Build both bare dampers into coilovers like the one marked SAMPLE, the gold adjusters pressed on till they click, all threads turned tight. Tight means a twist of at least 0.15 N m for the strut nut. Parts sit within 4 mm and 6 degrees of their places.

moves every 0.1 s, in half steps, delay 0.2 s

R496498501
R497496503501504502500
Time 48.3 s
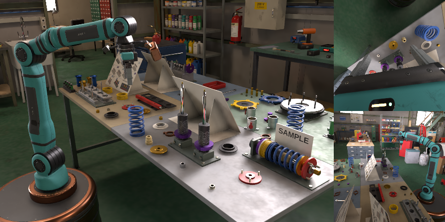C521 R455594584500600500479500598110

R498494507499508504500
R500494521497518511500
R504496538496526516500
R511504570498534521500
R518516597498538523500
R525526622500538523500
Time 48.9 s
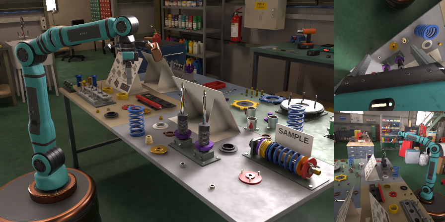C521 R455594585497600500484500599110

R529534635500534523500
R530540639501532520500
R532548638503530518475
R535556636505530517500
R536562631505528517500
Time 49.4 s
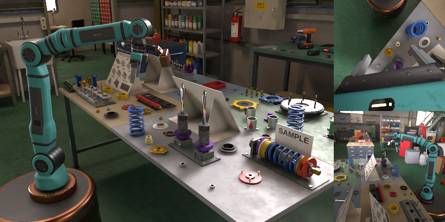C521 R460599608480598501510500600110

R539570628504526515500
R542576623506524515500
R543580619506524513500
R544586614508522512500
R545592610505522511500
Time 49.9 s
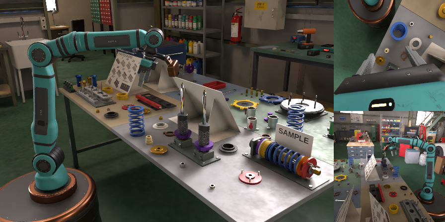C521 R467610630471595507526501596085

R543598604507520511500
R542606598507520511500
R538614591507520511500
R533620582507520511500
R528626573507520509500
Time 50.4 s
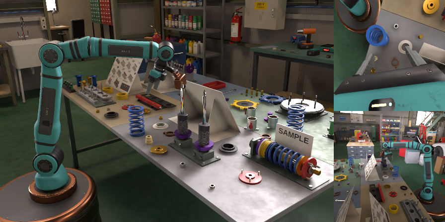C521 R477629654464592516541501591085

R523630562507520509500
R519632553507520509500
R516620541506516507500
R510604530506514507500
R505574519
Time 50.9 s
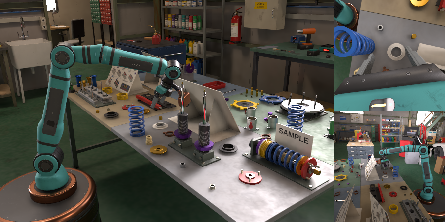C521 R483654668460588524553501585085

R501542510502506501500
hold
R498504501
hold
hold
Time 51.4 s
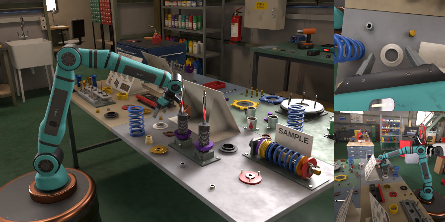C521 R484668672459586529558500582085

hold
hold
R498496501
R496494501
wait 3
R500502500
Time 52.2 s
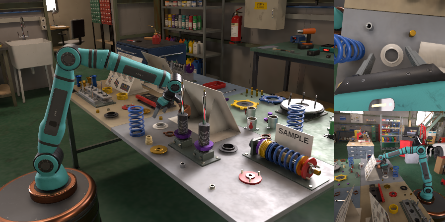C521 R484668672459587529558500581085

R499518498
R499538498
R501558498
R501570498
R499568498
R499556498
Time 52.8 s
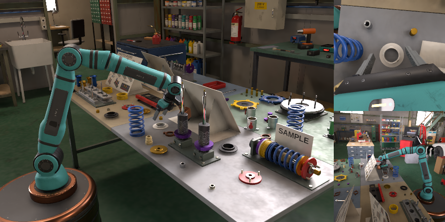C521 R484673672459587529558500581085

R498534499
hold
hold
hold
R500498500500500500465
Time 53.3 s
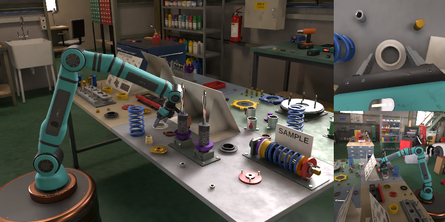C521 R484683671459586529558500581085

hold
hold
R498498501
hold
hold
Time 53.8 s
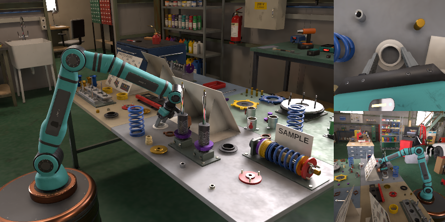C521 R484683671459586529558500581062

R498478501
R498454501500502500500
R500416500500512500500
R500388500500522500500
R502366499500530500500
R503352497500536500500
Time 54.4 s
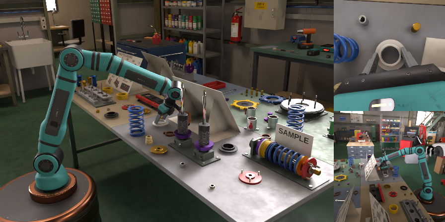C521 R485678671459587530559500581062

R505346495500540500500
R506344492500542500500
R506344486500542500500
R509346481502540499500
R512348474502540499500
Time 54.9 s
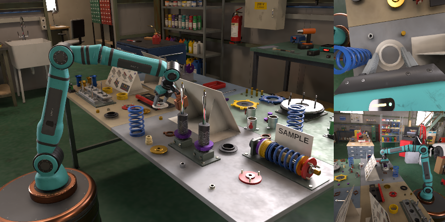C521 R486648670469587539578500562062

R514350467502540499500
R517352458500540500500
R521354449500540500500
R526362437500540500500
R531372425500540500500
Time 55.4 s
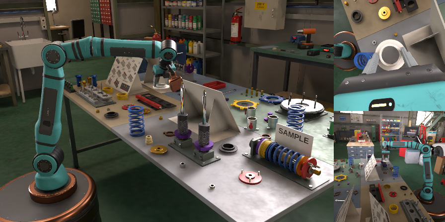C521 R489619664481587546592500539062

R540384410500540500500
R547398398500540500500
R556414387500538500500
R562430379502538499500
R567448374502534499500
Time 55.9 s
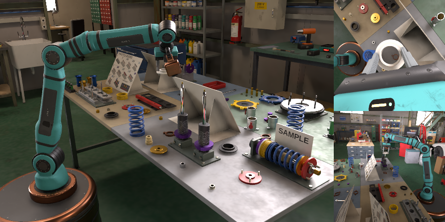C521 R496596648494587549599500513062

R572464368500534500500
R573476366500532500500
R575486365500530500500
R575496365500528500500
R575502365500526500500
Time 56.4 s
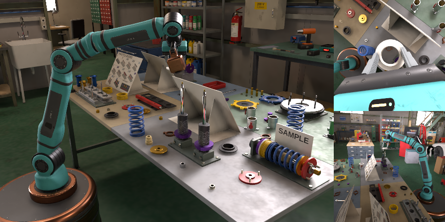C521 R510587623505587550599500489062

R573508366500526500500
R573512366499526498500
R571520366499524498500
R570526369499522498500
R562530379500520500500
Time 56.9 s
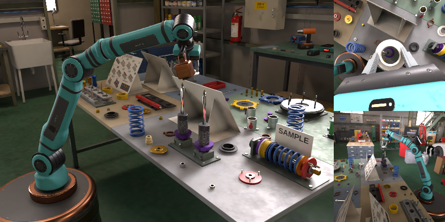C521 R525588597514586548596500472062

R554530394500516500500
R538526421500512500500
R526518445
R512510470
hold
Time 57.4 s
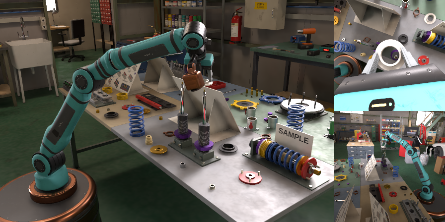C521 R536594576519586546592501461062

hold
hold
R498498501
R498498501500502500500
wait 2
R498516501
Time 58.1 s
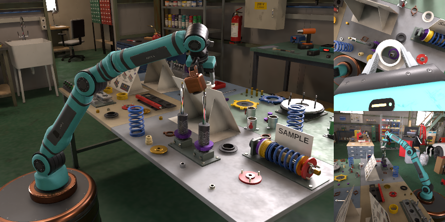C521 R538595573520586546592500460062

R498540501501500502500
R500572500501500504500
R500596500502500506500
R498614501
R499624502
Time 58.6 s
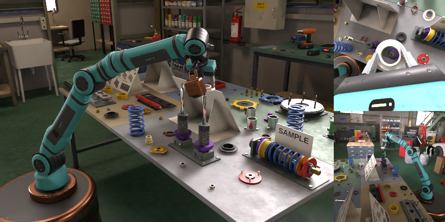C521 R538599573519586546592501460062

R497628503
R496628501
R496614501
R496594501
R496572501500500500500
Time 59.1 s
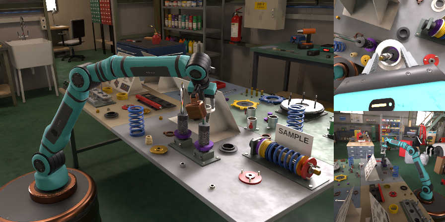C521 R538622573517586547592504460062

R496556501502500499500
R496548501505500496500
R498548501507500496500
R498550501511500495500
R498554501511500495500
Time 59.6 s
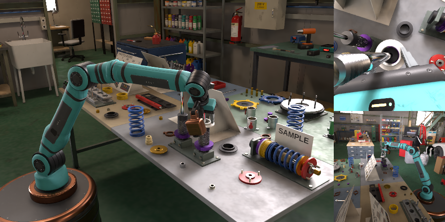C521 R538639573517586548592504460062

R498562501512500492500
R496570501512502490500
R496570501511502489500
R496564501509502489500
R498552501508500492500
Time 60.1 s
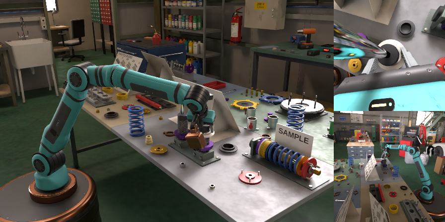C521 R538652573521581555592503460062

R498540501505500495500
R498524501
hold
hold
hold
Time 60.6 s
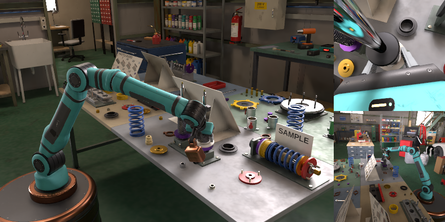C521 R538662573525577559592500460062

R498498501499500498523
hold
hold
R496496501500500500500
hold
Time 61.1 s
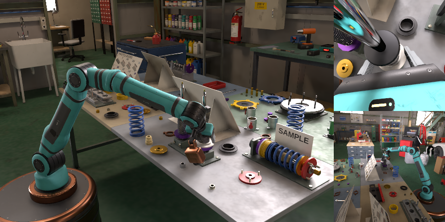C521 R538663573526577559592500460079

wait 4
R499496502
hold
hold
R493482489
R487464475
R477436454
R468414438
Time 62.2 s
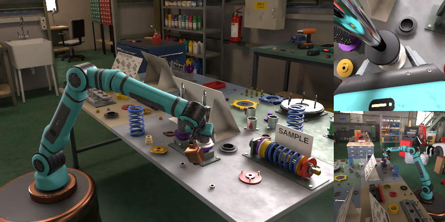C521 R538662572526577559592500460085

R461396426500498500500
R454386423500496500500
R438382447498488501500
R421384476498484501500
R407398524498478501500
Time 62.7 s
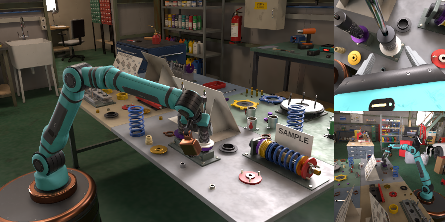C521 R531645559525577559592500461085

R398414559496476501500
R396438591496476501500
R399452609496478501500
R402466620498480501500
R406474625498480501500
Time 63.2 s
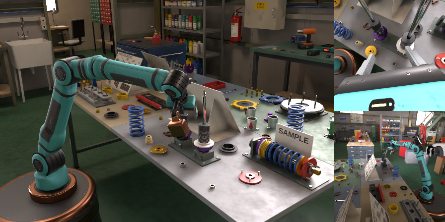C521 R514628566517578560597499474085

R409480629498482501500
R412484632498482501500
R414488634496482501500
R414492634496482501500
R417496635498482501500
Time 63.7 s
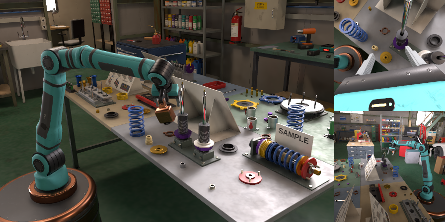C521 R498624588510579561599499485085

R417498635498484501500
R419500636498484501500
R421500636498484501500
R421500636498484501500
R424502637498484501500
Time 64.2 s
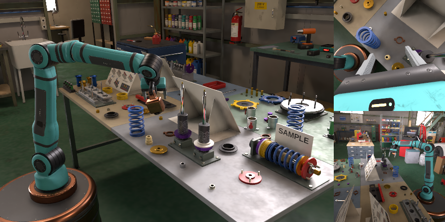C521 R483624614503580560600499496085

R422502638498484501500
R424502637498484501500
R424502637498486501500
R426502639498486501500
R426504639498486499500
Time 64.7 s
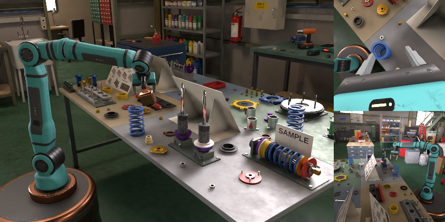C521 R467625643496581558600500508085

R426504639499484498500
R426502639499484498500
R428502638500484500500
R429502640498484501500
R431502639498484501500
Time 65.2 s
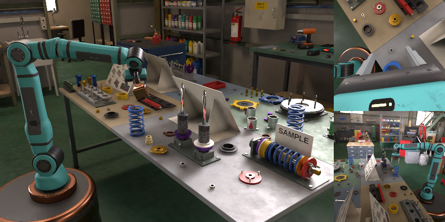C521 R453626669490582556598500518085

R431502639499484498500
R431502639499484498517
R431502639500484500500
R433502641500484500500
R435502640500484500500
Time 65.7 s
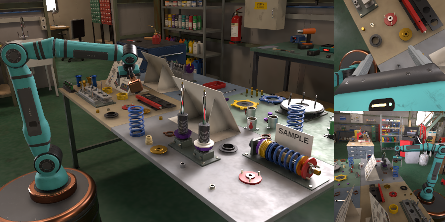C521 R441627693485583554596500527099

R435502642500484500500
R435502642499484498500
R435502642499482498500
R437502642499482498500
R438502644500482500500
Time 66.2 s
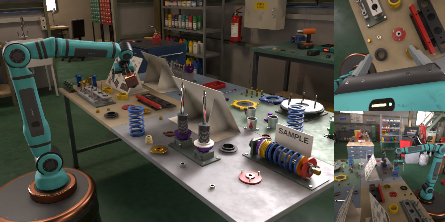C521 R428628720479584551593500538102

R440502643500484500500
R440502643500484500500
R440502645500484500500
R440502645500482500500
R443502646500482500500
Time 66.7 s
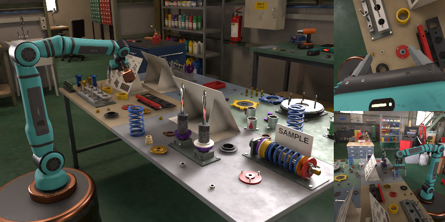C521 R415629750474585546587500549102

R445502646499482498500
R445502646499482498500
R447504645499482498500
R447506645500482500500
R447508645500482500500
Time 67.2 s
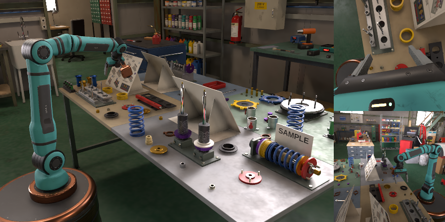C521 R404631778470586542581500559102

R446512643500480500500
R446516643499480498500
R446524643499480498500
R448528641499480498500
R447538639499480498500
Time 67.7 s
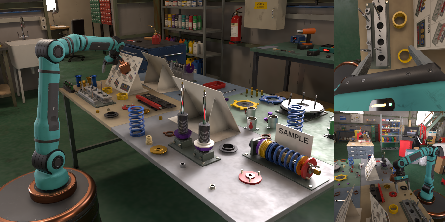C521 R395633803466586537573500568102

R448544635499480498500
R451556630499480498500
R452568625500478500500
R456584612500478500500
R463598597499480498500
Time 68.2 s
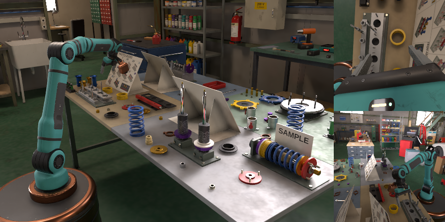C521 R385642833463588530562500578102

R470600573499482498500
R478594550499486498500
R485574527500490500500
R491552513500494500500
R495528504
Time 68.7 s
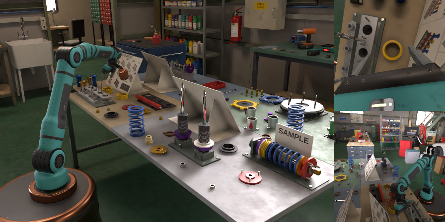C521 R378660849460588524551500586102

hold
hold
hold
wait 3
R501496496
R500496494
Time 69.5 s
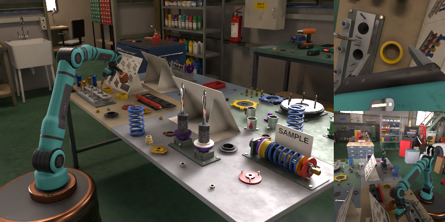C521 R378666850459588523550500587102

hold
hold
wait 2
R498518501
R496538501502498499500
R495562504
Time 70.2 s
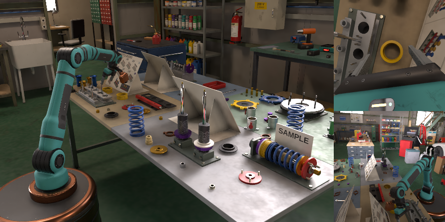C521 R378666850459588523550500587102

R495572504
R496566501
R498554499
R498536499
R500526500500498506468
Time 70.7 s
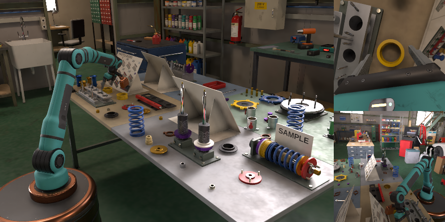C521 R377676851461589523550499587102

hold
R498510501501496512500
hold
hold
hold
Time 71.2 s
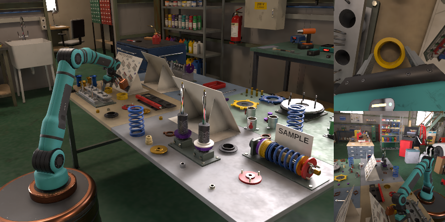C521 R377680850465591523551498586082

R498486499
R498462499
R498422499502498514500
R501388496502500508500
R509362487501512502500
R517352472502522499500
R530356452502528499500
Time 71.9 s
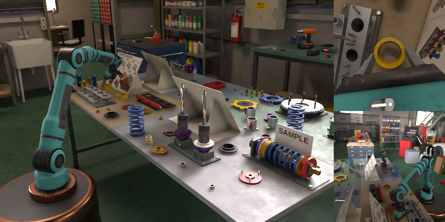C521 R378670851460588524551500586082

R544366434500528500500
R554378419500526500500
R562390408500522500500
R567400398500518500500
R570410392500516500500
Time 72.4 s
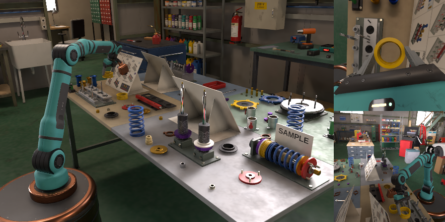C521 R384646842464588530564500577082

R573416389500514500500
R574424384500512500500
R575430382500510500500
R577434379500508500500
R579436379500508500500
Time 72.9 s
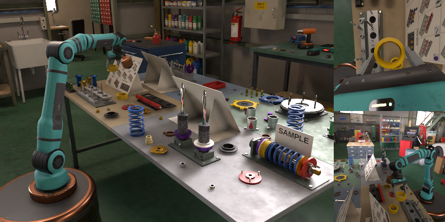C521 R399628820468588534572500569082

R578440377499508498500
R580442376499508498500
R580442376499508498500
R580444376500508500500
R580444376500508500500
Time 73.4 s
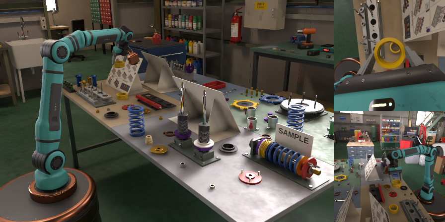C521 R414616797470588536576499565082

R582446378500510500500
R582446378498510499500
R584448377498512499500
R584450377499512498500
R586452375500512500500
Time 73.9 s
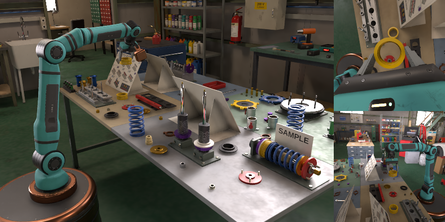C521 R430606773472588538580500560082

R586452375500514500500
R588454376500514500500
R588456376500516500500
R591458377500516500500
R591460377498518501500
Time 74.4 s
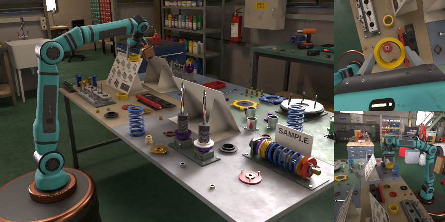C521 R447597750476588540585500552082

R593462377498520499500
R593464377499520498500
R594466375499520498500
R594468375500520500500
R595470376500520500500
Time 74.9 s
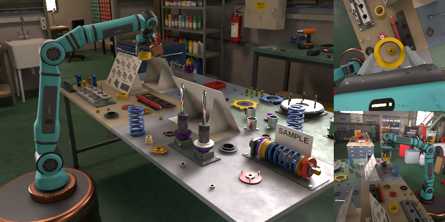C521 R463591729480588543591500542082

R593474377500522500500
R588478382500520500500
R580482391500518500500
R563488412500514500500
R546494435499510498500
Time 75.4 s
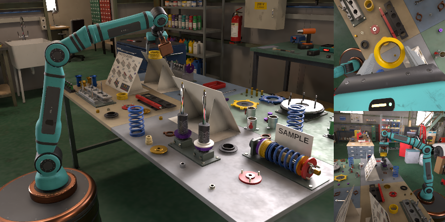C521 R483585704487588545596500528082

R527496462
hold
R507498494500502500500
hold
hold
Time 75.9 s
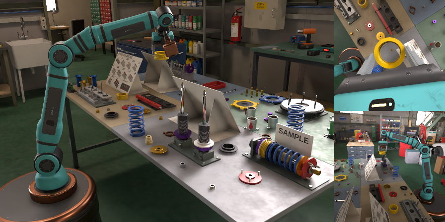C521 R491585693490588546597499523082

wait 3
R496498501
hold
hold
R496496501
hold
hold
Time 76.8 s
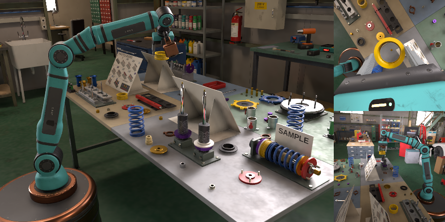C521 R491585693490588546597500523082

hold
B499497502
B498493504
B497489506
B496486508
B495482511
B494478513
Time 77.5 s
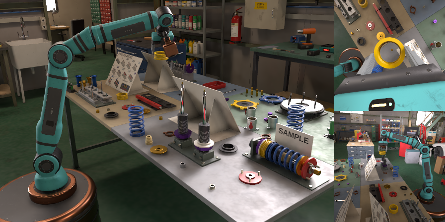C521 R490585693489588546597500524082

B494475514
B493471516
B492468519
B491464521
B490461522
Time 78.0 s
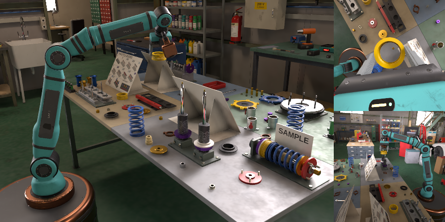C521 R487585689487588545596500528082

B489458524
B489455526
B489452528
B488449529
B487446531
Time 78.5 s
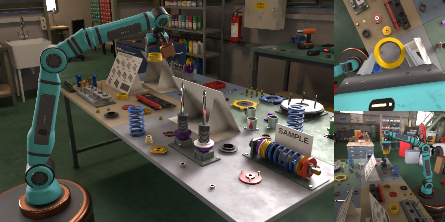C521 R482585683484588544594500535082

B486443533
B485441534
B485439535
B485436537
B485434538
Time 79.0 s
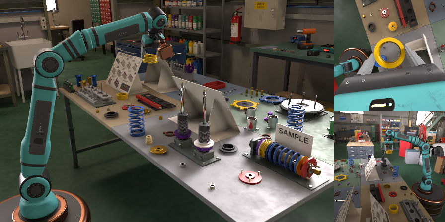C521 R475585671478588542589500547082

B484432539
B483431540
B483429541
B483427542
B483426543
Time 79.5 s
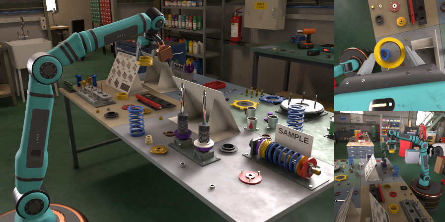C521 R468585658473588538581500558082

B483425543
B483424544
B482423544
B482422545
B482422545
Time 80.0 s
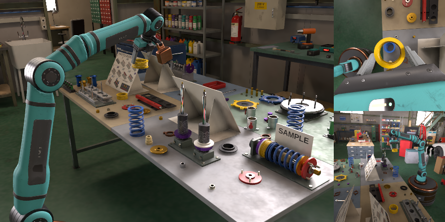C521 R464585643468588534572500569082

B482422545
B482422545
B482422545
B482422545
B482423544
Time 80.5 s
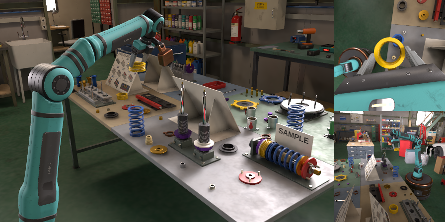C521 R462585626463588529560500580082

B482423544
B483424543
B483425543
B483427542
B483428542
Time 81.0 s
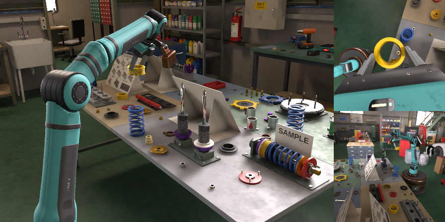C521 R463585606458588522545500589082

B483430541
B484431540
B484433538
B485435537
B485438536
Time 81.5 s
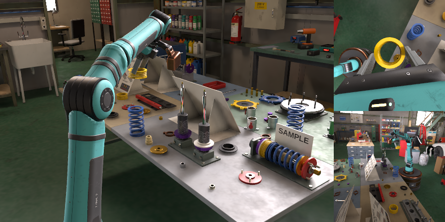C521 R466585590455588515531500595082

B486440535
B486442533
B487444532
B487447531
B488450529
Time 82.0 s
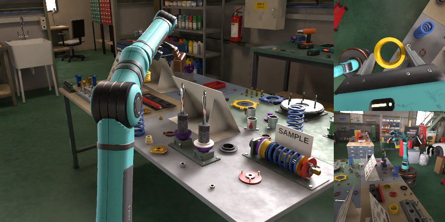C521 R470585578454588510520500598082

B488454527
B489457525
B490460523
B491462521
B491466520
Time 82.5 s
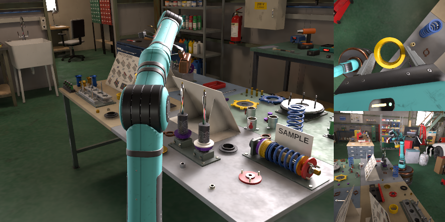C521 R475585567453588504509500600082

B492470518
B493473516
B494476513
B495480511
B496484509
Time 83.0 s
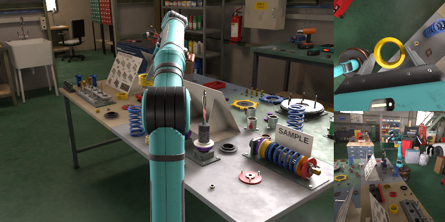C521 R479585561453588501502500600082

B497488508
B497491506
B498495503
B499496502
B497492505
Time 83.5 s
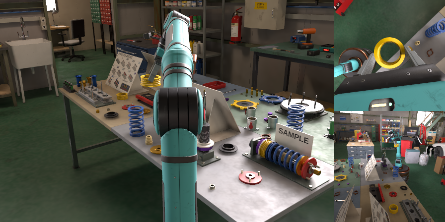C521 R481585558453588500499500600082

B493481512
B489469520
B486458527
B483449533
B481442538
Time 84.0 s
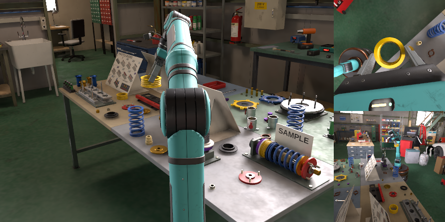C521 R482585554453588498495500600082

B480438541
B479436542
B479436542
B480438540
B481443537
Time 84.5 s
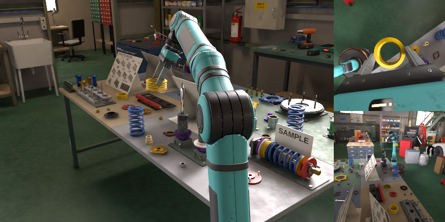C521 R488585541454588492482500598082

B483450532
B486459527
B490469520
B493480513
B497491506
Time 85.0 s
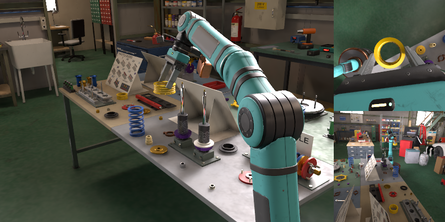C521 R496585530455588486469500595082

B501492505
B504483510
B507470518
B510458525
B512449530
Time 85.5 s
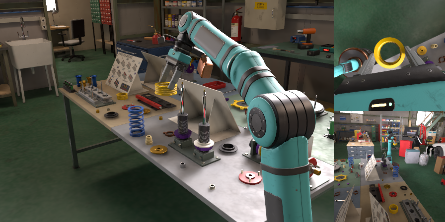C521 R497585528456588484466500594082

B513441535
B515437538
B516434539
B516434539
B515437538
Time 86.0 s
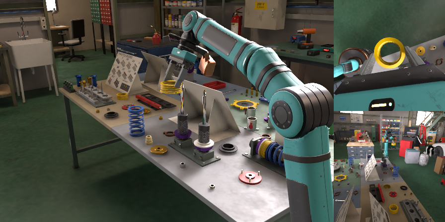C521 R502585533458588479456500590082

B514442535
B512449530
B509459524
B506470518
B504482511
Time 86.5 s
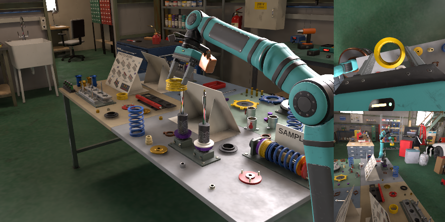C521 R507585541461588474444500583082

hold
hold
hold
hold
hold
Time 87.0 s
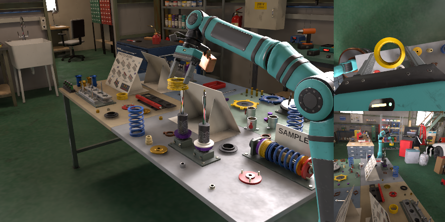C521 R508585542462588473442500581082

hold
R504476501500502500500
R510456508500504500500
R532436526500510500500
R555434549500514500500
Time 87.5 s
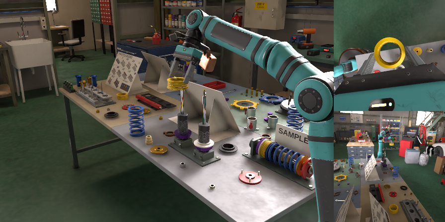C521 R508584543462588473442500581082

R580454573500518500500
R597484589500518500500
R601524595500518500500
R598554591500516500500
R586572580500514500500
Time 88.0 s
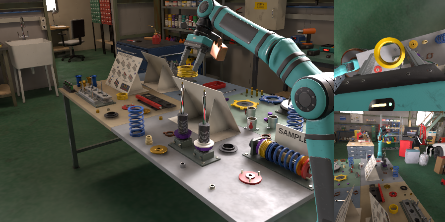C521 R520575554459588477450500587082

R575578569500512500500
R558568552
R541552536502506499500
R524530520
R512514507
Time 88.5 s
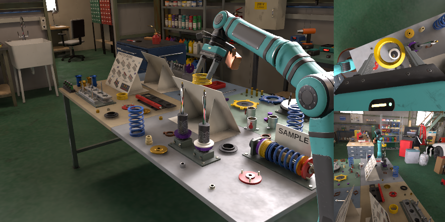C521 R535589569457588480457500590082

hold
hold
hold
R499514498498500499500
R500536500495500497500
R500568500493500496500
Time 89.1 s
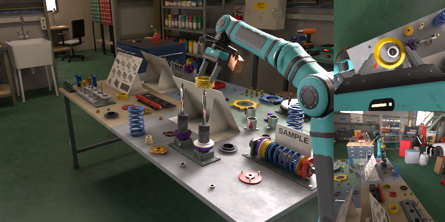C521 R537592571457588481458500591082

R500592500490500494500
R500608500
R499618498
R501622498
R501624498
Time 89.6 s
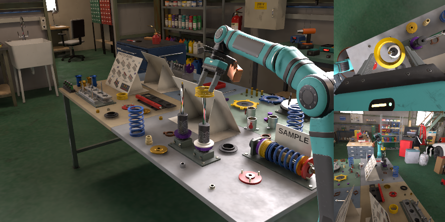C521 R537605572459588477458505591082

R501624498
R501622498
R501608496
R501594496
R501580496
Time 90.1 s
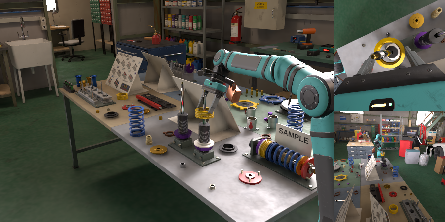C521 R537629572459588476459506591082

R501572498
R499568498
R499566498
R499560498
R501552498
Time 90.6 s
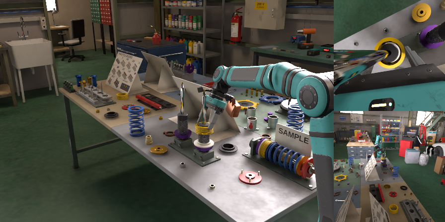C521 R537646572459588476459506591082

R501542498
R501534498
hold
hold
R499502498
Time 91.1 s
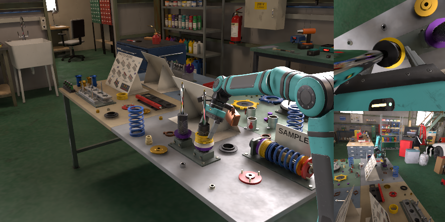C521 R537657572459588476459506591082

hold
hold
R499502498500500500521
hold
hold
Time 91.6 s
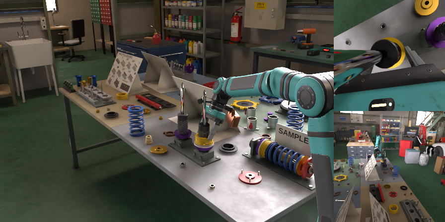C521 R537658572459588477459505591083

hold
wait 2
R513482503
R527462509
R549434520
R566414528
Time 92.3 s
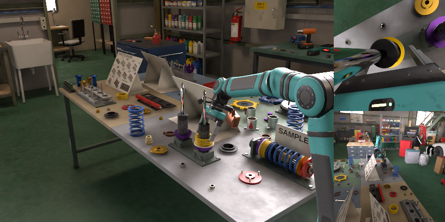C521 R538658572459588477459505591103

R582398533500502500500
R591392537500506500500
R606400539500510500500
R619414540501514502500
R631432539501516502500
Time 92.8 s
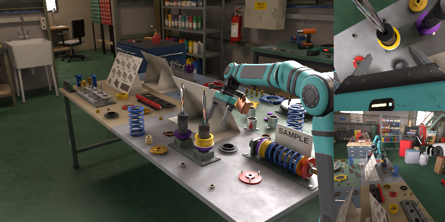C521 R552641578459588477460505592103

R641448538501518502500
R646462534501520502500
R648472534502520501500
R650484531502520501500
R652494531502520499483
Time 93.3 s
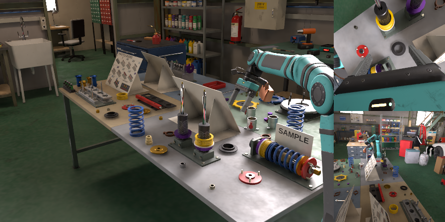C521 R575630585456588482469504595103

R651510529502520499500
R651524527502522499500
R645544522502522501500
R640560518502524501500
R628580512502524501500
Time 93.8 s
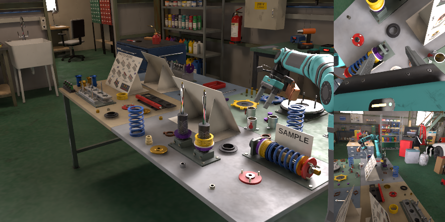C521 R607630592452587490484503599086

R617596511502524499500
R604612507502522499500
R591622506502522499500
R572622505504518499500
R555614504504516499500
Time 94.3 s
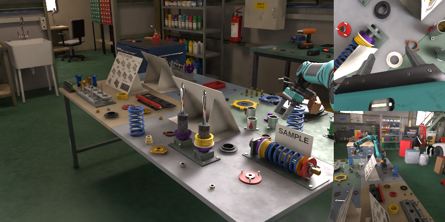C521 R630648595450587498500502600086

R536592503502512499500
R521568500502508499500
R510540499
hold
hold
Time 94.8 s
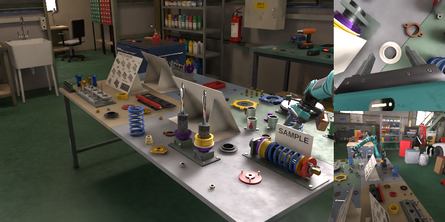C521 R640667597450586504509500600086

hold
hold
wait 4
R495516495
R490536492500502500500
R485560490
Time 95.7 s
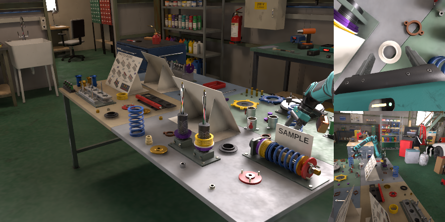C521 R640669597450587505509500600086

R483570490
R487566491
R493554496
R497534497
hold
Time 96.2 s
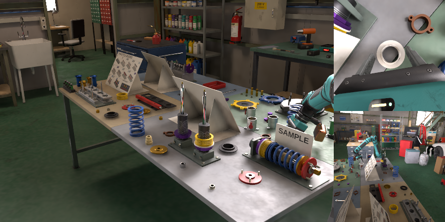C521 R637680595450587505510500599086

hold
hold
R499498496500500500465
hold
hold
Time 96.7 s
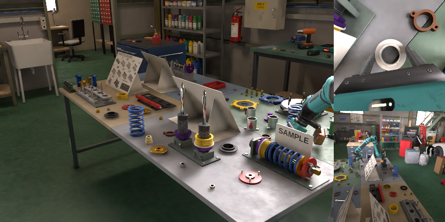C521 R637684595450587505510500599085

hold
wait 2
R499476498
R499452498
R498414499
R494384500500502500500
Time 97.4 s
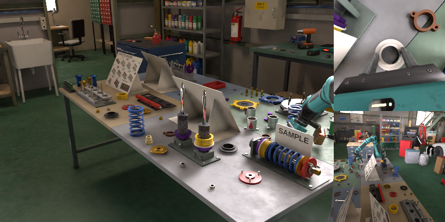C521 R637683595450587505510500599062

R487362499
R477350500500504500500
R465348501
R453348503
R441354504501502502500
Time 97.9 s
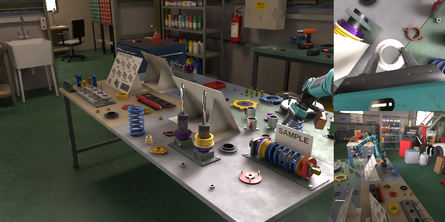C521 R635660596451587505512500599062

R427360506501502502500
R412368505
R400378507502502499500
R388390506500502500500
R380398508501502502500
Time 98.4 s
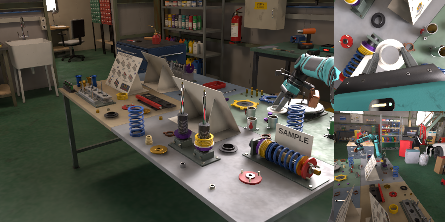C521 R622633597451587506513500599062

R374406508501502502500
R370410509
R365416508501502502500
R361420509
R359424508501502502500
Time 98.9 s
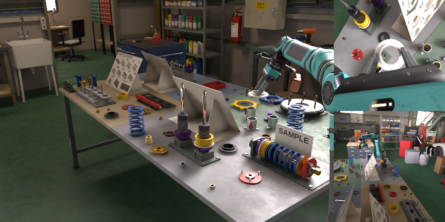C521 R599615599451587507515500599062

R357428508501502502500
R355434507
R355438507501502502500
R353446507501504502500
R351452508
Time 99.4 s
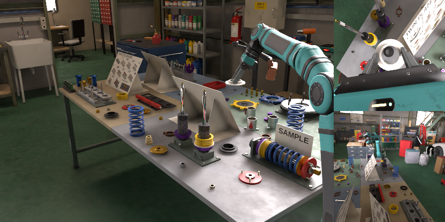C521 R572601601451587508516500599062

R348460507
R344468508501502502500
R344480506501504502500
R344490508
R355502507
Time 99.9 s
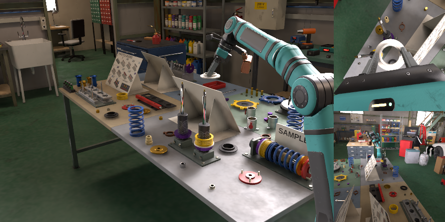C521 R543593603451587509518500598062

R371510506501502502500
R399514503
R428512501
R458508499
hold
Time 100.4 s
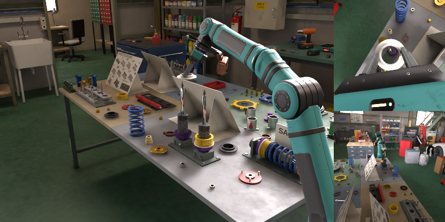C521 R518595605451587509520501598062

R493500498
R497498497
hold
hold
R499518498
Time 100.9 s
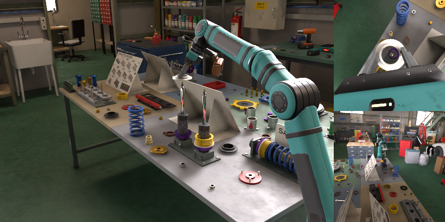C521 R514596605451587510520501598062

R499540496498502499500
R499574496496502499500
R499598496
R501616496496500499500
R501626496
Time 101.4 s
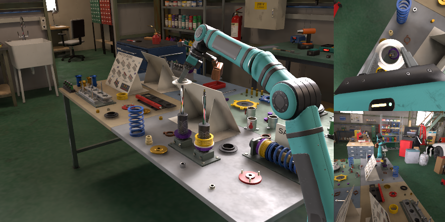C521 R513603605451587509521502598062

R501630496
R501628496500500500500
R501614496
R501596496
R501574498501500502500
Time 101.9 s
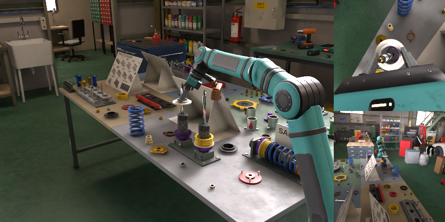C521 R513627605451587507520503598062

R501558498501500504500
R501550498502500506500
R501548498502500508500
R501550498503502512500
R501554498504502513500
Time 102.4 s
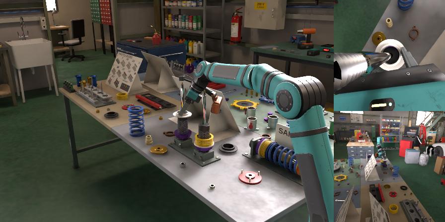C521 R513642605449586508520503598062

R501562496504500515500
R501568498506500515500
R501570498508500514500
R501564498508502512500
R501552496507502509500
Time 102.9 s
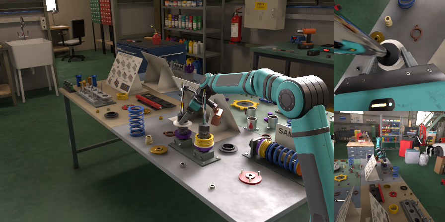C521 R514654605441580510520503598062

R501540496505500505500
R499526496
hold
hold
hold
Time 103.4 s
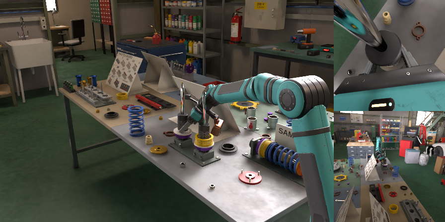C521 R514663605437577513521500598062

R499500498500500500523
hold
hold
hold
hold
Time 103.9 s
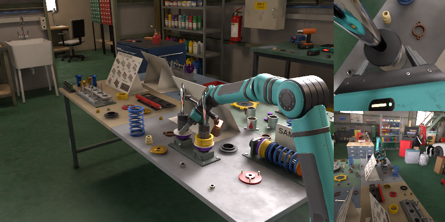C521 R514664605437577513521500598085

hold
R513482494
R529462492
R552434486
R570412483
R586398480500496500500
R593388476499490498500
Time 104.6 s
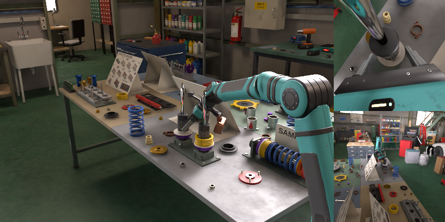C521 R518658604437577513521500598085

R600386470500482494500
R603390461500472492500
R604406449499464488500
R602428434498456486500
R589470424500452484500
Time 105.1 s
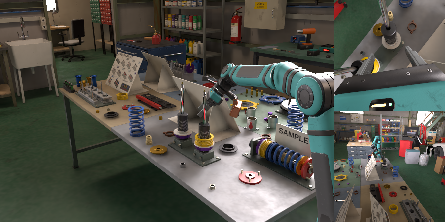C521 R537638599438578507511499599085

R576516421502448483525
R568564438502448485500
R567598463502450485500
R567620494503456487500
R565630517503460487500
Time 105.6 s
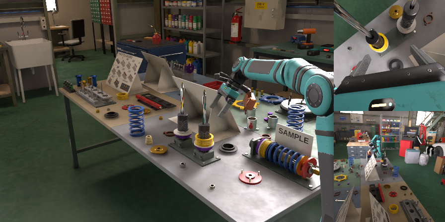C521 R553637586447584490479499598110

R560628529503466489500
R554622529504470491500
R543600519502476493500
R532576510502482493500
R519546503
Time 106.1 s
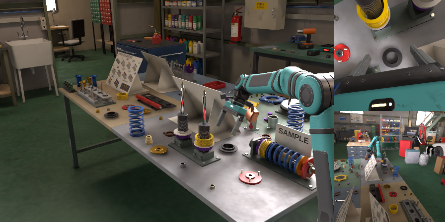C521 R565661590457588479455499590110

hold
hold
hold
hold
hold
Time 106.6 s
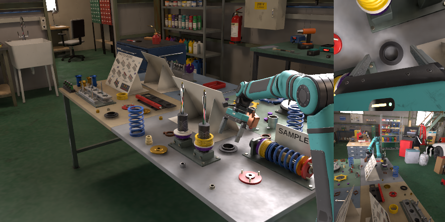C521 R568669591461589477450500587110

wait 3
R499516498500498500500
R502538499
R502560499
R504570499
R501566498
R501554498
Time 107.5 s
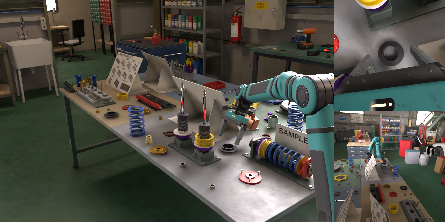C521 R568674591461589477449500586110

R501534498502500499500
hold
hold
hold
hold
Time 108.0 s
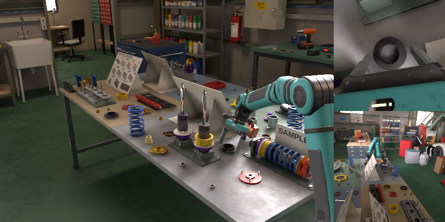C521 R569684591461589477449500586110

R499496496500500500469
hold
hold
hold
hold
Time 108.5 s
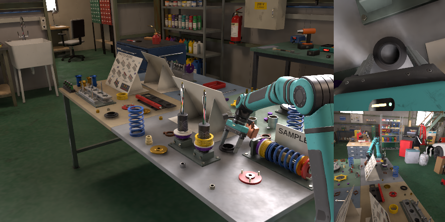C521 R569684591461589477449500586089

hold
R499476498
R499452498
R499414498
R499384498500502500500
R497360497
R496350495500504500500
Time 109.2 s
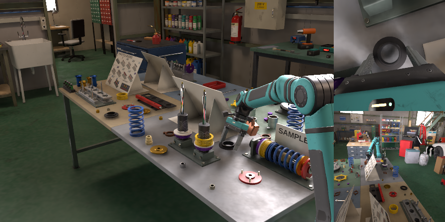C521 R569679591461589477449500586089

R496344493
R495340489500504500500
R494340485
R491342482501504502500
R489342476
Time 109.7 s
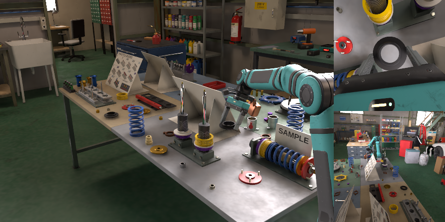C521 R568651590461589478451500587089

R486344471
R480346466498502501500
R473348462
R460352459500504500500
R441362458500504500500
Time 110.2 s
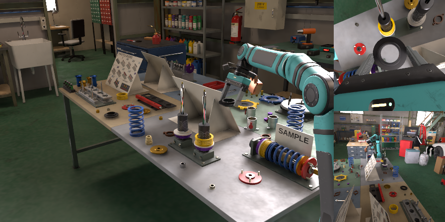C521 R566622586460589479453499588089

R416382457500506500500
R395408456498506501500
R385448453499506502500
R389482450501506502500
R408504453501504502500
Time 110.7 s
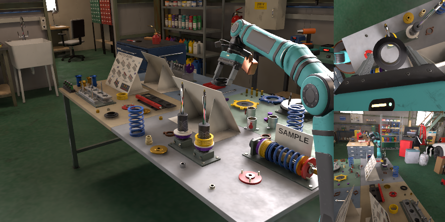C521 R554597579460590481456500590089

R433512460
R462510475
R482506486
hold
hold
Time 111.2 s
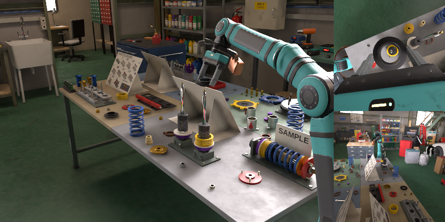C521 R537596571459589481458500591089

hold
hold
R501516498498500499500
R501540498
R501572498493502498500
R501598498493502498500
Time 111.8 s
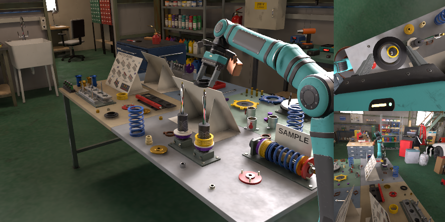C521 R537597571459589481458500591089

R501614498
R501624496
R501628496499500498500
R501628496
R499616498
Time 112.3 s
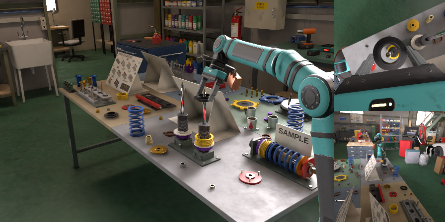C521 R537612571460589478459504591089

R499598498
R501576498
R501558498499500498500
R501548498
R499546498
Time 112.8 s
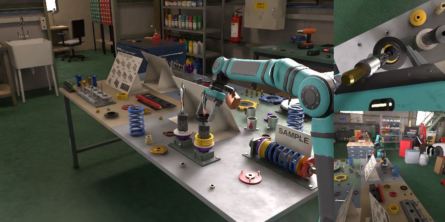C521 R537637571460589478459504591089

R499550496
R499554496
R501558498
R501556498
R501548498
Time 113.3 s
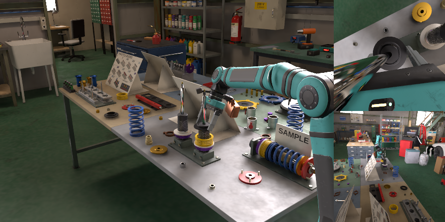C521 R537647571461589477459505591089

R501538496
R499524496500500500500
hold
hold
hold
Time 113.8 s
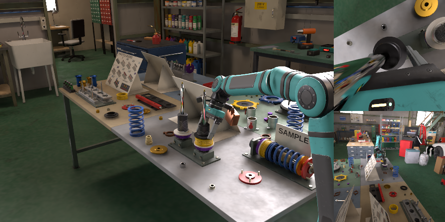C521 R537657571461589478459505591089

R501498498498500501522
hold
R499498498
R499498498
hold
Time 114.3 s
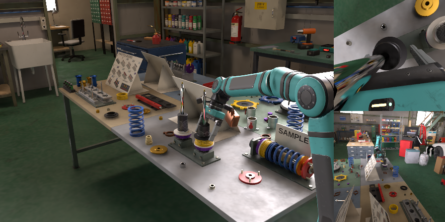C521 R537657571460589477459505591110

hold
R511482503
R525464510
R547438518
R563418526
R577402533502504499500
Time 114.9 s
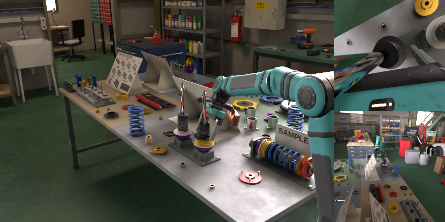C521 R538656571460589477459506591110

R587396538502510499500
R598404548502520499500
R609418555502528499500
R618436561502530499500
R624450565502530499500
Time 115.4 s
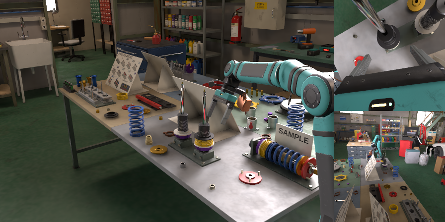C521 R552639578459589479463505593110

R629462568502528499500
R631470570502526499500
R631476570502526499500
R631480570502524499500
R632484572502524499500
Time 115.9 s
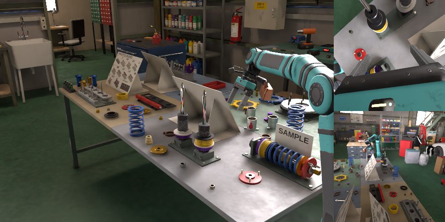C521 R573630590456589487480504598110

R632484573502522499500
R630484574502522499500
R629484576501522498460
R629482576501522498460
R629484578501524498460
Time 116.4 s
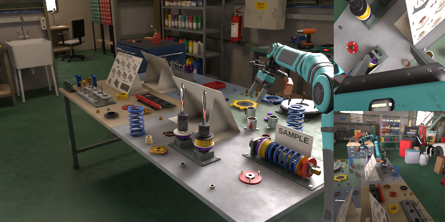C521 R599626604455589495496503600110

R628484579502524499500
R628484579502524499460
R626482581502522499473
R627482583502522499500
R625482584502524499500
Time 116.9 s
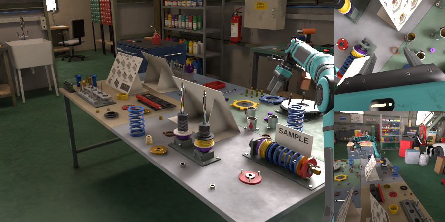C521 R624623620455590503511503599077

R623486586502524499500
R623494586502524499500
R621508585502524499500
R618530582502524499500
R611554577502524499500
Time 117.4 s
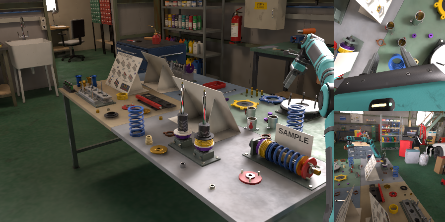C521 R651621638457590511528502596060

R598580569501520498500
R582602558501518498500
R564618545502516499500
R548630532502514499500
R535634521502512499500
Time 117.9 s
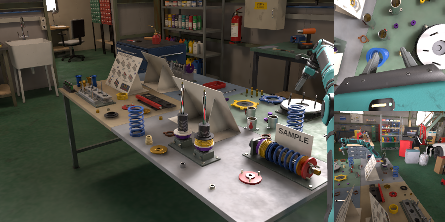C521 R670630652460590517541501591060

R525632514
R514612506501506498500
R507588502
R504560499
R501538498500502500500
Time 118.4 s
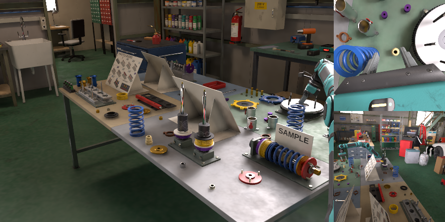C521 R679657659461590521548500588060

R501520498
hold
hold
R499498498
hold
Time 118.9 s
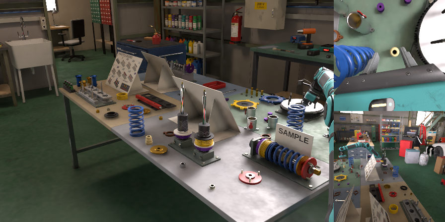C521 R679666659462590521549500587060

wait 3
R497494497
hold
hold
R502502501502506499500
R506512507502512499500
R510528512502520499500
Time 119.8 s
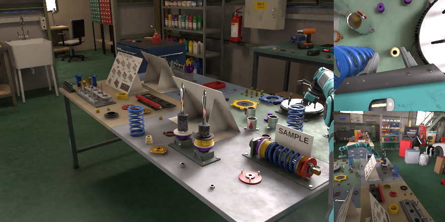C521 R679666659462590521549500587060

R510542514500524500500
R509554510499520498500
R506560507
R502556501
R500546500
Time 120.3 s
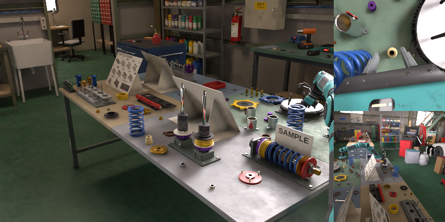C521 R681672661464590526559500581060

R499528498
hold
hold
hold
R499496498500502500460
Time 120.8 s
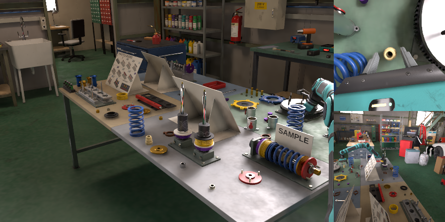C521 R681681662466590527561500580060

hold
hold
hold
hold
hold
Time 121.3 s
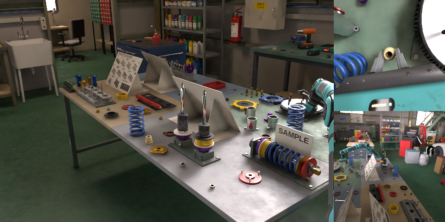C521 R681681662466590527561500579032

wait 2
R499476498
R499452496
R499416496
R496388493
R489368491500498500500
R482356486
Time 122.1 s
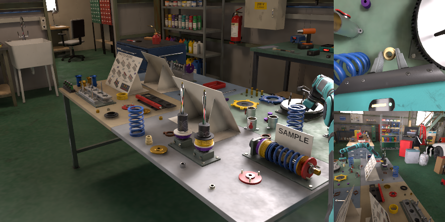C521 R681674662466590527561500579032

R469352479
R460354474
R447360465
R434368458501498502500
R422376449
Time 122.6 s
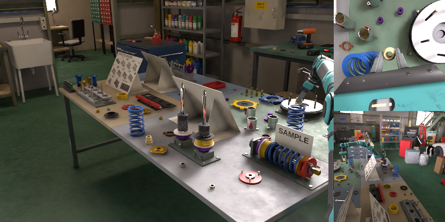C521 R677650659466590526561500579032

R412384443
R403398435
R396410431
R387424428
R384432424
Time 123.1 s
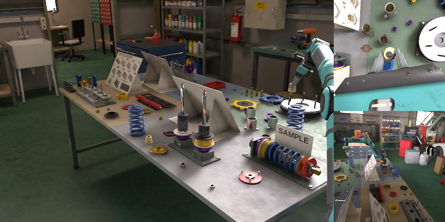C521 R660625649465590526560500580032

R379440423
R379444421
R378448419
R378450419500498500500
R378452419
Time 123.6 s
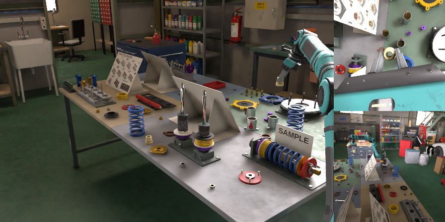C521 R638613635465590526560500580032

R376452420
R376454420
R376456418
R374456419
R374460419
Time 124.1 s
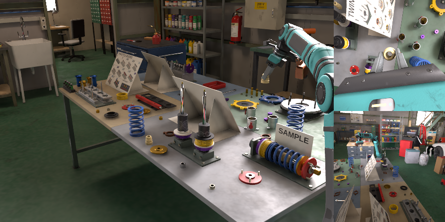C521 R614605620465590526560500580032

R376460418500498500500
R376462418
R376464418
R374466419
R373468417
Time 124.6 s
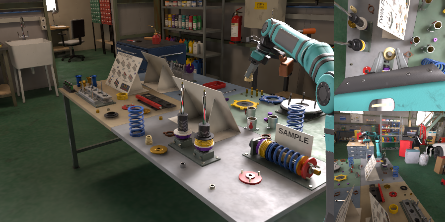C521 R590598605465590526559500580032

R371470417501498502500
R371474417
R371478417
R371484417
R373488417
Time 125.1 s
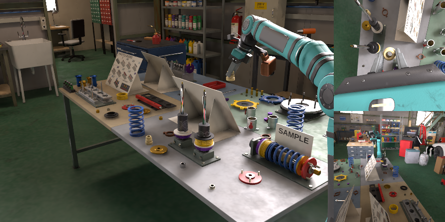C521 R565592590465590526559500581032

R381496421500498500500
R394502430
R416506444
R441508460
R466504474
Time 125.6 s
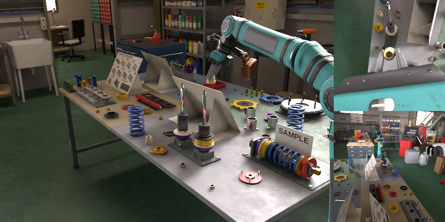C521 R544591576465590526559499581032

R484500486
hold
hold
hold
hold
hold
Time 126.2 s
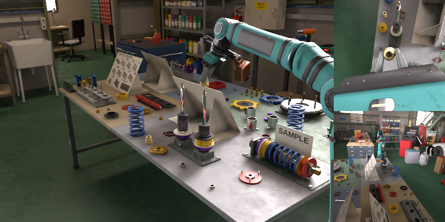C521 R536593572465590526558500581032

R501498498
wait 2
R503512497
R503524497
R503536497501500502500
R501542498
R501544498
R501544498
R501544498
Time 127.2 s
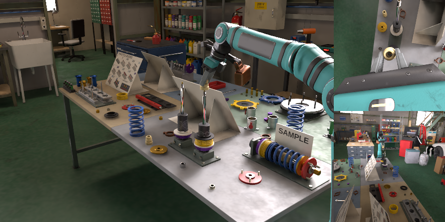C521 R537597571464590526558500581032

R501548498
R501558498
R501574498
R501586498
R501596498
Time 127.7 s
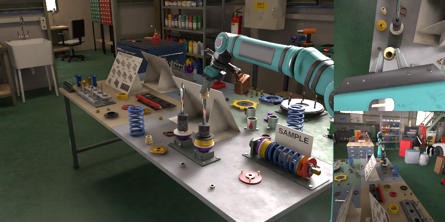C521 R537607572464590526558500581032

R501598498
R501598496
R501586496
R501572498
R501554498
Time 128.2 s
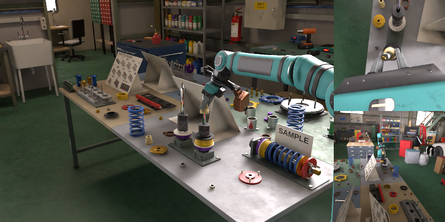C521 R537625572464590526558500581032

R501540498
R501526498
hold
hold
hold
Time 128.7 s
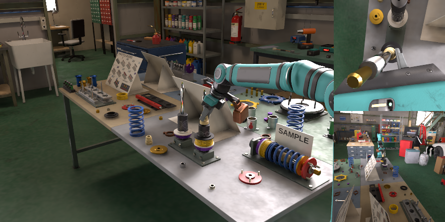C521 R537637572464590526558500581032

hold
R501498498500500500528
hold
hold
R499498498
hold
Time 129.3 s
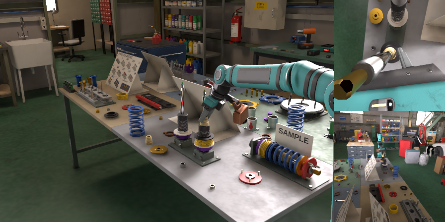C521 R537637572464590526558500581047

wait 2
R512482490
R524466481
R543440467
R557420457500498500500
R575408456500494500500
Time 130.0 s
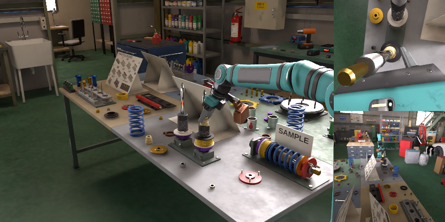C521 R538636571464590526558500581060

R590404465500490500500
R606414487500486500500
R619428509500484500500
R625446532500482500500
R629460547501482502500
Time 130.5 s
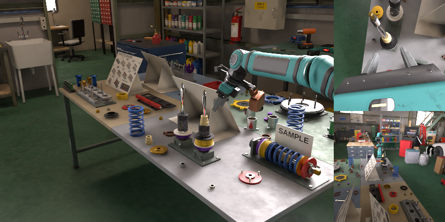C521 R552620564463589525555500584060

R629472560501482502500
R629480568501482502500
R626486573502482499500
R625494578502484499500
R625498578502484499500
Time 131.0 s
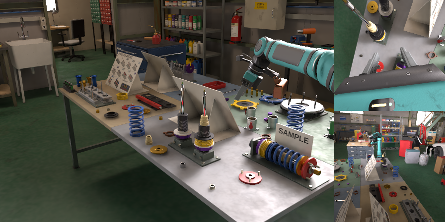C521 R576612573459589520544500590060

R624502580500484500540
R624506580501484502540
R622512581501484502534
R622518581501484502500
R620522581500484500500
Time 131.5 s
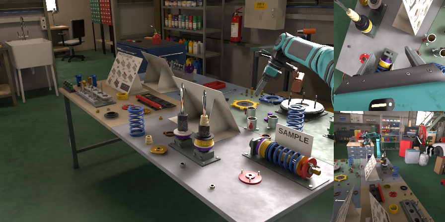C521 R600612589457589515534500594094

R618526582502484499500
R615532580502484499500
R614538581502484501500
R614542581501484502500
R612546581501484502500
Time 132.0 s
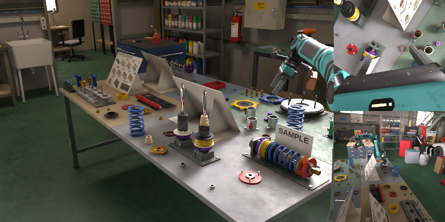C521 R624616605454588511523500597107

R611550579500484500500
R609554578500484500500
R608558574500484500500
R600560568501482502500
R589560560501484502500
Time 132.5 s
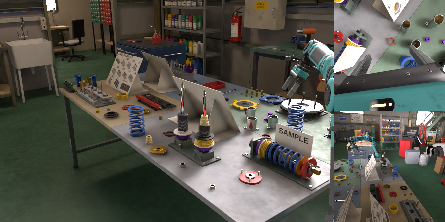C521 R643624620453588506513500599107

R569554545501484502500
R548544530501488502500
R529526515
hold
R504502501
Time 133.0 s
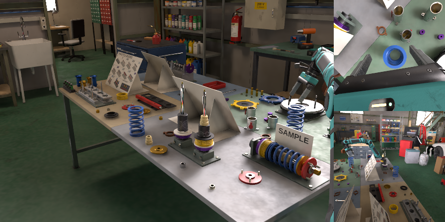C521 R662637633451587500501500600107

hold
hold
hold
hold
R497496497
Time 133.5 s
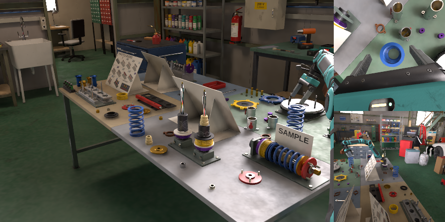C521 R663639634451587500499500600107

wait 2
R502512499
R504530501
R504550501499500498500
R504562501
R501566498
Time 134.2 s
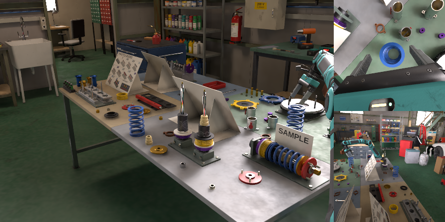C521 R663641634451587500499500600107

R501566498
R499556498
R499544498
R499526498
hold
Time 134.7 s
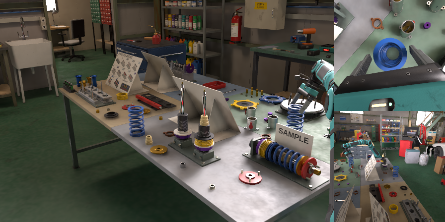C521 R664653634452587499499500600107

hold
hold
R499496496502500499467
hold
hold
hold
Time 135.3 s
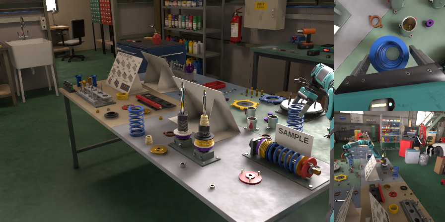C521 R664657635452588500499500600107

hold
hold
hold
hold
hold
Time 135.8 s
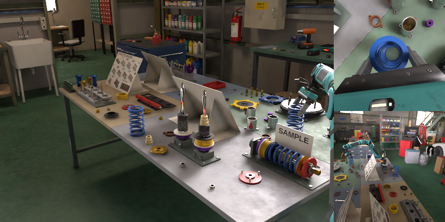C521 R664657634452588500499500600086

hold
R499476498
R499452498
R498414494
R495380491
R491352482500502500500
R484344473
R477342461
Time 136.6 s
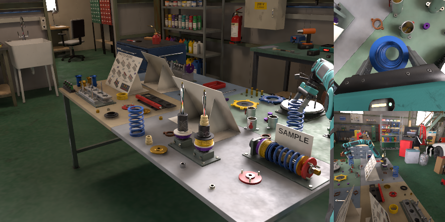C521 R664648634452588500500500600086

R470348450502502501500
R461354440
R456362431
R450366423501502502500
R446372415
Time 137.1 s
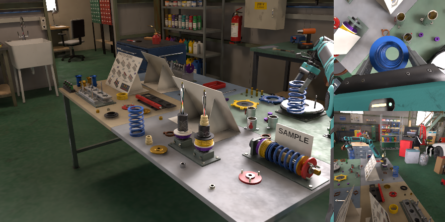C521 R659620627452588500501500600086

R443376412500502500500
R440380409
R439384405
R436388404
R433392400502502501500
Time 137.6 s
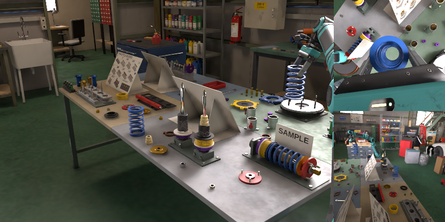C521 R649597612452588501502500600086

R431396399
R428402395
R425406392500502500500
R424414390
R422420389500504500500
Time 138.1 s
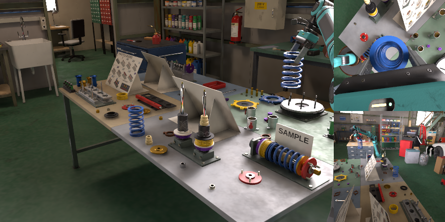C521 R636578594452588502503500600086

R422432391
R428444395
R441460413
R457474433
R474484459
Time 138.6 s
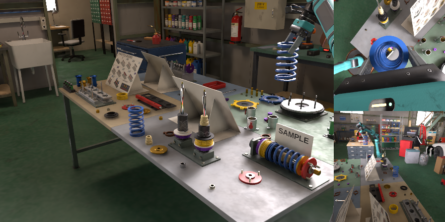C521 R621564573452588502505500600086

hold
hold
hold
hold
R501492496501502502500
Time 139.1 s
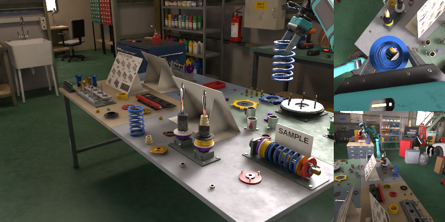C521 R615562565452588502505500600086

R501492496
B498506496
B495516489
B491528481
B488539473
B485549467
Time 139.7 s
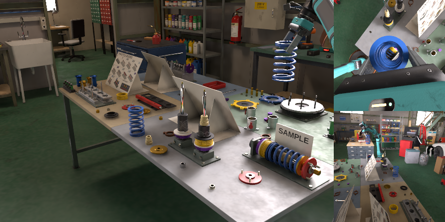C521 R616562562452587504508500600086

B483556462
B481561458
B481565456
B481566455
B482564456
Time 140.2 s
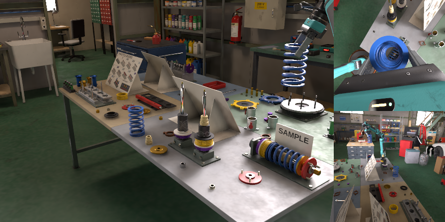C521 R618562540453587510521500598086

B482559459
B484552464
B486544470
B489534477
B493523484
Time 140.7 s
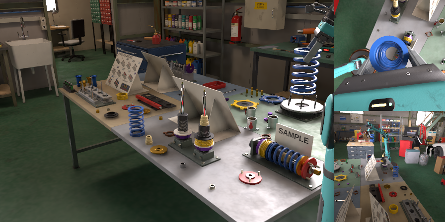C521 R617562517455587517535500594086

B497511492
B500504497
B502504497
B504508494
B507513491
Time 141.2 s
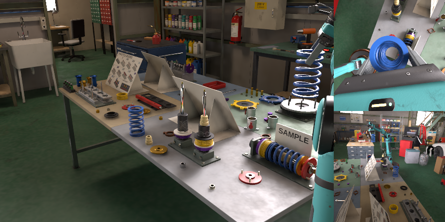C521 R617562511455587519538500592086

B509517489
B510521486
B512525483
B515528480
B517532477
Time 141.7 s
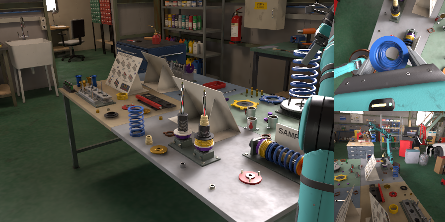C521 R614562511456587520541500591086

B518536474
B520539472
B522542470
B524545468
B525549466
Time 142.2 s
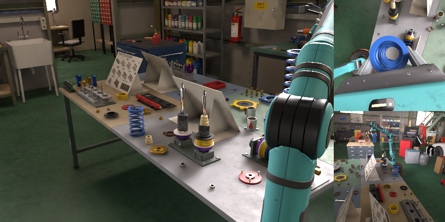C521 R608562511458587524550500587086

B527552464
B528554461
B530556460
B531558458
B533561457
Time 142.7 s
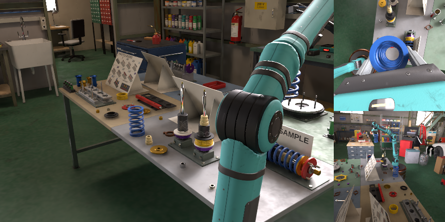C521 R599562513462587530561500579086

R497492497 B534563455
B534564454
B535566453
B536567452
B537568451
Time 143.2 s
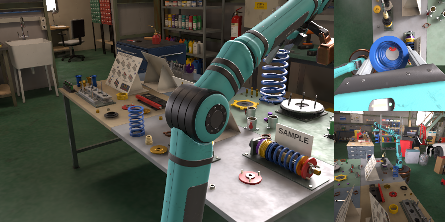C521 R590562517467587535573500569086

B537568451
B538569451
B538570450
B538570450
B537570450
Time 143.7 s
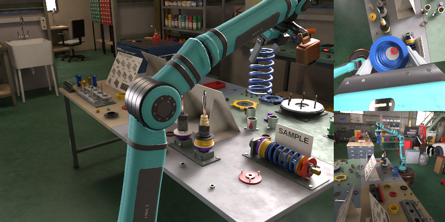C521 R580562524474587541584500555086

B537569450
B537569451
B537568451
B536567452
B536566453
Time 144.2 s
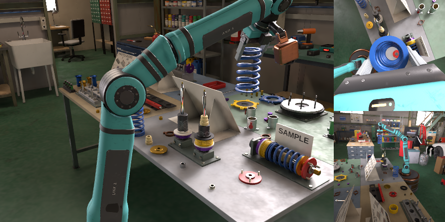C521 R571562531481587545592500539086

B535564454
B534563455
B532561457
B531559458
B530556460
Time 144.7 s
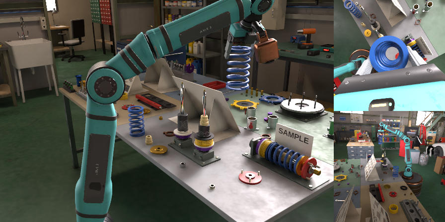C521 R564562540489587547597500523086

B529554461
B527551463
B525548466
B523545468
B522543470
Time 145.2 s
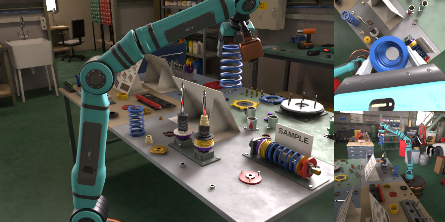C521 R559562548496587548600500509086

B521540472
B519536475
B516532477
B514528480
B512524482
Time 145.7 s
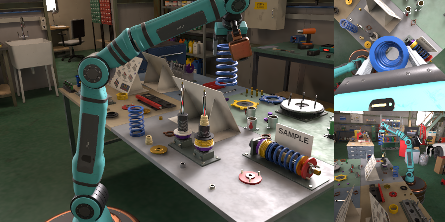C521 R557562555501587548600500499086

B511521485
B509517488
B506513491
B504509494
hold
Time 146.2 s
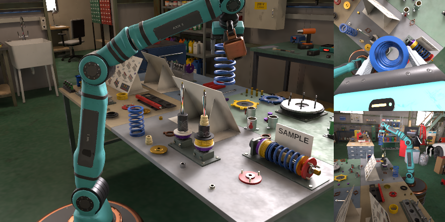C521 R556562558503587548600500493086

hold
hold
hold
hold
R492478502
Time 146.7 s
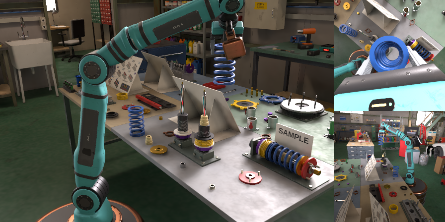C521 R555562559504587548600500492086

R488462508
R469452523
R450456539500502500500
R429482553
R420510557
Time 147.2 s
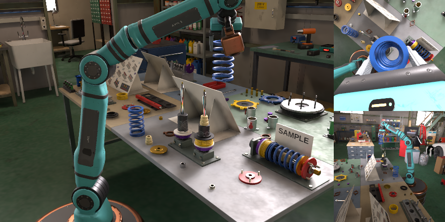C521 R553558560504588548600500492086

R425536552502502499500
R437548542
R453544532500502500500
R467536522
R478518512
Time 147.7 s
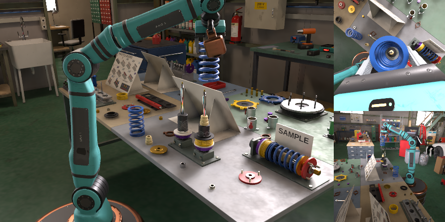C521 R540563570505587549600500491086

hold
hold
hold
hold
hold
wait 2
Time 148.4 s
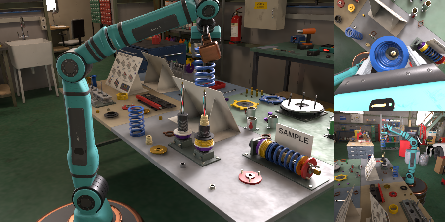C521 R538567573505588548600500490086

hold
R494512500
R494534500
R494564500
R496584499
R498600499
R496606499
R496610499
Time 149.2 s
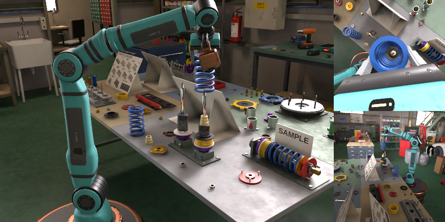C521 R537576573505587548600500490086

R496612499498500501500
R496612499
R496612499
R496610499
R496606499
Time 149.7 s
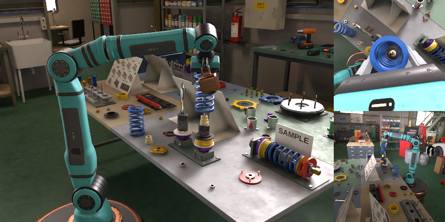C521 R538598573505588548600500490086

R496592499
R496574499
R496554499
R496538499
R496528499
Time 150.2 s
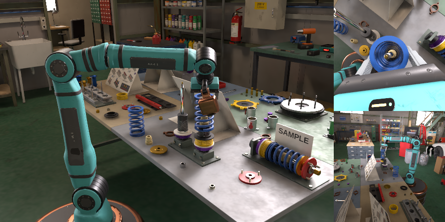C521 R537619573505588548600500490086

R496520499
R496512499
hold
R498496501
R498494501
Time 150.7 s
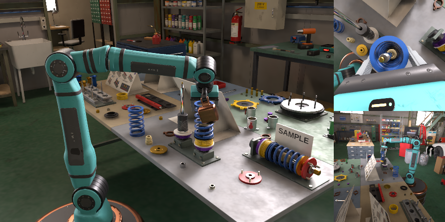C521 R537627573505588548600500490086

hold
hold
R498500501500500500521
hold
hold
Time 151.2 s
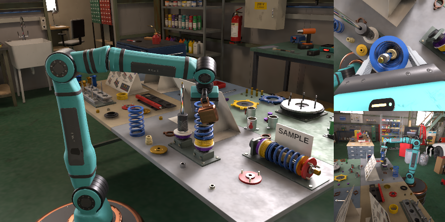C521 R537627573505588548600500490086

R498500501
hold
hold
R494482487
R494462471
R492434448
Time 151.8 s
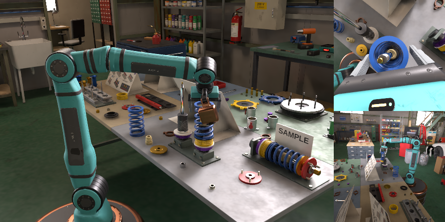C521 R537627573505588548600500490107

R491412430
R486394419500496500500
R478382421500492500500
R461376450498484501500
R443376489498478501500
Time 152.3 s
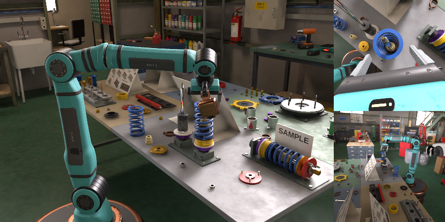C521 R536616563505588548600500490107

R425392537500474500500
R414414578500472500500
R411440607500474500500
R414456623500474500500
R418470632500476500500
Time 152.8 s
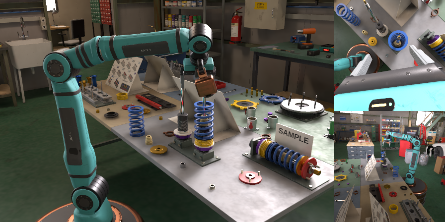C521 R526594562498588547600500503107

R419480636502478499500
R422488638502478499500
R422492640502480499500
R425496641502480501500
R427498642502480501500
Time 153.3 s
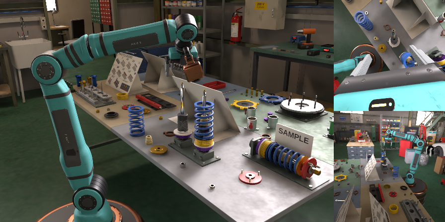C521 R511588587491588546598500519107

R427500642502480501500
R429504642502480499500
R429506642502482499500
R431508641502482499500
R432508643502482499500
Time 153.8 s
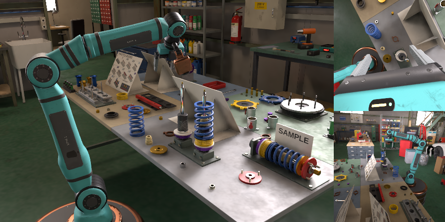C521 R497588614485588545595500532107

R432510643501480502500
R432512643501480502500
R432514643502480501500
R432516643502480501500
R432518643502480501500
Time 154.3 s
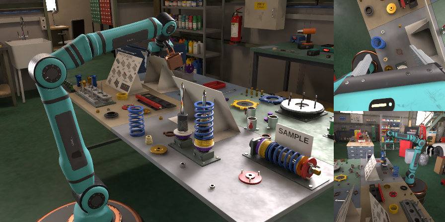C521 R484590641479589542590500544107

R432518643502480499500
R432520643502478499500
R432522643502478501500
R434524643502478501495
R435528640502478501500
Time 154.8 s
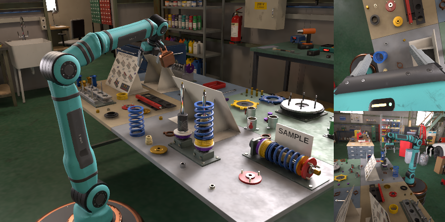C521 R472593668474589539583500556107

R435530640502478501500
R435532640502478501500
R435534640501476502500
R437536640500476500500
R439538639502474499500
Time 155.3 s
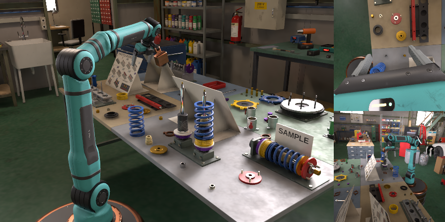C521 R459599695468588535574500568102

R439542639502474499500
R440544637502474501500
R440546637501474502500
R442548634501474502500
R442550634501474502500
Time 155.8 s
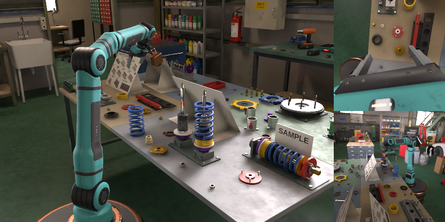C521 R449605719464589529562500578102

R443554632502474501500
R445556631502472501500
R446560629502472499500
R446562629502470499500
R446564627500472500500
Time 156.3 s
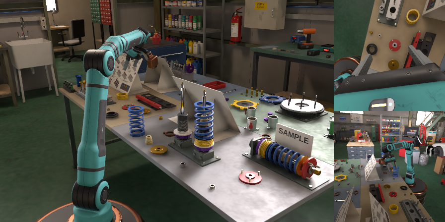C521 R437617748458588521546500589102

R447566625501470502500
R449570624501470502500
R449574622501470502500
R450578620502470501500
R451582615502470501500
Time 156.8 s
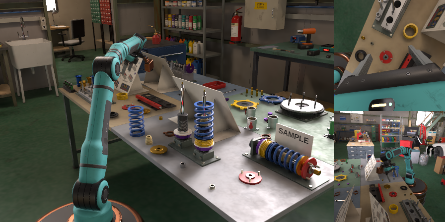C521 R427629773455588512527500596102

R452588611501470502500
R454596606500470500500
R457602599500468500500
R463604583500470500500
R472598564501474502500
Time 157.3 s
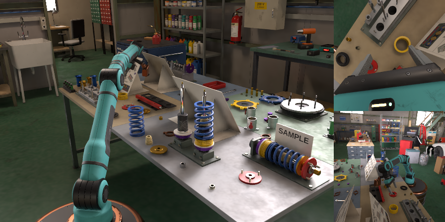C521 R418644794453588504509500600102

R480580541501480502500
R486558523
R492532510500492500500
hold
hold
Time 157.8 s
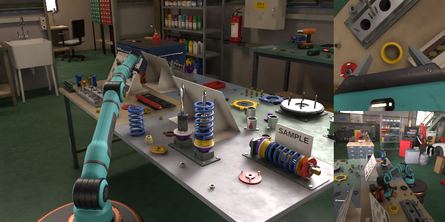C521 R412663809453588495491500600102

hold
hold
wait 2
R501498496
R502498493
R504496493
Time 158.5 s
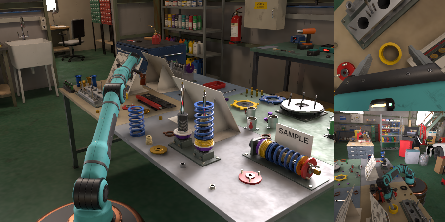C521 R412666810453588494488500599102

R502496493
hold
hold
hold
R500516494503504497500
R500536494502506493500
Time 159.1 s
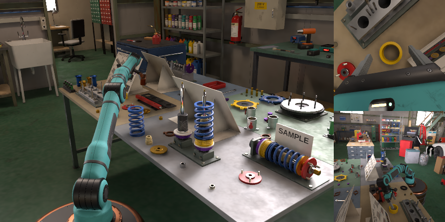C521 R412666809453588494488500599102

R500558494502506491500
R500570494502506491500
R501566496
R501552496
R501530496
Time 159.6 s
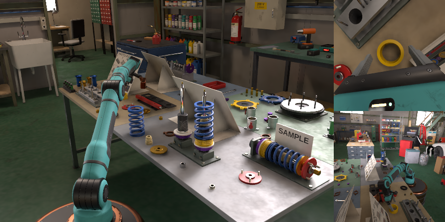C521 R412676809457590496492500600102

hold
hold
R499498498
hold
R499498498499500498468
hold
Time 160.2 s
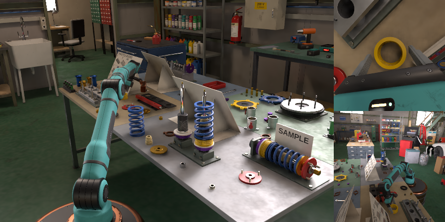C521 R413681809457590497492500600102

hold
hold
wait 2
R499476496
R501450496500498500500
R503412489501486498500
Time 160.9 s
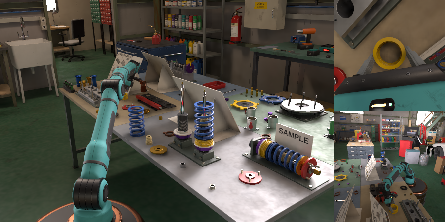C521 R412681809458591497492500600083

R507384479502474493500
R515366463503462489500
R522360444503456487500
R533364423505456486500
R540372406505458486500
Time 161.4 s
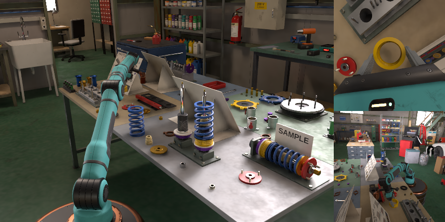C521 R414667807461592493482499598083

R547386392505460486500
R552396382506464486500
R555410377506466486500
R558416370507470488500
R558426366507472488500
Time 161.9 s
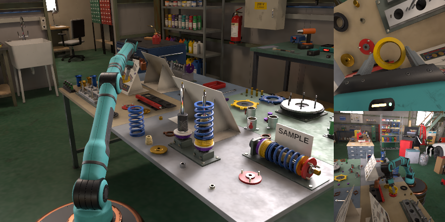C521 R422642788474596487453499588083

R558432364507474488500
R559438361509476487500
R561442361507478488500
R561446359508480490500
R563448358508480490500
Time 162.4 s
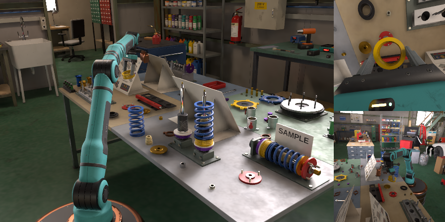C521 R434629762484598488438499578083

R563450358508480492500
R563452358508480492500
R563452358507480494500
R563454358505480495500
R563454358505480495500
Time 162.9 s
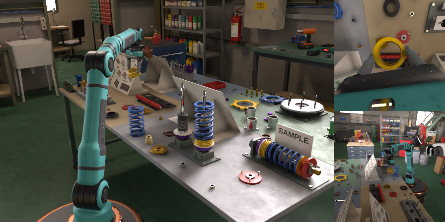C521 R446620736491599492428499569083

R563454360503478495500
R565454360503478497500
R565454360501478498500
R567456359500478500500
R567456359498476501500
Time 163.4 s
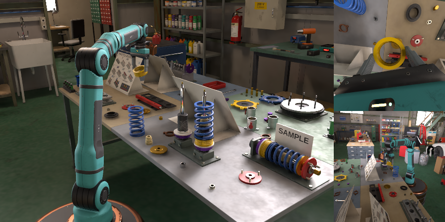C521 R459612709494600494419499558083

R567456359496476501500
R569456359494476502500
R569456359492476502500
R571458360492474502500
R573458359488474503500
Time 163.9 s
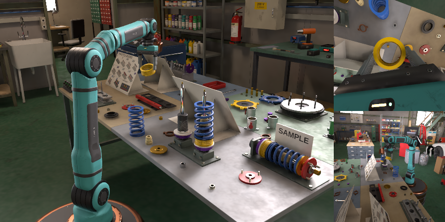C521 R472604682495599492411499545083

R573458359487472504500
R575460359485472504500
R577462358483472505500
R579464356480470503500
R579466358478468504500
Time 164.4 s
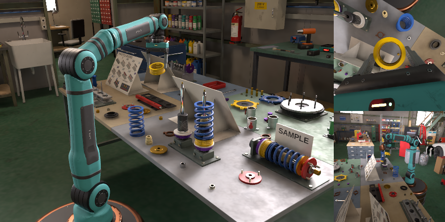C521 R486597656494598483404499528083

R579470356478466502500
R579474356476466503500
R578482354475464501500
R579488358473460499500
R572498370474460497500
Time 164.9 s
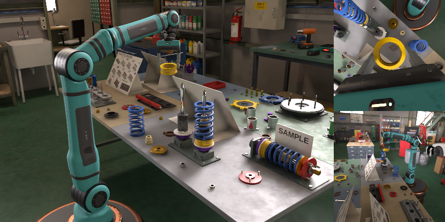C521 R501591628497595470400499507083

R561504390476462496500
R544510417481470497500
R529510446485478498500
R517506470
hold
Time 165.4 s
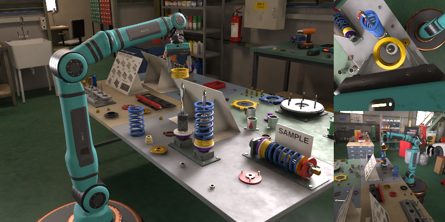C521 R514592606507590456402499483083

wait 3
R498498499
hold
R498500499
R496500501
hold
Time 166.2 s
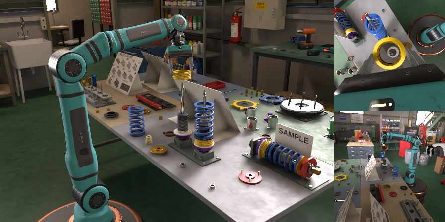C521 R515593604509588454402499479083

hold
hold
hold
R498516499501500496500
R498536499500498494500
R498566499502498491500
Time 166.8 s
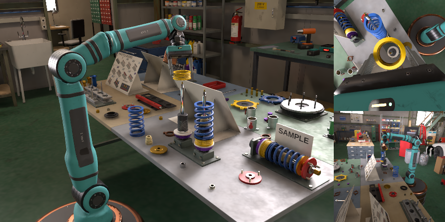C521 R515593604509588454402499479083

R496590499501498489500
R496608499
R498620499
R498624499
R498626499502500499500
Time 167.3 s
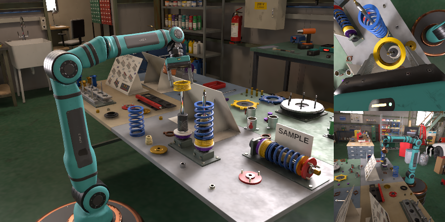C521 R515609604514588454402505478083

R498624499
R498620499
R498608499
R498594499
R498580501
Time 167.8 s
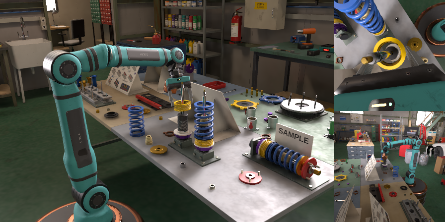C521 R515633604515588454402505478083

R498572501
R498570501
R498566499
R498560499
R498552499
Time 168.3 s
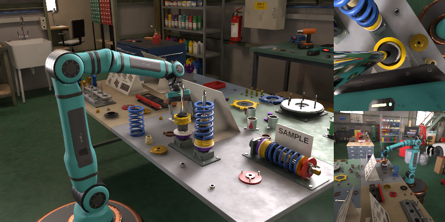C521 R515649604515588455402505478083

R498542499
R498534501
R498522499
hold
hold
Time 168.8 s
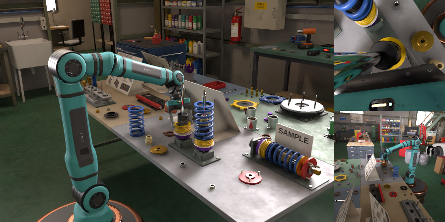C521 R515659604515588455402505478083

hold
R500502500500500500519
hold
hold
R498498499
hold
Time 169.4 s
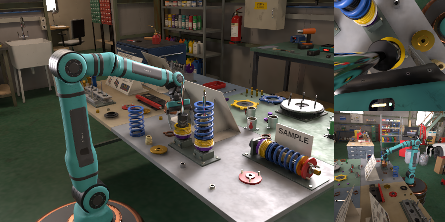C521 R515660604514588455402505478102

hold
R495482512
R493464527
R489438549
R483416567
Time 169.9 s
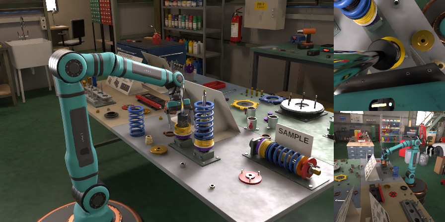C521 R515660604514588455402505478102

R479402582
R473394590500502500500
R459400599
R444410605501504502500
R424424608501506502500
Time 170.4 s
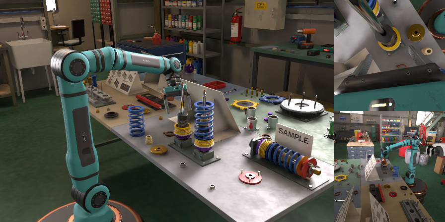C521 R511643619515588455402505479102

R411438607501506502500
R401452606501506502500
R394464606501506502500
R389472603501506502500
R385478602501506502500
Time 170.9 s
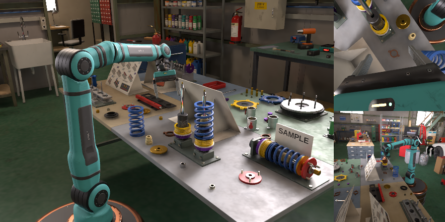C521 R496630640513588455402505482102

R383484601501506502500
R383490601501506502500
R382496599501506502500
R382502597501506504500
R382508597501506504500
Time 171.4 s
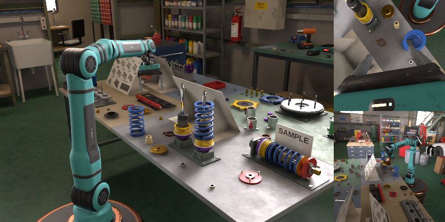C521 R475626660511588454401504485102

R382516597501506504509
R381526595501506502500
R383536595501506502500
R384546592501506502500
R390556589501506504500
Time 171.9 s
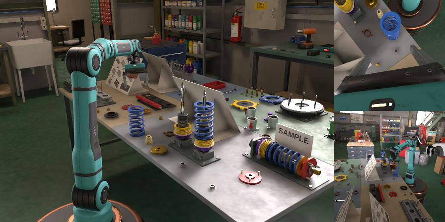C521 R452629679508588454401503489110

R392568584501508504500
R396578581
R399588578503508503500
R402594575
R406598572503508503500
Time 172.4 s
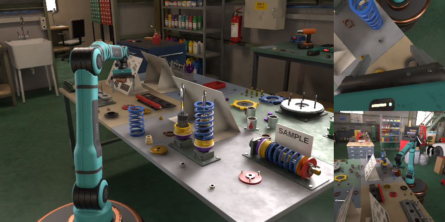C521 R431641696505588453400502492110

R409600571
R416598565501508502500
R425594560
R440578546502506501500
R457560533
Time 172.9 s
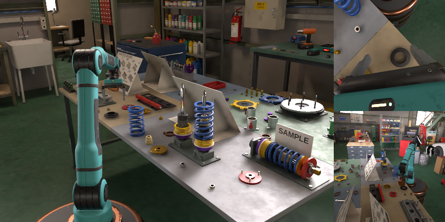C521 R414660710502589454400501497110

R474534518
R488516508501502502500
hold
hold
R499498498
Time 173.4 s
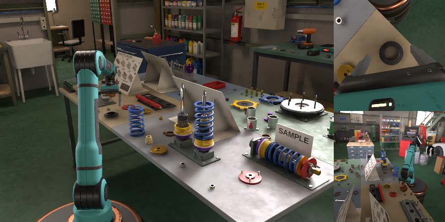C521 R407669716501589454400500499110

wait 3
R501496498
hold
hold
R501516498
R501538498502500499500
R501560498
R501570498
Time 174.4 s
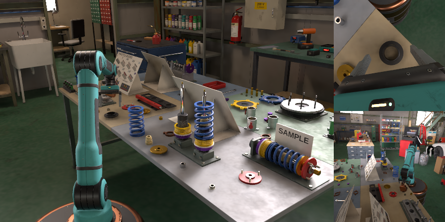C521 R407670716500589454400500499110

R501564498
R501552498
R499534498
hold
hold
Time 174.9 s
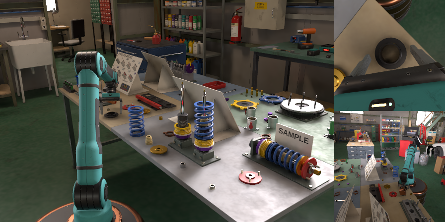C521 R407683716500589455400500499110

hold
R499498498500500500469
hold
hold
hold
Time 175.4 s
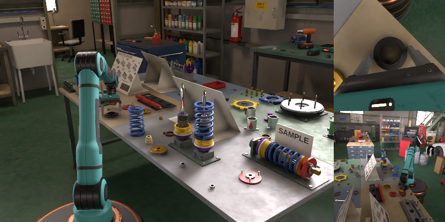C521 R407684716500589455400500499098

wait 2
R499476498
R501454496
R506418492502498499500
R512394484500494500500
R527378472500492500500
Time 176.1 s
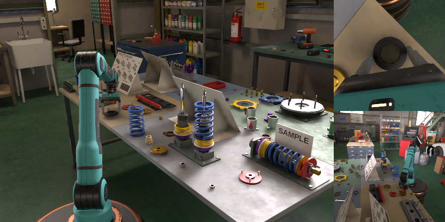C521 R407681716500589455400500499090

R542372455500492500500
R558376440500492500500
R569384427
R580396420499494498500
R584404415499494498500
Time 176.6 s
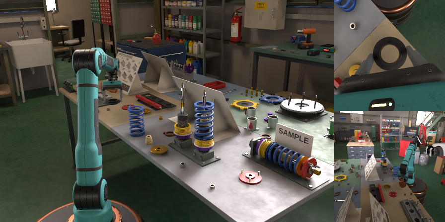C521 R414659709502589455400500494090

R589412409
R590418407
R594424404498496501500
R596426403
R595430401
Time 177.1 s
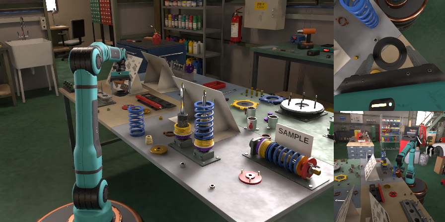C521 R431641693504589456400500492090

R597432401499498498500
R597434399499498498500
R597432399499496498500
R597432399
R597432399499496498500
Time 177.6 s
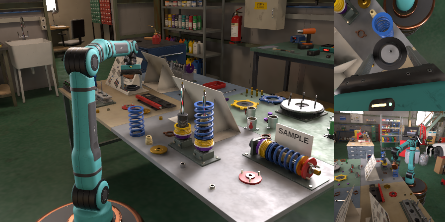C521 R448629676504589455400500490090

R597432399499496498500
R597432399499496498500
R595430399499496498500
R594430397498496499500
R592428398498494499500
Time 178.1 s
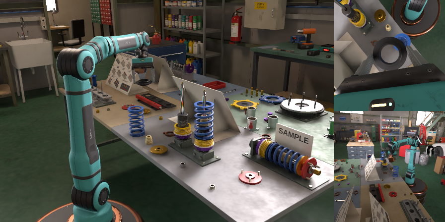C521 R468616655505590456401500488090

R592428396
R590428396499494498500
R589430395499492498500
R591436392499492498500
R594446391499492498500
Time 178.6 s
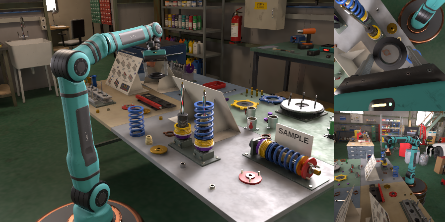C521 R486602636507589456401500484090

R598460390498494499500
R598476390498494499500
R594492395
R582504407499496498500
R563510429
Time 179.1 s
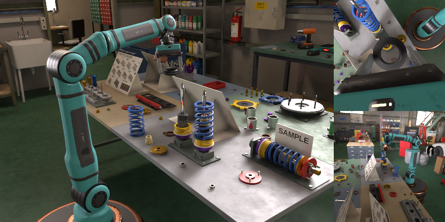C521 R503594618509589456402500480090

R546512450
R527508472
hold
hold
hold
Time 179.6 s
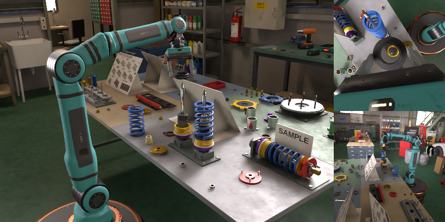C521 R515596604510589456402500479090

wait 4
R498498501
hold
hold
R498518499
R496540499501498498500
R496572499500498494500
R496596499
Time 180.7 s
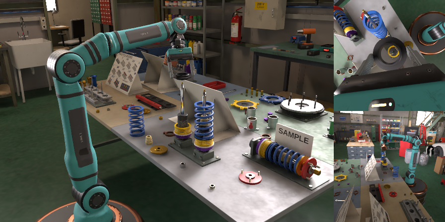C521 R516597604510589456402501479090

R498616499500500494500
R498626499
R498630499
R498628499
R498616499
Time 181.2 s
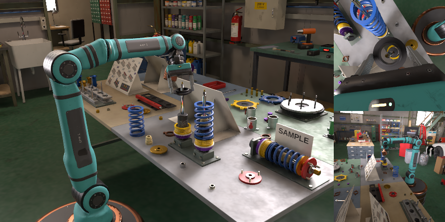C521 R515617604513589456402504478090

R498600499
R498578499
R498560499
R498548501501500498500
R498546501
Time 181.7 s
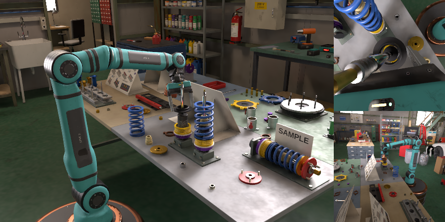C521 R515638604514589456402504478090

R498550501
R498556499
R498558499
R498558499
R498548501
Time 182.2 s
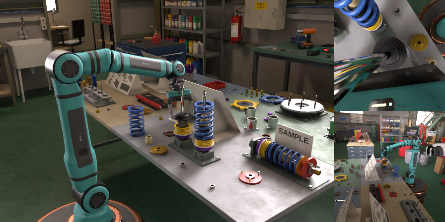C521 R515648604514589456402505479090

R498540499
R498524499
R498512499
hold
hold
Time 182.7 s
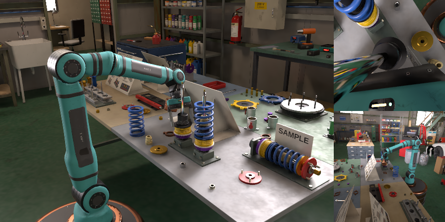C521 R515657604514589456402505479090

R500500500502500499520
hold
R499500498
hold
hold
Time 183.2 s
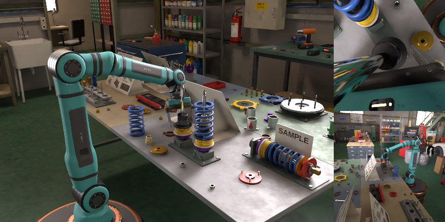C521 R515657604514589457402505479110

hold
R495482512
R493466527
R489440549
R485422564
R481408574500504500500
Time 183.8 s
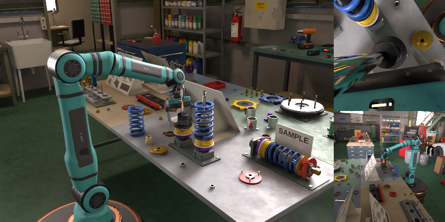C521 R515657604514589457402505479110

R475408575501510502500
R463422562501524502500
R449442547501536502500
R427466530501546504500
R409484517501550504460
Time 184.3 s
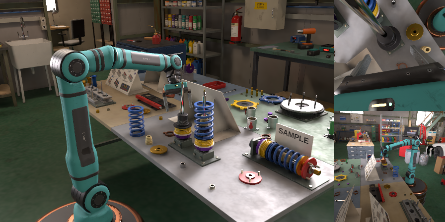C521 R511640618512589456402505483110

R395504504501552504460
R392522492501552504460
R393542480501552504477
R398562470501552504500
R405584464503550503500
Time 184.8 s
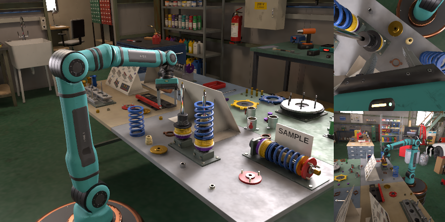C521 R495637622497590456401503515064

R413600464503550503500
R427606470503544503500
R440604477503538503500
R457586487502528501500
R471564491502520501500
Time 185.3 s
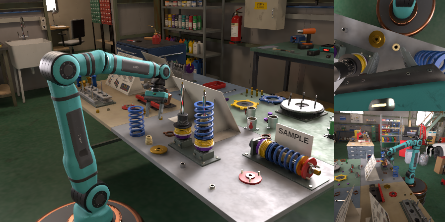C521 R477653616481590460411501546060

R482538497
hold
hold
hold
hold
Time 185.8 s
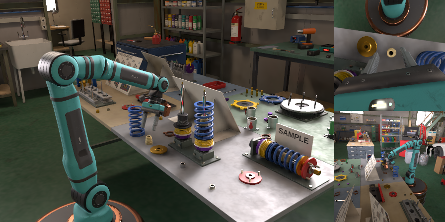C521 R471666615474590464418500558060

R500518500
R500540500
R500562500
R500572500
R500566500
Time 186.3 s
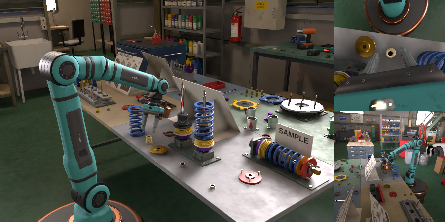C521 R471670615474590464418500558060

R498554499
R498534499
hold
hold
hold
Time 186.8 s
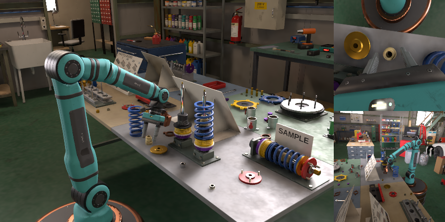C521 R471680615474590464418500558060

hold
R500498500499500498461
hold
hold
R499498498500500500500
hold
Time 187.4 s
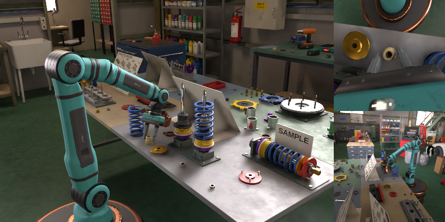C521 R471681615475590464419500558035

hold
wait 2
R498478499
R499454498500498500500
R499420498500492500500
R501392498500482500500
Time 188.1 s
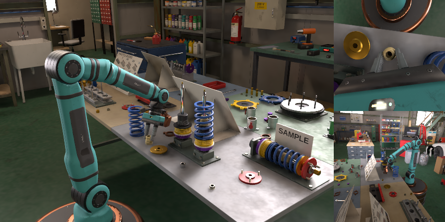C521 R471681615475590464419500558033

R505370496500474500500
R509358495500468500500
R513352494500466500500
R516348491498466501500
R522348490498466501500
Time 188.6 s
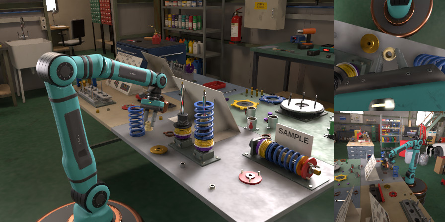C521 R472659615480590462411500546033

R528348488498466501500
R536352488498468501500
R544354486498468501500
R553356483498468501500
R561360481498466501500
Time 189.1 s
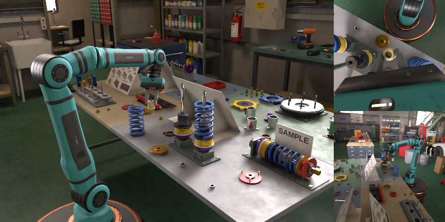C521 R478630613489590458403500525033

R571364478498462501500
R581372478498458499500
R596386473499454498500
R609404472499452498500
R617432472498452499500
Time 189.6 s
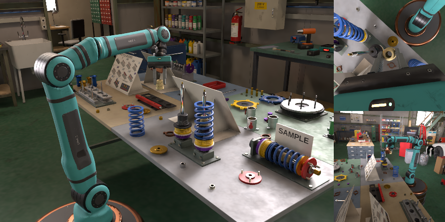C521 R489606610498590457400499504033

R615456473498456499500
R597478475498466499500
R575492479498476499500
R546498485499484498500
hold
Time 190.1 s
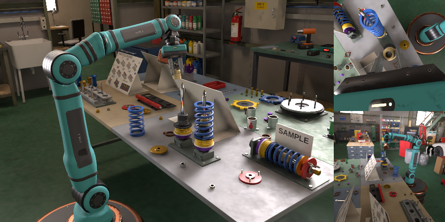C521 R510593605511590458403500475033

hold
hold
R500498500500500500500
hold
R500500500
R498512499
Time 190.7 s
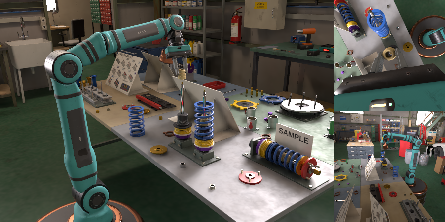C521 R515593604514590459405500468033

R498528499
R498540499
R498546499
R498548499
R498550499
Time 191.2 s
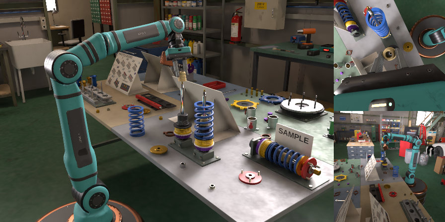C521 R515597604514590458405500468033

R498556499500500500500
R498566499
R498580501
R498596499
R498606499
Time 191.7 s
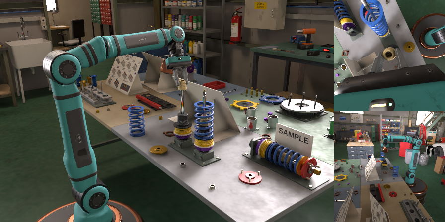C521 R515607604514590458405500468033

R498610499
R498602499
R498588499
R498568499
R498550499
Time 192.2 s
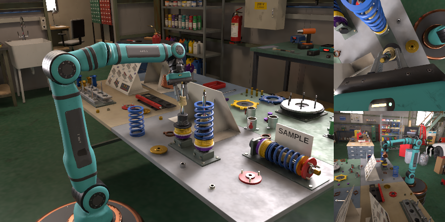C521 R515625604514590458405500468033

R498530501
hold
hold
R499500498
hold
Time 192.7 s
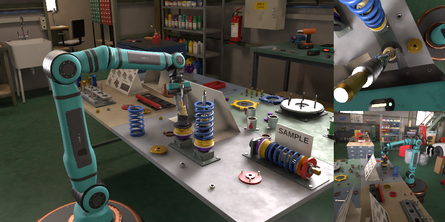C521 R515637604514590458405500468033

hold
hold
R498498499500500500528
hold
hold
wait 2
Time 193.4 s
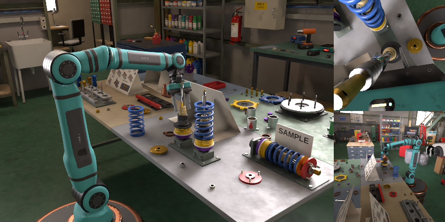C521 R515638604514590458405500468061

hold
R495486512
R492470525
R485446544
R477428560
R466414574
R453412584
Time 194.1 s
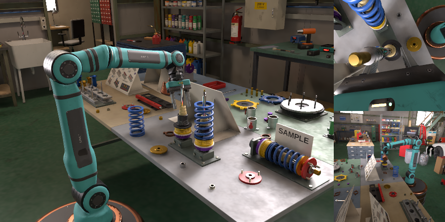C521 R515634607514590458405500468061

R432424583498502499500
R411440583
R392462575
R380480570498500501540
R374500564498500501540
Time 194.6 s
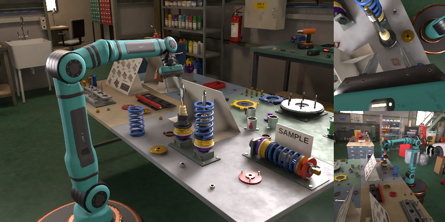C521 R505619622514589457405500468061

R371516560496500501540
R374534553498500501525
R375548549498500501500
R379562544498500501500
R385570540
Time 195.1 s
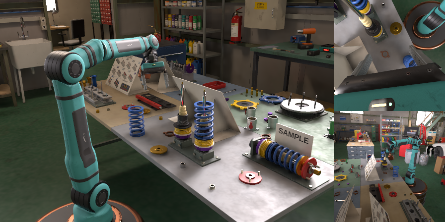C521 R482619635515588456405500468107

R396574535498502501500
R411574531
R432564523
R453552517
R471534508
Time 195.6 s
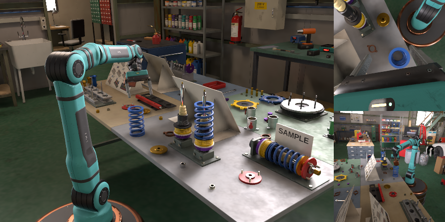C521 R461632643516587454405500468107

hold
R494506500
R498500499500500500500
hold
hold
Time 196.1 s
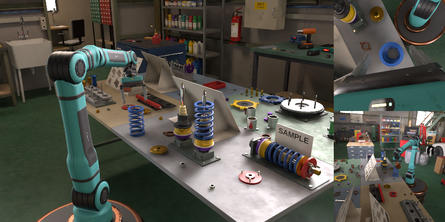C521 R454639646515587454405500469107

R499514498
R499532498
R499552498
R499564498
R499568498
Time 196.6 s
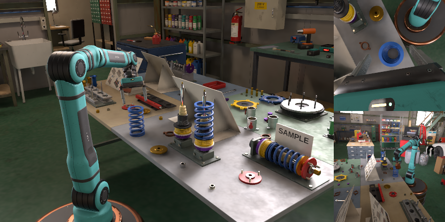C521 R454641646515587454405500469107

R499568498
R498558499
R498544499
R499526498
hold
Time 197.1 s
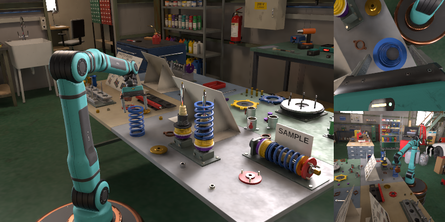C521 R454654646515587453405500469107

hold
hold
R499498498500498500467
hold
hold
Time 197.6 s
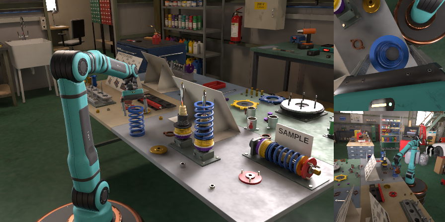C521 R454657646515587454405500469107

hold
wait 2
R499480498
R499456498
R501420496500496500500
R505390495502492499500
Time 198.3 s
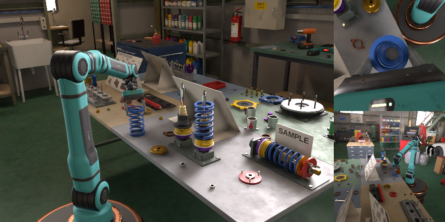C521 R455657646515587454405500468086

R514364490502486499500
R523354485500484500500
R535352476500486500500
R545356469499488498500
R556362462499490498500
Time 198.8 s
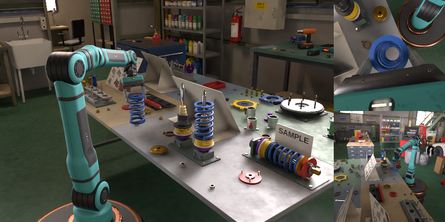C521 R457635645518588455408499461086

R563366456499490498500
R570370452500492500500
R573374449500492500500
R574376446499492498500
R574376446499492498500
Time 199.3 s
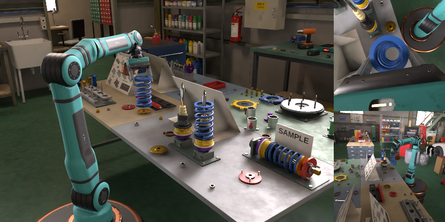C521 R468610637521588457411499455086

R576376446499492498500
R576376446499492498500
R576376444499490498500
R576378444499490498500
R579382439499490498500
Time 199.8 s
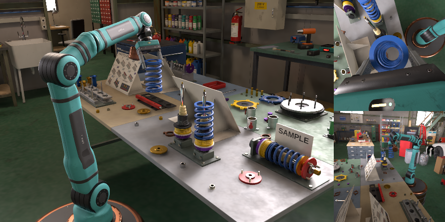C521 R483588627524588458413500450086

R584392435499488498500
R594412428499488498500
R603436422499490498500
R602464424498492499500
R593486431498494499500
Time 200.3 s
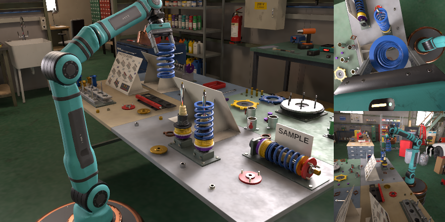C521 R497569617527588460417500444086

R572500447
R551506461
R529504477500498500500
hold
hold
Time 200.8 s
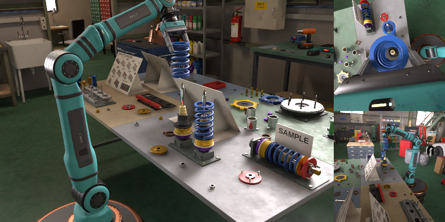C521 R515566604529587461419500441086

hold
hold
R498512501
R498534501
R498564499
R498586499
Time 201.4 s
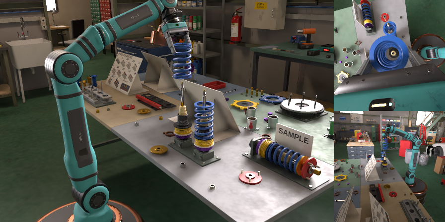C521 R516568604529588461420500441086

R496600499
R496608499
R496612499498500501500
R496612499
R496612499
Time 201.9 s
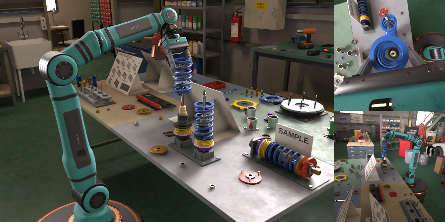C521 R516584603529587461420500441086

R496612499
R496612501500500500500
R496608501
R496592501
R496574499
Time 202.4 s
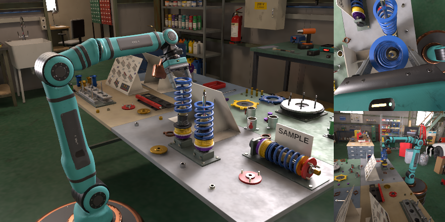C521 R516610603529587460419500441086

R496554499
R496538499
R496528499
R496522499
R498514501499500498500
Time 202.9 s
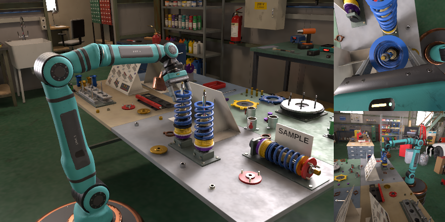C521 R516624603529587460420500441086

R498504501
hold
hold
R498500499500500500521
hold
hold
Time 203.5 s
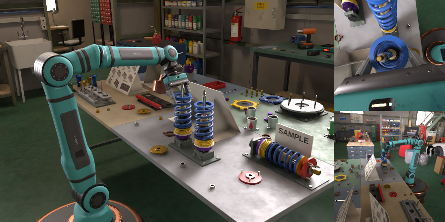C521 R516627603529587460419500441086

hold
hold
hold
R492484508
R483466521
R469440540
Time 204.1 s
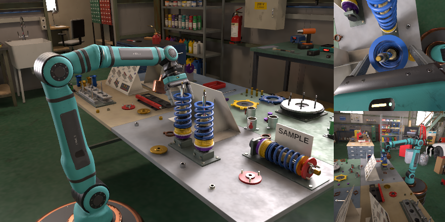C521 R516627603529587460419500441107

R460420552500498500500
R452412565503492503500
R448414576508482506500
R445434594511472511500
R442456612514464515500
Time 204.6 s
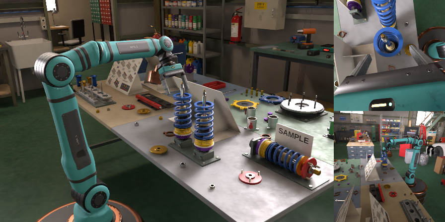C521 R510615612530587461421500439107

R439480627514462515500
R438496635514462515500
R437510640514462515500
R435520642513464517500
R437530640511466516500
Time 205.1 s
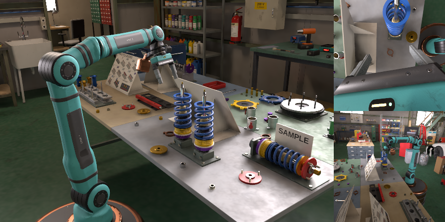C521 R499609635529593476437500423107

R439538639511468516500
R440546637511470516500
R442552634509472516500
R443558632508474514500
R444564627508474514500
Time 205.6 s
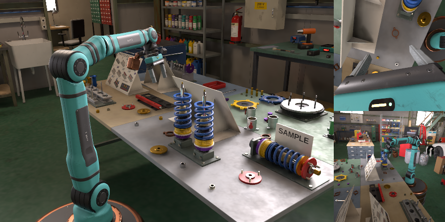C521 R487615662524596488455499411107

R443570626508474514500
R445574623506474513500
R446578621506476513500
R449582618504478513500
R451586615504478513500
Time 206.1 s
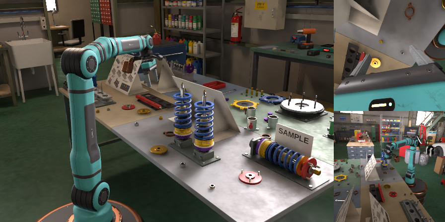C521 R476628686516598495471500404107

R450588613504478513500
R452592611504478513500
R451594609504478513500
R454600604503478512500
R457604599503480512500
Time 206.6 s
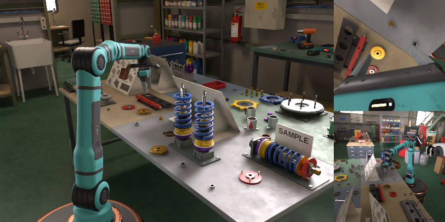C521 R467644709509600498485499401107

R461602585503482510500
R468596571503484510500
R476578550502488508500
R484560531502492506500
R492536515
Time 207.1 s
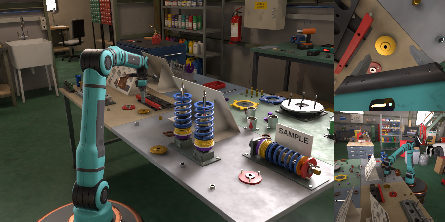C521 R459664726502600499498499400107

R495516505
hold
hold
hold
hold
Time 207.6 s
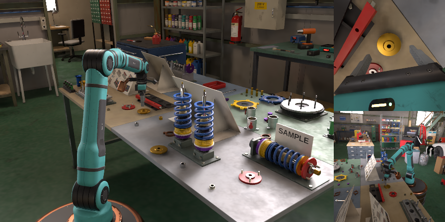C521 R458670730500600500500500400107

hold
hold
R501496496
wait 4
R499516498
R499536498500498500500
R500560500
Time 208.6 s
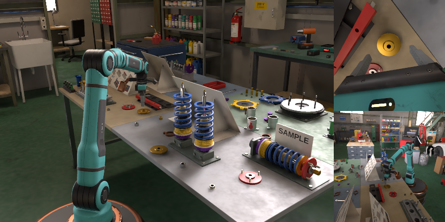C521 R458670729500600500500500400107

R500570500
R499566498
R499552498
R499530496
hold
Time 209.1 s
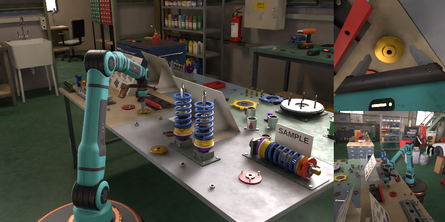C521 R458682730500600500501500400107

R499504498
hold
R499498498500500500466
hold
hold
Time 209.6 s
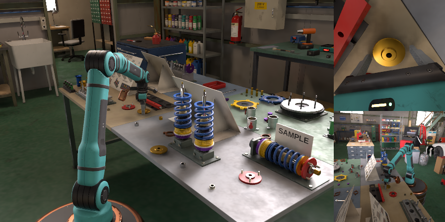C521 R458685729500600500501500400105

hold
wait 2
R499478498
R501454498
R502418493502502499500
R505390486
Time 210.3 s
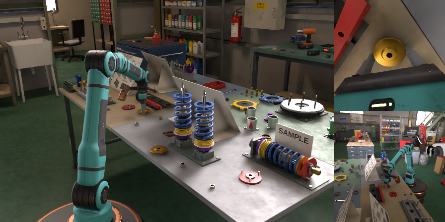C521 R458684729500600500501500400086

R511372472500504500500
R518364460500504500500
R525366441500504500500
R530368427500504500500
R537376415
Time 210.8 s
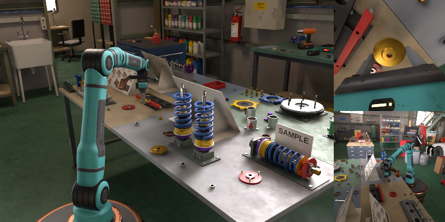C521 R460663726500600500499500400086

R540384406
R543392399500502500500
R546400394
R548406389
R551410384499502498500
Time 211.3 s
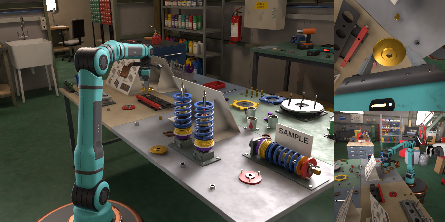C521 R467641709500600501498501400086

R552414382
R552416380498502499500
R552418380
R552420380498502501500
R554422379500502500500
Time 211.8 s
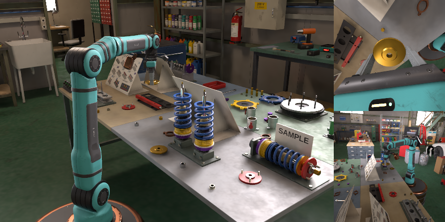C521 R477624687500600501497501400086

R553422377
R555426375499502498500
R555428375
R556432373498504499500
R556436373
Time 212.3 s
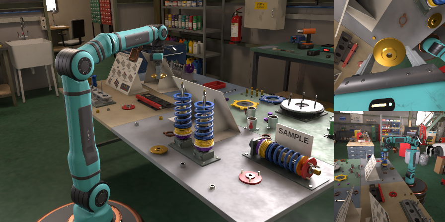C521 R488610664500600501496501400086

R558440370
R559444370499504498500
R561454367
R562462365499504498500
R562474363498504501500
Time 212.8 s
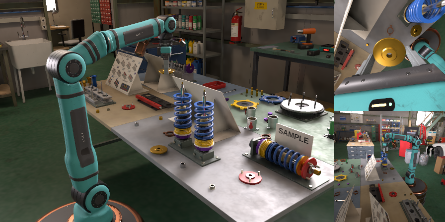C521 R499598640500600501494501400086

R562486365498504501500
R556498373498504499500
R549508385498504499500
R540512410
R528512434
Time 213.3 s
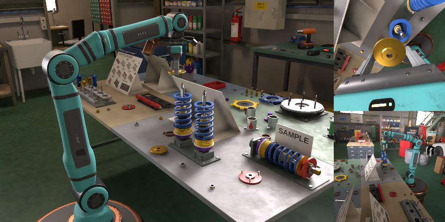C521 R511595615500600501492501400086

R518510462
hold
hold
hold
hold
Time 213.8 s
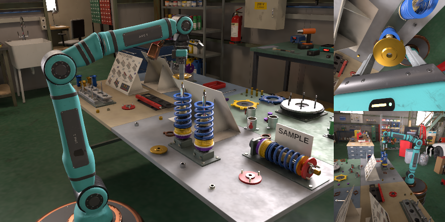C521 R515597605500600500491500400086

hold
hold
hold
R496498501
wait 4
R498510499
R498524499
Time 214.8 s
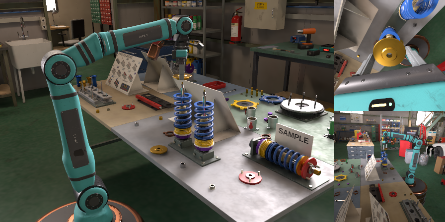C521 R515597605500600500491500400086

R498536499500502500500
R498542499
R498544499
R498546499
R498546499
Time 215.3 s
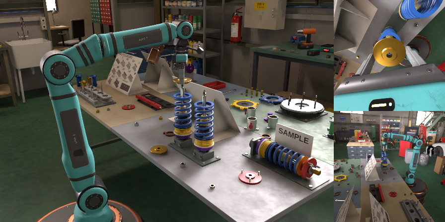C521 R515603605500600500490500400086

R498548499
R498550499
R498550499
R498544499
R498536499
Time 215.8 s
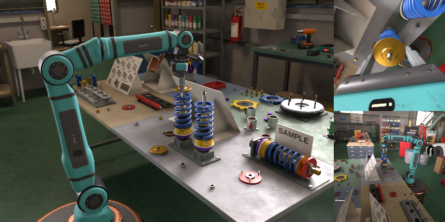C521 R515612605500600500490500401086

R498522499
hold
hold
hold
hold
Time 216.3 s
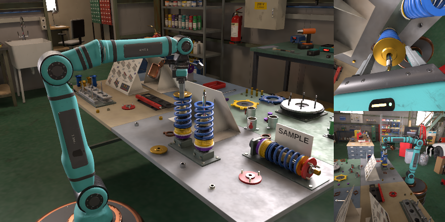C521 R515619605500600500490500401086

R498498501500500500522
hold
hold
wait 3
R498480499
R498456499
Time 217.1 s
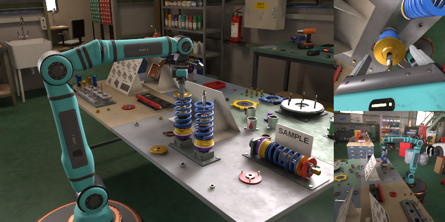C521 R515619605500600500490500401108

R498422499
R495394497
R486376494
R467372484500504500500
R434394471500506500500
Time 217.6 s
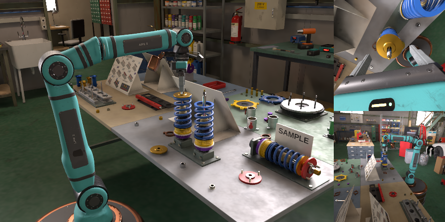C521 R515610605500600500490500401108

R405426458500508500500
R387480452500510500500
R387532452500510500500
R404580462500508500500
R424612471500506500500
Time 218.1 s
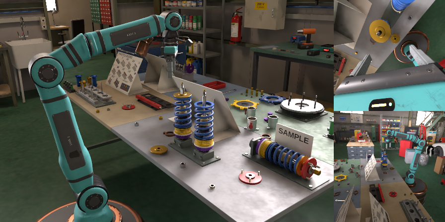C521 R501592598500600500486500401108

R447630479500504500500
R461640486500504500500
R472644489
R478646494
R484646494500502500500
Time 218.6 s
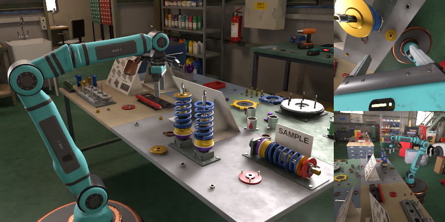C521 R488615594500600500482500402108

R486648495
R488648495
R491646496
R491640496
R493630498
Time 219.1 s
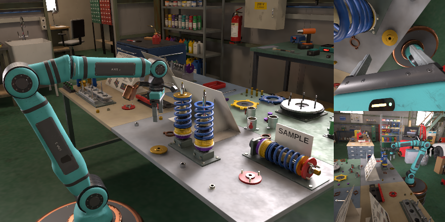C521 R486641593500600500481500402108

R493606498
R496580499
R498554499
R498536499500502500500
R498520499
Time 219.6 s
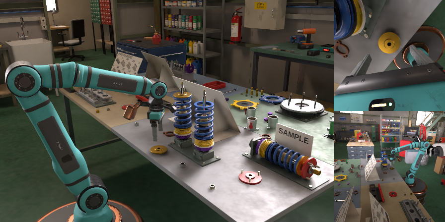C521 R485666592500600500481500402108

R498510499
hold
hold
hold
R499518498
R500538500
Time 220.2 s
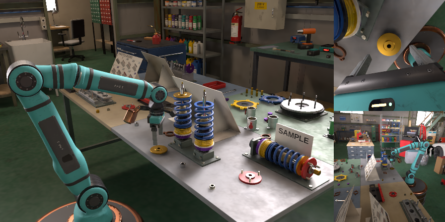C521 R485670592500600500480500402108

R500560500
R500570500502498499500
R498566499
R498554499
R498534499500500500500
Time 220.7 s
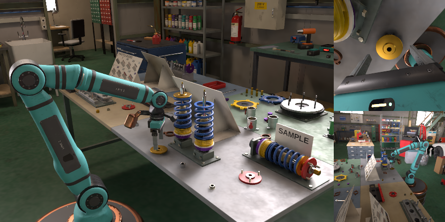C521 R485678593500600500480500402108

hold
hold
hold
R500500500500500500465
hold
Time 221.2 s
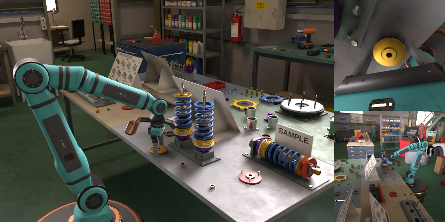C521 R485685592500600500480500402108

hold
R498498499
R498498499
hold
hold
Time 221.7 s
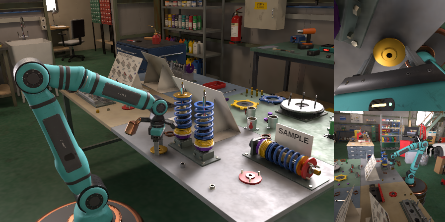C521 R485685593500600500480500402083

R498476499
R499452498
R499414498
R499382498500502500500
R501360498
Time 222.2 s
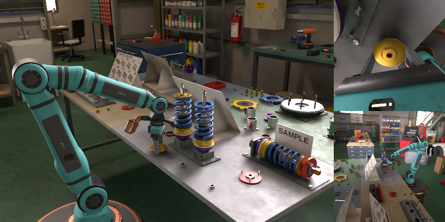C521 R485681592500600500480500402083

R503348495500504500500
R504342491500504500500
R506342486500504500500
R509342481500504500500
R513342473500504500500
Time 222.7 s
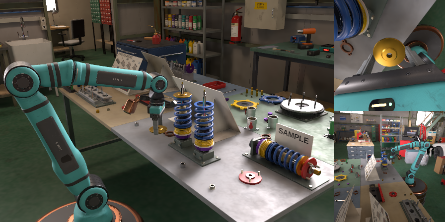C521 R486655592500600500479500402083

R520346466
R525350456500504500500
R538356448
R551362444498504499500
R571370447498504499500
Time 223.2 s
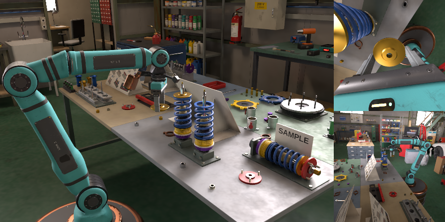C521 R489625586499600501476501403083

R590380457498504499500
R607392468500506500500
R623408479500506500500
R636430481500506500500
R644454481
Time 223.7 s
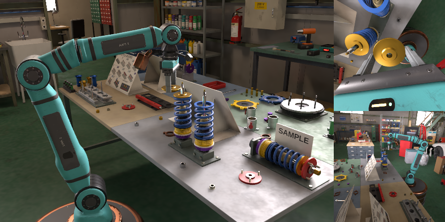C521 R504601578500600501474501404083

R638482474499504498500
R624502470499504498500
R596514472
R568516477
R539510485
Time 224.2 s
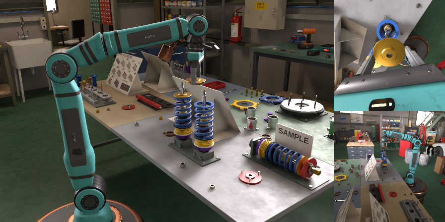C521 R528595574499600501471501404083

hold
hold
hold
hold
R498512501498502501500
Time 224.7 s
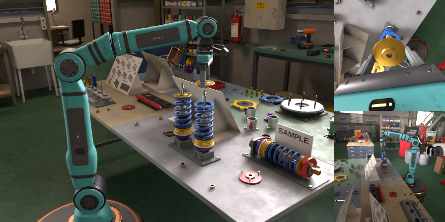C521 R537597571500600501470501404083

R498526501
R498538501
R496542501
R496544499
R496544501
R498546499
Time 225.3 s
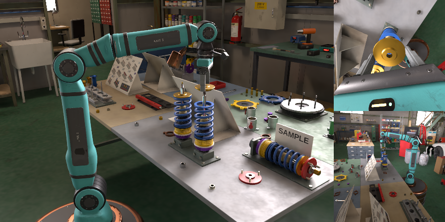C521 R538602571500600500470500405083

R498548501
R498550501
R498552501
R498546499
R498538499
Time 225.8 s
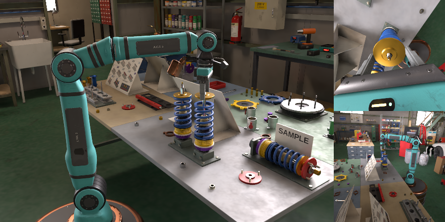C521 R538612571500600500470500405083

hold
hold
R498504501
hold
hold
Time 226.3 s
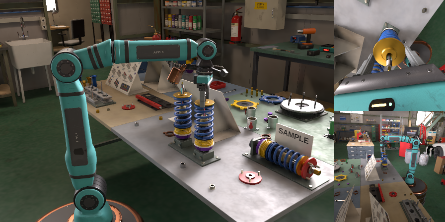C521 R537619571500600500470500405083

R498500501500500500525
hold
hold
hold
hold
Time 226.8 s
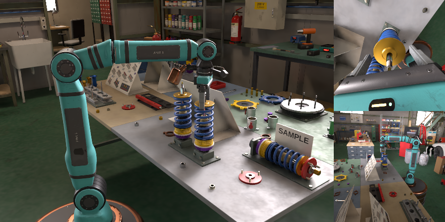C521 R538619571500600500470500405108

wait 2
R498478499
R498456499
R498422499
R496398499
R484378502499500498500
R466376503499500496500
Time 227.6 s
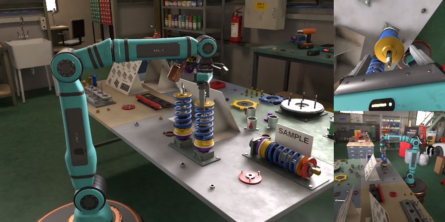C521 R537614571500600500470500405108

R431402505498500492500
R396440506498500492500
R374486503497500490500
R371524498497500490460
R391564482496500493460
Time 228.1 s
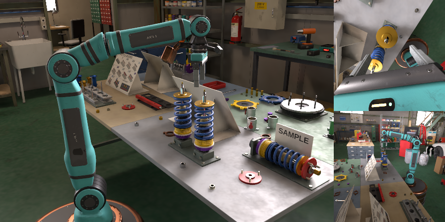C521 R532595571502600499470500405108

R418594467498500492460
R452616453498500494466
R479626446498500494500
R497632445
R505634449497500497500
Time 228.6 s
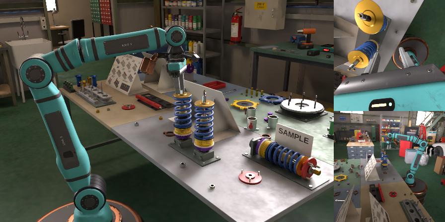C521 R510606568508600497470500405049

R506636455497500497500
R506638461499500496500
R504640468499500496500
R503642474499500496500
R501642481
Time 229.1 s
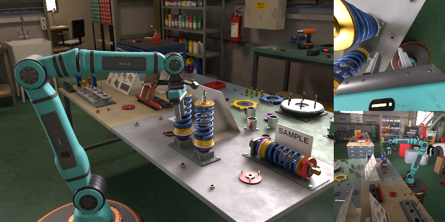C521 R511632559511599496470500405049

R500638485499500496500
R500622492
R498602494
R497572497
R498548499
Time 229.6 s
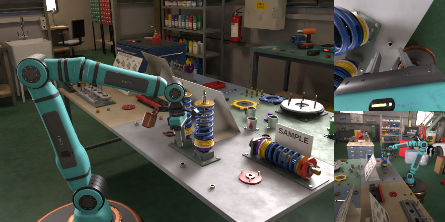C521 R512657555512599496470500405049

R498526499
hold
hold
hold
hold
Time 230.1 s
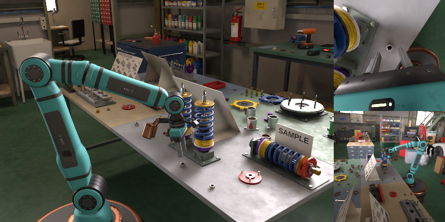C521 R512670555513599496470500405049

R498518501
R498538501
R498560501
R498572499
R498566499
R498554499
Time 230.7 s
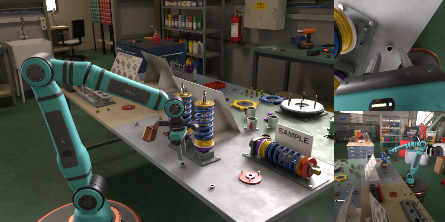C521 R512675555513599496470500405049

R498532501
hold
R498506501
hold
R499498498500500500464
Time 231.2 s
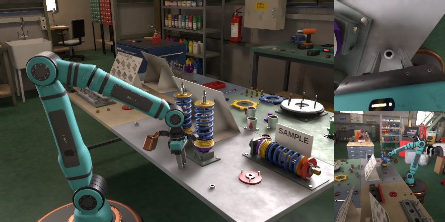C521 R512685555513599496470500405049

hold
hold
R498498501
hold
hold
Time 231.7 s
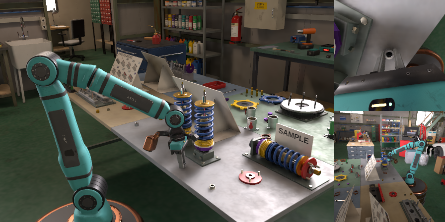C521 R512685555513599496470500405024

hold
R498480499
R498458499
R499424498
R500396500
R500374500499502498500
R498362501
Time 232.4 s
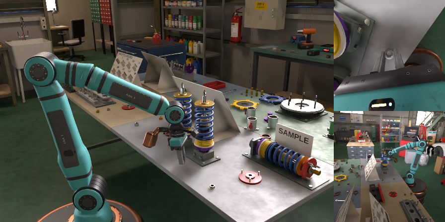C521 R512679555513599496470500405024

R498358501
R500354500500502500500
R501354502
R502354501500504500500
R503354503
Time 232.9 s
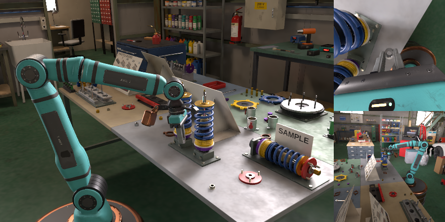C521 R512652555514599496469500405024

R505352505500504500500
R510352508500504500500
R518356514500504500500
R531362521500506500500
R546370531500506500500
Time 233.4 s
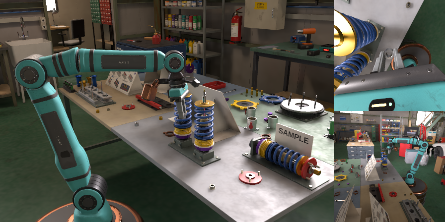C521 R513624556513599495466500406024

R566384542500508500500
R581400552500508500500
R589428559
R589454559500504500500
R576478550
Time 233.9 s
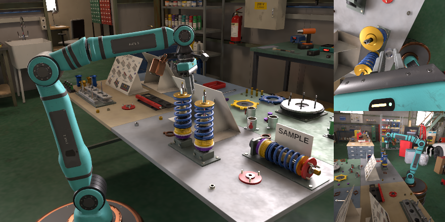C521 R524601563513599494462500408024

R558492538499502498500
R535498523
hold
hold
hold
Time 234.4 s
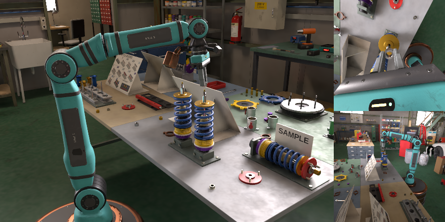C521 R537597571513599494460499408024

hold
R498498501
R498500501
R498510501
R498524499502502499500
R498538499
R498544499
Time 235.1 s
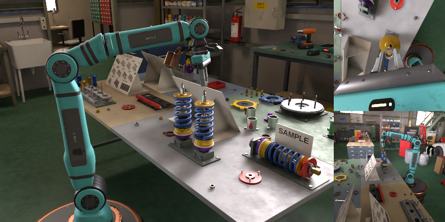C521 R537598571513599494460499408024

R498548499
R498548501
R498550501
R498548501
R496544499
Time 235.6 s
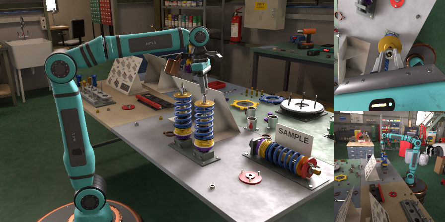C521 R537605571513599494460500409024

R498540499
R498526499
hold
hold
hold
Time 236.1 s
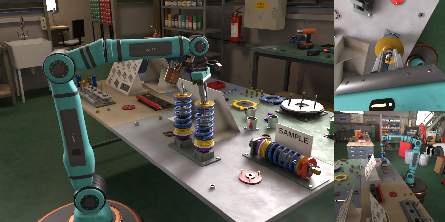C521 R537615571513599494460500409024

hold
R498500499500500500525
hold
hold
hold
hold
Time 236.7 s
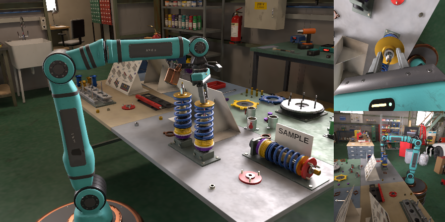C521 R537616571513599495460500409048

R498496501
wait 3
R498478501
R498456501
R498422499
R499398496
R512382484501500502500
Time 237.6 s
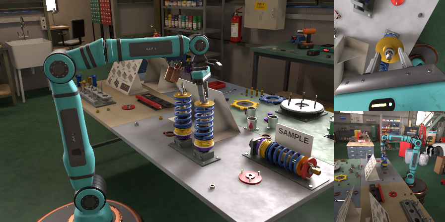C521 R537612571513599495460500409049

R530382467501500504500
R557404443502500506500
R578436421502500506500
R590472407502500506500
R597502401502500506540
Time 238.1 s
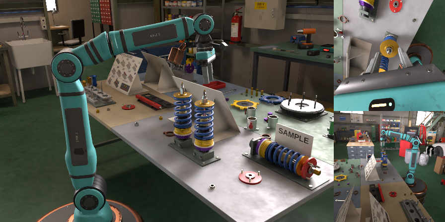C521 R543592566511599495460500408049

R593534402502500506540
R587562408502500506540
R575586417501500504534
R565604428501500504500
R554618440501500504500
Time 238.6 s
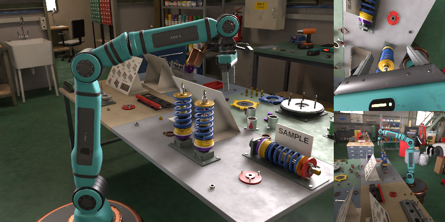C521 R559594549507600497460500408095

R546626448501500504500
R538632456501500504500
R533636460501500504500
R528638465
R524638468501500504500
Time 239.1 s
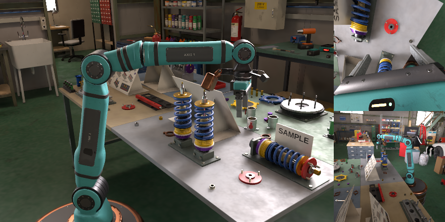C521 R571619537503600498460500408110

R523640471
R522640473
R520640476501500502500
R517638479
R514622482502500501500
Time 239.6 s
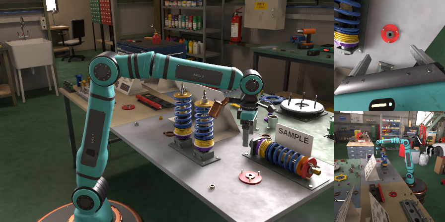C521 R576644531501600499460500408110

R509604487
R506576490
R503550495
hold
R499510498
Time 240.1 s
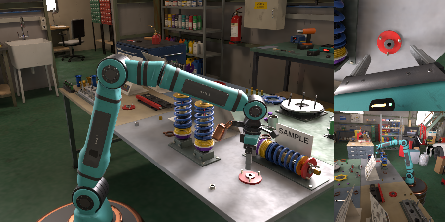C521 R580669528500600500460500408110

hold
hold
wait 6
R497516503
R497536503
R497560503
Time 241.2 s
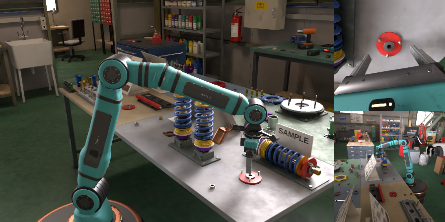C521 R580671527500600500460500408110

R499570502499500502500
R498564501
R498552501
R496534501500500500500
hold
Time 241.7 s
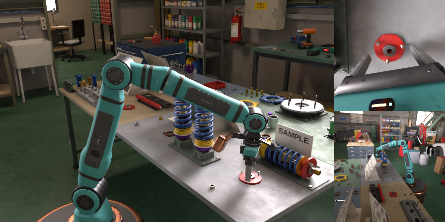C521 R580681527500600500460500408110

R498504501
hold
R498498501500500500469
hold
hold
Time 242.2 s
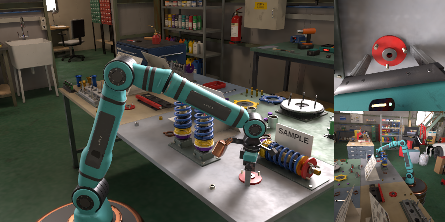C521 R580686528499600500460500408110

hold
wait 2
R498476501
R498452501
R498414501
R496384501
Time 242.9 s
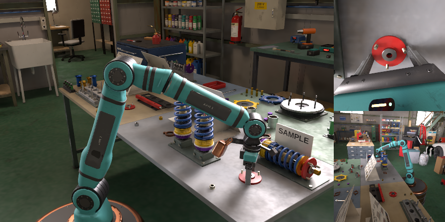C521 R580686528499600500460500408091

R493360506
R490348509
R483342515
R478344518
R471344524
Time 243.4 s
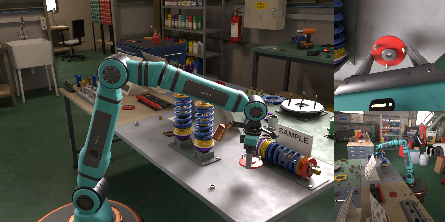C521 R579665528499600500460500408091

R467348532
R461350538
R455354546
R447358550
R443362555
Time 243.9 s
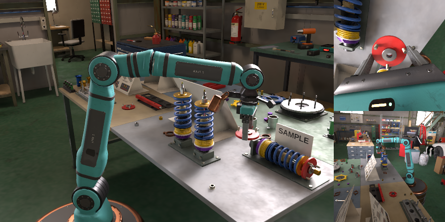C521 R575636533499600500460500408091

R438368563
R433374566
R425384575
R417396583
R408418594
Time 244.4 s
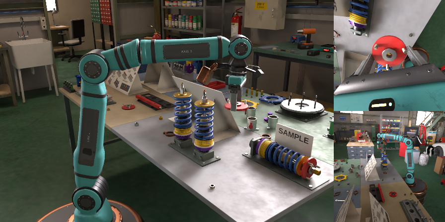C521 R564610544499600500460499408091

R401442600
R403472599
R409494591
R427510572502500499500
R446514552
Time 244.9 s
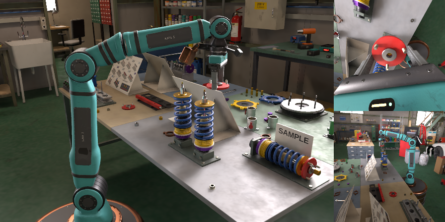C521 R547595561500600499460499408091

R467510532
hold
hold
hold
hold
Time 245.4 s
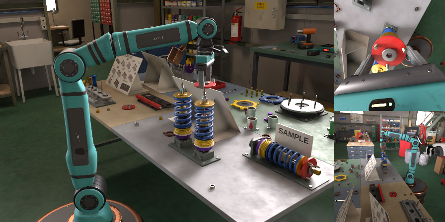C521 R538598571500600500460500408091

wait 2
R498510499
R498524499501500502500
R498538499
R498544499
R498544499
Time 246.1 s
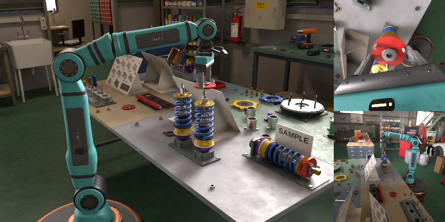C521 R537599571500600500460500408091

R498544499
R498542501
R498538501
R496526501
hold
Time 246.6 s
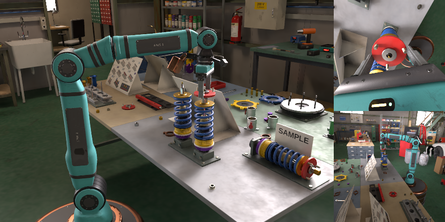C521 R537608571499600500460500408091

hold
hold
R498500501500500500519
hold
hold
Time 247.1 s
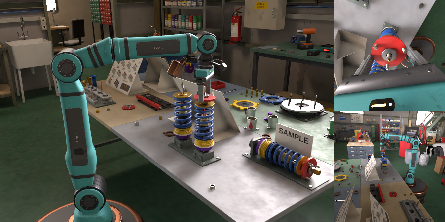C521 R537612571499600500460500408091

hold
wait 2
R498476499
R498454499
R499418496500502500500
R499396488
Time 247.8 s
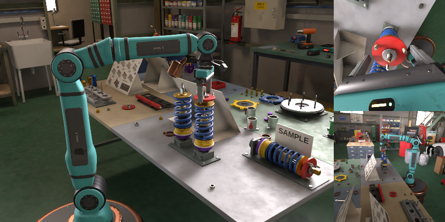C521 R537612571499600500460500408110

R499388459500506500500
R498400424500508500500
R496430389499510498500
R498464366499512498460
R498506357498512499460
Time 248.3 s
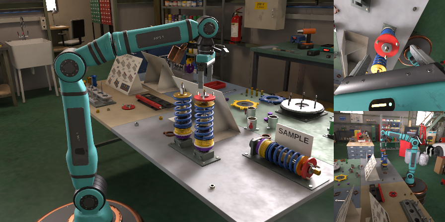C521 R538596568499600501458500409110

R499540359498512501460
R498574372498510501460
R498596387498510501476
R498614401498510499500
R499626415498508499500
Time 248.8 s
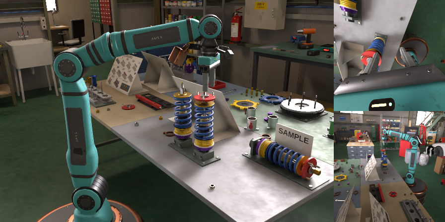C521 R538594543499600501452500412058

R498634426498508499500
R499638436
R499642442498506501500
R498644449498506499500
R498646455499506498500
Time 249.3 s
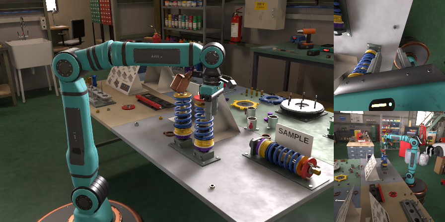C521 R539619524500600500447500415045

R498646461499506498500
R497646468500506500500
R497644474
R496630478500504500500
R496610485
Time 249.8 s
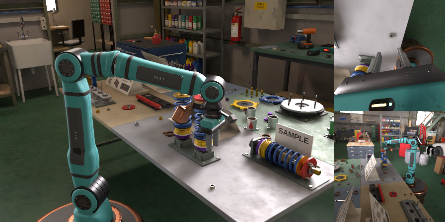C521 R539648516500600500444500417045

R497580490
R496554495
R497528497
hold
hold
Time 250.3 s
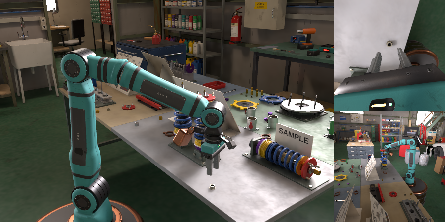C521 R539669512500600500442500418045

hold
hold
R498500501500508500500
R498504501500516500500
R498508501500526500500
R498512501500534500500
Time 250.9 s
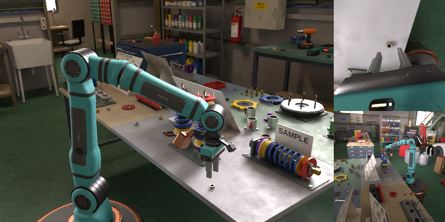C521 R539670512500600500442500419045

R498514501500542500500
R498516501500546500500
R498518501500548500500
R498518501499550498500
R498518501499550498500
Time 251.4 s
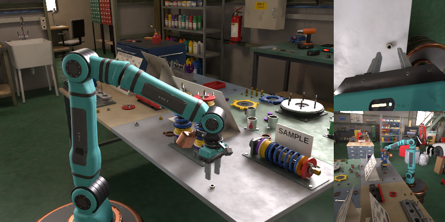C521 R539673512500600500427500432045

R498518501500550500500
R498518499500550500500
R499520498500548500500
R498524499500544500500
R498530501500538500500
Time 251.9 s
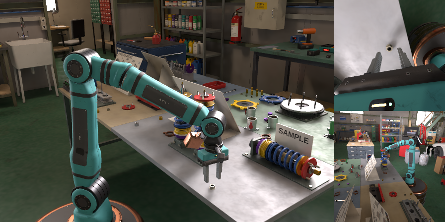C521 R539677512500600500407500463045

R498534501
R498536501499514498500
R498526501
hold
R498504501500500500500
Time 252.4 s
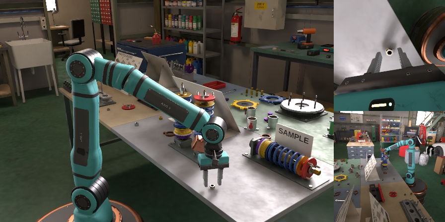C521 R539683512499600500401499484045

hold
R498498501500500500464
hold
hold
hold
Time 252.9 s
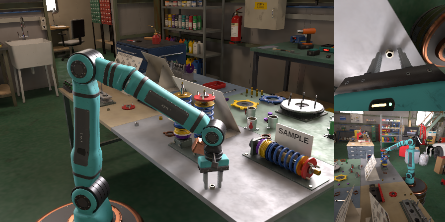C521 R539685512500600500401500486034

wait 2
R498476501
R498452501500498500500
R498416501500490500500
R497388503500480500500
R497366505500472500500
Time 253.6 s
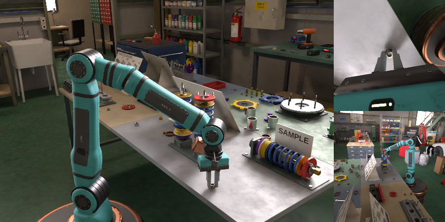C521 R539683512500600500401500486019

R496352509500468500500
R496348516500466500500
R496346522500466500500
R494348533500466500500
R493350541500468500500
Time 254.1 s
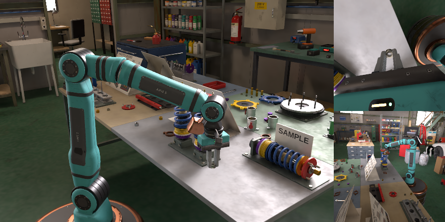C521 R539659513500600500405500469019

R492354552500470500500
R490358563500474500500
R491364573500474500500
R491368581500474500500
R491372589500472500500
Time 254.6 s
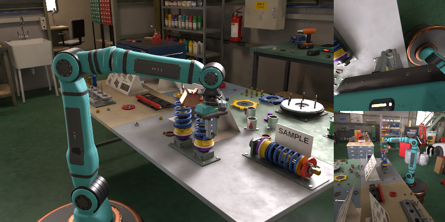C521 R538633520500600500413500451019

R493376595500468500500
R497384602500462500500
R499392610501456502500
R500408620501456502500
R500424629501456502500
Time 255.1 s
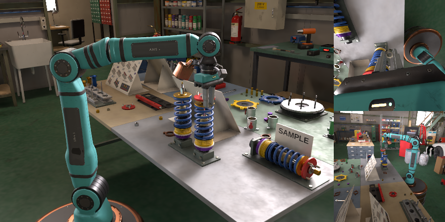C521 R537606538500600499425500434019

R499444631502464499500
R499462623502470499500
R497480601502480499500
R498490575
R498496546502494499500
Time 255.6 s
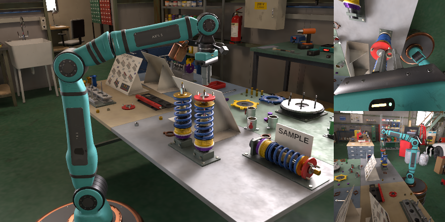C521 R538593559500600499444499417019

R498498523
hold
hold
hold
hold
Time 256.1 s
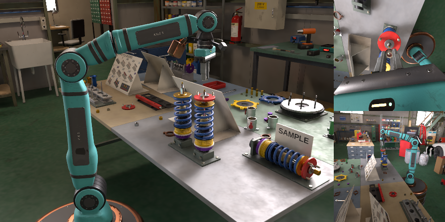C521 R538591571500600500450500413019

hold
R498518501
R498536499
R498552499500498500500
R498554499
R498548499
R498540499
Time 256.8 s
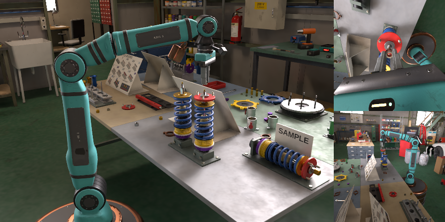C521 R538597571500600500450500413019

R498534501
R498528501
hold
hold
hold
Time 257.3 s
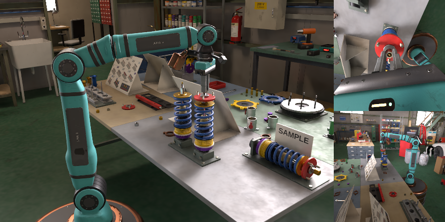C521 R538604571500600500451500413019

R499500498
hold
hold
R499498498499544498500
R499498498499590498500
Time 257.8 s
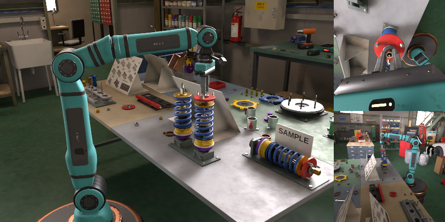C521 R538606571500600500451500413019

R499498498499628498500
R499498498499644498500
R499498498499650498500
R500498500499650498500
R500498500499652498500
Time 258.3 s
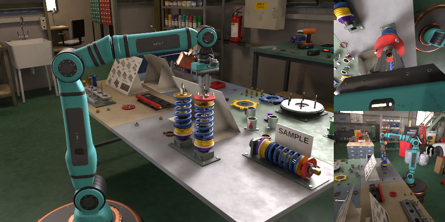C521 R537606571500600500408500460019

R502498499499652498500
R502498499499652498500
R502498499499652498500
R502498499499652498500
R504498499499652498500
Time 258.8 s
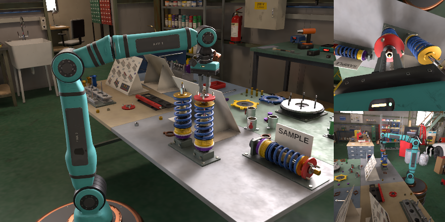C521 R537606571499600500412499548019

R504498499499650498500
R504498499499650498500
R504498499499652498500
R503498497499652498500
R503498497499652498500
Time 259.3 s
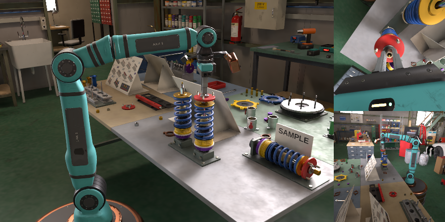C521 R537606571499600501503499600019

R505498496499652498500
R503498497498652499500
R503498495498652501500
R503498495498652501500
R503498495500652500500
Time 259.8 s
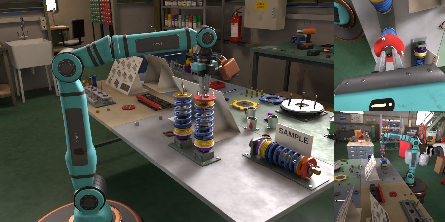C521 R537606572500600501581500559019

R503498495500652500500
R503498495498648501500
R501498496498632501500
R501498496500608500500
R501498496500572500500
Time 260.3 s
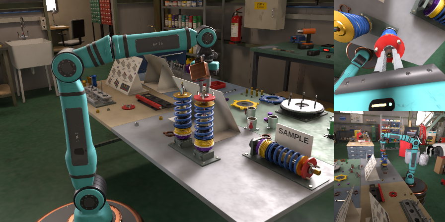C521 R537606572500600501593500462019

R501498496500540500512
hold
hold
hold
R496496499500492500500
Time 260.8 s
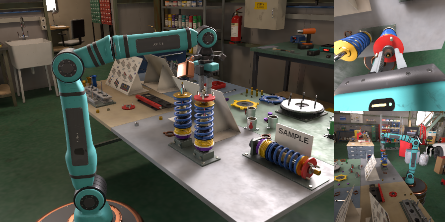C521 R538606571500600500564500423031

R496496499500454500500
R498496501500408500500
R498498501500372500500
R498498501500354500500
R498498501499348498500
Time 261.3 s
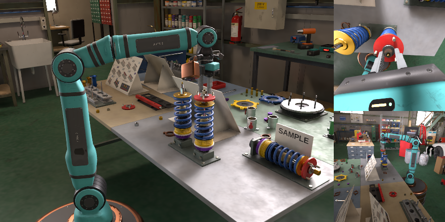C521 R538606571500600501582500442031

R496498501499346498500
R496498501499344498500
R496498499499344498500
R498498499500344500500
R498498499500344500500
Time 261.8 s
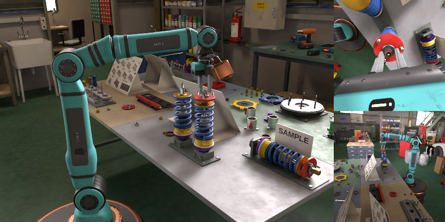C521 R538606571500600500592500540031

R498498501500346500500
R498496501502346499500
R496496501502346499500
R498496499502344499500
R498498499500344500500
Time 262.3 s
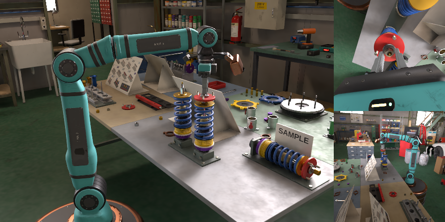C521 R538606571499600500512500599031

R498498499500344500500
R498498501500346500500
R498498501500346500500
R498498501500346500500
R498498499501344502500
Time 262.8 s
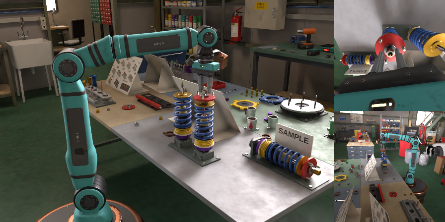C521 R538606571500600499420500560031

R496498499501344502500
R498498499501344502500
R498498501500346500500
R498498501500348500500
R498498501500366500500
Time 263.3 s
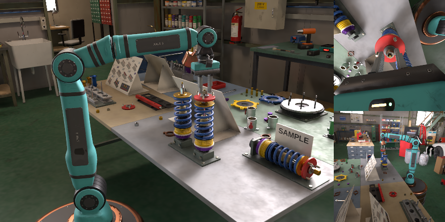C521 R538606571500600500408500461031

R498498501498390501500
R498498501498430501500
R496498501498462501500
hold
R496496499
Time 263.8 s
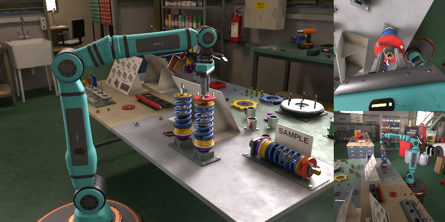C521 R538606571501600500461500408031

hold
R498496499500500500478
hold
R498498501
hold
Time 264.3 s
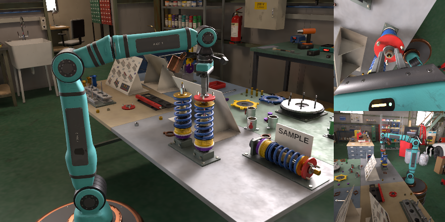C521 R538606571500600500465500406020

hold
hold
R498498499500546500500
R498498499500594500500
R498498499500632500500
R498498499500648500500
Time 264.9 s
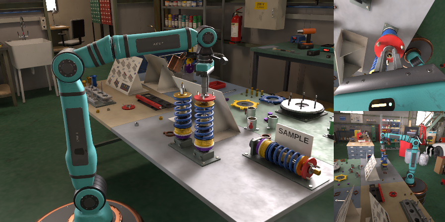C521 R538606571500600499456500410019

R498498501502652499500
R498498501502654499500
R501498502499654498500
R501498502499656498500
R501498502499656498500
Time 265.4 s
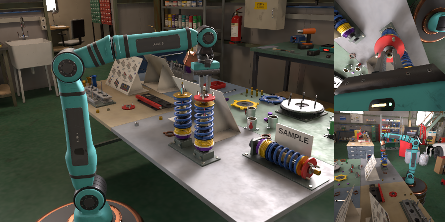C521 R537606571499600499401499487019

R502498501501656498500
R502498501501656496500
R504498501499656496500
R504498501499654496500
R506498500499654496500
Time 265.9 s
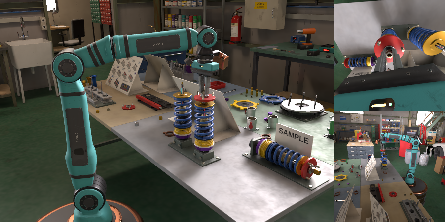C521 R537606571498600500431499573019

R506498498499654496500
R506498498497656497500
R508498498497656497500
R507498496497656497500
R507498496498656499500
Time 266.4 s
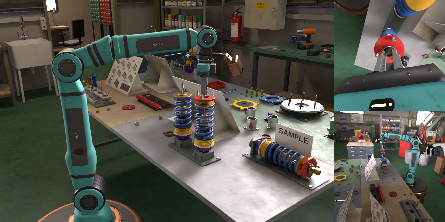C521 R537606572498600501528499596019

R507498494498656499500
R505498495498656499500
R504498493498654499500
R504498493498654499500
R502498493498652501500
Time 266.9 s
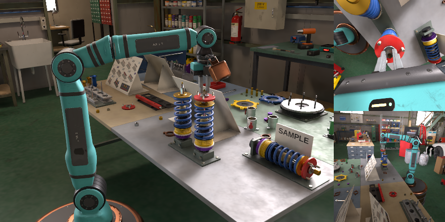C521 R537606572500600502599500514019

R502498493498634501500
R500498494498610501500
R500498494498572501500
R498498494498538501512
hold
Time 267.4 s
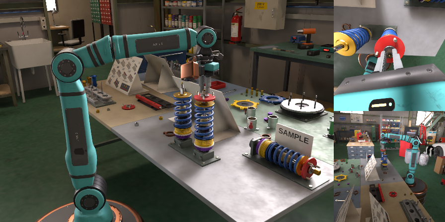C521 R538606572501600501572500430019

hold
hold
R498498501500492500500
R498498499500454500500
R498498499500410500500
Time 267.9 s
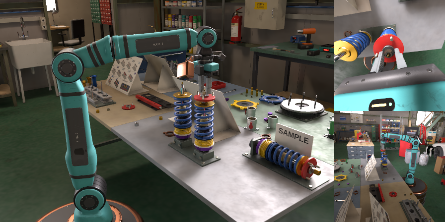C521 R538606571501600500564500423031

R498498499500372500500
R498498501500354500500
R498498501500348500500
R496498501499346498500
R496496501499344498500
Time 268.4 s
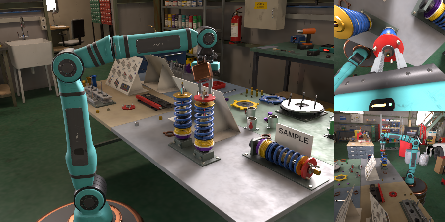C521 R538606571500600501598500479031

R496496501499344498500
R498496499499344498500
R498498499500346500500
R498498499500346500500
R496498501500346500500
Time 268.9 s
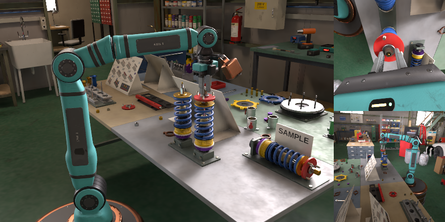C521 R538606571500600500575500566031

R498498501500344500500
R496498501502344499500
R498498499502344499500
R498498499502346499500
R498498499500346500500
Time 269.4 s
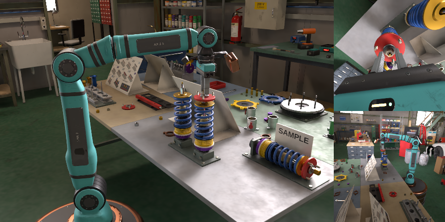C521 R538606571499600500480500598031

R498498501500346500500
R498498501500344500500
R498496501500344500500
R498496499501344502500
R498498499499346502500
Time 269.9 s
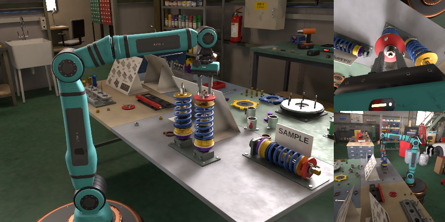C521 R538606571500600500403500523031

R498498501499346502500
R498498501500348500500
R496498501500366500500
R496498499500390500500
R498498501498428501500
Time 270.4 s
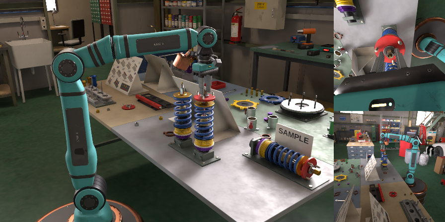C521 R538606571500600500431500428031

R498498501
hold
R498498499500496500500
hold
R498496499500500500478
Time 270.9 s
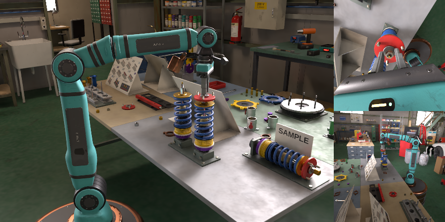C521 R538606571500600499465500406031

hold
hold
hold
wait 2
R496498499500548500500
R496498499500594500500
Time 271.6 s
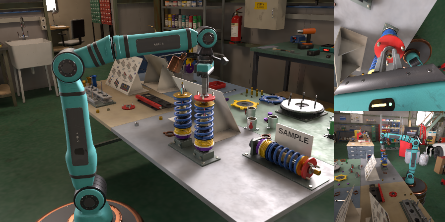C521 R538606571500600500465500406019

R496498499500632500500
R496498501500648500500
R496498501500652500500
R499498502500654500500
R499498502499656498500
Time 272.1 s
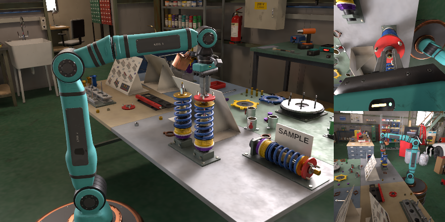C521 R538606571500600499420499440019

R501498502501656498500
R501498504501656498500
R503498503501656498500
R503498503499656496500
R505498503499656496500
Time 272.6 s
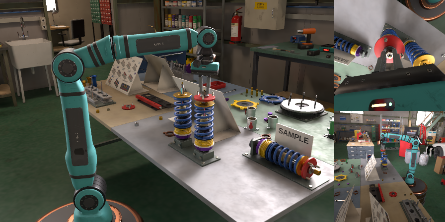C521 R537606571498600500408499538019

R507498502499654496500
R506498500499654496500
R508498500499654496500
R508498498499656496500
R508498498497656497500
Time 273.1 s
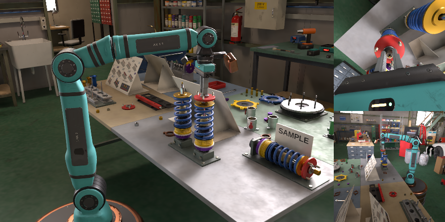C521 R536607571498600500476499597019

R507498496497656497500
R507498496497656497500
R507498494497656497500
R506498492496656499500
R504498493496654499500
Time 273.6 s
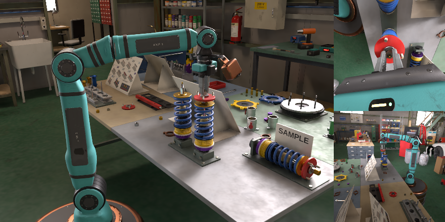C521 R537607572499600502579500561019

R504498493496654499500
R502498491496652499500
R502498491498634501500
R500498492498610501500
R500496492498572501500
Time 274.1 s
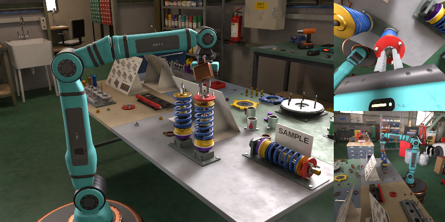C521 R538607572500600501593500463019

R498496492498540501512
hold
hold
hold
R498500501500492500500
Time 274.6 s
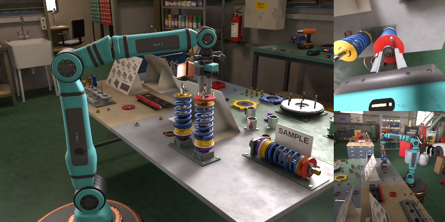C521 R538607571501600501564500423031

R498498501500452500500
R498498501500408500500
R498498501500372500500
R498498501500354500500
R496498501500348500500
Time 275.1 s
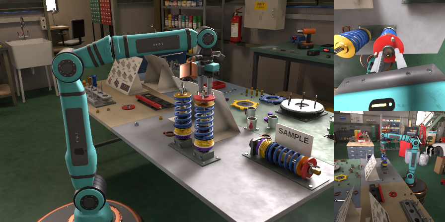C521 R538607571500600500576500436031

R496498501499344498500
R496498501499344498500
R498498499499344498500
R498496499499346498500
R498496499500346500500
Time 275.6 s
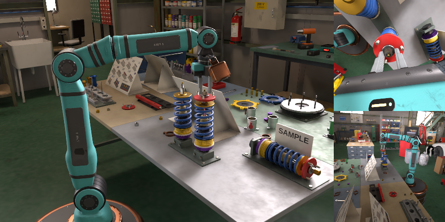C521 R538607571500600501595500530031

R496496501500346500500
R496498501500344500500
R498498501500344500500
R498498499502344499500
R498498499502346499500
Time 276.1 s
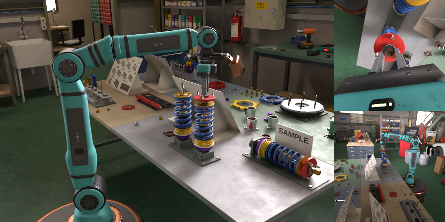C521 R538607571499600500532500595031

R498498499502346499500
R498498499500346500500
R498498501500344500500
R498498501500344500500
R498498501501344502500
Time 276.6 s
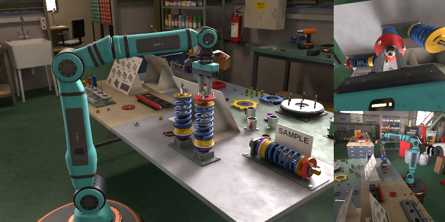C521 R538607571500600500427500568031

R498498499501346502500
R498498499498346501500
R498498501500346500500
R496496501500348500500
R498496501500366500500
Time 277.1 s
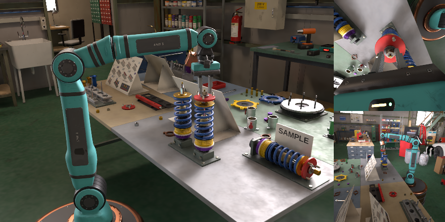C521 R538607571500600500404500471031

R498498501498390501500
R498498501498428501500
hold
hold
hold
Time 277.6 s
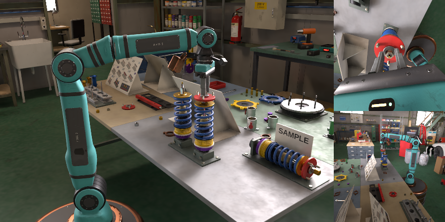C521 R538607571501600500459500409031

hold
R498498499500500500478
hold
hold
hold
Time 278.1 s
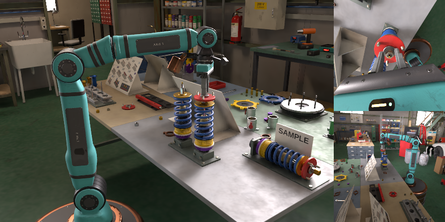C521 R538607571500600500465500406023

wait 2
R496498499500546500500
R496498499500594500500
R496498499500632500500
R496498501500648500500
R498498501500652500500
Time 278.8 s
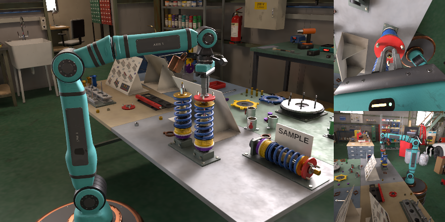C521 R538607571500600500449500414019

R498498501500654500500
R499498502499654498500
R501498502501654498500
R501498502501656498500
R503498503501656498500
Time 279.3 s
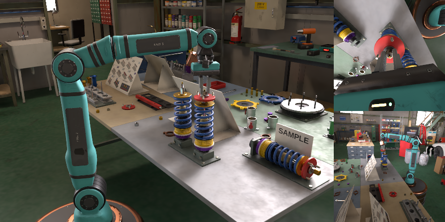C521 R537607571499600499400499498019

R503498503499656496500
R505498503499656496500
R506498500499656496500
R506498500499654496500
R506498500499654496500
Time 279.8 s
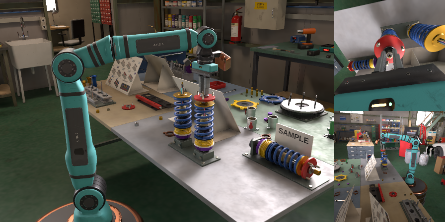C521 R537607571498600500448499585019

R508498498497654497500
R508498498497656497500
R507498496497656497500
R507498496497656497500
R507498494497656497500
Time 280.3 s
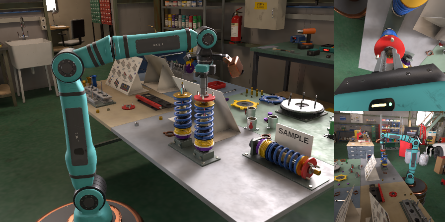C521 R537607572498600501537499593019

R507498494498656499500
R504498493498656499500
R504498493496654499500
R502498491496652501500
R502498491498634501500
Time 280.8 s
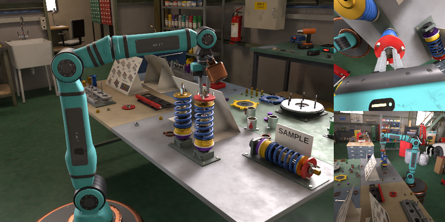C521 R537607572500600502600500503019

R500498492498610501500
R500498492498572501500
R498498492498538501512
hold
hold
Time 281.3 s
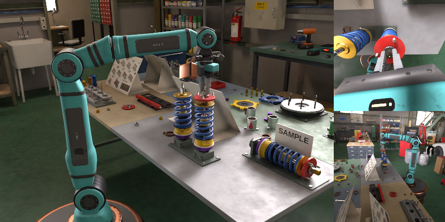C521 R538607572501600501568500427019

hold
R499498502500492500500
R498496501500454500500
R498496501500408500500
R498496501500372500500
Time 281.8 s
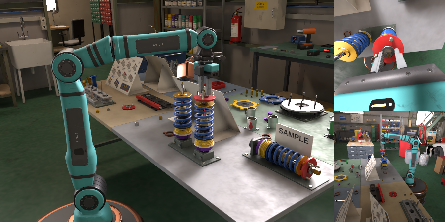C521 R538607571500600500564500423031

R498498501500354500500
R498498501500348500500
R496498501499346498500
R496498499499344498500
R496498499499344498500
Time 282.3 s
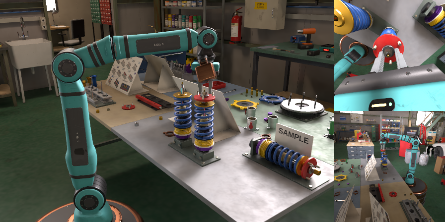C521 R538607571500600501599500489031

R496498499500344500500
R498498501500346500500
R498498501500346500500
R498496501500346500500
R498496499502344499500
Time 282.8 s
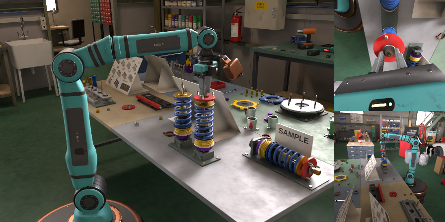C521 R538607571499600500560500580031

R498498499502344499500
R498498499502344499500
R496498501500346500500
R496498501500346500500
R498498501500346500500
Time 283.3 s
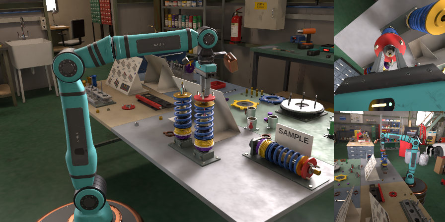C521 R538607571499600500460500592031

R498498499500344500500
R498498499501344502500
R498498499501344502500
R498498501501346502500
R498498501500346500500
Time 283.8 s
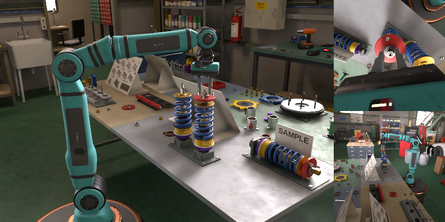C521 R538607571500600499401500512031

R498496501500348500500
R498496501500366500500
R498496501498390501500
R498498501498428501500
hold
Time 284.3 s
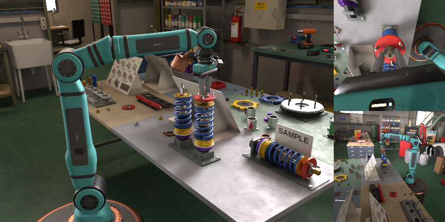C521 R538607571500600500438500422031

hold
hold
hold
R498498499500500500478
hold
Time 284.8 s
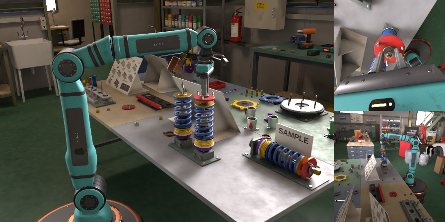C521 R538607571500600499465500406031

hold
hold
hold
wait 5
R496498499500544500500
R496498499500588500500
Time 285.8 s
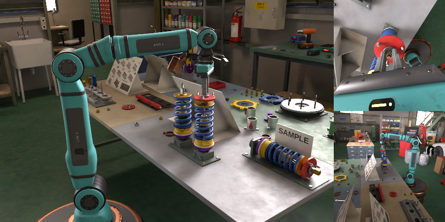C521 R538607571500600500465500406019

R496498499500624500500
R496498501500638500500
R496498501500642500500
R498498501500644500500
R499498502499644498500
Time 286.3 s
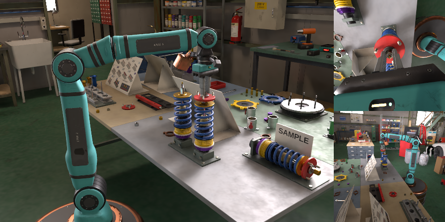C521 R538607571500600499422499437019

R501498502501644498500
R501498502501644498500
R503498503501646498500
R503498503499646498500
R505498503499646496500
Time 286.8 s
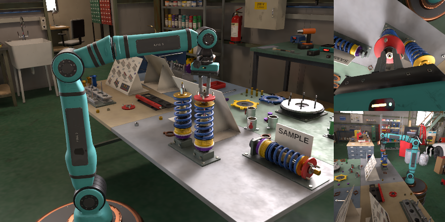C521 R537607571498600500407499537019

R505498503499644496500
R506498500499644496500
R506498500499644496500
R508498500499646496500
R508498498497646497500
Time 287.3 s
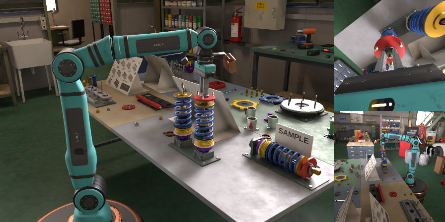C521 R536607571498600501479499598019

R508498498497646497500
R507498496497644497500
R507498496497644497500
R507498494495644497500
R507498494495646497500
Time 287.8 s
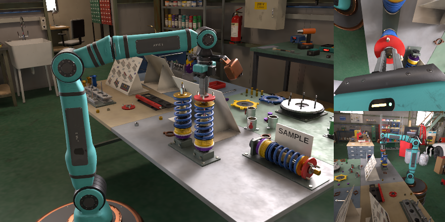C521 R537607572498600502562500579019

R504498493496646499500
R504498493498642499500
R504498491498626499500
R502498491498606499500
R502498491498570501500
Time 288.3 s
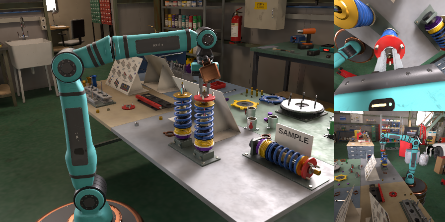C521 R537607572500600502599500485019

R500498492498540501500
hold
hold
hold
hold
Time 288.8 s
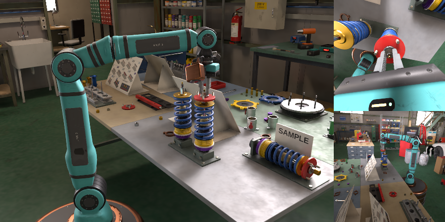C521 R538607572500600501586501449019

R500498494498502499511
hold
hold
hold
hold
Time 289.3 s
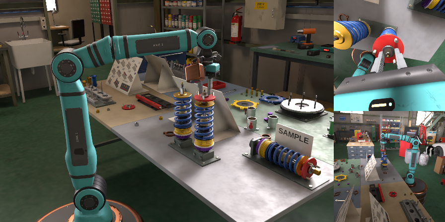C521 R538607571500600501585500448030

hold
R498476501
R496452501
R489420511500496500500
R476400525500490500500
R455400554500484500500
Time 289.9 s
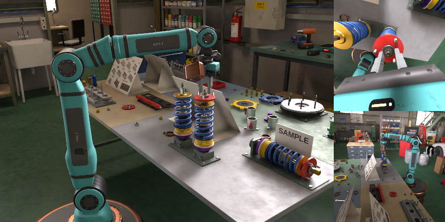C521 R538606571501600500585500448030

R435414580500482500500
R419442603500480500500
R410466616500480500500
R405488622500480500500
R403504622501482502500
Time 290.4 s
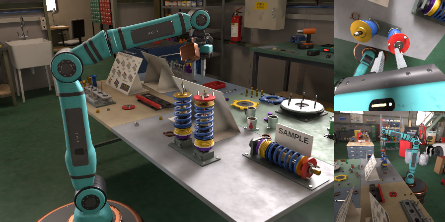C521 R530588581501600500590499456030

R403520622502484501500
R402532620502484501500
R404542618502484499500
R405552613502484499518
R406560611502486501500
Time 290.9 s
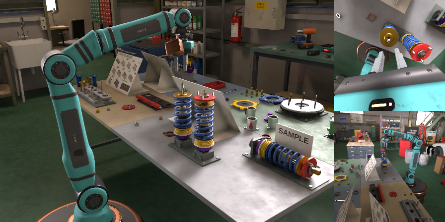C521 R514589602500600499594499465030

R407568607502486501500
R408574604502488501500
R410580602502488501500
R411586599502490501500
R414590596501490502500
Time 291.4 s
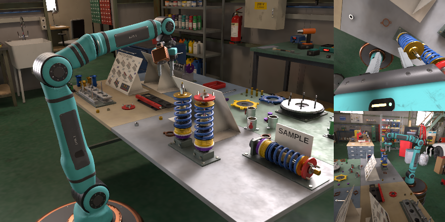C521 R495601626501600500597499475048

R416594594501490502500
R417598591500490500500
R419602589502490499500
R418604587502490501500
R421606584502490501500
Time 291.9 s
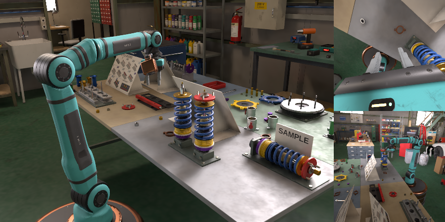C521 R478618645501600499598499482048

R423610583502490501500
R426614578501488502500
R430618575501488502500
R434624570501486502500
R441628564502486499500
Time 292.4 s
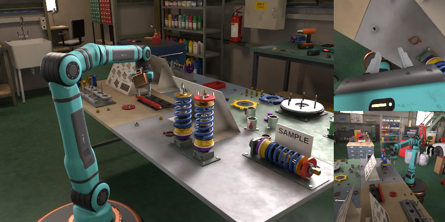C521 R464638661501600500599499489048

R450622553502486499500
R460612542502488499500
R473588528501490502500
R482566517501492502500
hold
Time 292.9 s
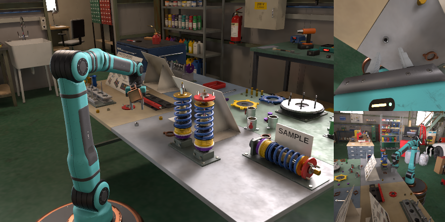C521 R453662674501600500600499497048

R494518502
hold
hold
hold
hold
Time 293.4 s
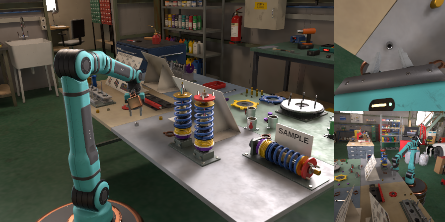C521 R451671676500600500600500501048

hold
hold
R501498496
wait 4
R501516498
R501538496
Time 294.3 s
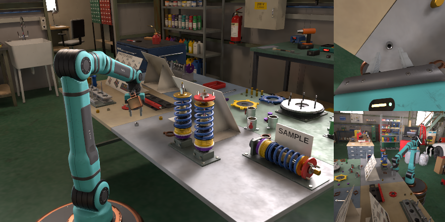C521 R451671676500600500600500501048

R501560496
R499570498
R499566496
R499552498
R499534496
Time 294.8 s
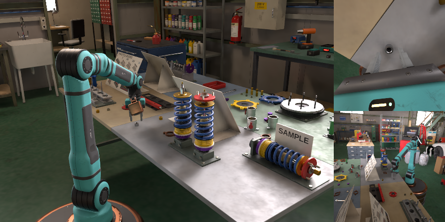C521 R451678676500600500600500501048

hold
hold
hold
R499498498500500500465
hold
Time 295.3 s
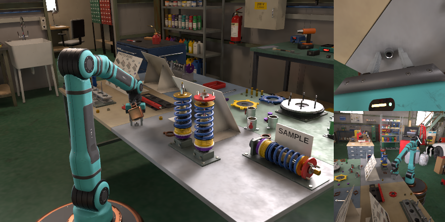C521 R451686676500600500600500501048

hold
hold
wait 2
R499478498
R499454498
R501420496
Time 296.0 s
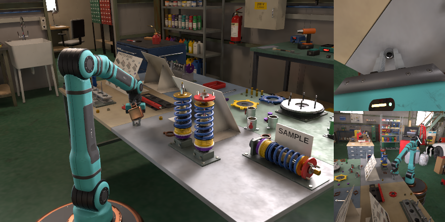C521 R451686676500600500600500501024

R504394493
R512374484
R520362476
R530360465
R538362456
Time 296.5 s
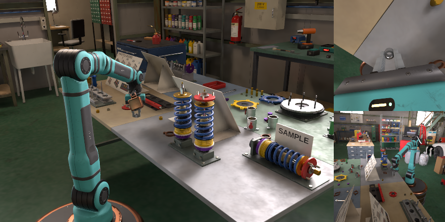C521 R452672675500600500600500501024

R547368445
R555374437
R563382429
R568388423
R571394418
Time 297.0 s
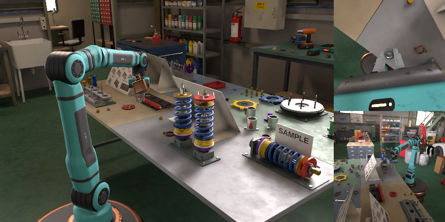C521 R460644666500600500600500501024

R574398415
R576402413
R577404410
R579408410
R580410407
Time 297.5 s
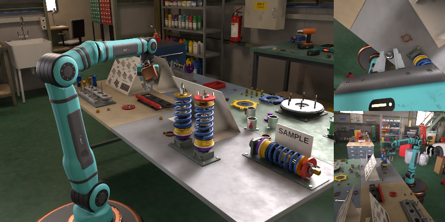C521 R473625652499600501600501501024

R582414405
R583418402
R586426399
R588434397
R591444394
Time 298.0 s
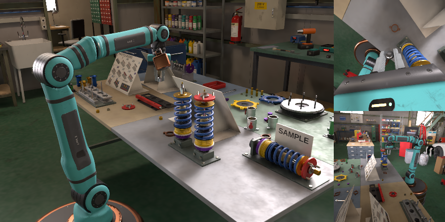C521 R490607633499600501600501501024

R593456393
R590470396
R582484405
R566494424
R547500444
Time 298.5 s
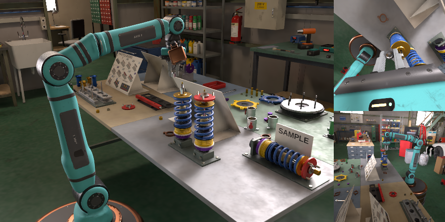C521 R507597613499600501600501501024

R528502467
R514502484
hold
hold
hold
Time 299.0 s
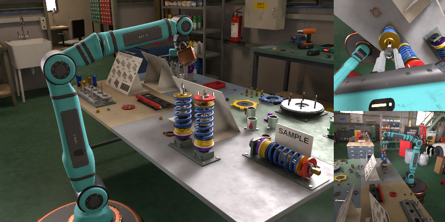C521 R515597604500600500600500501024

hold
hold
hold
R496498501
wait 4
R497512497
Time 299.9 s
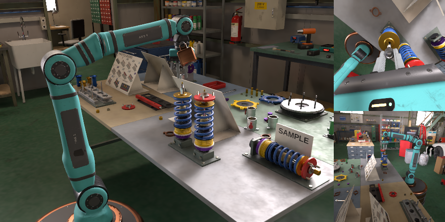C521 R515598605500600500600500501024

R497526497
R497540497
R497546497
R498548499499502498500
R498550499
R498548499
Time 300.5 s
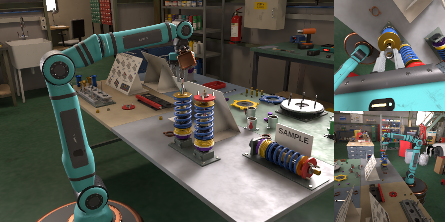C521 R515602604500600500600500501024

R498546499
R498544499
R498538499
R498528499
hold
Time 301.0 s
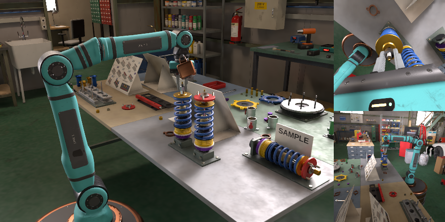C521 R515612604500600500600500500024

hold
hold
hold
hold
R498500501500500500525
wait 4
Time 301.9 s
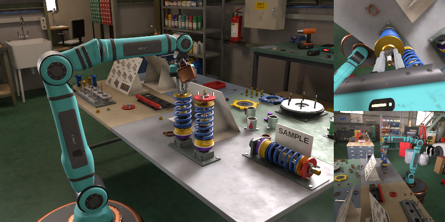C521 R515616604500600500600500500024

hold
hold
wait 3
R499478498
R499454498
R499420498
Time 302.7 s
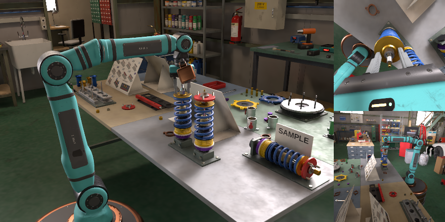C521 R515616604500600500600500500049

R496394501500498500500
R488376516
R477372535500494500500
R462390566500494500500
R449416595500492500500
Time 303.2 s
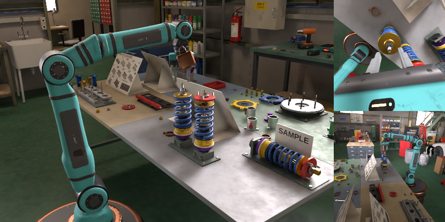C521 R515602605501600500600499501049

R439448616501492502500
R431472627501490502500
R427492632502492501500
R425506633502492501500
R425516633502492499500
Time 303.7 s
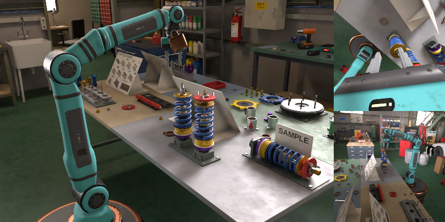C521 R505586624501600499600500506049

R427522634502492499500
R427528632
R427532632502494501500
R426538630502494501500
R428542630501492502500
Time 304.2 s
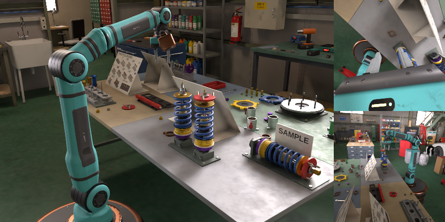C521 R491590650501600500599499511049

R427546628502492501500
R429550625501492502540
R428554624502494501540
R428558624502494501540
R428562622502494501537
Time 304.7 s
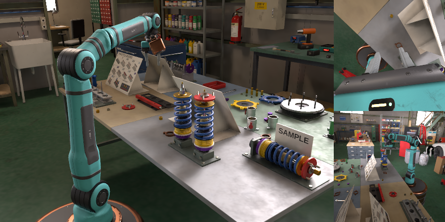C521 R479597672501600500599499515052

R429566619502494501500
R430568617500494500500
R430572615500494500500
R431574612500494500500
R431578612502492501500
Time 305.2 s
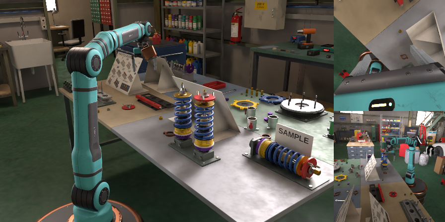C521 R466609696501600500598499518110

R433580610
R434582607502494501500
R436586605501494502500
R435588603500494500500
R437590602500494500500
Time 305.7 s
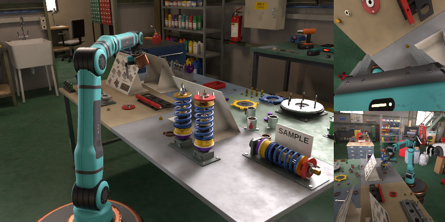C521 R452626719501600500597500523110

R438594600502494499500
R439598596502494501500
R443602593502494501500
R445606586501494502500
R450610580500494500500
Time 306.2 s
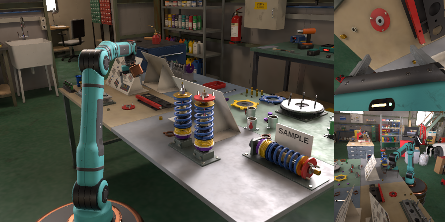C521 R440644739501600500596500527110

R458608567502494499500
R467600553502494499500
R477578535
R485558521
R492532508
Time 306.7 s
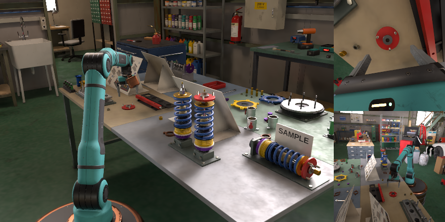C521 R431665754501600500595499530110

hold
hold
hold
hold
hold
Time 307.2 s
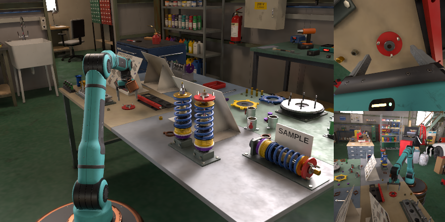C521 R430671756500600500595499531110

hold
R501496498
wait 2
R501516498500498500500
R501536498
R500558500
R500568500
R499564498
R499552498
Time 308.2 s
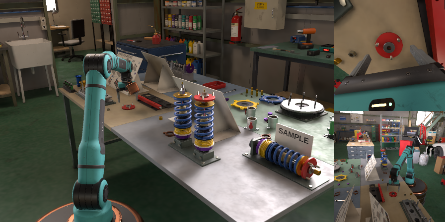C521 R430676756500600500595500532110

R499532496
hold
hold
hold
R499498498500500500469
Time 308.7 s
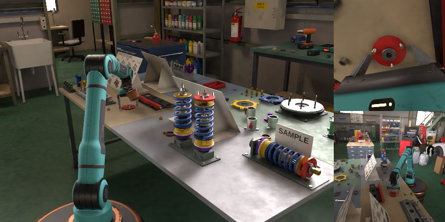C521 R430686756500600500595500532110

hold
hold
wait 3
R499476498
R501450498500498500500
R504412493501488502500
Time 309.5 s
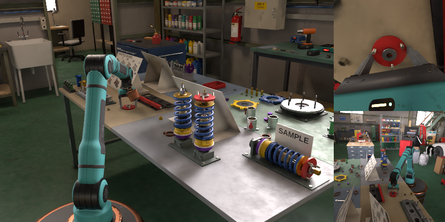C521 R430686756500600500595500532092

R508382483500474500500
R516364469500464500500
R525356454500460500500
R534362435500462500500
R542368420500464500500
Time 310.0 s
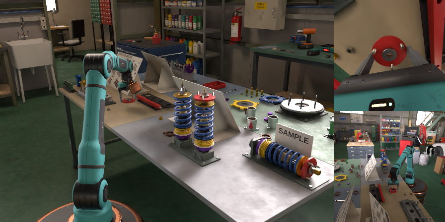C521 R431671754500600500591500542092

R549380408500468500500
R555388400500472500500
R560398392500476500500
R562404385500478500500
R565410381500480500500
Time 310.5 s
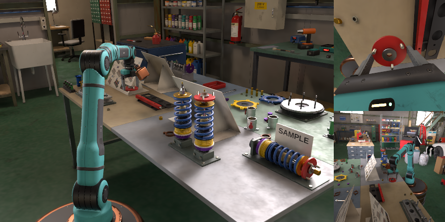C521 R438649742500600500580500560092

R566416378499482498500
R567422376499484498500
R569424375499484498500
R569428373500484500500
R569428373500484500500
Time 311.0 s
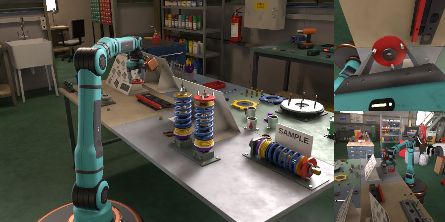C521 R451632720500600500570500571092

R570430371500484500500
R570432371499484498500
R570434371498482499500
R570436371499480498500
R572438368499478498500
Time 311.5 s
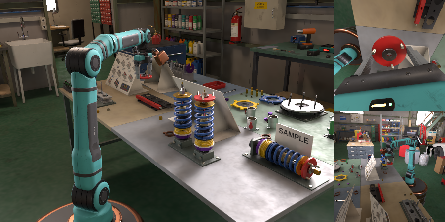C521 R466617694499600501561500579092

R572440368499478498500
R573442366499476498500
R573446368498476499500
R573450366498472501500
R575454365498472501500
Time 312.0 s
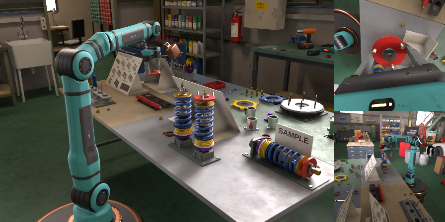C521 R478607671500600501550500587092

R574458363500470500500
R574462363499468498500
R576468361499466498500
R576474361499466498500
R578484360498468499500
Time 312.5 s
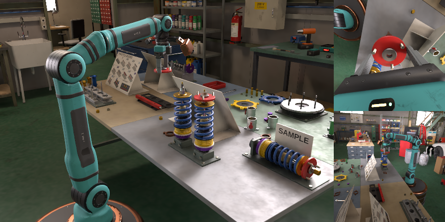C521 R494597643499600501531500595092

R576492361498468499500
R570502369498470499500
R563512383499474498500
R549516408499480498500
R536514434499486498500
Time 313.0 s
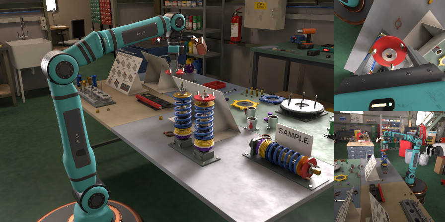C521 R508595617499600500509500600092

R520510461
hold
hold
hold
R499496498
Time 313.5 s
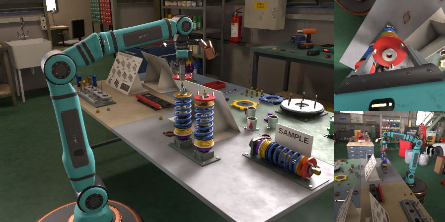C521 R515597605500600500499500600092

hold
R498498499
R496510499
R496524501499500498500
R496536501
R496542501
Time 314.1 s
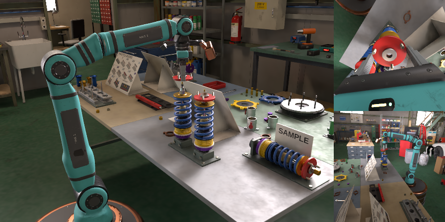C521 R516598604500600500499500600092

R496546499
R498546499
R498542499
R498538499
R498526499
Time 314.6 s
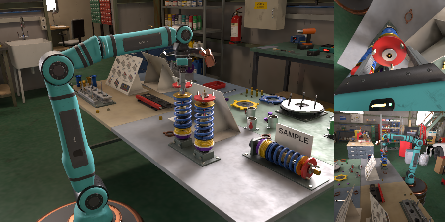C521 R515607605501600500499500600092

hold
hold
hold
hold
R498498499500500500518
hold
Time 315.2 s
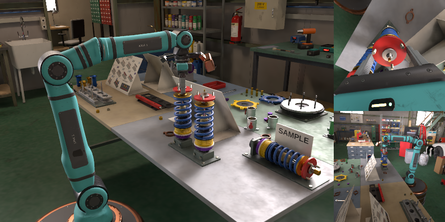C521 R515612605501600500499500600092

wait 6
R498500501
R496500501
hold
hold
R498498499
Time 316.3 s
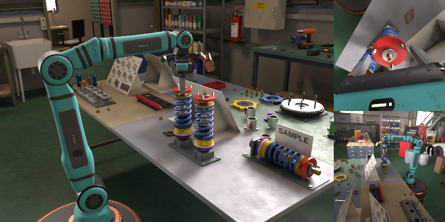C521 R515612605501600500499500600110

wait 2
R498478499
R498454499
R496418501500498500500
R492392508500496500500
R475382530500492500500
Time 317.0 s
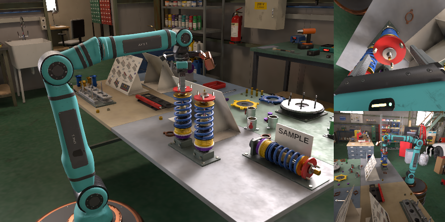C521 R515609605501600500499500600110

R455388554500488500500
R433412581500484500500
R417438600500484500500
R409466612500484500500
R404484618501486502500
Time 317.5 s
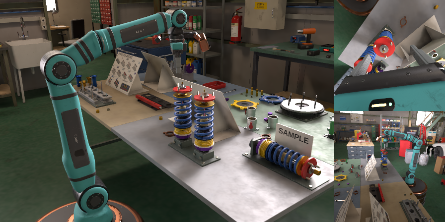C521 R508589613501600500493500600110

R402500620501488502500
R401508621501488502500
R400518619501490502500
R400524619502490501500
R402528618502490501500
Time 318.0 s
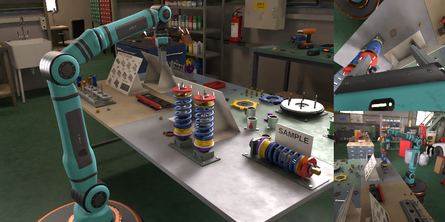C521 R491587636501600499484501599110

R402532618502490501500
R401538616502490501500
R401542614501490502460
R403546614501490502460
R405550613501490502460
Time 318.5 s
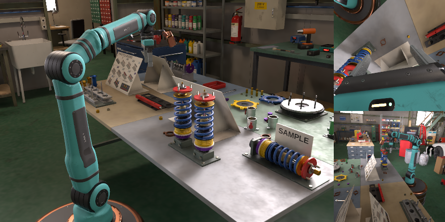C521 R472592658501600499477501597110

R404554611502490501460
R404558610502490501500
R405562607502490501500
R407564607502490501500
R409568606501490502500
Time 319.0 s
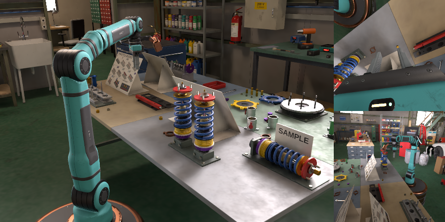C521 R454602680501600499471501596045

R408570604501490502500
R408574602501492502500
R409576600502492501500
R411580597502492501500
R411582597502492501500
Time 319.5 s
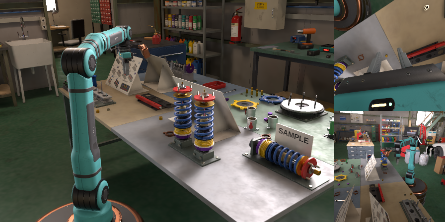C521 R437616700500600499465501594045

R413584597501492502500
R414588594500492500500
R415590592500492500500
R417594589502490501500
R420596586502490501500
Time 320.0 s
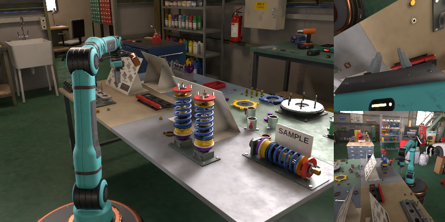C521 R420632719500600499460501591045

R424602585502490501500
R427608580501490502500
R431612575501490502500
R442610562500492500500
R455602548502492499500
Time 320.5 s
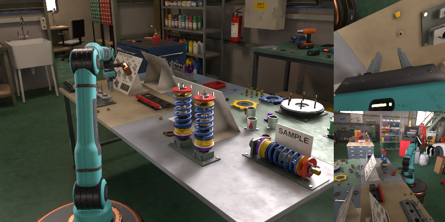C521 R407649735500600500454501589045

R467580532
R481558520502496501500
R490534509
hold
hold
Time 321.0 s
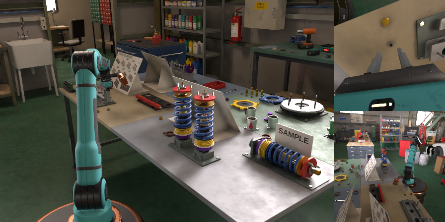C521 R398669745500600500450500586045

R499498498500500500500
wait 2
R499500498500506500500
R499504498500514500500
R499510498500526500500
R499514498500536500500
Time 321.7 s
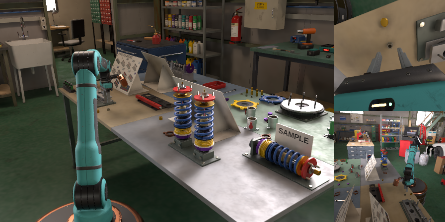C521 R398671745500600500450500586045

R499518498500544500500
R499520498500548500500
R500520500500550500500
R500520500500550500500
R500520500500550500500
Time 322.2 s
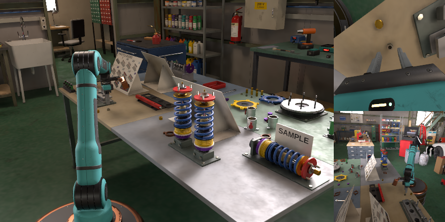C521 R398674745500600500471500596045

R499522498500550500500
R499528498500546500500
R499534498500540500500
R499538498500528500500
R499536498
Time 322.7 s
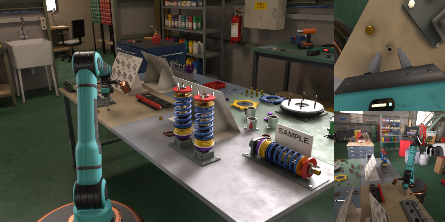C521 R398678746500600500501500600045

R499526498
hold
hold
hold
R499496498499500498464
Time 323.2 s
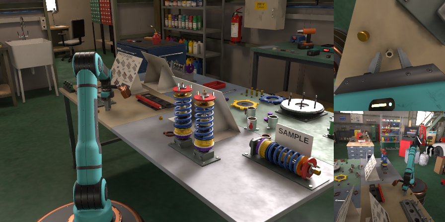C521 R398685746499600500517501599045

hold
hold
hold
hold
hold
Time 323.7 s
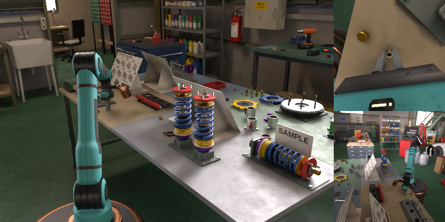C521 R398685746500600499517501599019

hold
hold
hold
hold
R501496496
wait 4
R499476498
R499454498502498499500
R501424496502486501500
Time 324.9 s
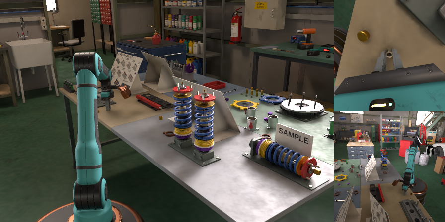C521 R398685745500600499517501599019

R503404495502472501500
R506392490500460500500
R509388487500452500500
R513388480500450500500
R520388474500448500500
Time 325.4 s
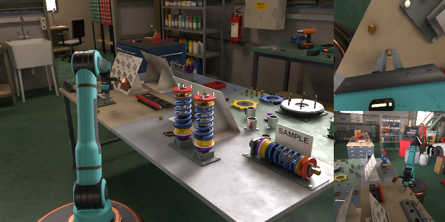C521 R398672745500600500505500600019

R524392466500448500500
R529396461500446500500
R535398453500446500500
R540402448500446500500
R544404440500448500500
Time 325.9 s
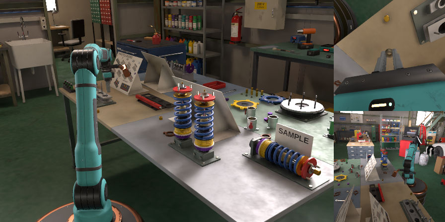C521 R403650740500600500467500595019

R550408434500448500500
R556412426500448500500
R561416419499448498500
R567418411499448498500
R573422405499448498500
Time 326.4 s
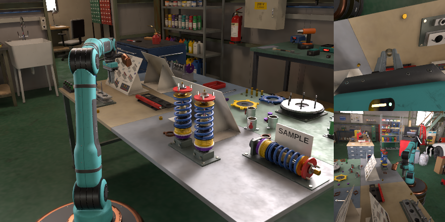C521 R412632728500600500436500577019

R578426400500446500500
R583430394500446500500
R586434389500446500500
R587436387499448498500
R588438384499448498500
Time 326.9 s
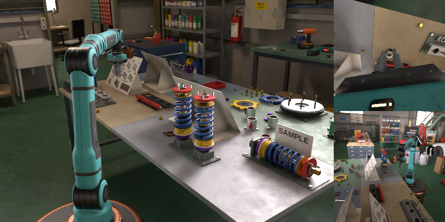C521 R425620712500600500415500553019

R588442384499448498500
R591446386498448501500
R591448386498448501500
R591450388499446498500
R591454386499446498500
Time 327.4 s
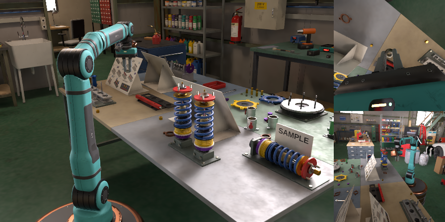C521 R442608690500600500402500520019

R591458386499446498500
R591460388498448499500
R591464388498448499500
R591466388499448498500
R591470388500448500500
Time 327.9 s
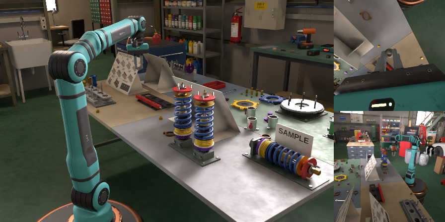C521 R462599667500600500402500480019

R591472388500448500500
R594476389498446499500
R594478389498446499500
R594480389498446499500
R594482389498448499500
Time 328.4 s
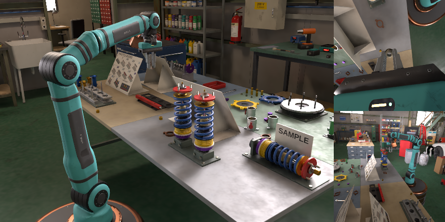C521 R479594646500600501415500447019

R594484389499448498500
R594486389498448499500
R594488389498448499500
R592492390498448499500
R585496396498452499500
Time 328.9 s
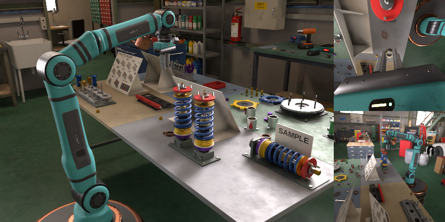C521 R496591627499600501436501423019

R578498406498456499500
R560500425498466499500
R545500446498476499500
R526502468499486498500
R512500484
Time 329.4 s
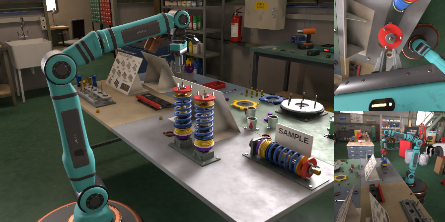C521 R512591608499600501464501407019

hold
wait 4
R498498501
R496500501
hold
hold
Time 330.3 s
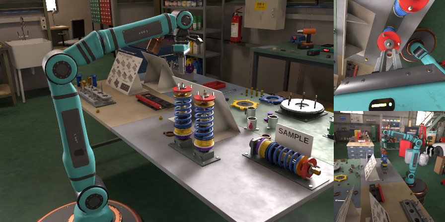C521 R515591604500600500470501405019

hold
R498516501
R498536501498500501500
R498552501
R500556500
R499550498
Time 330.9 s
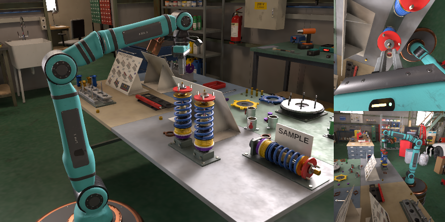C521 R515592605500600500470500405019

R499542498
R498534499
R498528499
R498518499
hold
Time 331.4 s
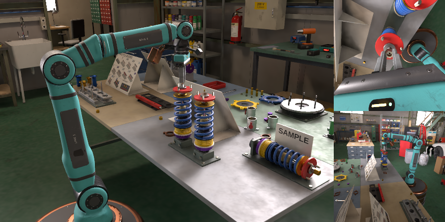C521 R515603605500600500470500405019

hold
hold
R498498501500544500500
R498498501500588500500
R498498501500624500500
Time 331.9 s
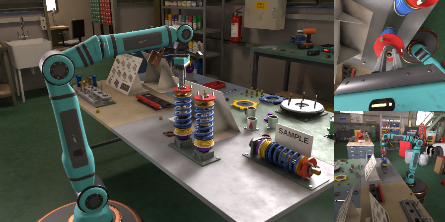C521 R515606605500600500470500405019

R500498500500638500500
R500498500500644500500
R500498500499646498500
R500498500499648498500
R500498500501648498500
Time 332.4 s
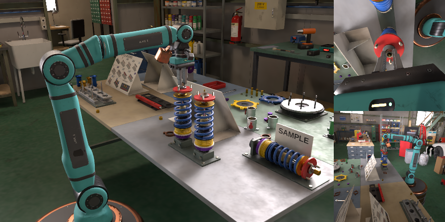C521 R515606605499600500414499449019

R500498500501648498500
R500498500499646498500
R500498500499646498500
R500498500499646498500
R500498500499648498500
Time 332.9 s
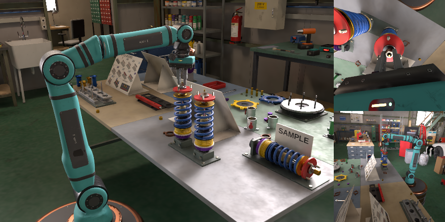C521 R515606605499600500410499544019

R500498500499648498500
R500498500499648498500
R500498500499648498500
R500498500499648498500
R500498500498648499500
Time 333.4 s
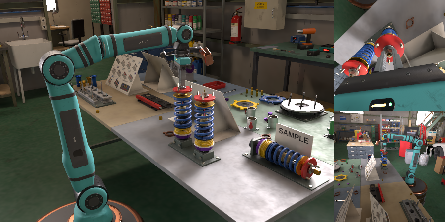C521 R515606605499600501487499599019

R500498500498646499500
R500498500498646501500
R499498498500646500500
R499498498500648500500
R499498498500648500500
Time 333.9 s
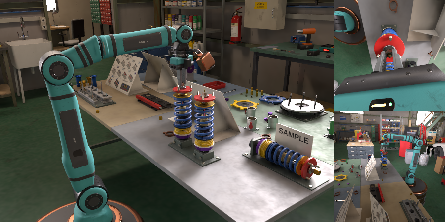C521 R515606605500600501569500572019

R499498498500644500500
R499498498500628500500
R499498498500606500500
R499498498500570500500
R499498498500538500512
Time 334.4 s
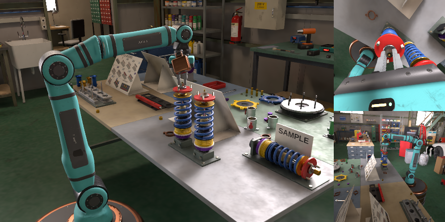C521 R515606605500600500597500474019

hold
hold
hold
R498498501500492500500
R498498501500454500500
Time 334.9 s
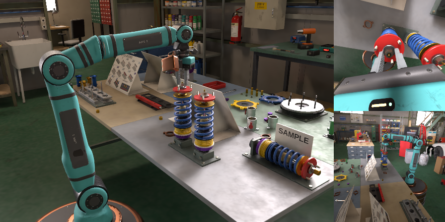C521 R515606605500600500584500446031

R498498501500410500500
R498498499500372500500
R498498499500354500500
R498498499500348500500
R498498499499346498500
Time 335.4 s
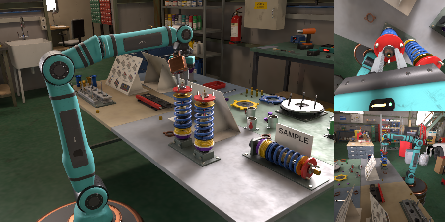C521 R515606605500600500598500480031

R498498499499344498500
R498498499499344498500
R498498499500344500500
R498498501500346500500
R498498501500346500500
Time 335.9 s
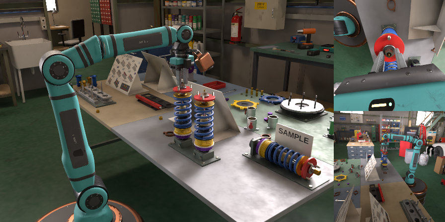C521 R515606605500600500568500574031

R498498499502346499500
R498498499502344499500
R498496499500344500500
R498496499500344500500
R498498499500346500500
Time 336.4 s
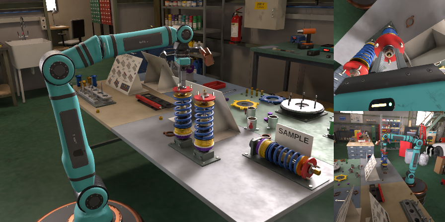C521 R515606605500600500471500596031

R499498498501346502500
R499498498501346502500
R499498498501344502500
R498498499500344500500
R498498499500344500500
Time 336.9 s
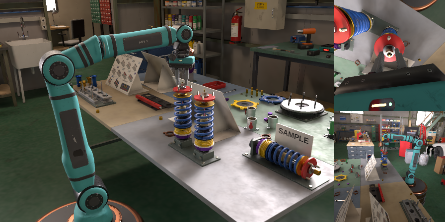C521 R515606605500600500403500523031

R498498501500346500500
R498498501500346500500
R498498501498348501500
R498498499498366501500
R498498499498390501500
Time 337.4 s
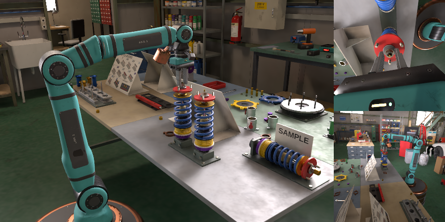C521 R515606605500600500431500427031

R499498498498428501500
hold
hold
hold
hold
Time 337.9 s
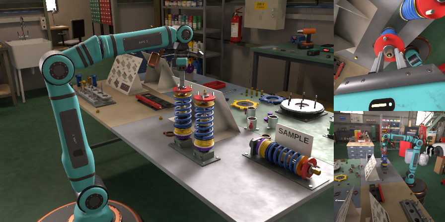C521 R515606605500600500492500400031

R498498499500500500478
hold
hold
hold
hold
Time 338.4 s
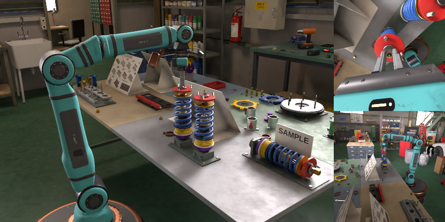C521 R515606605500600499496499400019

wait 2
R498498499500546500500
R498498499500594500500
R498498499502632499500
R498498501502648499500
R498498501502652499500
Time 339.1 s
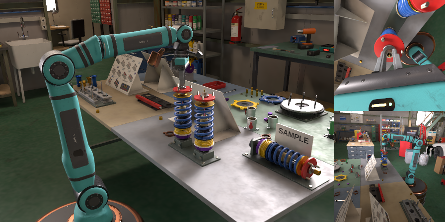C521 R515606605500600499478499402019

R498498501502654499500
R498498501502654499500
R498498501501656498500
R499498502501656498500
R499498502501656498500
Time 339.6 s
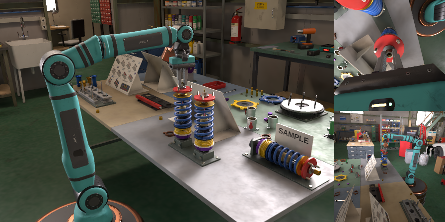C521 R515606604499600500403499477019

R501498502501654498500
R501498502499654498500
R501498502499654498500
R501498502499656498500
R502498501499656498500
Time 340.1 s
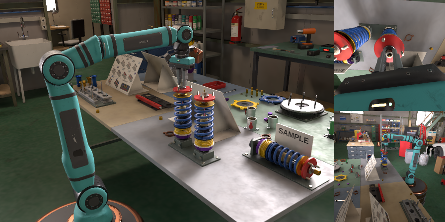C521 R515606604499600500424499565019

R502498499499656498500
R502498499499656498500
R502498499498654499500
R502498499498654499500
R502498499498654499500
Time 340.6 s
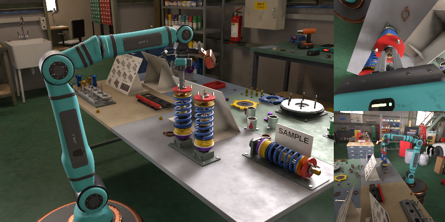C521 R515606605499600501518499598019

R501498498498656499500
R501498498498656499500
R501498498498656501500
R501498498500652500500
R499498498500634500500
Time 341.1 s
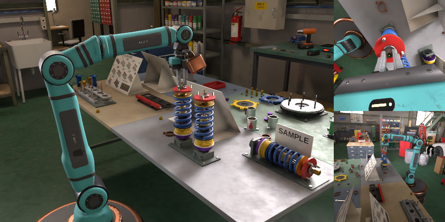C521 R515606605500600501597500524019

R499498498500610500500
R499498498500572500500
R499498496500538500512
hold
hold
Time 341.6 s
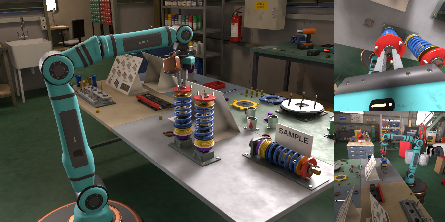C521 R515606605500600500586500449019

hold
R498496501500492500500
R498496501500454500500
R498498501500408500500
R498498499500372500500
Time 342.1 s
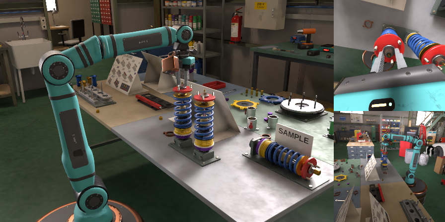C521 R515606605500600500585500448031

R498498499500354500500
R498498499500348500500
R498498501499346498500
R498498501499344498500
R498498499499344498500
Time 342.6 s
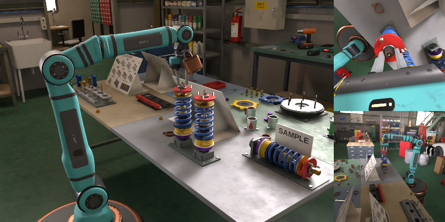C521 R515606605499600500595500530031

R498498499500344500500
R498498499500346500500
R498498499500346500500
R498498499502346499500
R498498499502344499500
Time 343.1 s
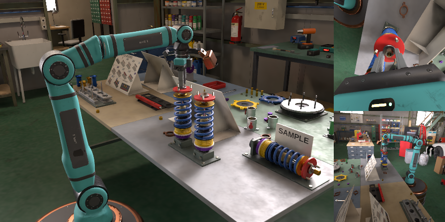C521 R515606605500600500522500598031

R498498499502344499500
R498498499500344500500
R498498499500346500500
R499498498500346500500
R499498498501346502500
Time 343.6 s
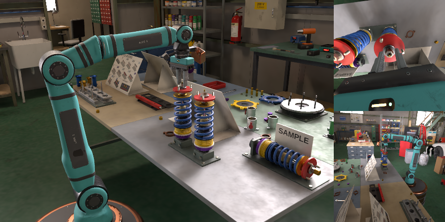C521 R515606605500600500427500568031

R499498498501344502500
R498498501501344502500
R498498501500344500500
R498496501500346500500
R498496499500346500500
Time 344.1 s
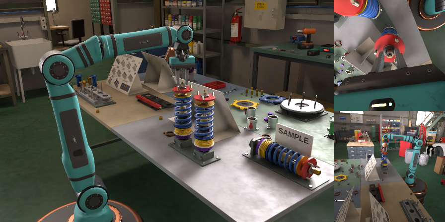C521 R515606605500600500404500471031

R498498499498348501500
R498498499498366501500
R498498499498390501500
R498498501500430500500
R500498500500462500500
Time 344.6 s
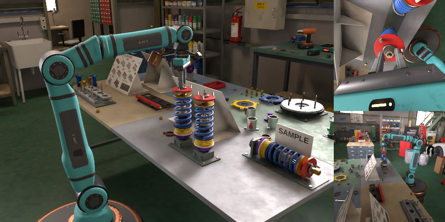C521 R515606605500600500472500404031

hold
R498498499
R498498499
R498498499500500500478
hold
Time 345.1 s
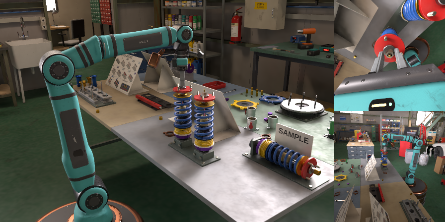C521 R515606605500600500496500400031

hold
hold
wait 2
R498498499500546500500
R498498499500592500500
R498498499500632500500
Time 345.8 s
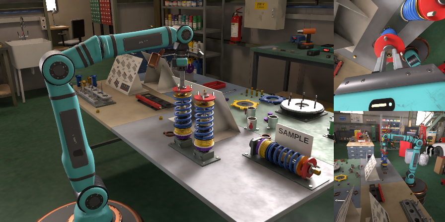C521 R515606605500600500496500400019

R498498501500648500500
R498498501500652500500
R498498501500654500500
R498498501500654500500
R498498501500656500500
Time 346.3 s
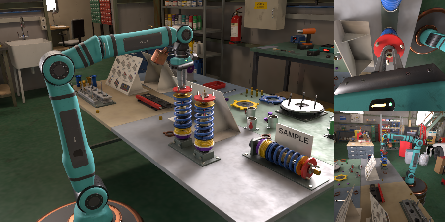C521 R515606604500600500427499432019

R498498501499656498500
R500498500499656498500
R500498500499656498500
R500498500499656498500
R500498500499654498500
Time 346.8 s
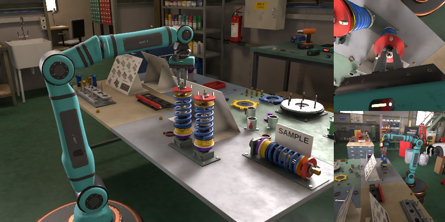C521 R515606604499600500402499518019

R500498500499654498500
R500498500499654498500
R500498500499656498500
R502498499499656498500
R502498499499656498500
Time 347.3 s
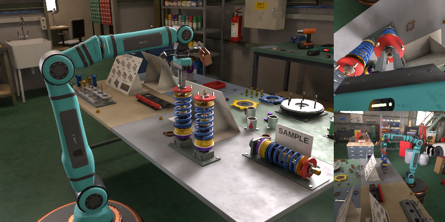C521 R515606605499600500476499597019

R502498499499654498500
R502498499498654499500
R501498498498654499500
R501498498500656500500
R501498498500656500500
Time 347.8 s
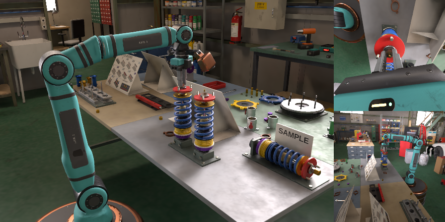C521 R515607605500600501572500569019

R499498498500652500500
R499498498498634501500
R499498498498610501500
R499498498500572500500
R499498498500538500512
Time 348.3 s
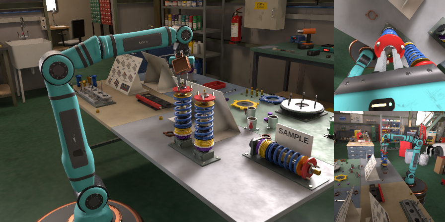C521 R515607605500600500597500475019

hold
hold
hold
R498498499500492500500
R498498499500454500500
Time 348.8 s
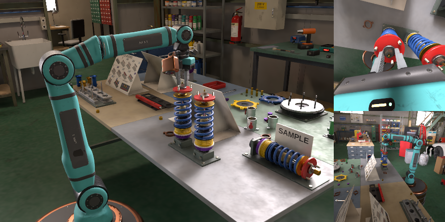C521 R515607605500600500584500446031

R498498499500410500500
R498498499500372500500
R498498499500354500500
R498498499500348500500
R498498501499346498500
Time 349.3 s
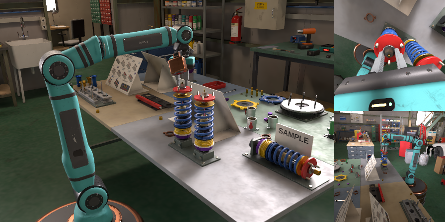C521 R515607605500600500598500480031

R498496501499344498500
R498496501499344498500
R498498499500344500500
R498498499500346500500
R498498499500346500500
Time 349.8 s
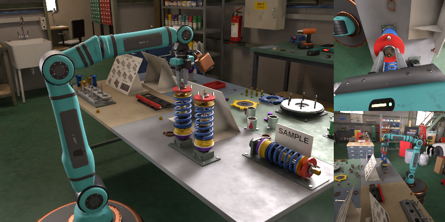C521 R515607605500600500568500574031

R498498499502346499500
R498498499502344499500
R498498499502344499500
R498498499500344500500
R498498499500346500500
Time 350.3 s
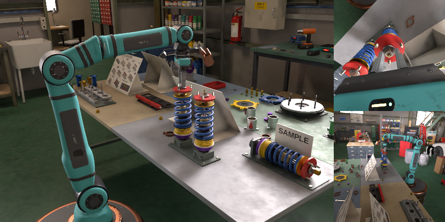C521 R515607605500600500471500596031

R499498498500346500500
R499498498501346502500
R499498498501344502500
R498498499501344502500
R498498501500344500500
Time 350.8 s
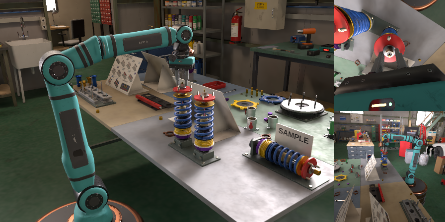C521 R515607605500600500403500523031

R498498501500346500500
R498498501498346501500
R498498499498348501500
R498498499498366501500
R498498499500390500500
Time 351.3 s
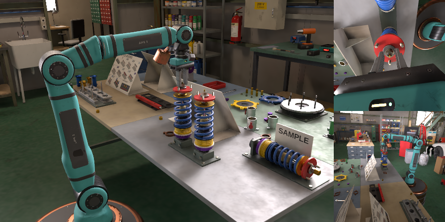C521 R515607605500600500431500427031

R498498499500428500500
hold
hold
hold
hold
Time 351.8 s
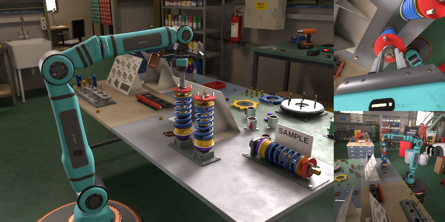C521 R515607605500600500494500400031

R500496500500500500478
hold
hold
hold
hold
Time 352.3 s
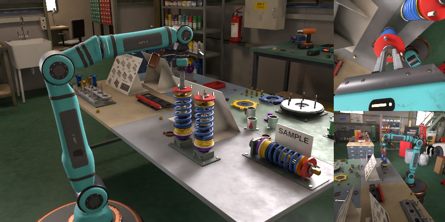C521 R515607605500600500496500400019

hold
R498498499500546500500
R498498499500594500500
R498498499500632500500
R498498501500648500500
R498498501500652500500
R498498501500654500500
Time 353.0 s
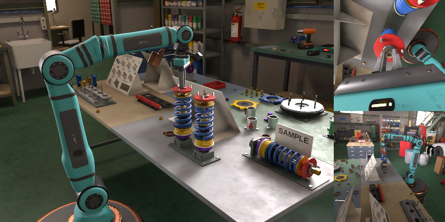C521 R515607605500600500460500408019

R498498501500656500500
R500498500502656499500
R500498500502656499500
R500498500501654498500
R500498500499654498500
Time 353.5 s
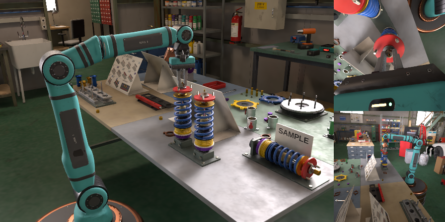C521 R515607604499600500401499487019

R500498500499654498500
R500498500499656498500
R500498500499656498500
R500498500499656498500
R500498500499656498500
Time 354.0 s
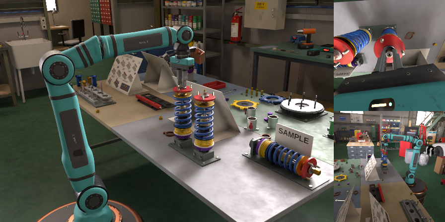C521 R515607605499600500439499579019

R500498500499656498500
R502498499499654498500
R502498499499654498500
R502498499498654499500
R501498498498656499500
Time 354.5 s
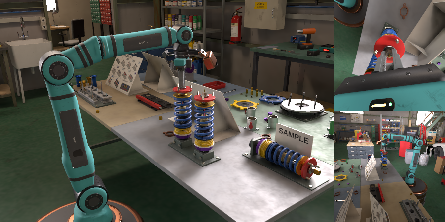C521 R515607605500600501538499592019

R499498498500656500500
R499498498500656500500
R499498498500652500500
R499498498500634500500
R499498498500608500500
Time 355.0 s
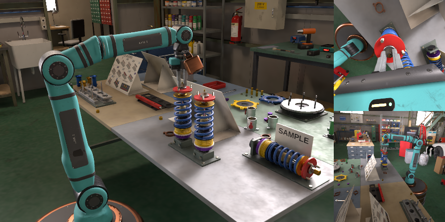C521 R515607605500600500599500514019

R499498498500572500500
R499498498500538500512
hold
hold
hold
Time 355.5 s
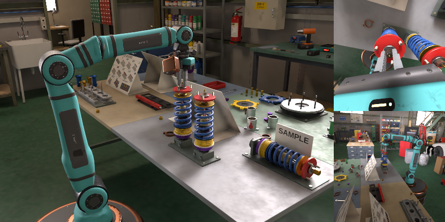C521 R515607605500600500585500448024

R498498499500492500500
R498498499500454500500
R498498499500408500500
R498498501500372500500
R498496501500354500500
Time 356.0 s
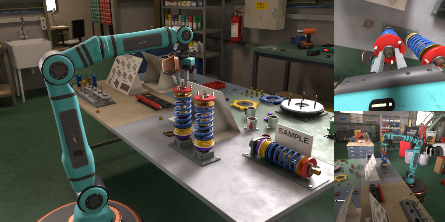C521 R515607605500600500587500451031

R498496501499348498500
R498498499499346498500
R498498499499344498500
R498498499500344500500
R498498499500344500500
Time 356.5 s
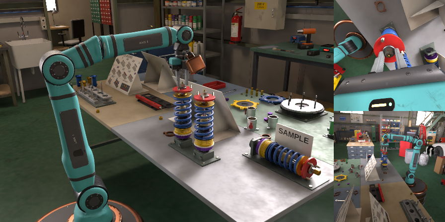C521 R515607605500600500592500540031

R498498499500346500500
R498498499502346499500
R498498499502346499500
R498498499502344499500
R498498499500344500500
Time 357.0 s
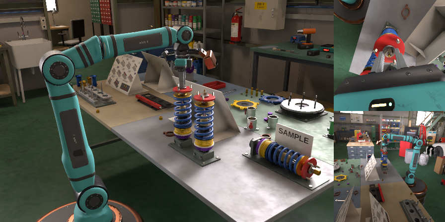C521 R515607605500600500522500598031

R498498499500344500500
R498498501500346500500
R500498500500346500500
R499498498500346500500
R499498498501346502500
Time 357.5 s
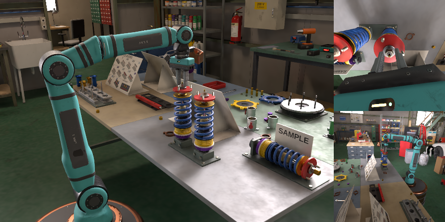C521 R515607605500600500420500560031

R498498499501344502500
R498498499501344502500
R498498499500344500500
R498498499500346500500
R498498501498348501500
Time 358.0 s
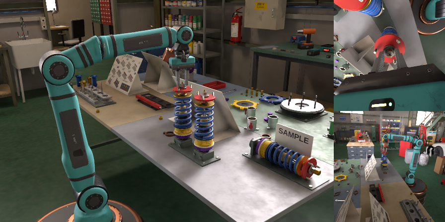C521 R515607605500600500408500461031

R498498501498366501500
R498498501498390501500
R498496499500430500500
R498496499500462500500
hold
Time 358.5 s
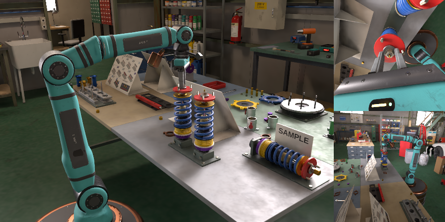C521 R515607605500600500479500402031

hold
hold
R499498498500500500478
hold
hold
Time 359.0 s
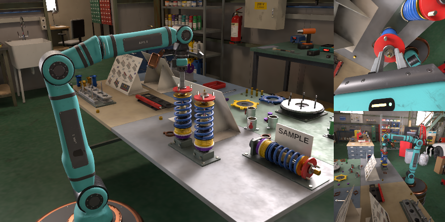C521 R515607605500600500496500400031

hold
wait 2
R498498499500544500500
R498498499500590500500
R498498499500626500500
R498498501500640500500
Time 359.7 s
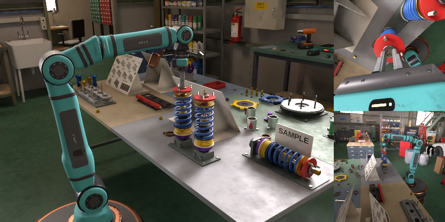C521 R515607605500600500492500400019

R498498501500644500500
R498498501500648500500
R498498501500648500500
R500498500500648500500
R500498500500648500500
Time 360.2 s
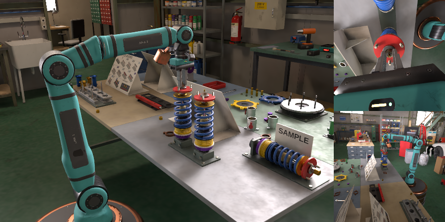C521 R515607605500600500417500444019

R500498500499648498500
R500498500499648498500
R500498500501648498500
R500498500499648498500
R500498500499648498500
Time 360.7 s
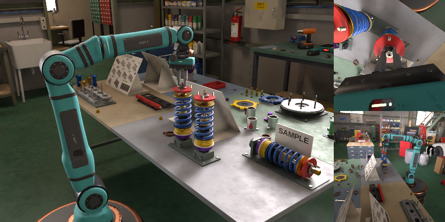C521 R515607605499600500408499539019

R500498500499648498500
R500498500499648498500
R500498500499648498500
R500498500499648498500
R502498499499648498500
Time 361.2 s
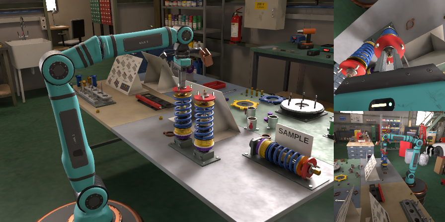C521 R515607605499600501483499599019

R502498499498648499500
R502498499498648499500
R501498498498648499500
R499498498498648501500
R499498498500644500500
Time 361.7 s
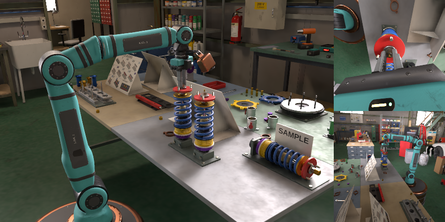C521 R515607605500600501573500568019

R499498498500630500500
R499498498500606500500
R499498498500572500500
hold
hold
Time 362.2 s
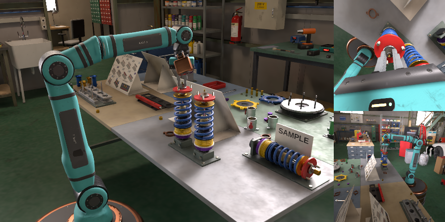C521 R515607605500600500599500484019

hold
hold
hold
R499498498500502500512
hold
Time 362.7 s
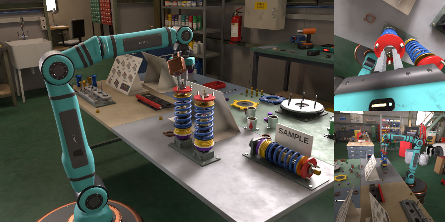C521 R515607605500600500595500468019

hold
hold
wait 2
R498478501
R498460501
R493446506500488500500
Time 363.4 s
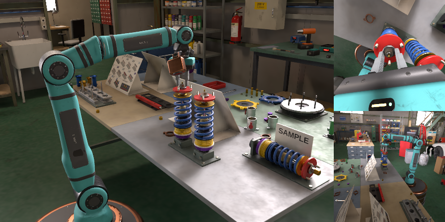C521 R515607605500600500594500467031

R483446513500474500500
R461456533500462500500
R441468556500456500500
R418480579500456500500
R403490593500458500500
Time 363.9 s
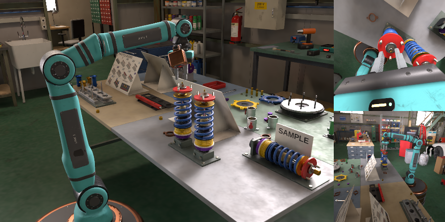C521 R514599606500600500597500477031

R395500600500464500500
R391508603502468499500
R392516604502472499500
R392520604502474499500
R392522604502478501500
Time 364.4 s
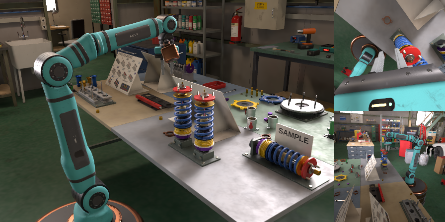C521 R496597623500600499600500503031

R391526603501478502500
R391530603501480502500
R391534603501480502514
R391536603502482501500
R393538602502482501500
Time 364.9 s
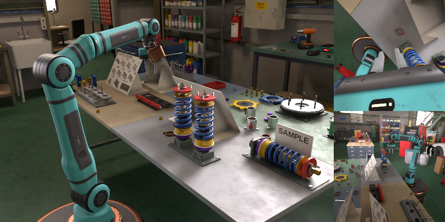C521 R476602644501600499598499519031

R393542602502482501500
R395544601502482501500
R395546601501484502500
R395546600501484502500
R395548600501484502500
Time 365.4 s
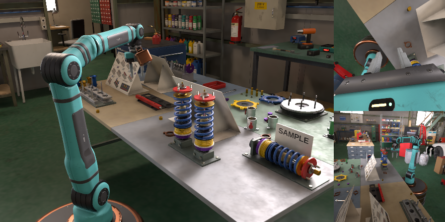C521 R456610664501600500595499531045

R397550599502484501500
R397552599502484501500
R399554598502486501500
R399554598501486502500
R399556598501486502500
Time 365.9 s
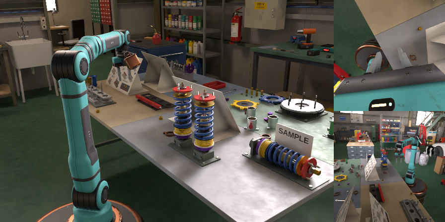C521 R436619683501600500591499541045

R399558598501486502500
R400560596502486501500
R400562596502486501500
R401564594502486501500
R403570593500486500500
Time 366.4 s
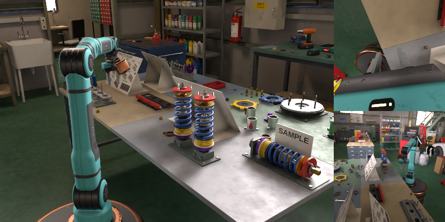C521 R417630702501600500587500550045

R405574591500486500500
R408580590500484500500
R411586585501484502500
R417594581502484501500
R423598573502486501500
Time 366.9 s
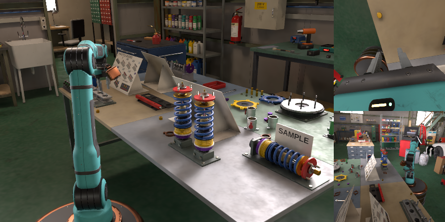C521 R398644720501600499582500558045

R436600561502486501500
R451594547501488502500
R467576530
R480556516500494500500
R489530507
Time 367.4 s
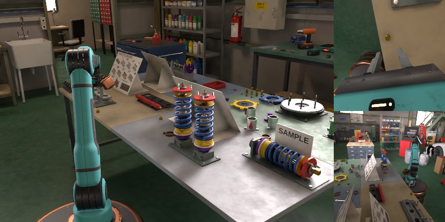C521 R384662734500600500575500566045

R496514501
hold
hold
hold
hold
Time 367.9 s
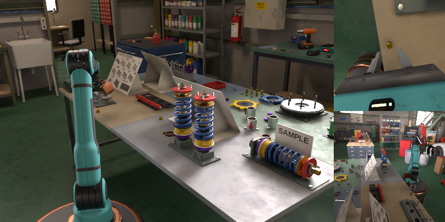C521 R382670736500600500574500568045

hold
hold
hold
R501496496
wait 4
R499516498
R499538498
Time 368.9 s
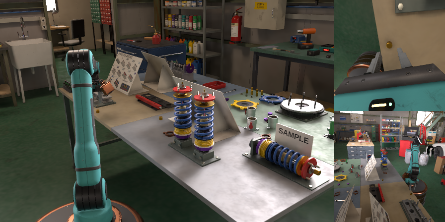C521 R382670736500600500574500568045

R499562498
R499572498
R499566498
R501552496
R501532498
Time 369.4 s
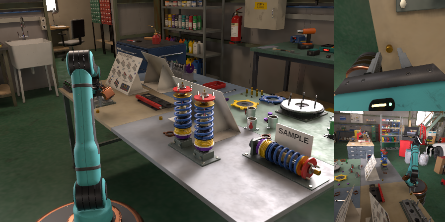C521 R382679736500600500574500568045

hold
hold
R499500498
R499498498502500499465
hold
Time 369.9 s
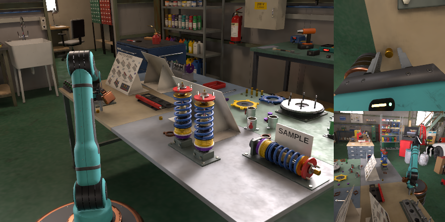C521 R382685736500600500574500568045

hold
hold
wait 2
R499476496
R499452496
R504416493500496500500
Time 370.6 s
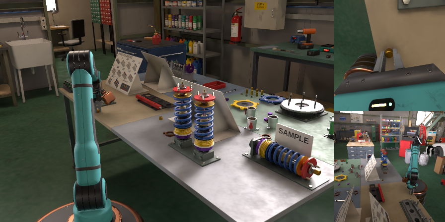C521 R382685736500600500574499568021

R511388487500490500500
R526370472500486500500
R540364458500486500500
R556370441500486500500
R568376429500488500500
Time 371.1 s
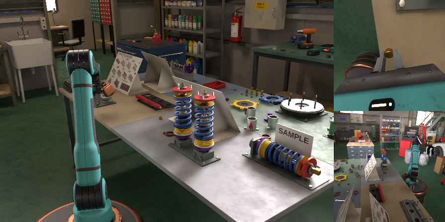C521 R383673735500600500572499570021

R578388421500490500500
R584396415500490500500
R589404409
R592410406498492501500
R594416404
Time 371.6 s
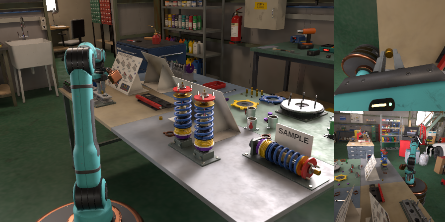C521 R396647722500600501565499576021

R598422403499494498500
R599428400499496498500
R600430398499496498500
R602434395
R602434395499496498500
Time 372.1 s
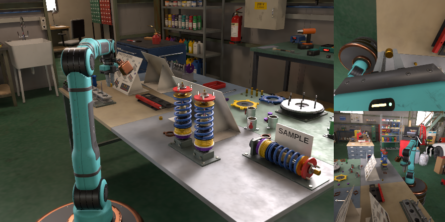C521 R415632705500600501562500579021

R602436395
R602438395499496498500
R604440395499496498500
R604440395499496498500
R604442395499496498500
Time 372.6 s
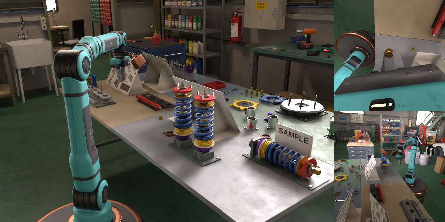C521 R434619685500600501560500580021

R604442395499494498500
R606444394499494498500
R605446392498494499500
R605450392498494499500
R607452392498492499500
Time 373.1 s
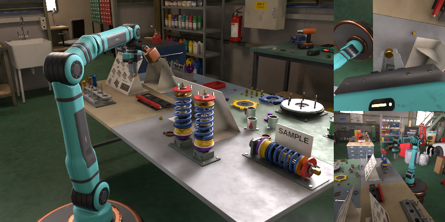C521 R454608665500600501557499582021

R607454392499492498500
R607458390499492498500
R608462389499492498500
R608464387499490498500
R610466389499490498500
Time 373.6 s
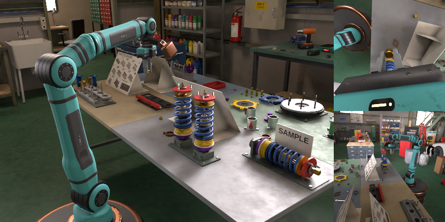C521 R475600645499600501552500585021

R608470389498488499500
R610472389498488499500
R608476389498488499500
R604480395499490498500
R596486403499492498500
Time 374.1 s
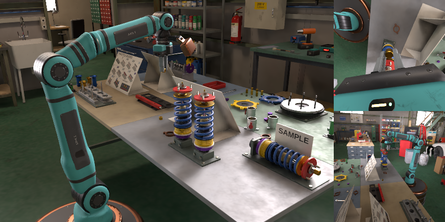C521 R496593624499600501546500589021

R576490421498492499500
R556494441
R534498464498496499500
hold
hold
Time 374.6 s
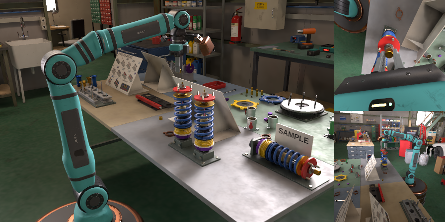C521 R513591607499600501541500591021

hold
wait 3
R498498501
R496498501
hold
hold
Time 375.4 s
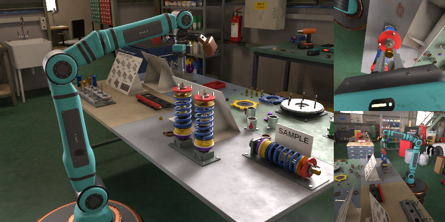C521 R515591604500600500540500592021

hold
R498518499
R498536499
R499550498
R499550498500498500500
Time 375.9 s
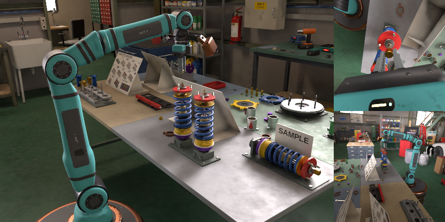C521 R515592605500600500540500592021

R499538498500492500500
R498524501500486500500
R498512501501474498500
R498508501501464498500
R498506499500456500500
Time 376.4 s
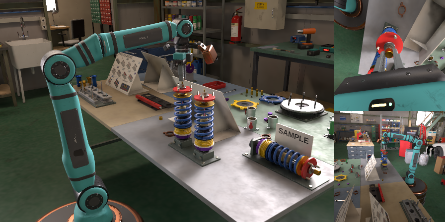C521 R515600605500600500536500593021

R498506499500452500500
R498506501500450500500
R498506501500450500500
R498508501500452500500
R498506501500456500500
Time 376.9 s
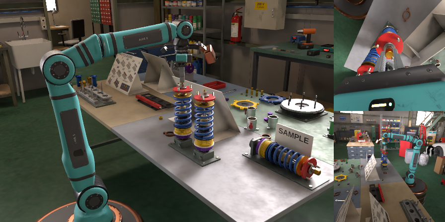C521 R515602605500600500507500600021

R498504499500464500500
R498502499500474500500
R498500499502484499500
hold
hold
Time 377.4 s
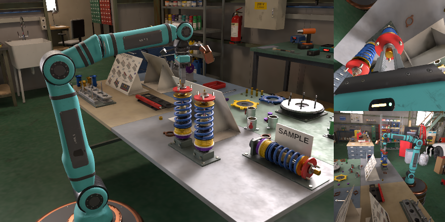C521 R515603605500600500481500598021

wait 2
R498504499
R498510499
R498514499
R498520501
hold
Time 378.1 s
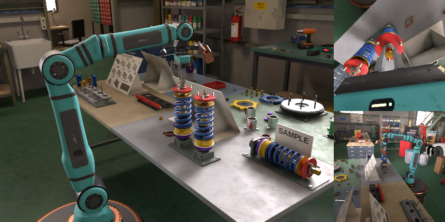C521 R515603605501600501479499598021

hold
hold
hold
R498510499
R498504499
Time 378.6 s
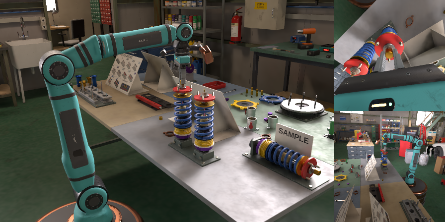C521 R515604605501600501479499598021

R498498499
R498492499
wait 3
R498494501
R498496501
hold
R498498499500500500519
hold
R498498499
hold
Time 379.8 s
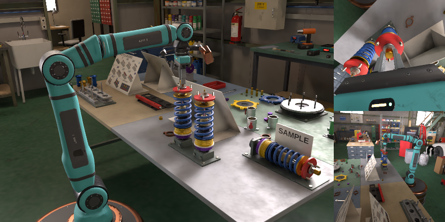C521 R515604605500600501479499598031

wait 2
R498478501
R497456503500498500500
R493426519500492500500
R486410541499486498500
R480416576501476496500
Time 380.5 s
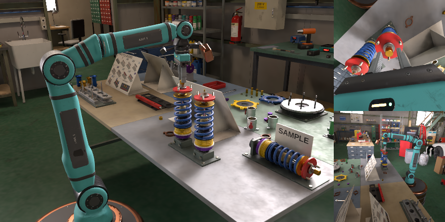C521 R515602605500600501479499598040

R472432607502470493500
R465458630502464493500
R460476642503462495500
R459496646503462495500
R458508649505464495504
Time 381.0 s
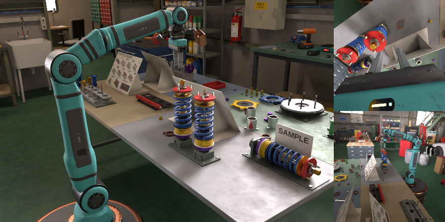C521 R511587622504600501462500592040

R455522645505466495500
R452532644505466496500
R452542642505468496500
R451548638505470496500
R452558636505474496500
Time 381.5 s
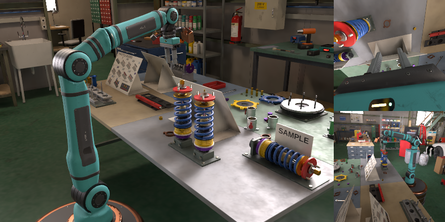C521 R503590650506600504441501581044

R451564630505476496500
R453576623506478498500
R455590614506480498500
R459604600506482498500
R464616589504484499500
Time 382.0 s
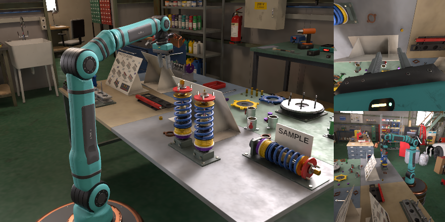C521 R494602676508599507428500569044

R470628573504486499500
R475636561504488499500
R480642547504490499500
R485646537502492499500
R489648528502494499500
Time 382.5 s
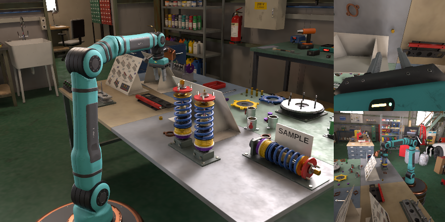C521 R488625692508599510421500562044

R491648519
R494642514502496499500
R494632508
R497608503
R498584501
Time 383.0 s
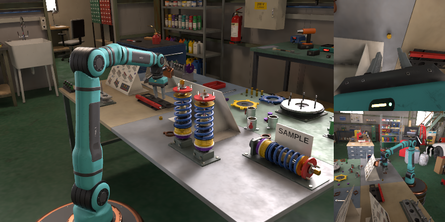C521 R486654697508599511419500559044

R498558499
R499538498
R499520496
hold
hold
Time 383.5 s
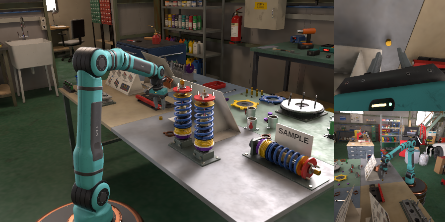C521 R486669698508599511419500558044

R499498498
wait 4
R501496498
hold
hold
R501516496
R501536496
R501560496
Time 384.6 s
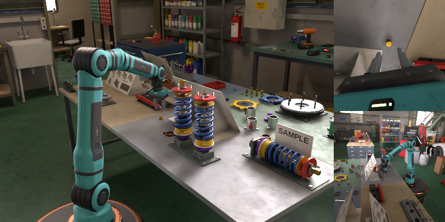C521 R486670698508599511419500558044

R499570496
R499566496
R499554496
R499534496
hold
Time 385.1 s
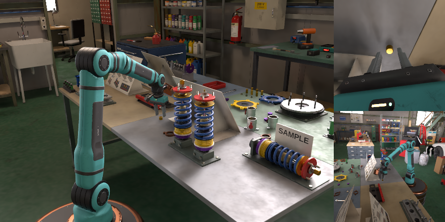C521 R486681697508599511419500558044

hold
R499498498
R499498498500500500466
hold
hold
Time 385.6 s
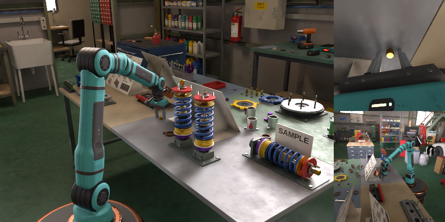C521 R486685697508599511419500558044

hold
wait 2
R499476498
R499452498
R499416498
R499388496
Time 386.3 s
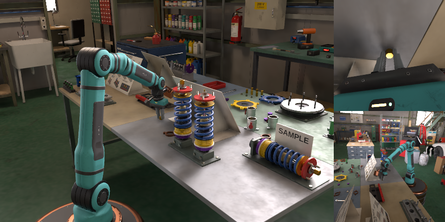C521 R486684697508599511419500558021

R500366494
R502352491
R503348489
R504346484
R505346480
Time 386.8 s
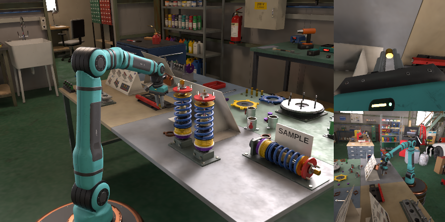C521 R486661697508599511419500558021

R506346476
R508350469
R510352462
R513354451
R517358439
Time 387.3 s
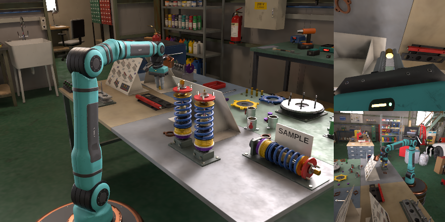C521 R487635694508599511419500558021

R520368424
R523378411
R528396393
R533414379
R539432369
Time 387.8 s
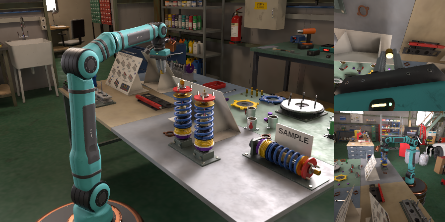C521 R491607680508599512419499558021

R543444364
R547452361
R550458360
R552462359
R554468358
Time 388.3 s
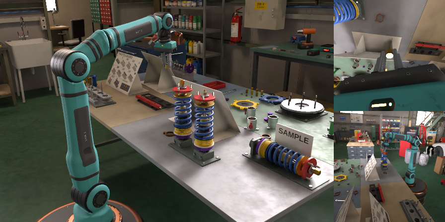C521 R499594655507599512419499558021

R557472360
R561476359
R563480360
R565484360
R565488360
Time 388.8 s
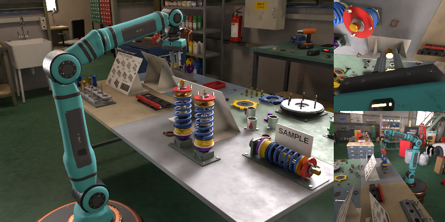C521 R510589629507599512419499558021

R565492360
R565494360
R565498360
R563504360
R562508363
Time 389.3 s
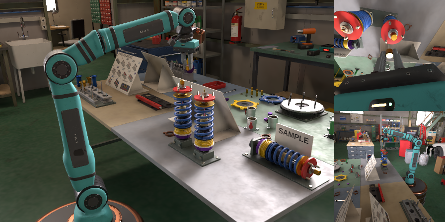C521 R522587605507599512419499558021

R558514370
R551516384
R539516408
R527514432
R514508461
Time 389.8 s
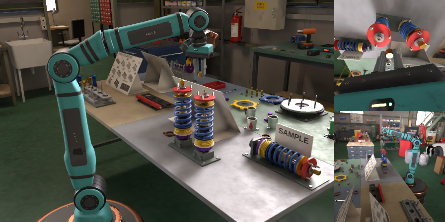C521 R535589577507599512419499558021

hold
hold
R499500498
hold
hold
hold
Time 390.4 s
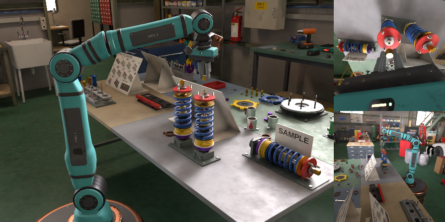C521 R538590571508599512419500558021

hold
R494498502
hold
hold
R496498501
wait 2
R496518501
R496536501
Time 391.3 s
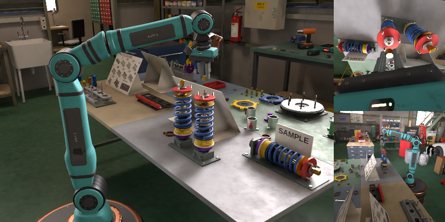C521 R537591571508599512419500558021

R496550501
R496550501499502498500
R496538501499508498500
R498522501499514498500
R498512501500526500500
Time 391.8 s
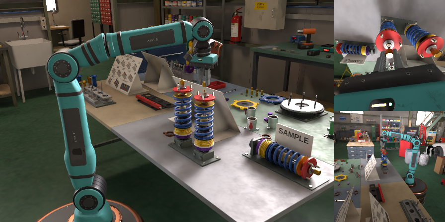C521 R537598571508599511419500559021

R498506501500534500500
R498506501500544500500
R496506499499548498500
R496506499499550498500
R498506499499550498500
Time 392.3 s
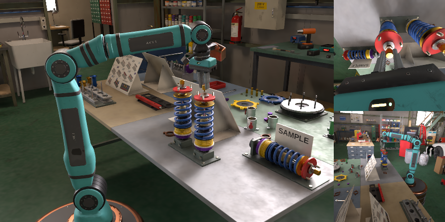C521 R537601571510599509432500573021

R498506501499548498500
R498506501500544500500
R496504501500536500500
R496502499500526500500
R496500499500516500500
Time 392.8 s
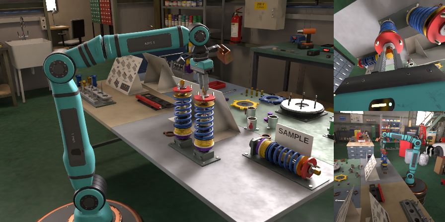C521 R537603571513599505459500591021

hold
hold
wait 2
R498504501
R498510501
R498514501
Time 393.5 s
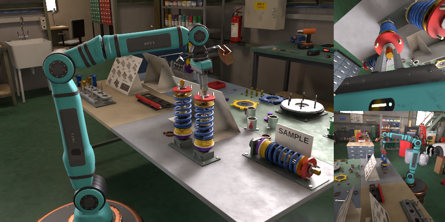C521 R537603571513599504468500595021

R498520501
hold
hold
hold
R498512499
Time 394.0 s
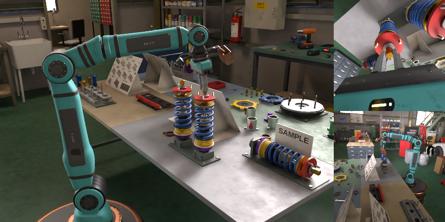C521 R537603571514599504468500595021

R498506499
R498498499
R498492499
hold
hold
hold
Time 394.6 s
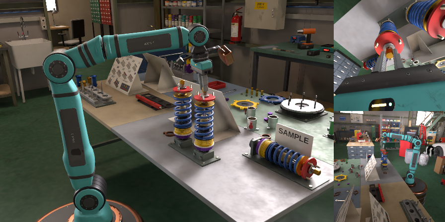C521 R537603571513599504468500595021

R496494501
R496496501
hold
R498498499500502500520
hold
R498498499
R498498501
hold
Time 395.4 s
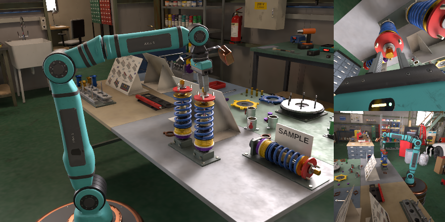C521 R537603571513599504468500595041

hold
R498478501
R494458500
R478430496
R454414492500500500540
R422416486500500500540
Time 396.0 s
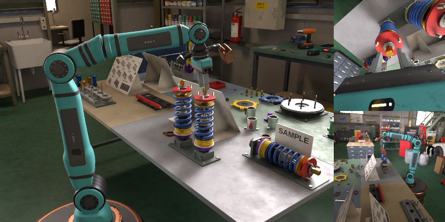C521 R537600571513599504469500595041

R393426482500500500540
R374446479500500500540
R367460476
R378472478
R395482481
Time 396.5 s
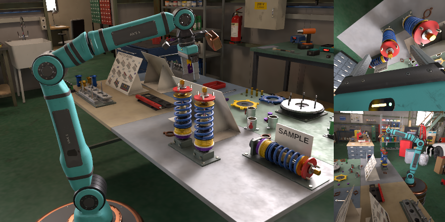C521 R520586568513599504469500595110

R423488486
R448494492
R469496494
hold
hold
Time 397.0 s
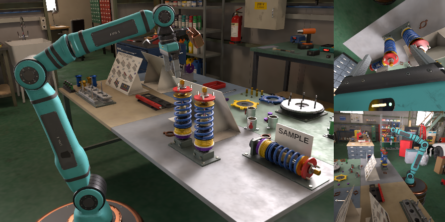C521 R504583565513599504469500595110

hold
hold
hold
hold
hold
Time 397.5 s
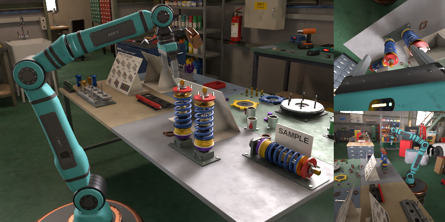C521 R502583565513599504469500595110

hold
hold
hold
hold
hold
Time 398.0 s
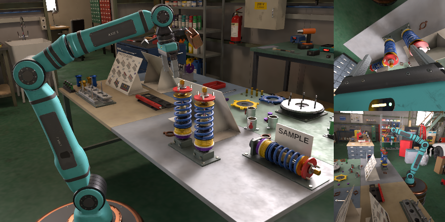C521 R502583565513599504469500595110

done
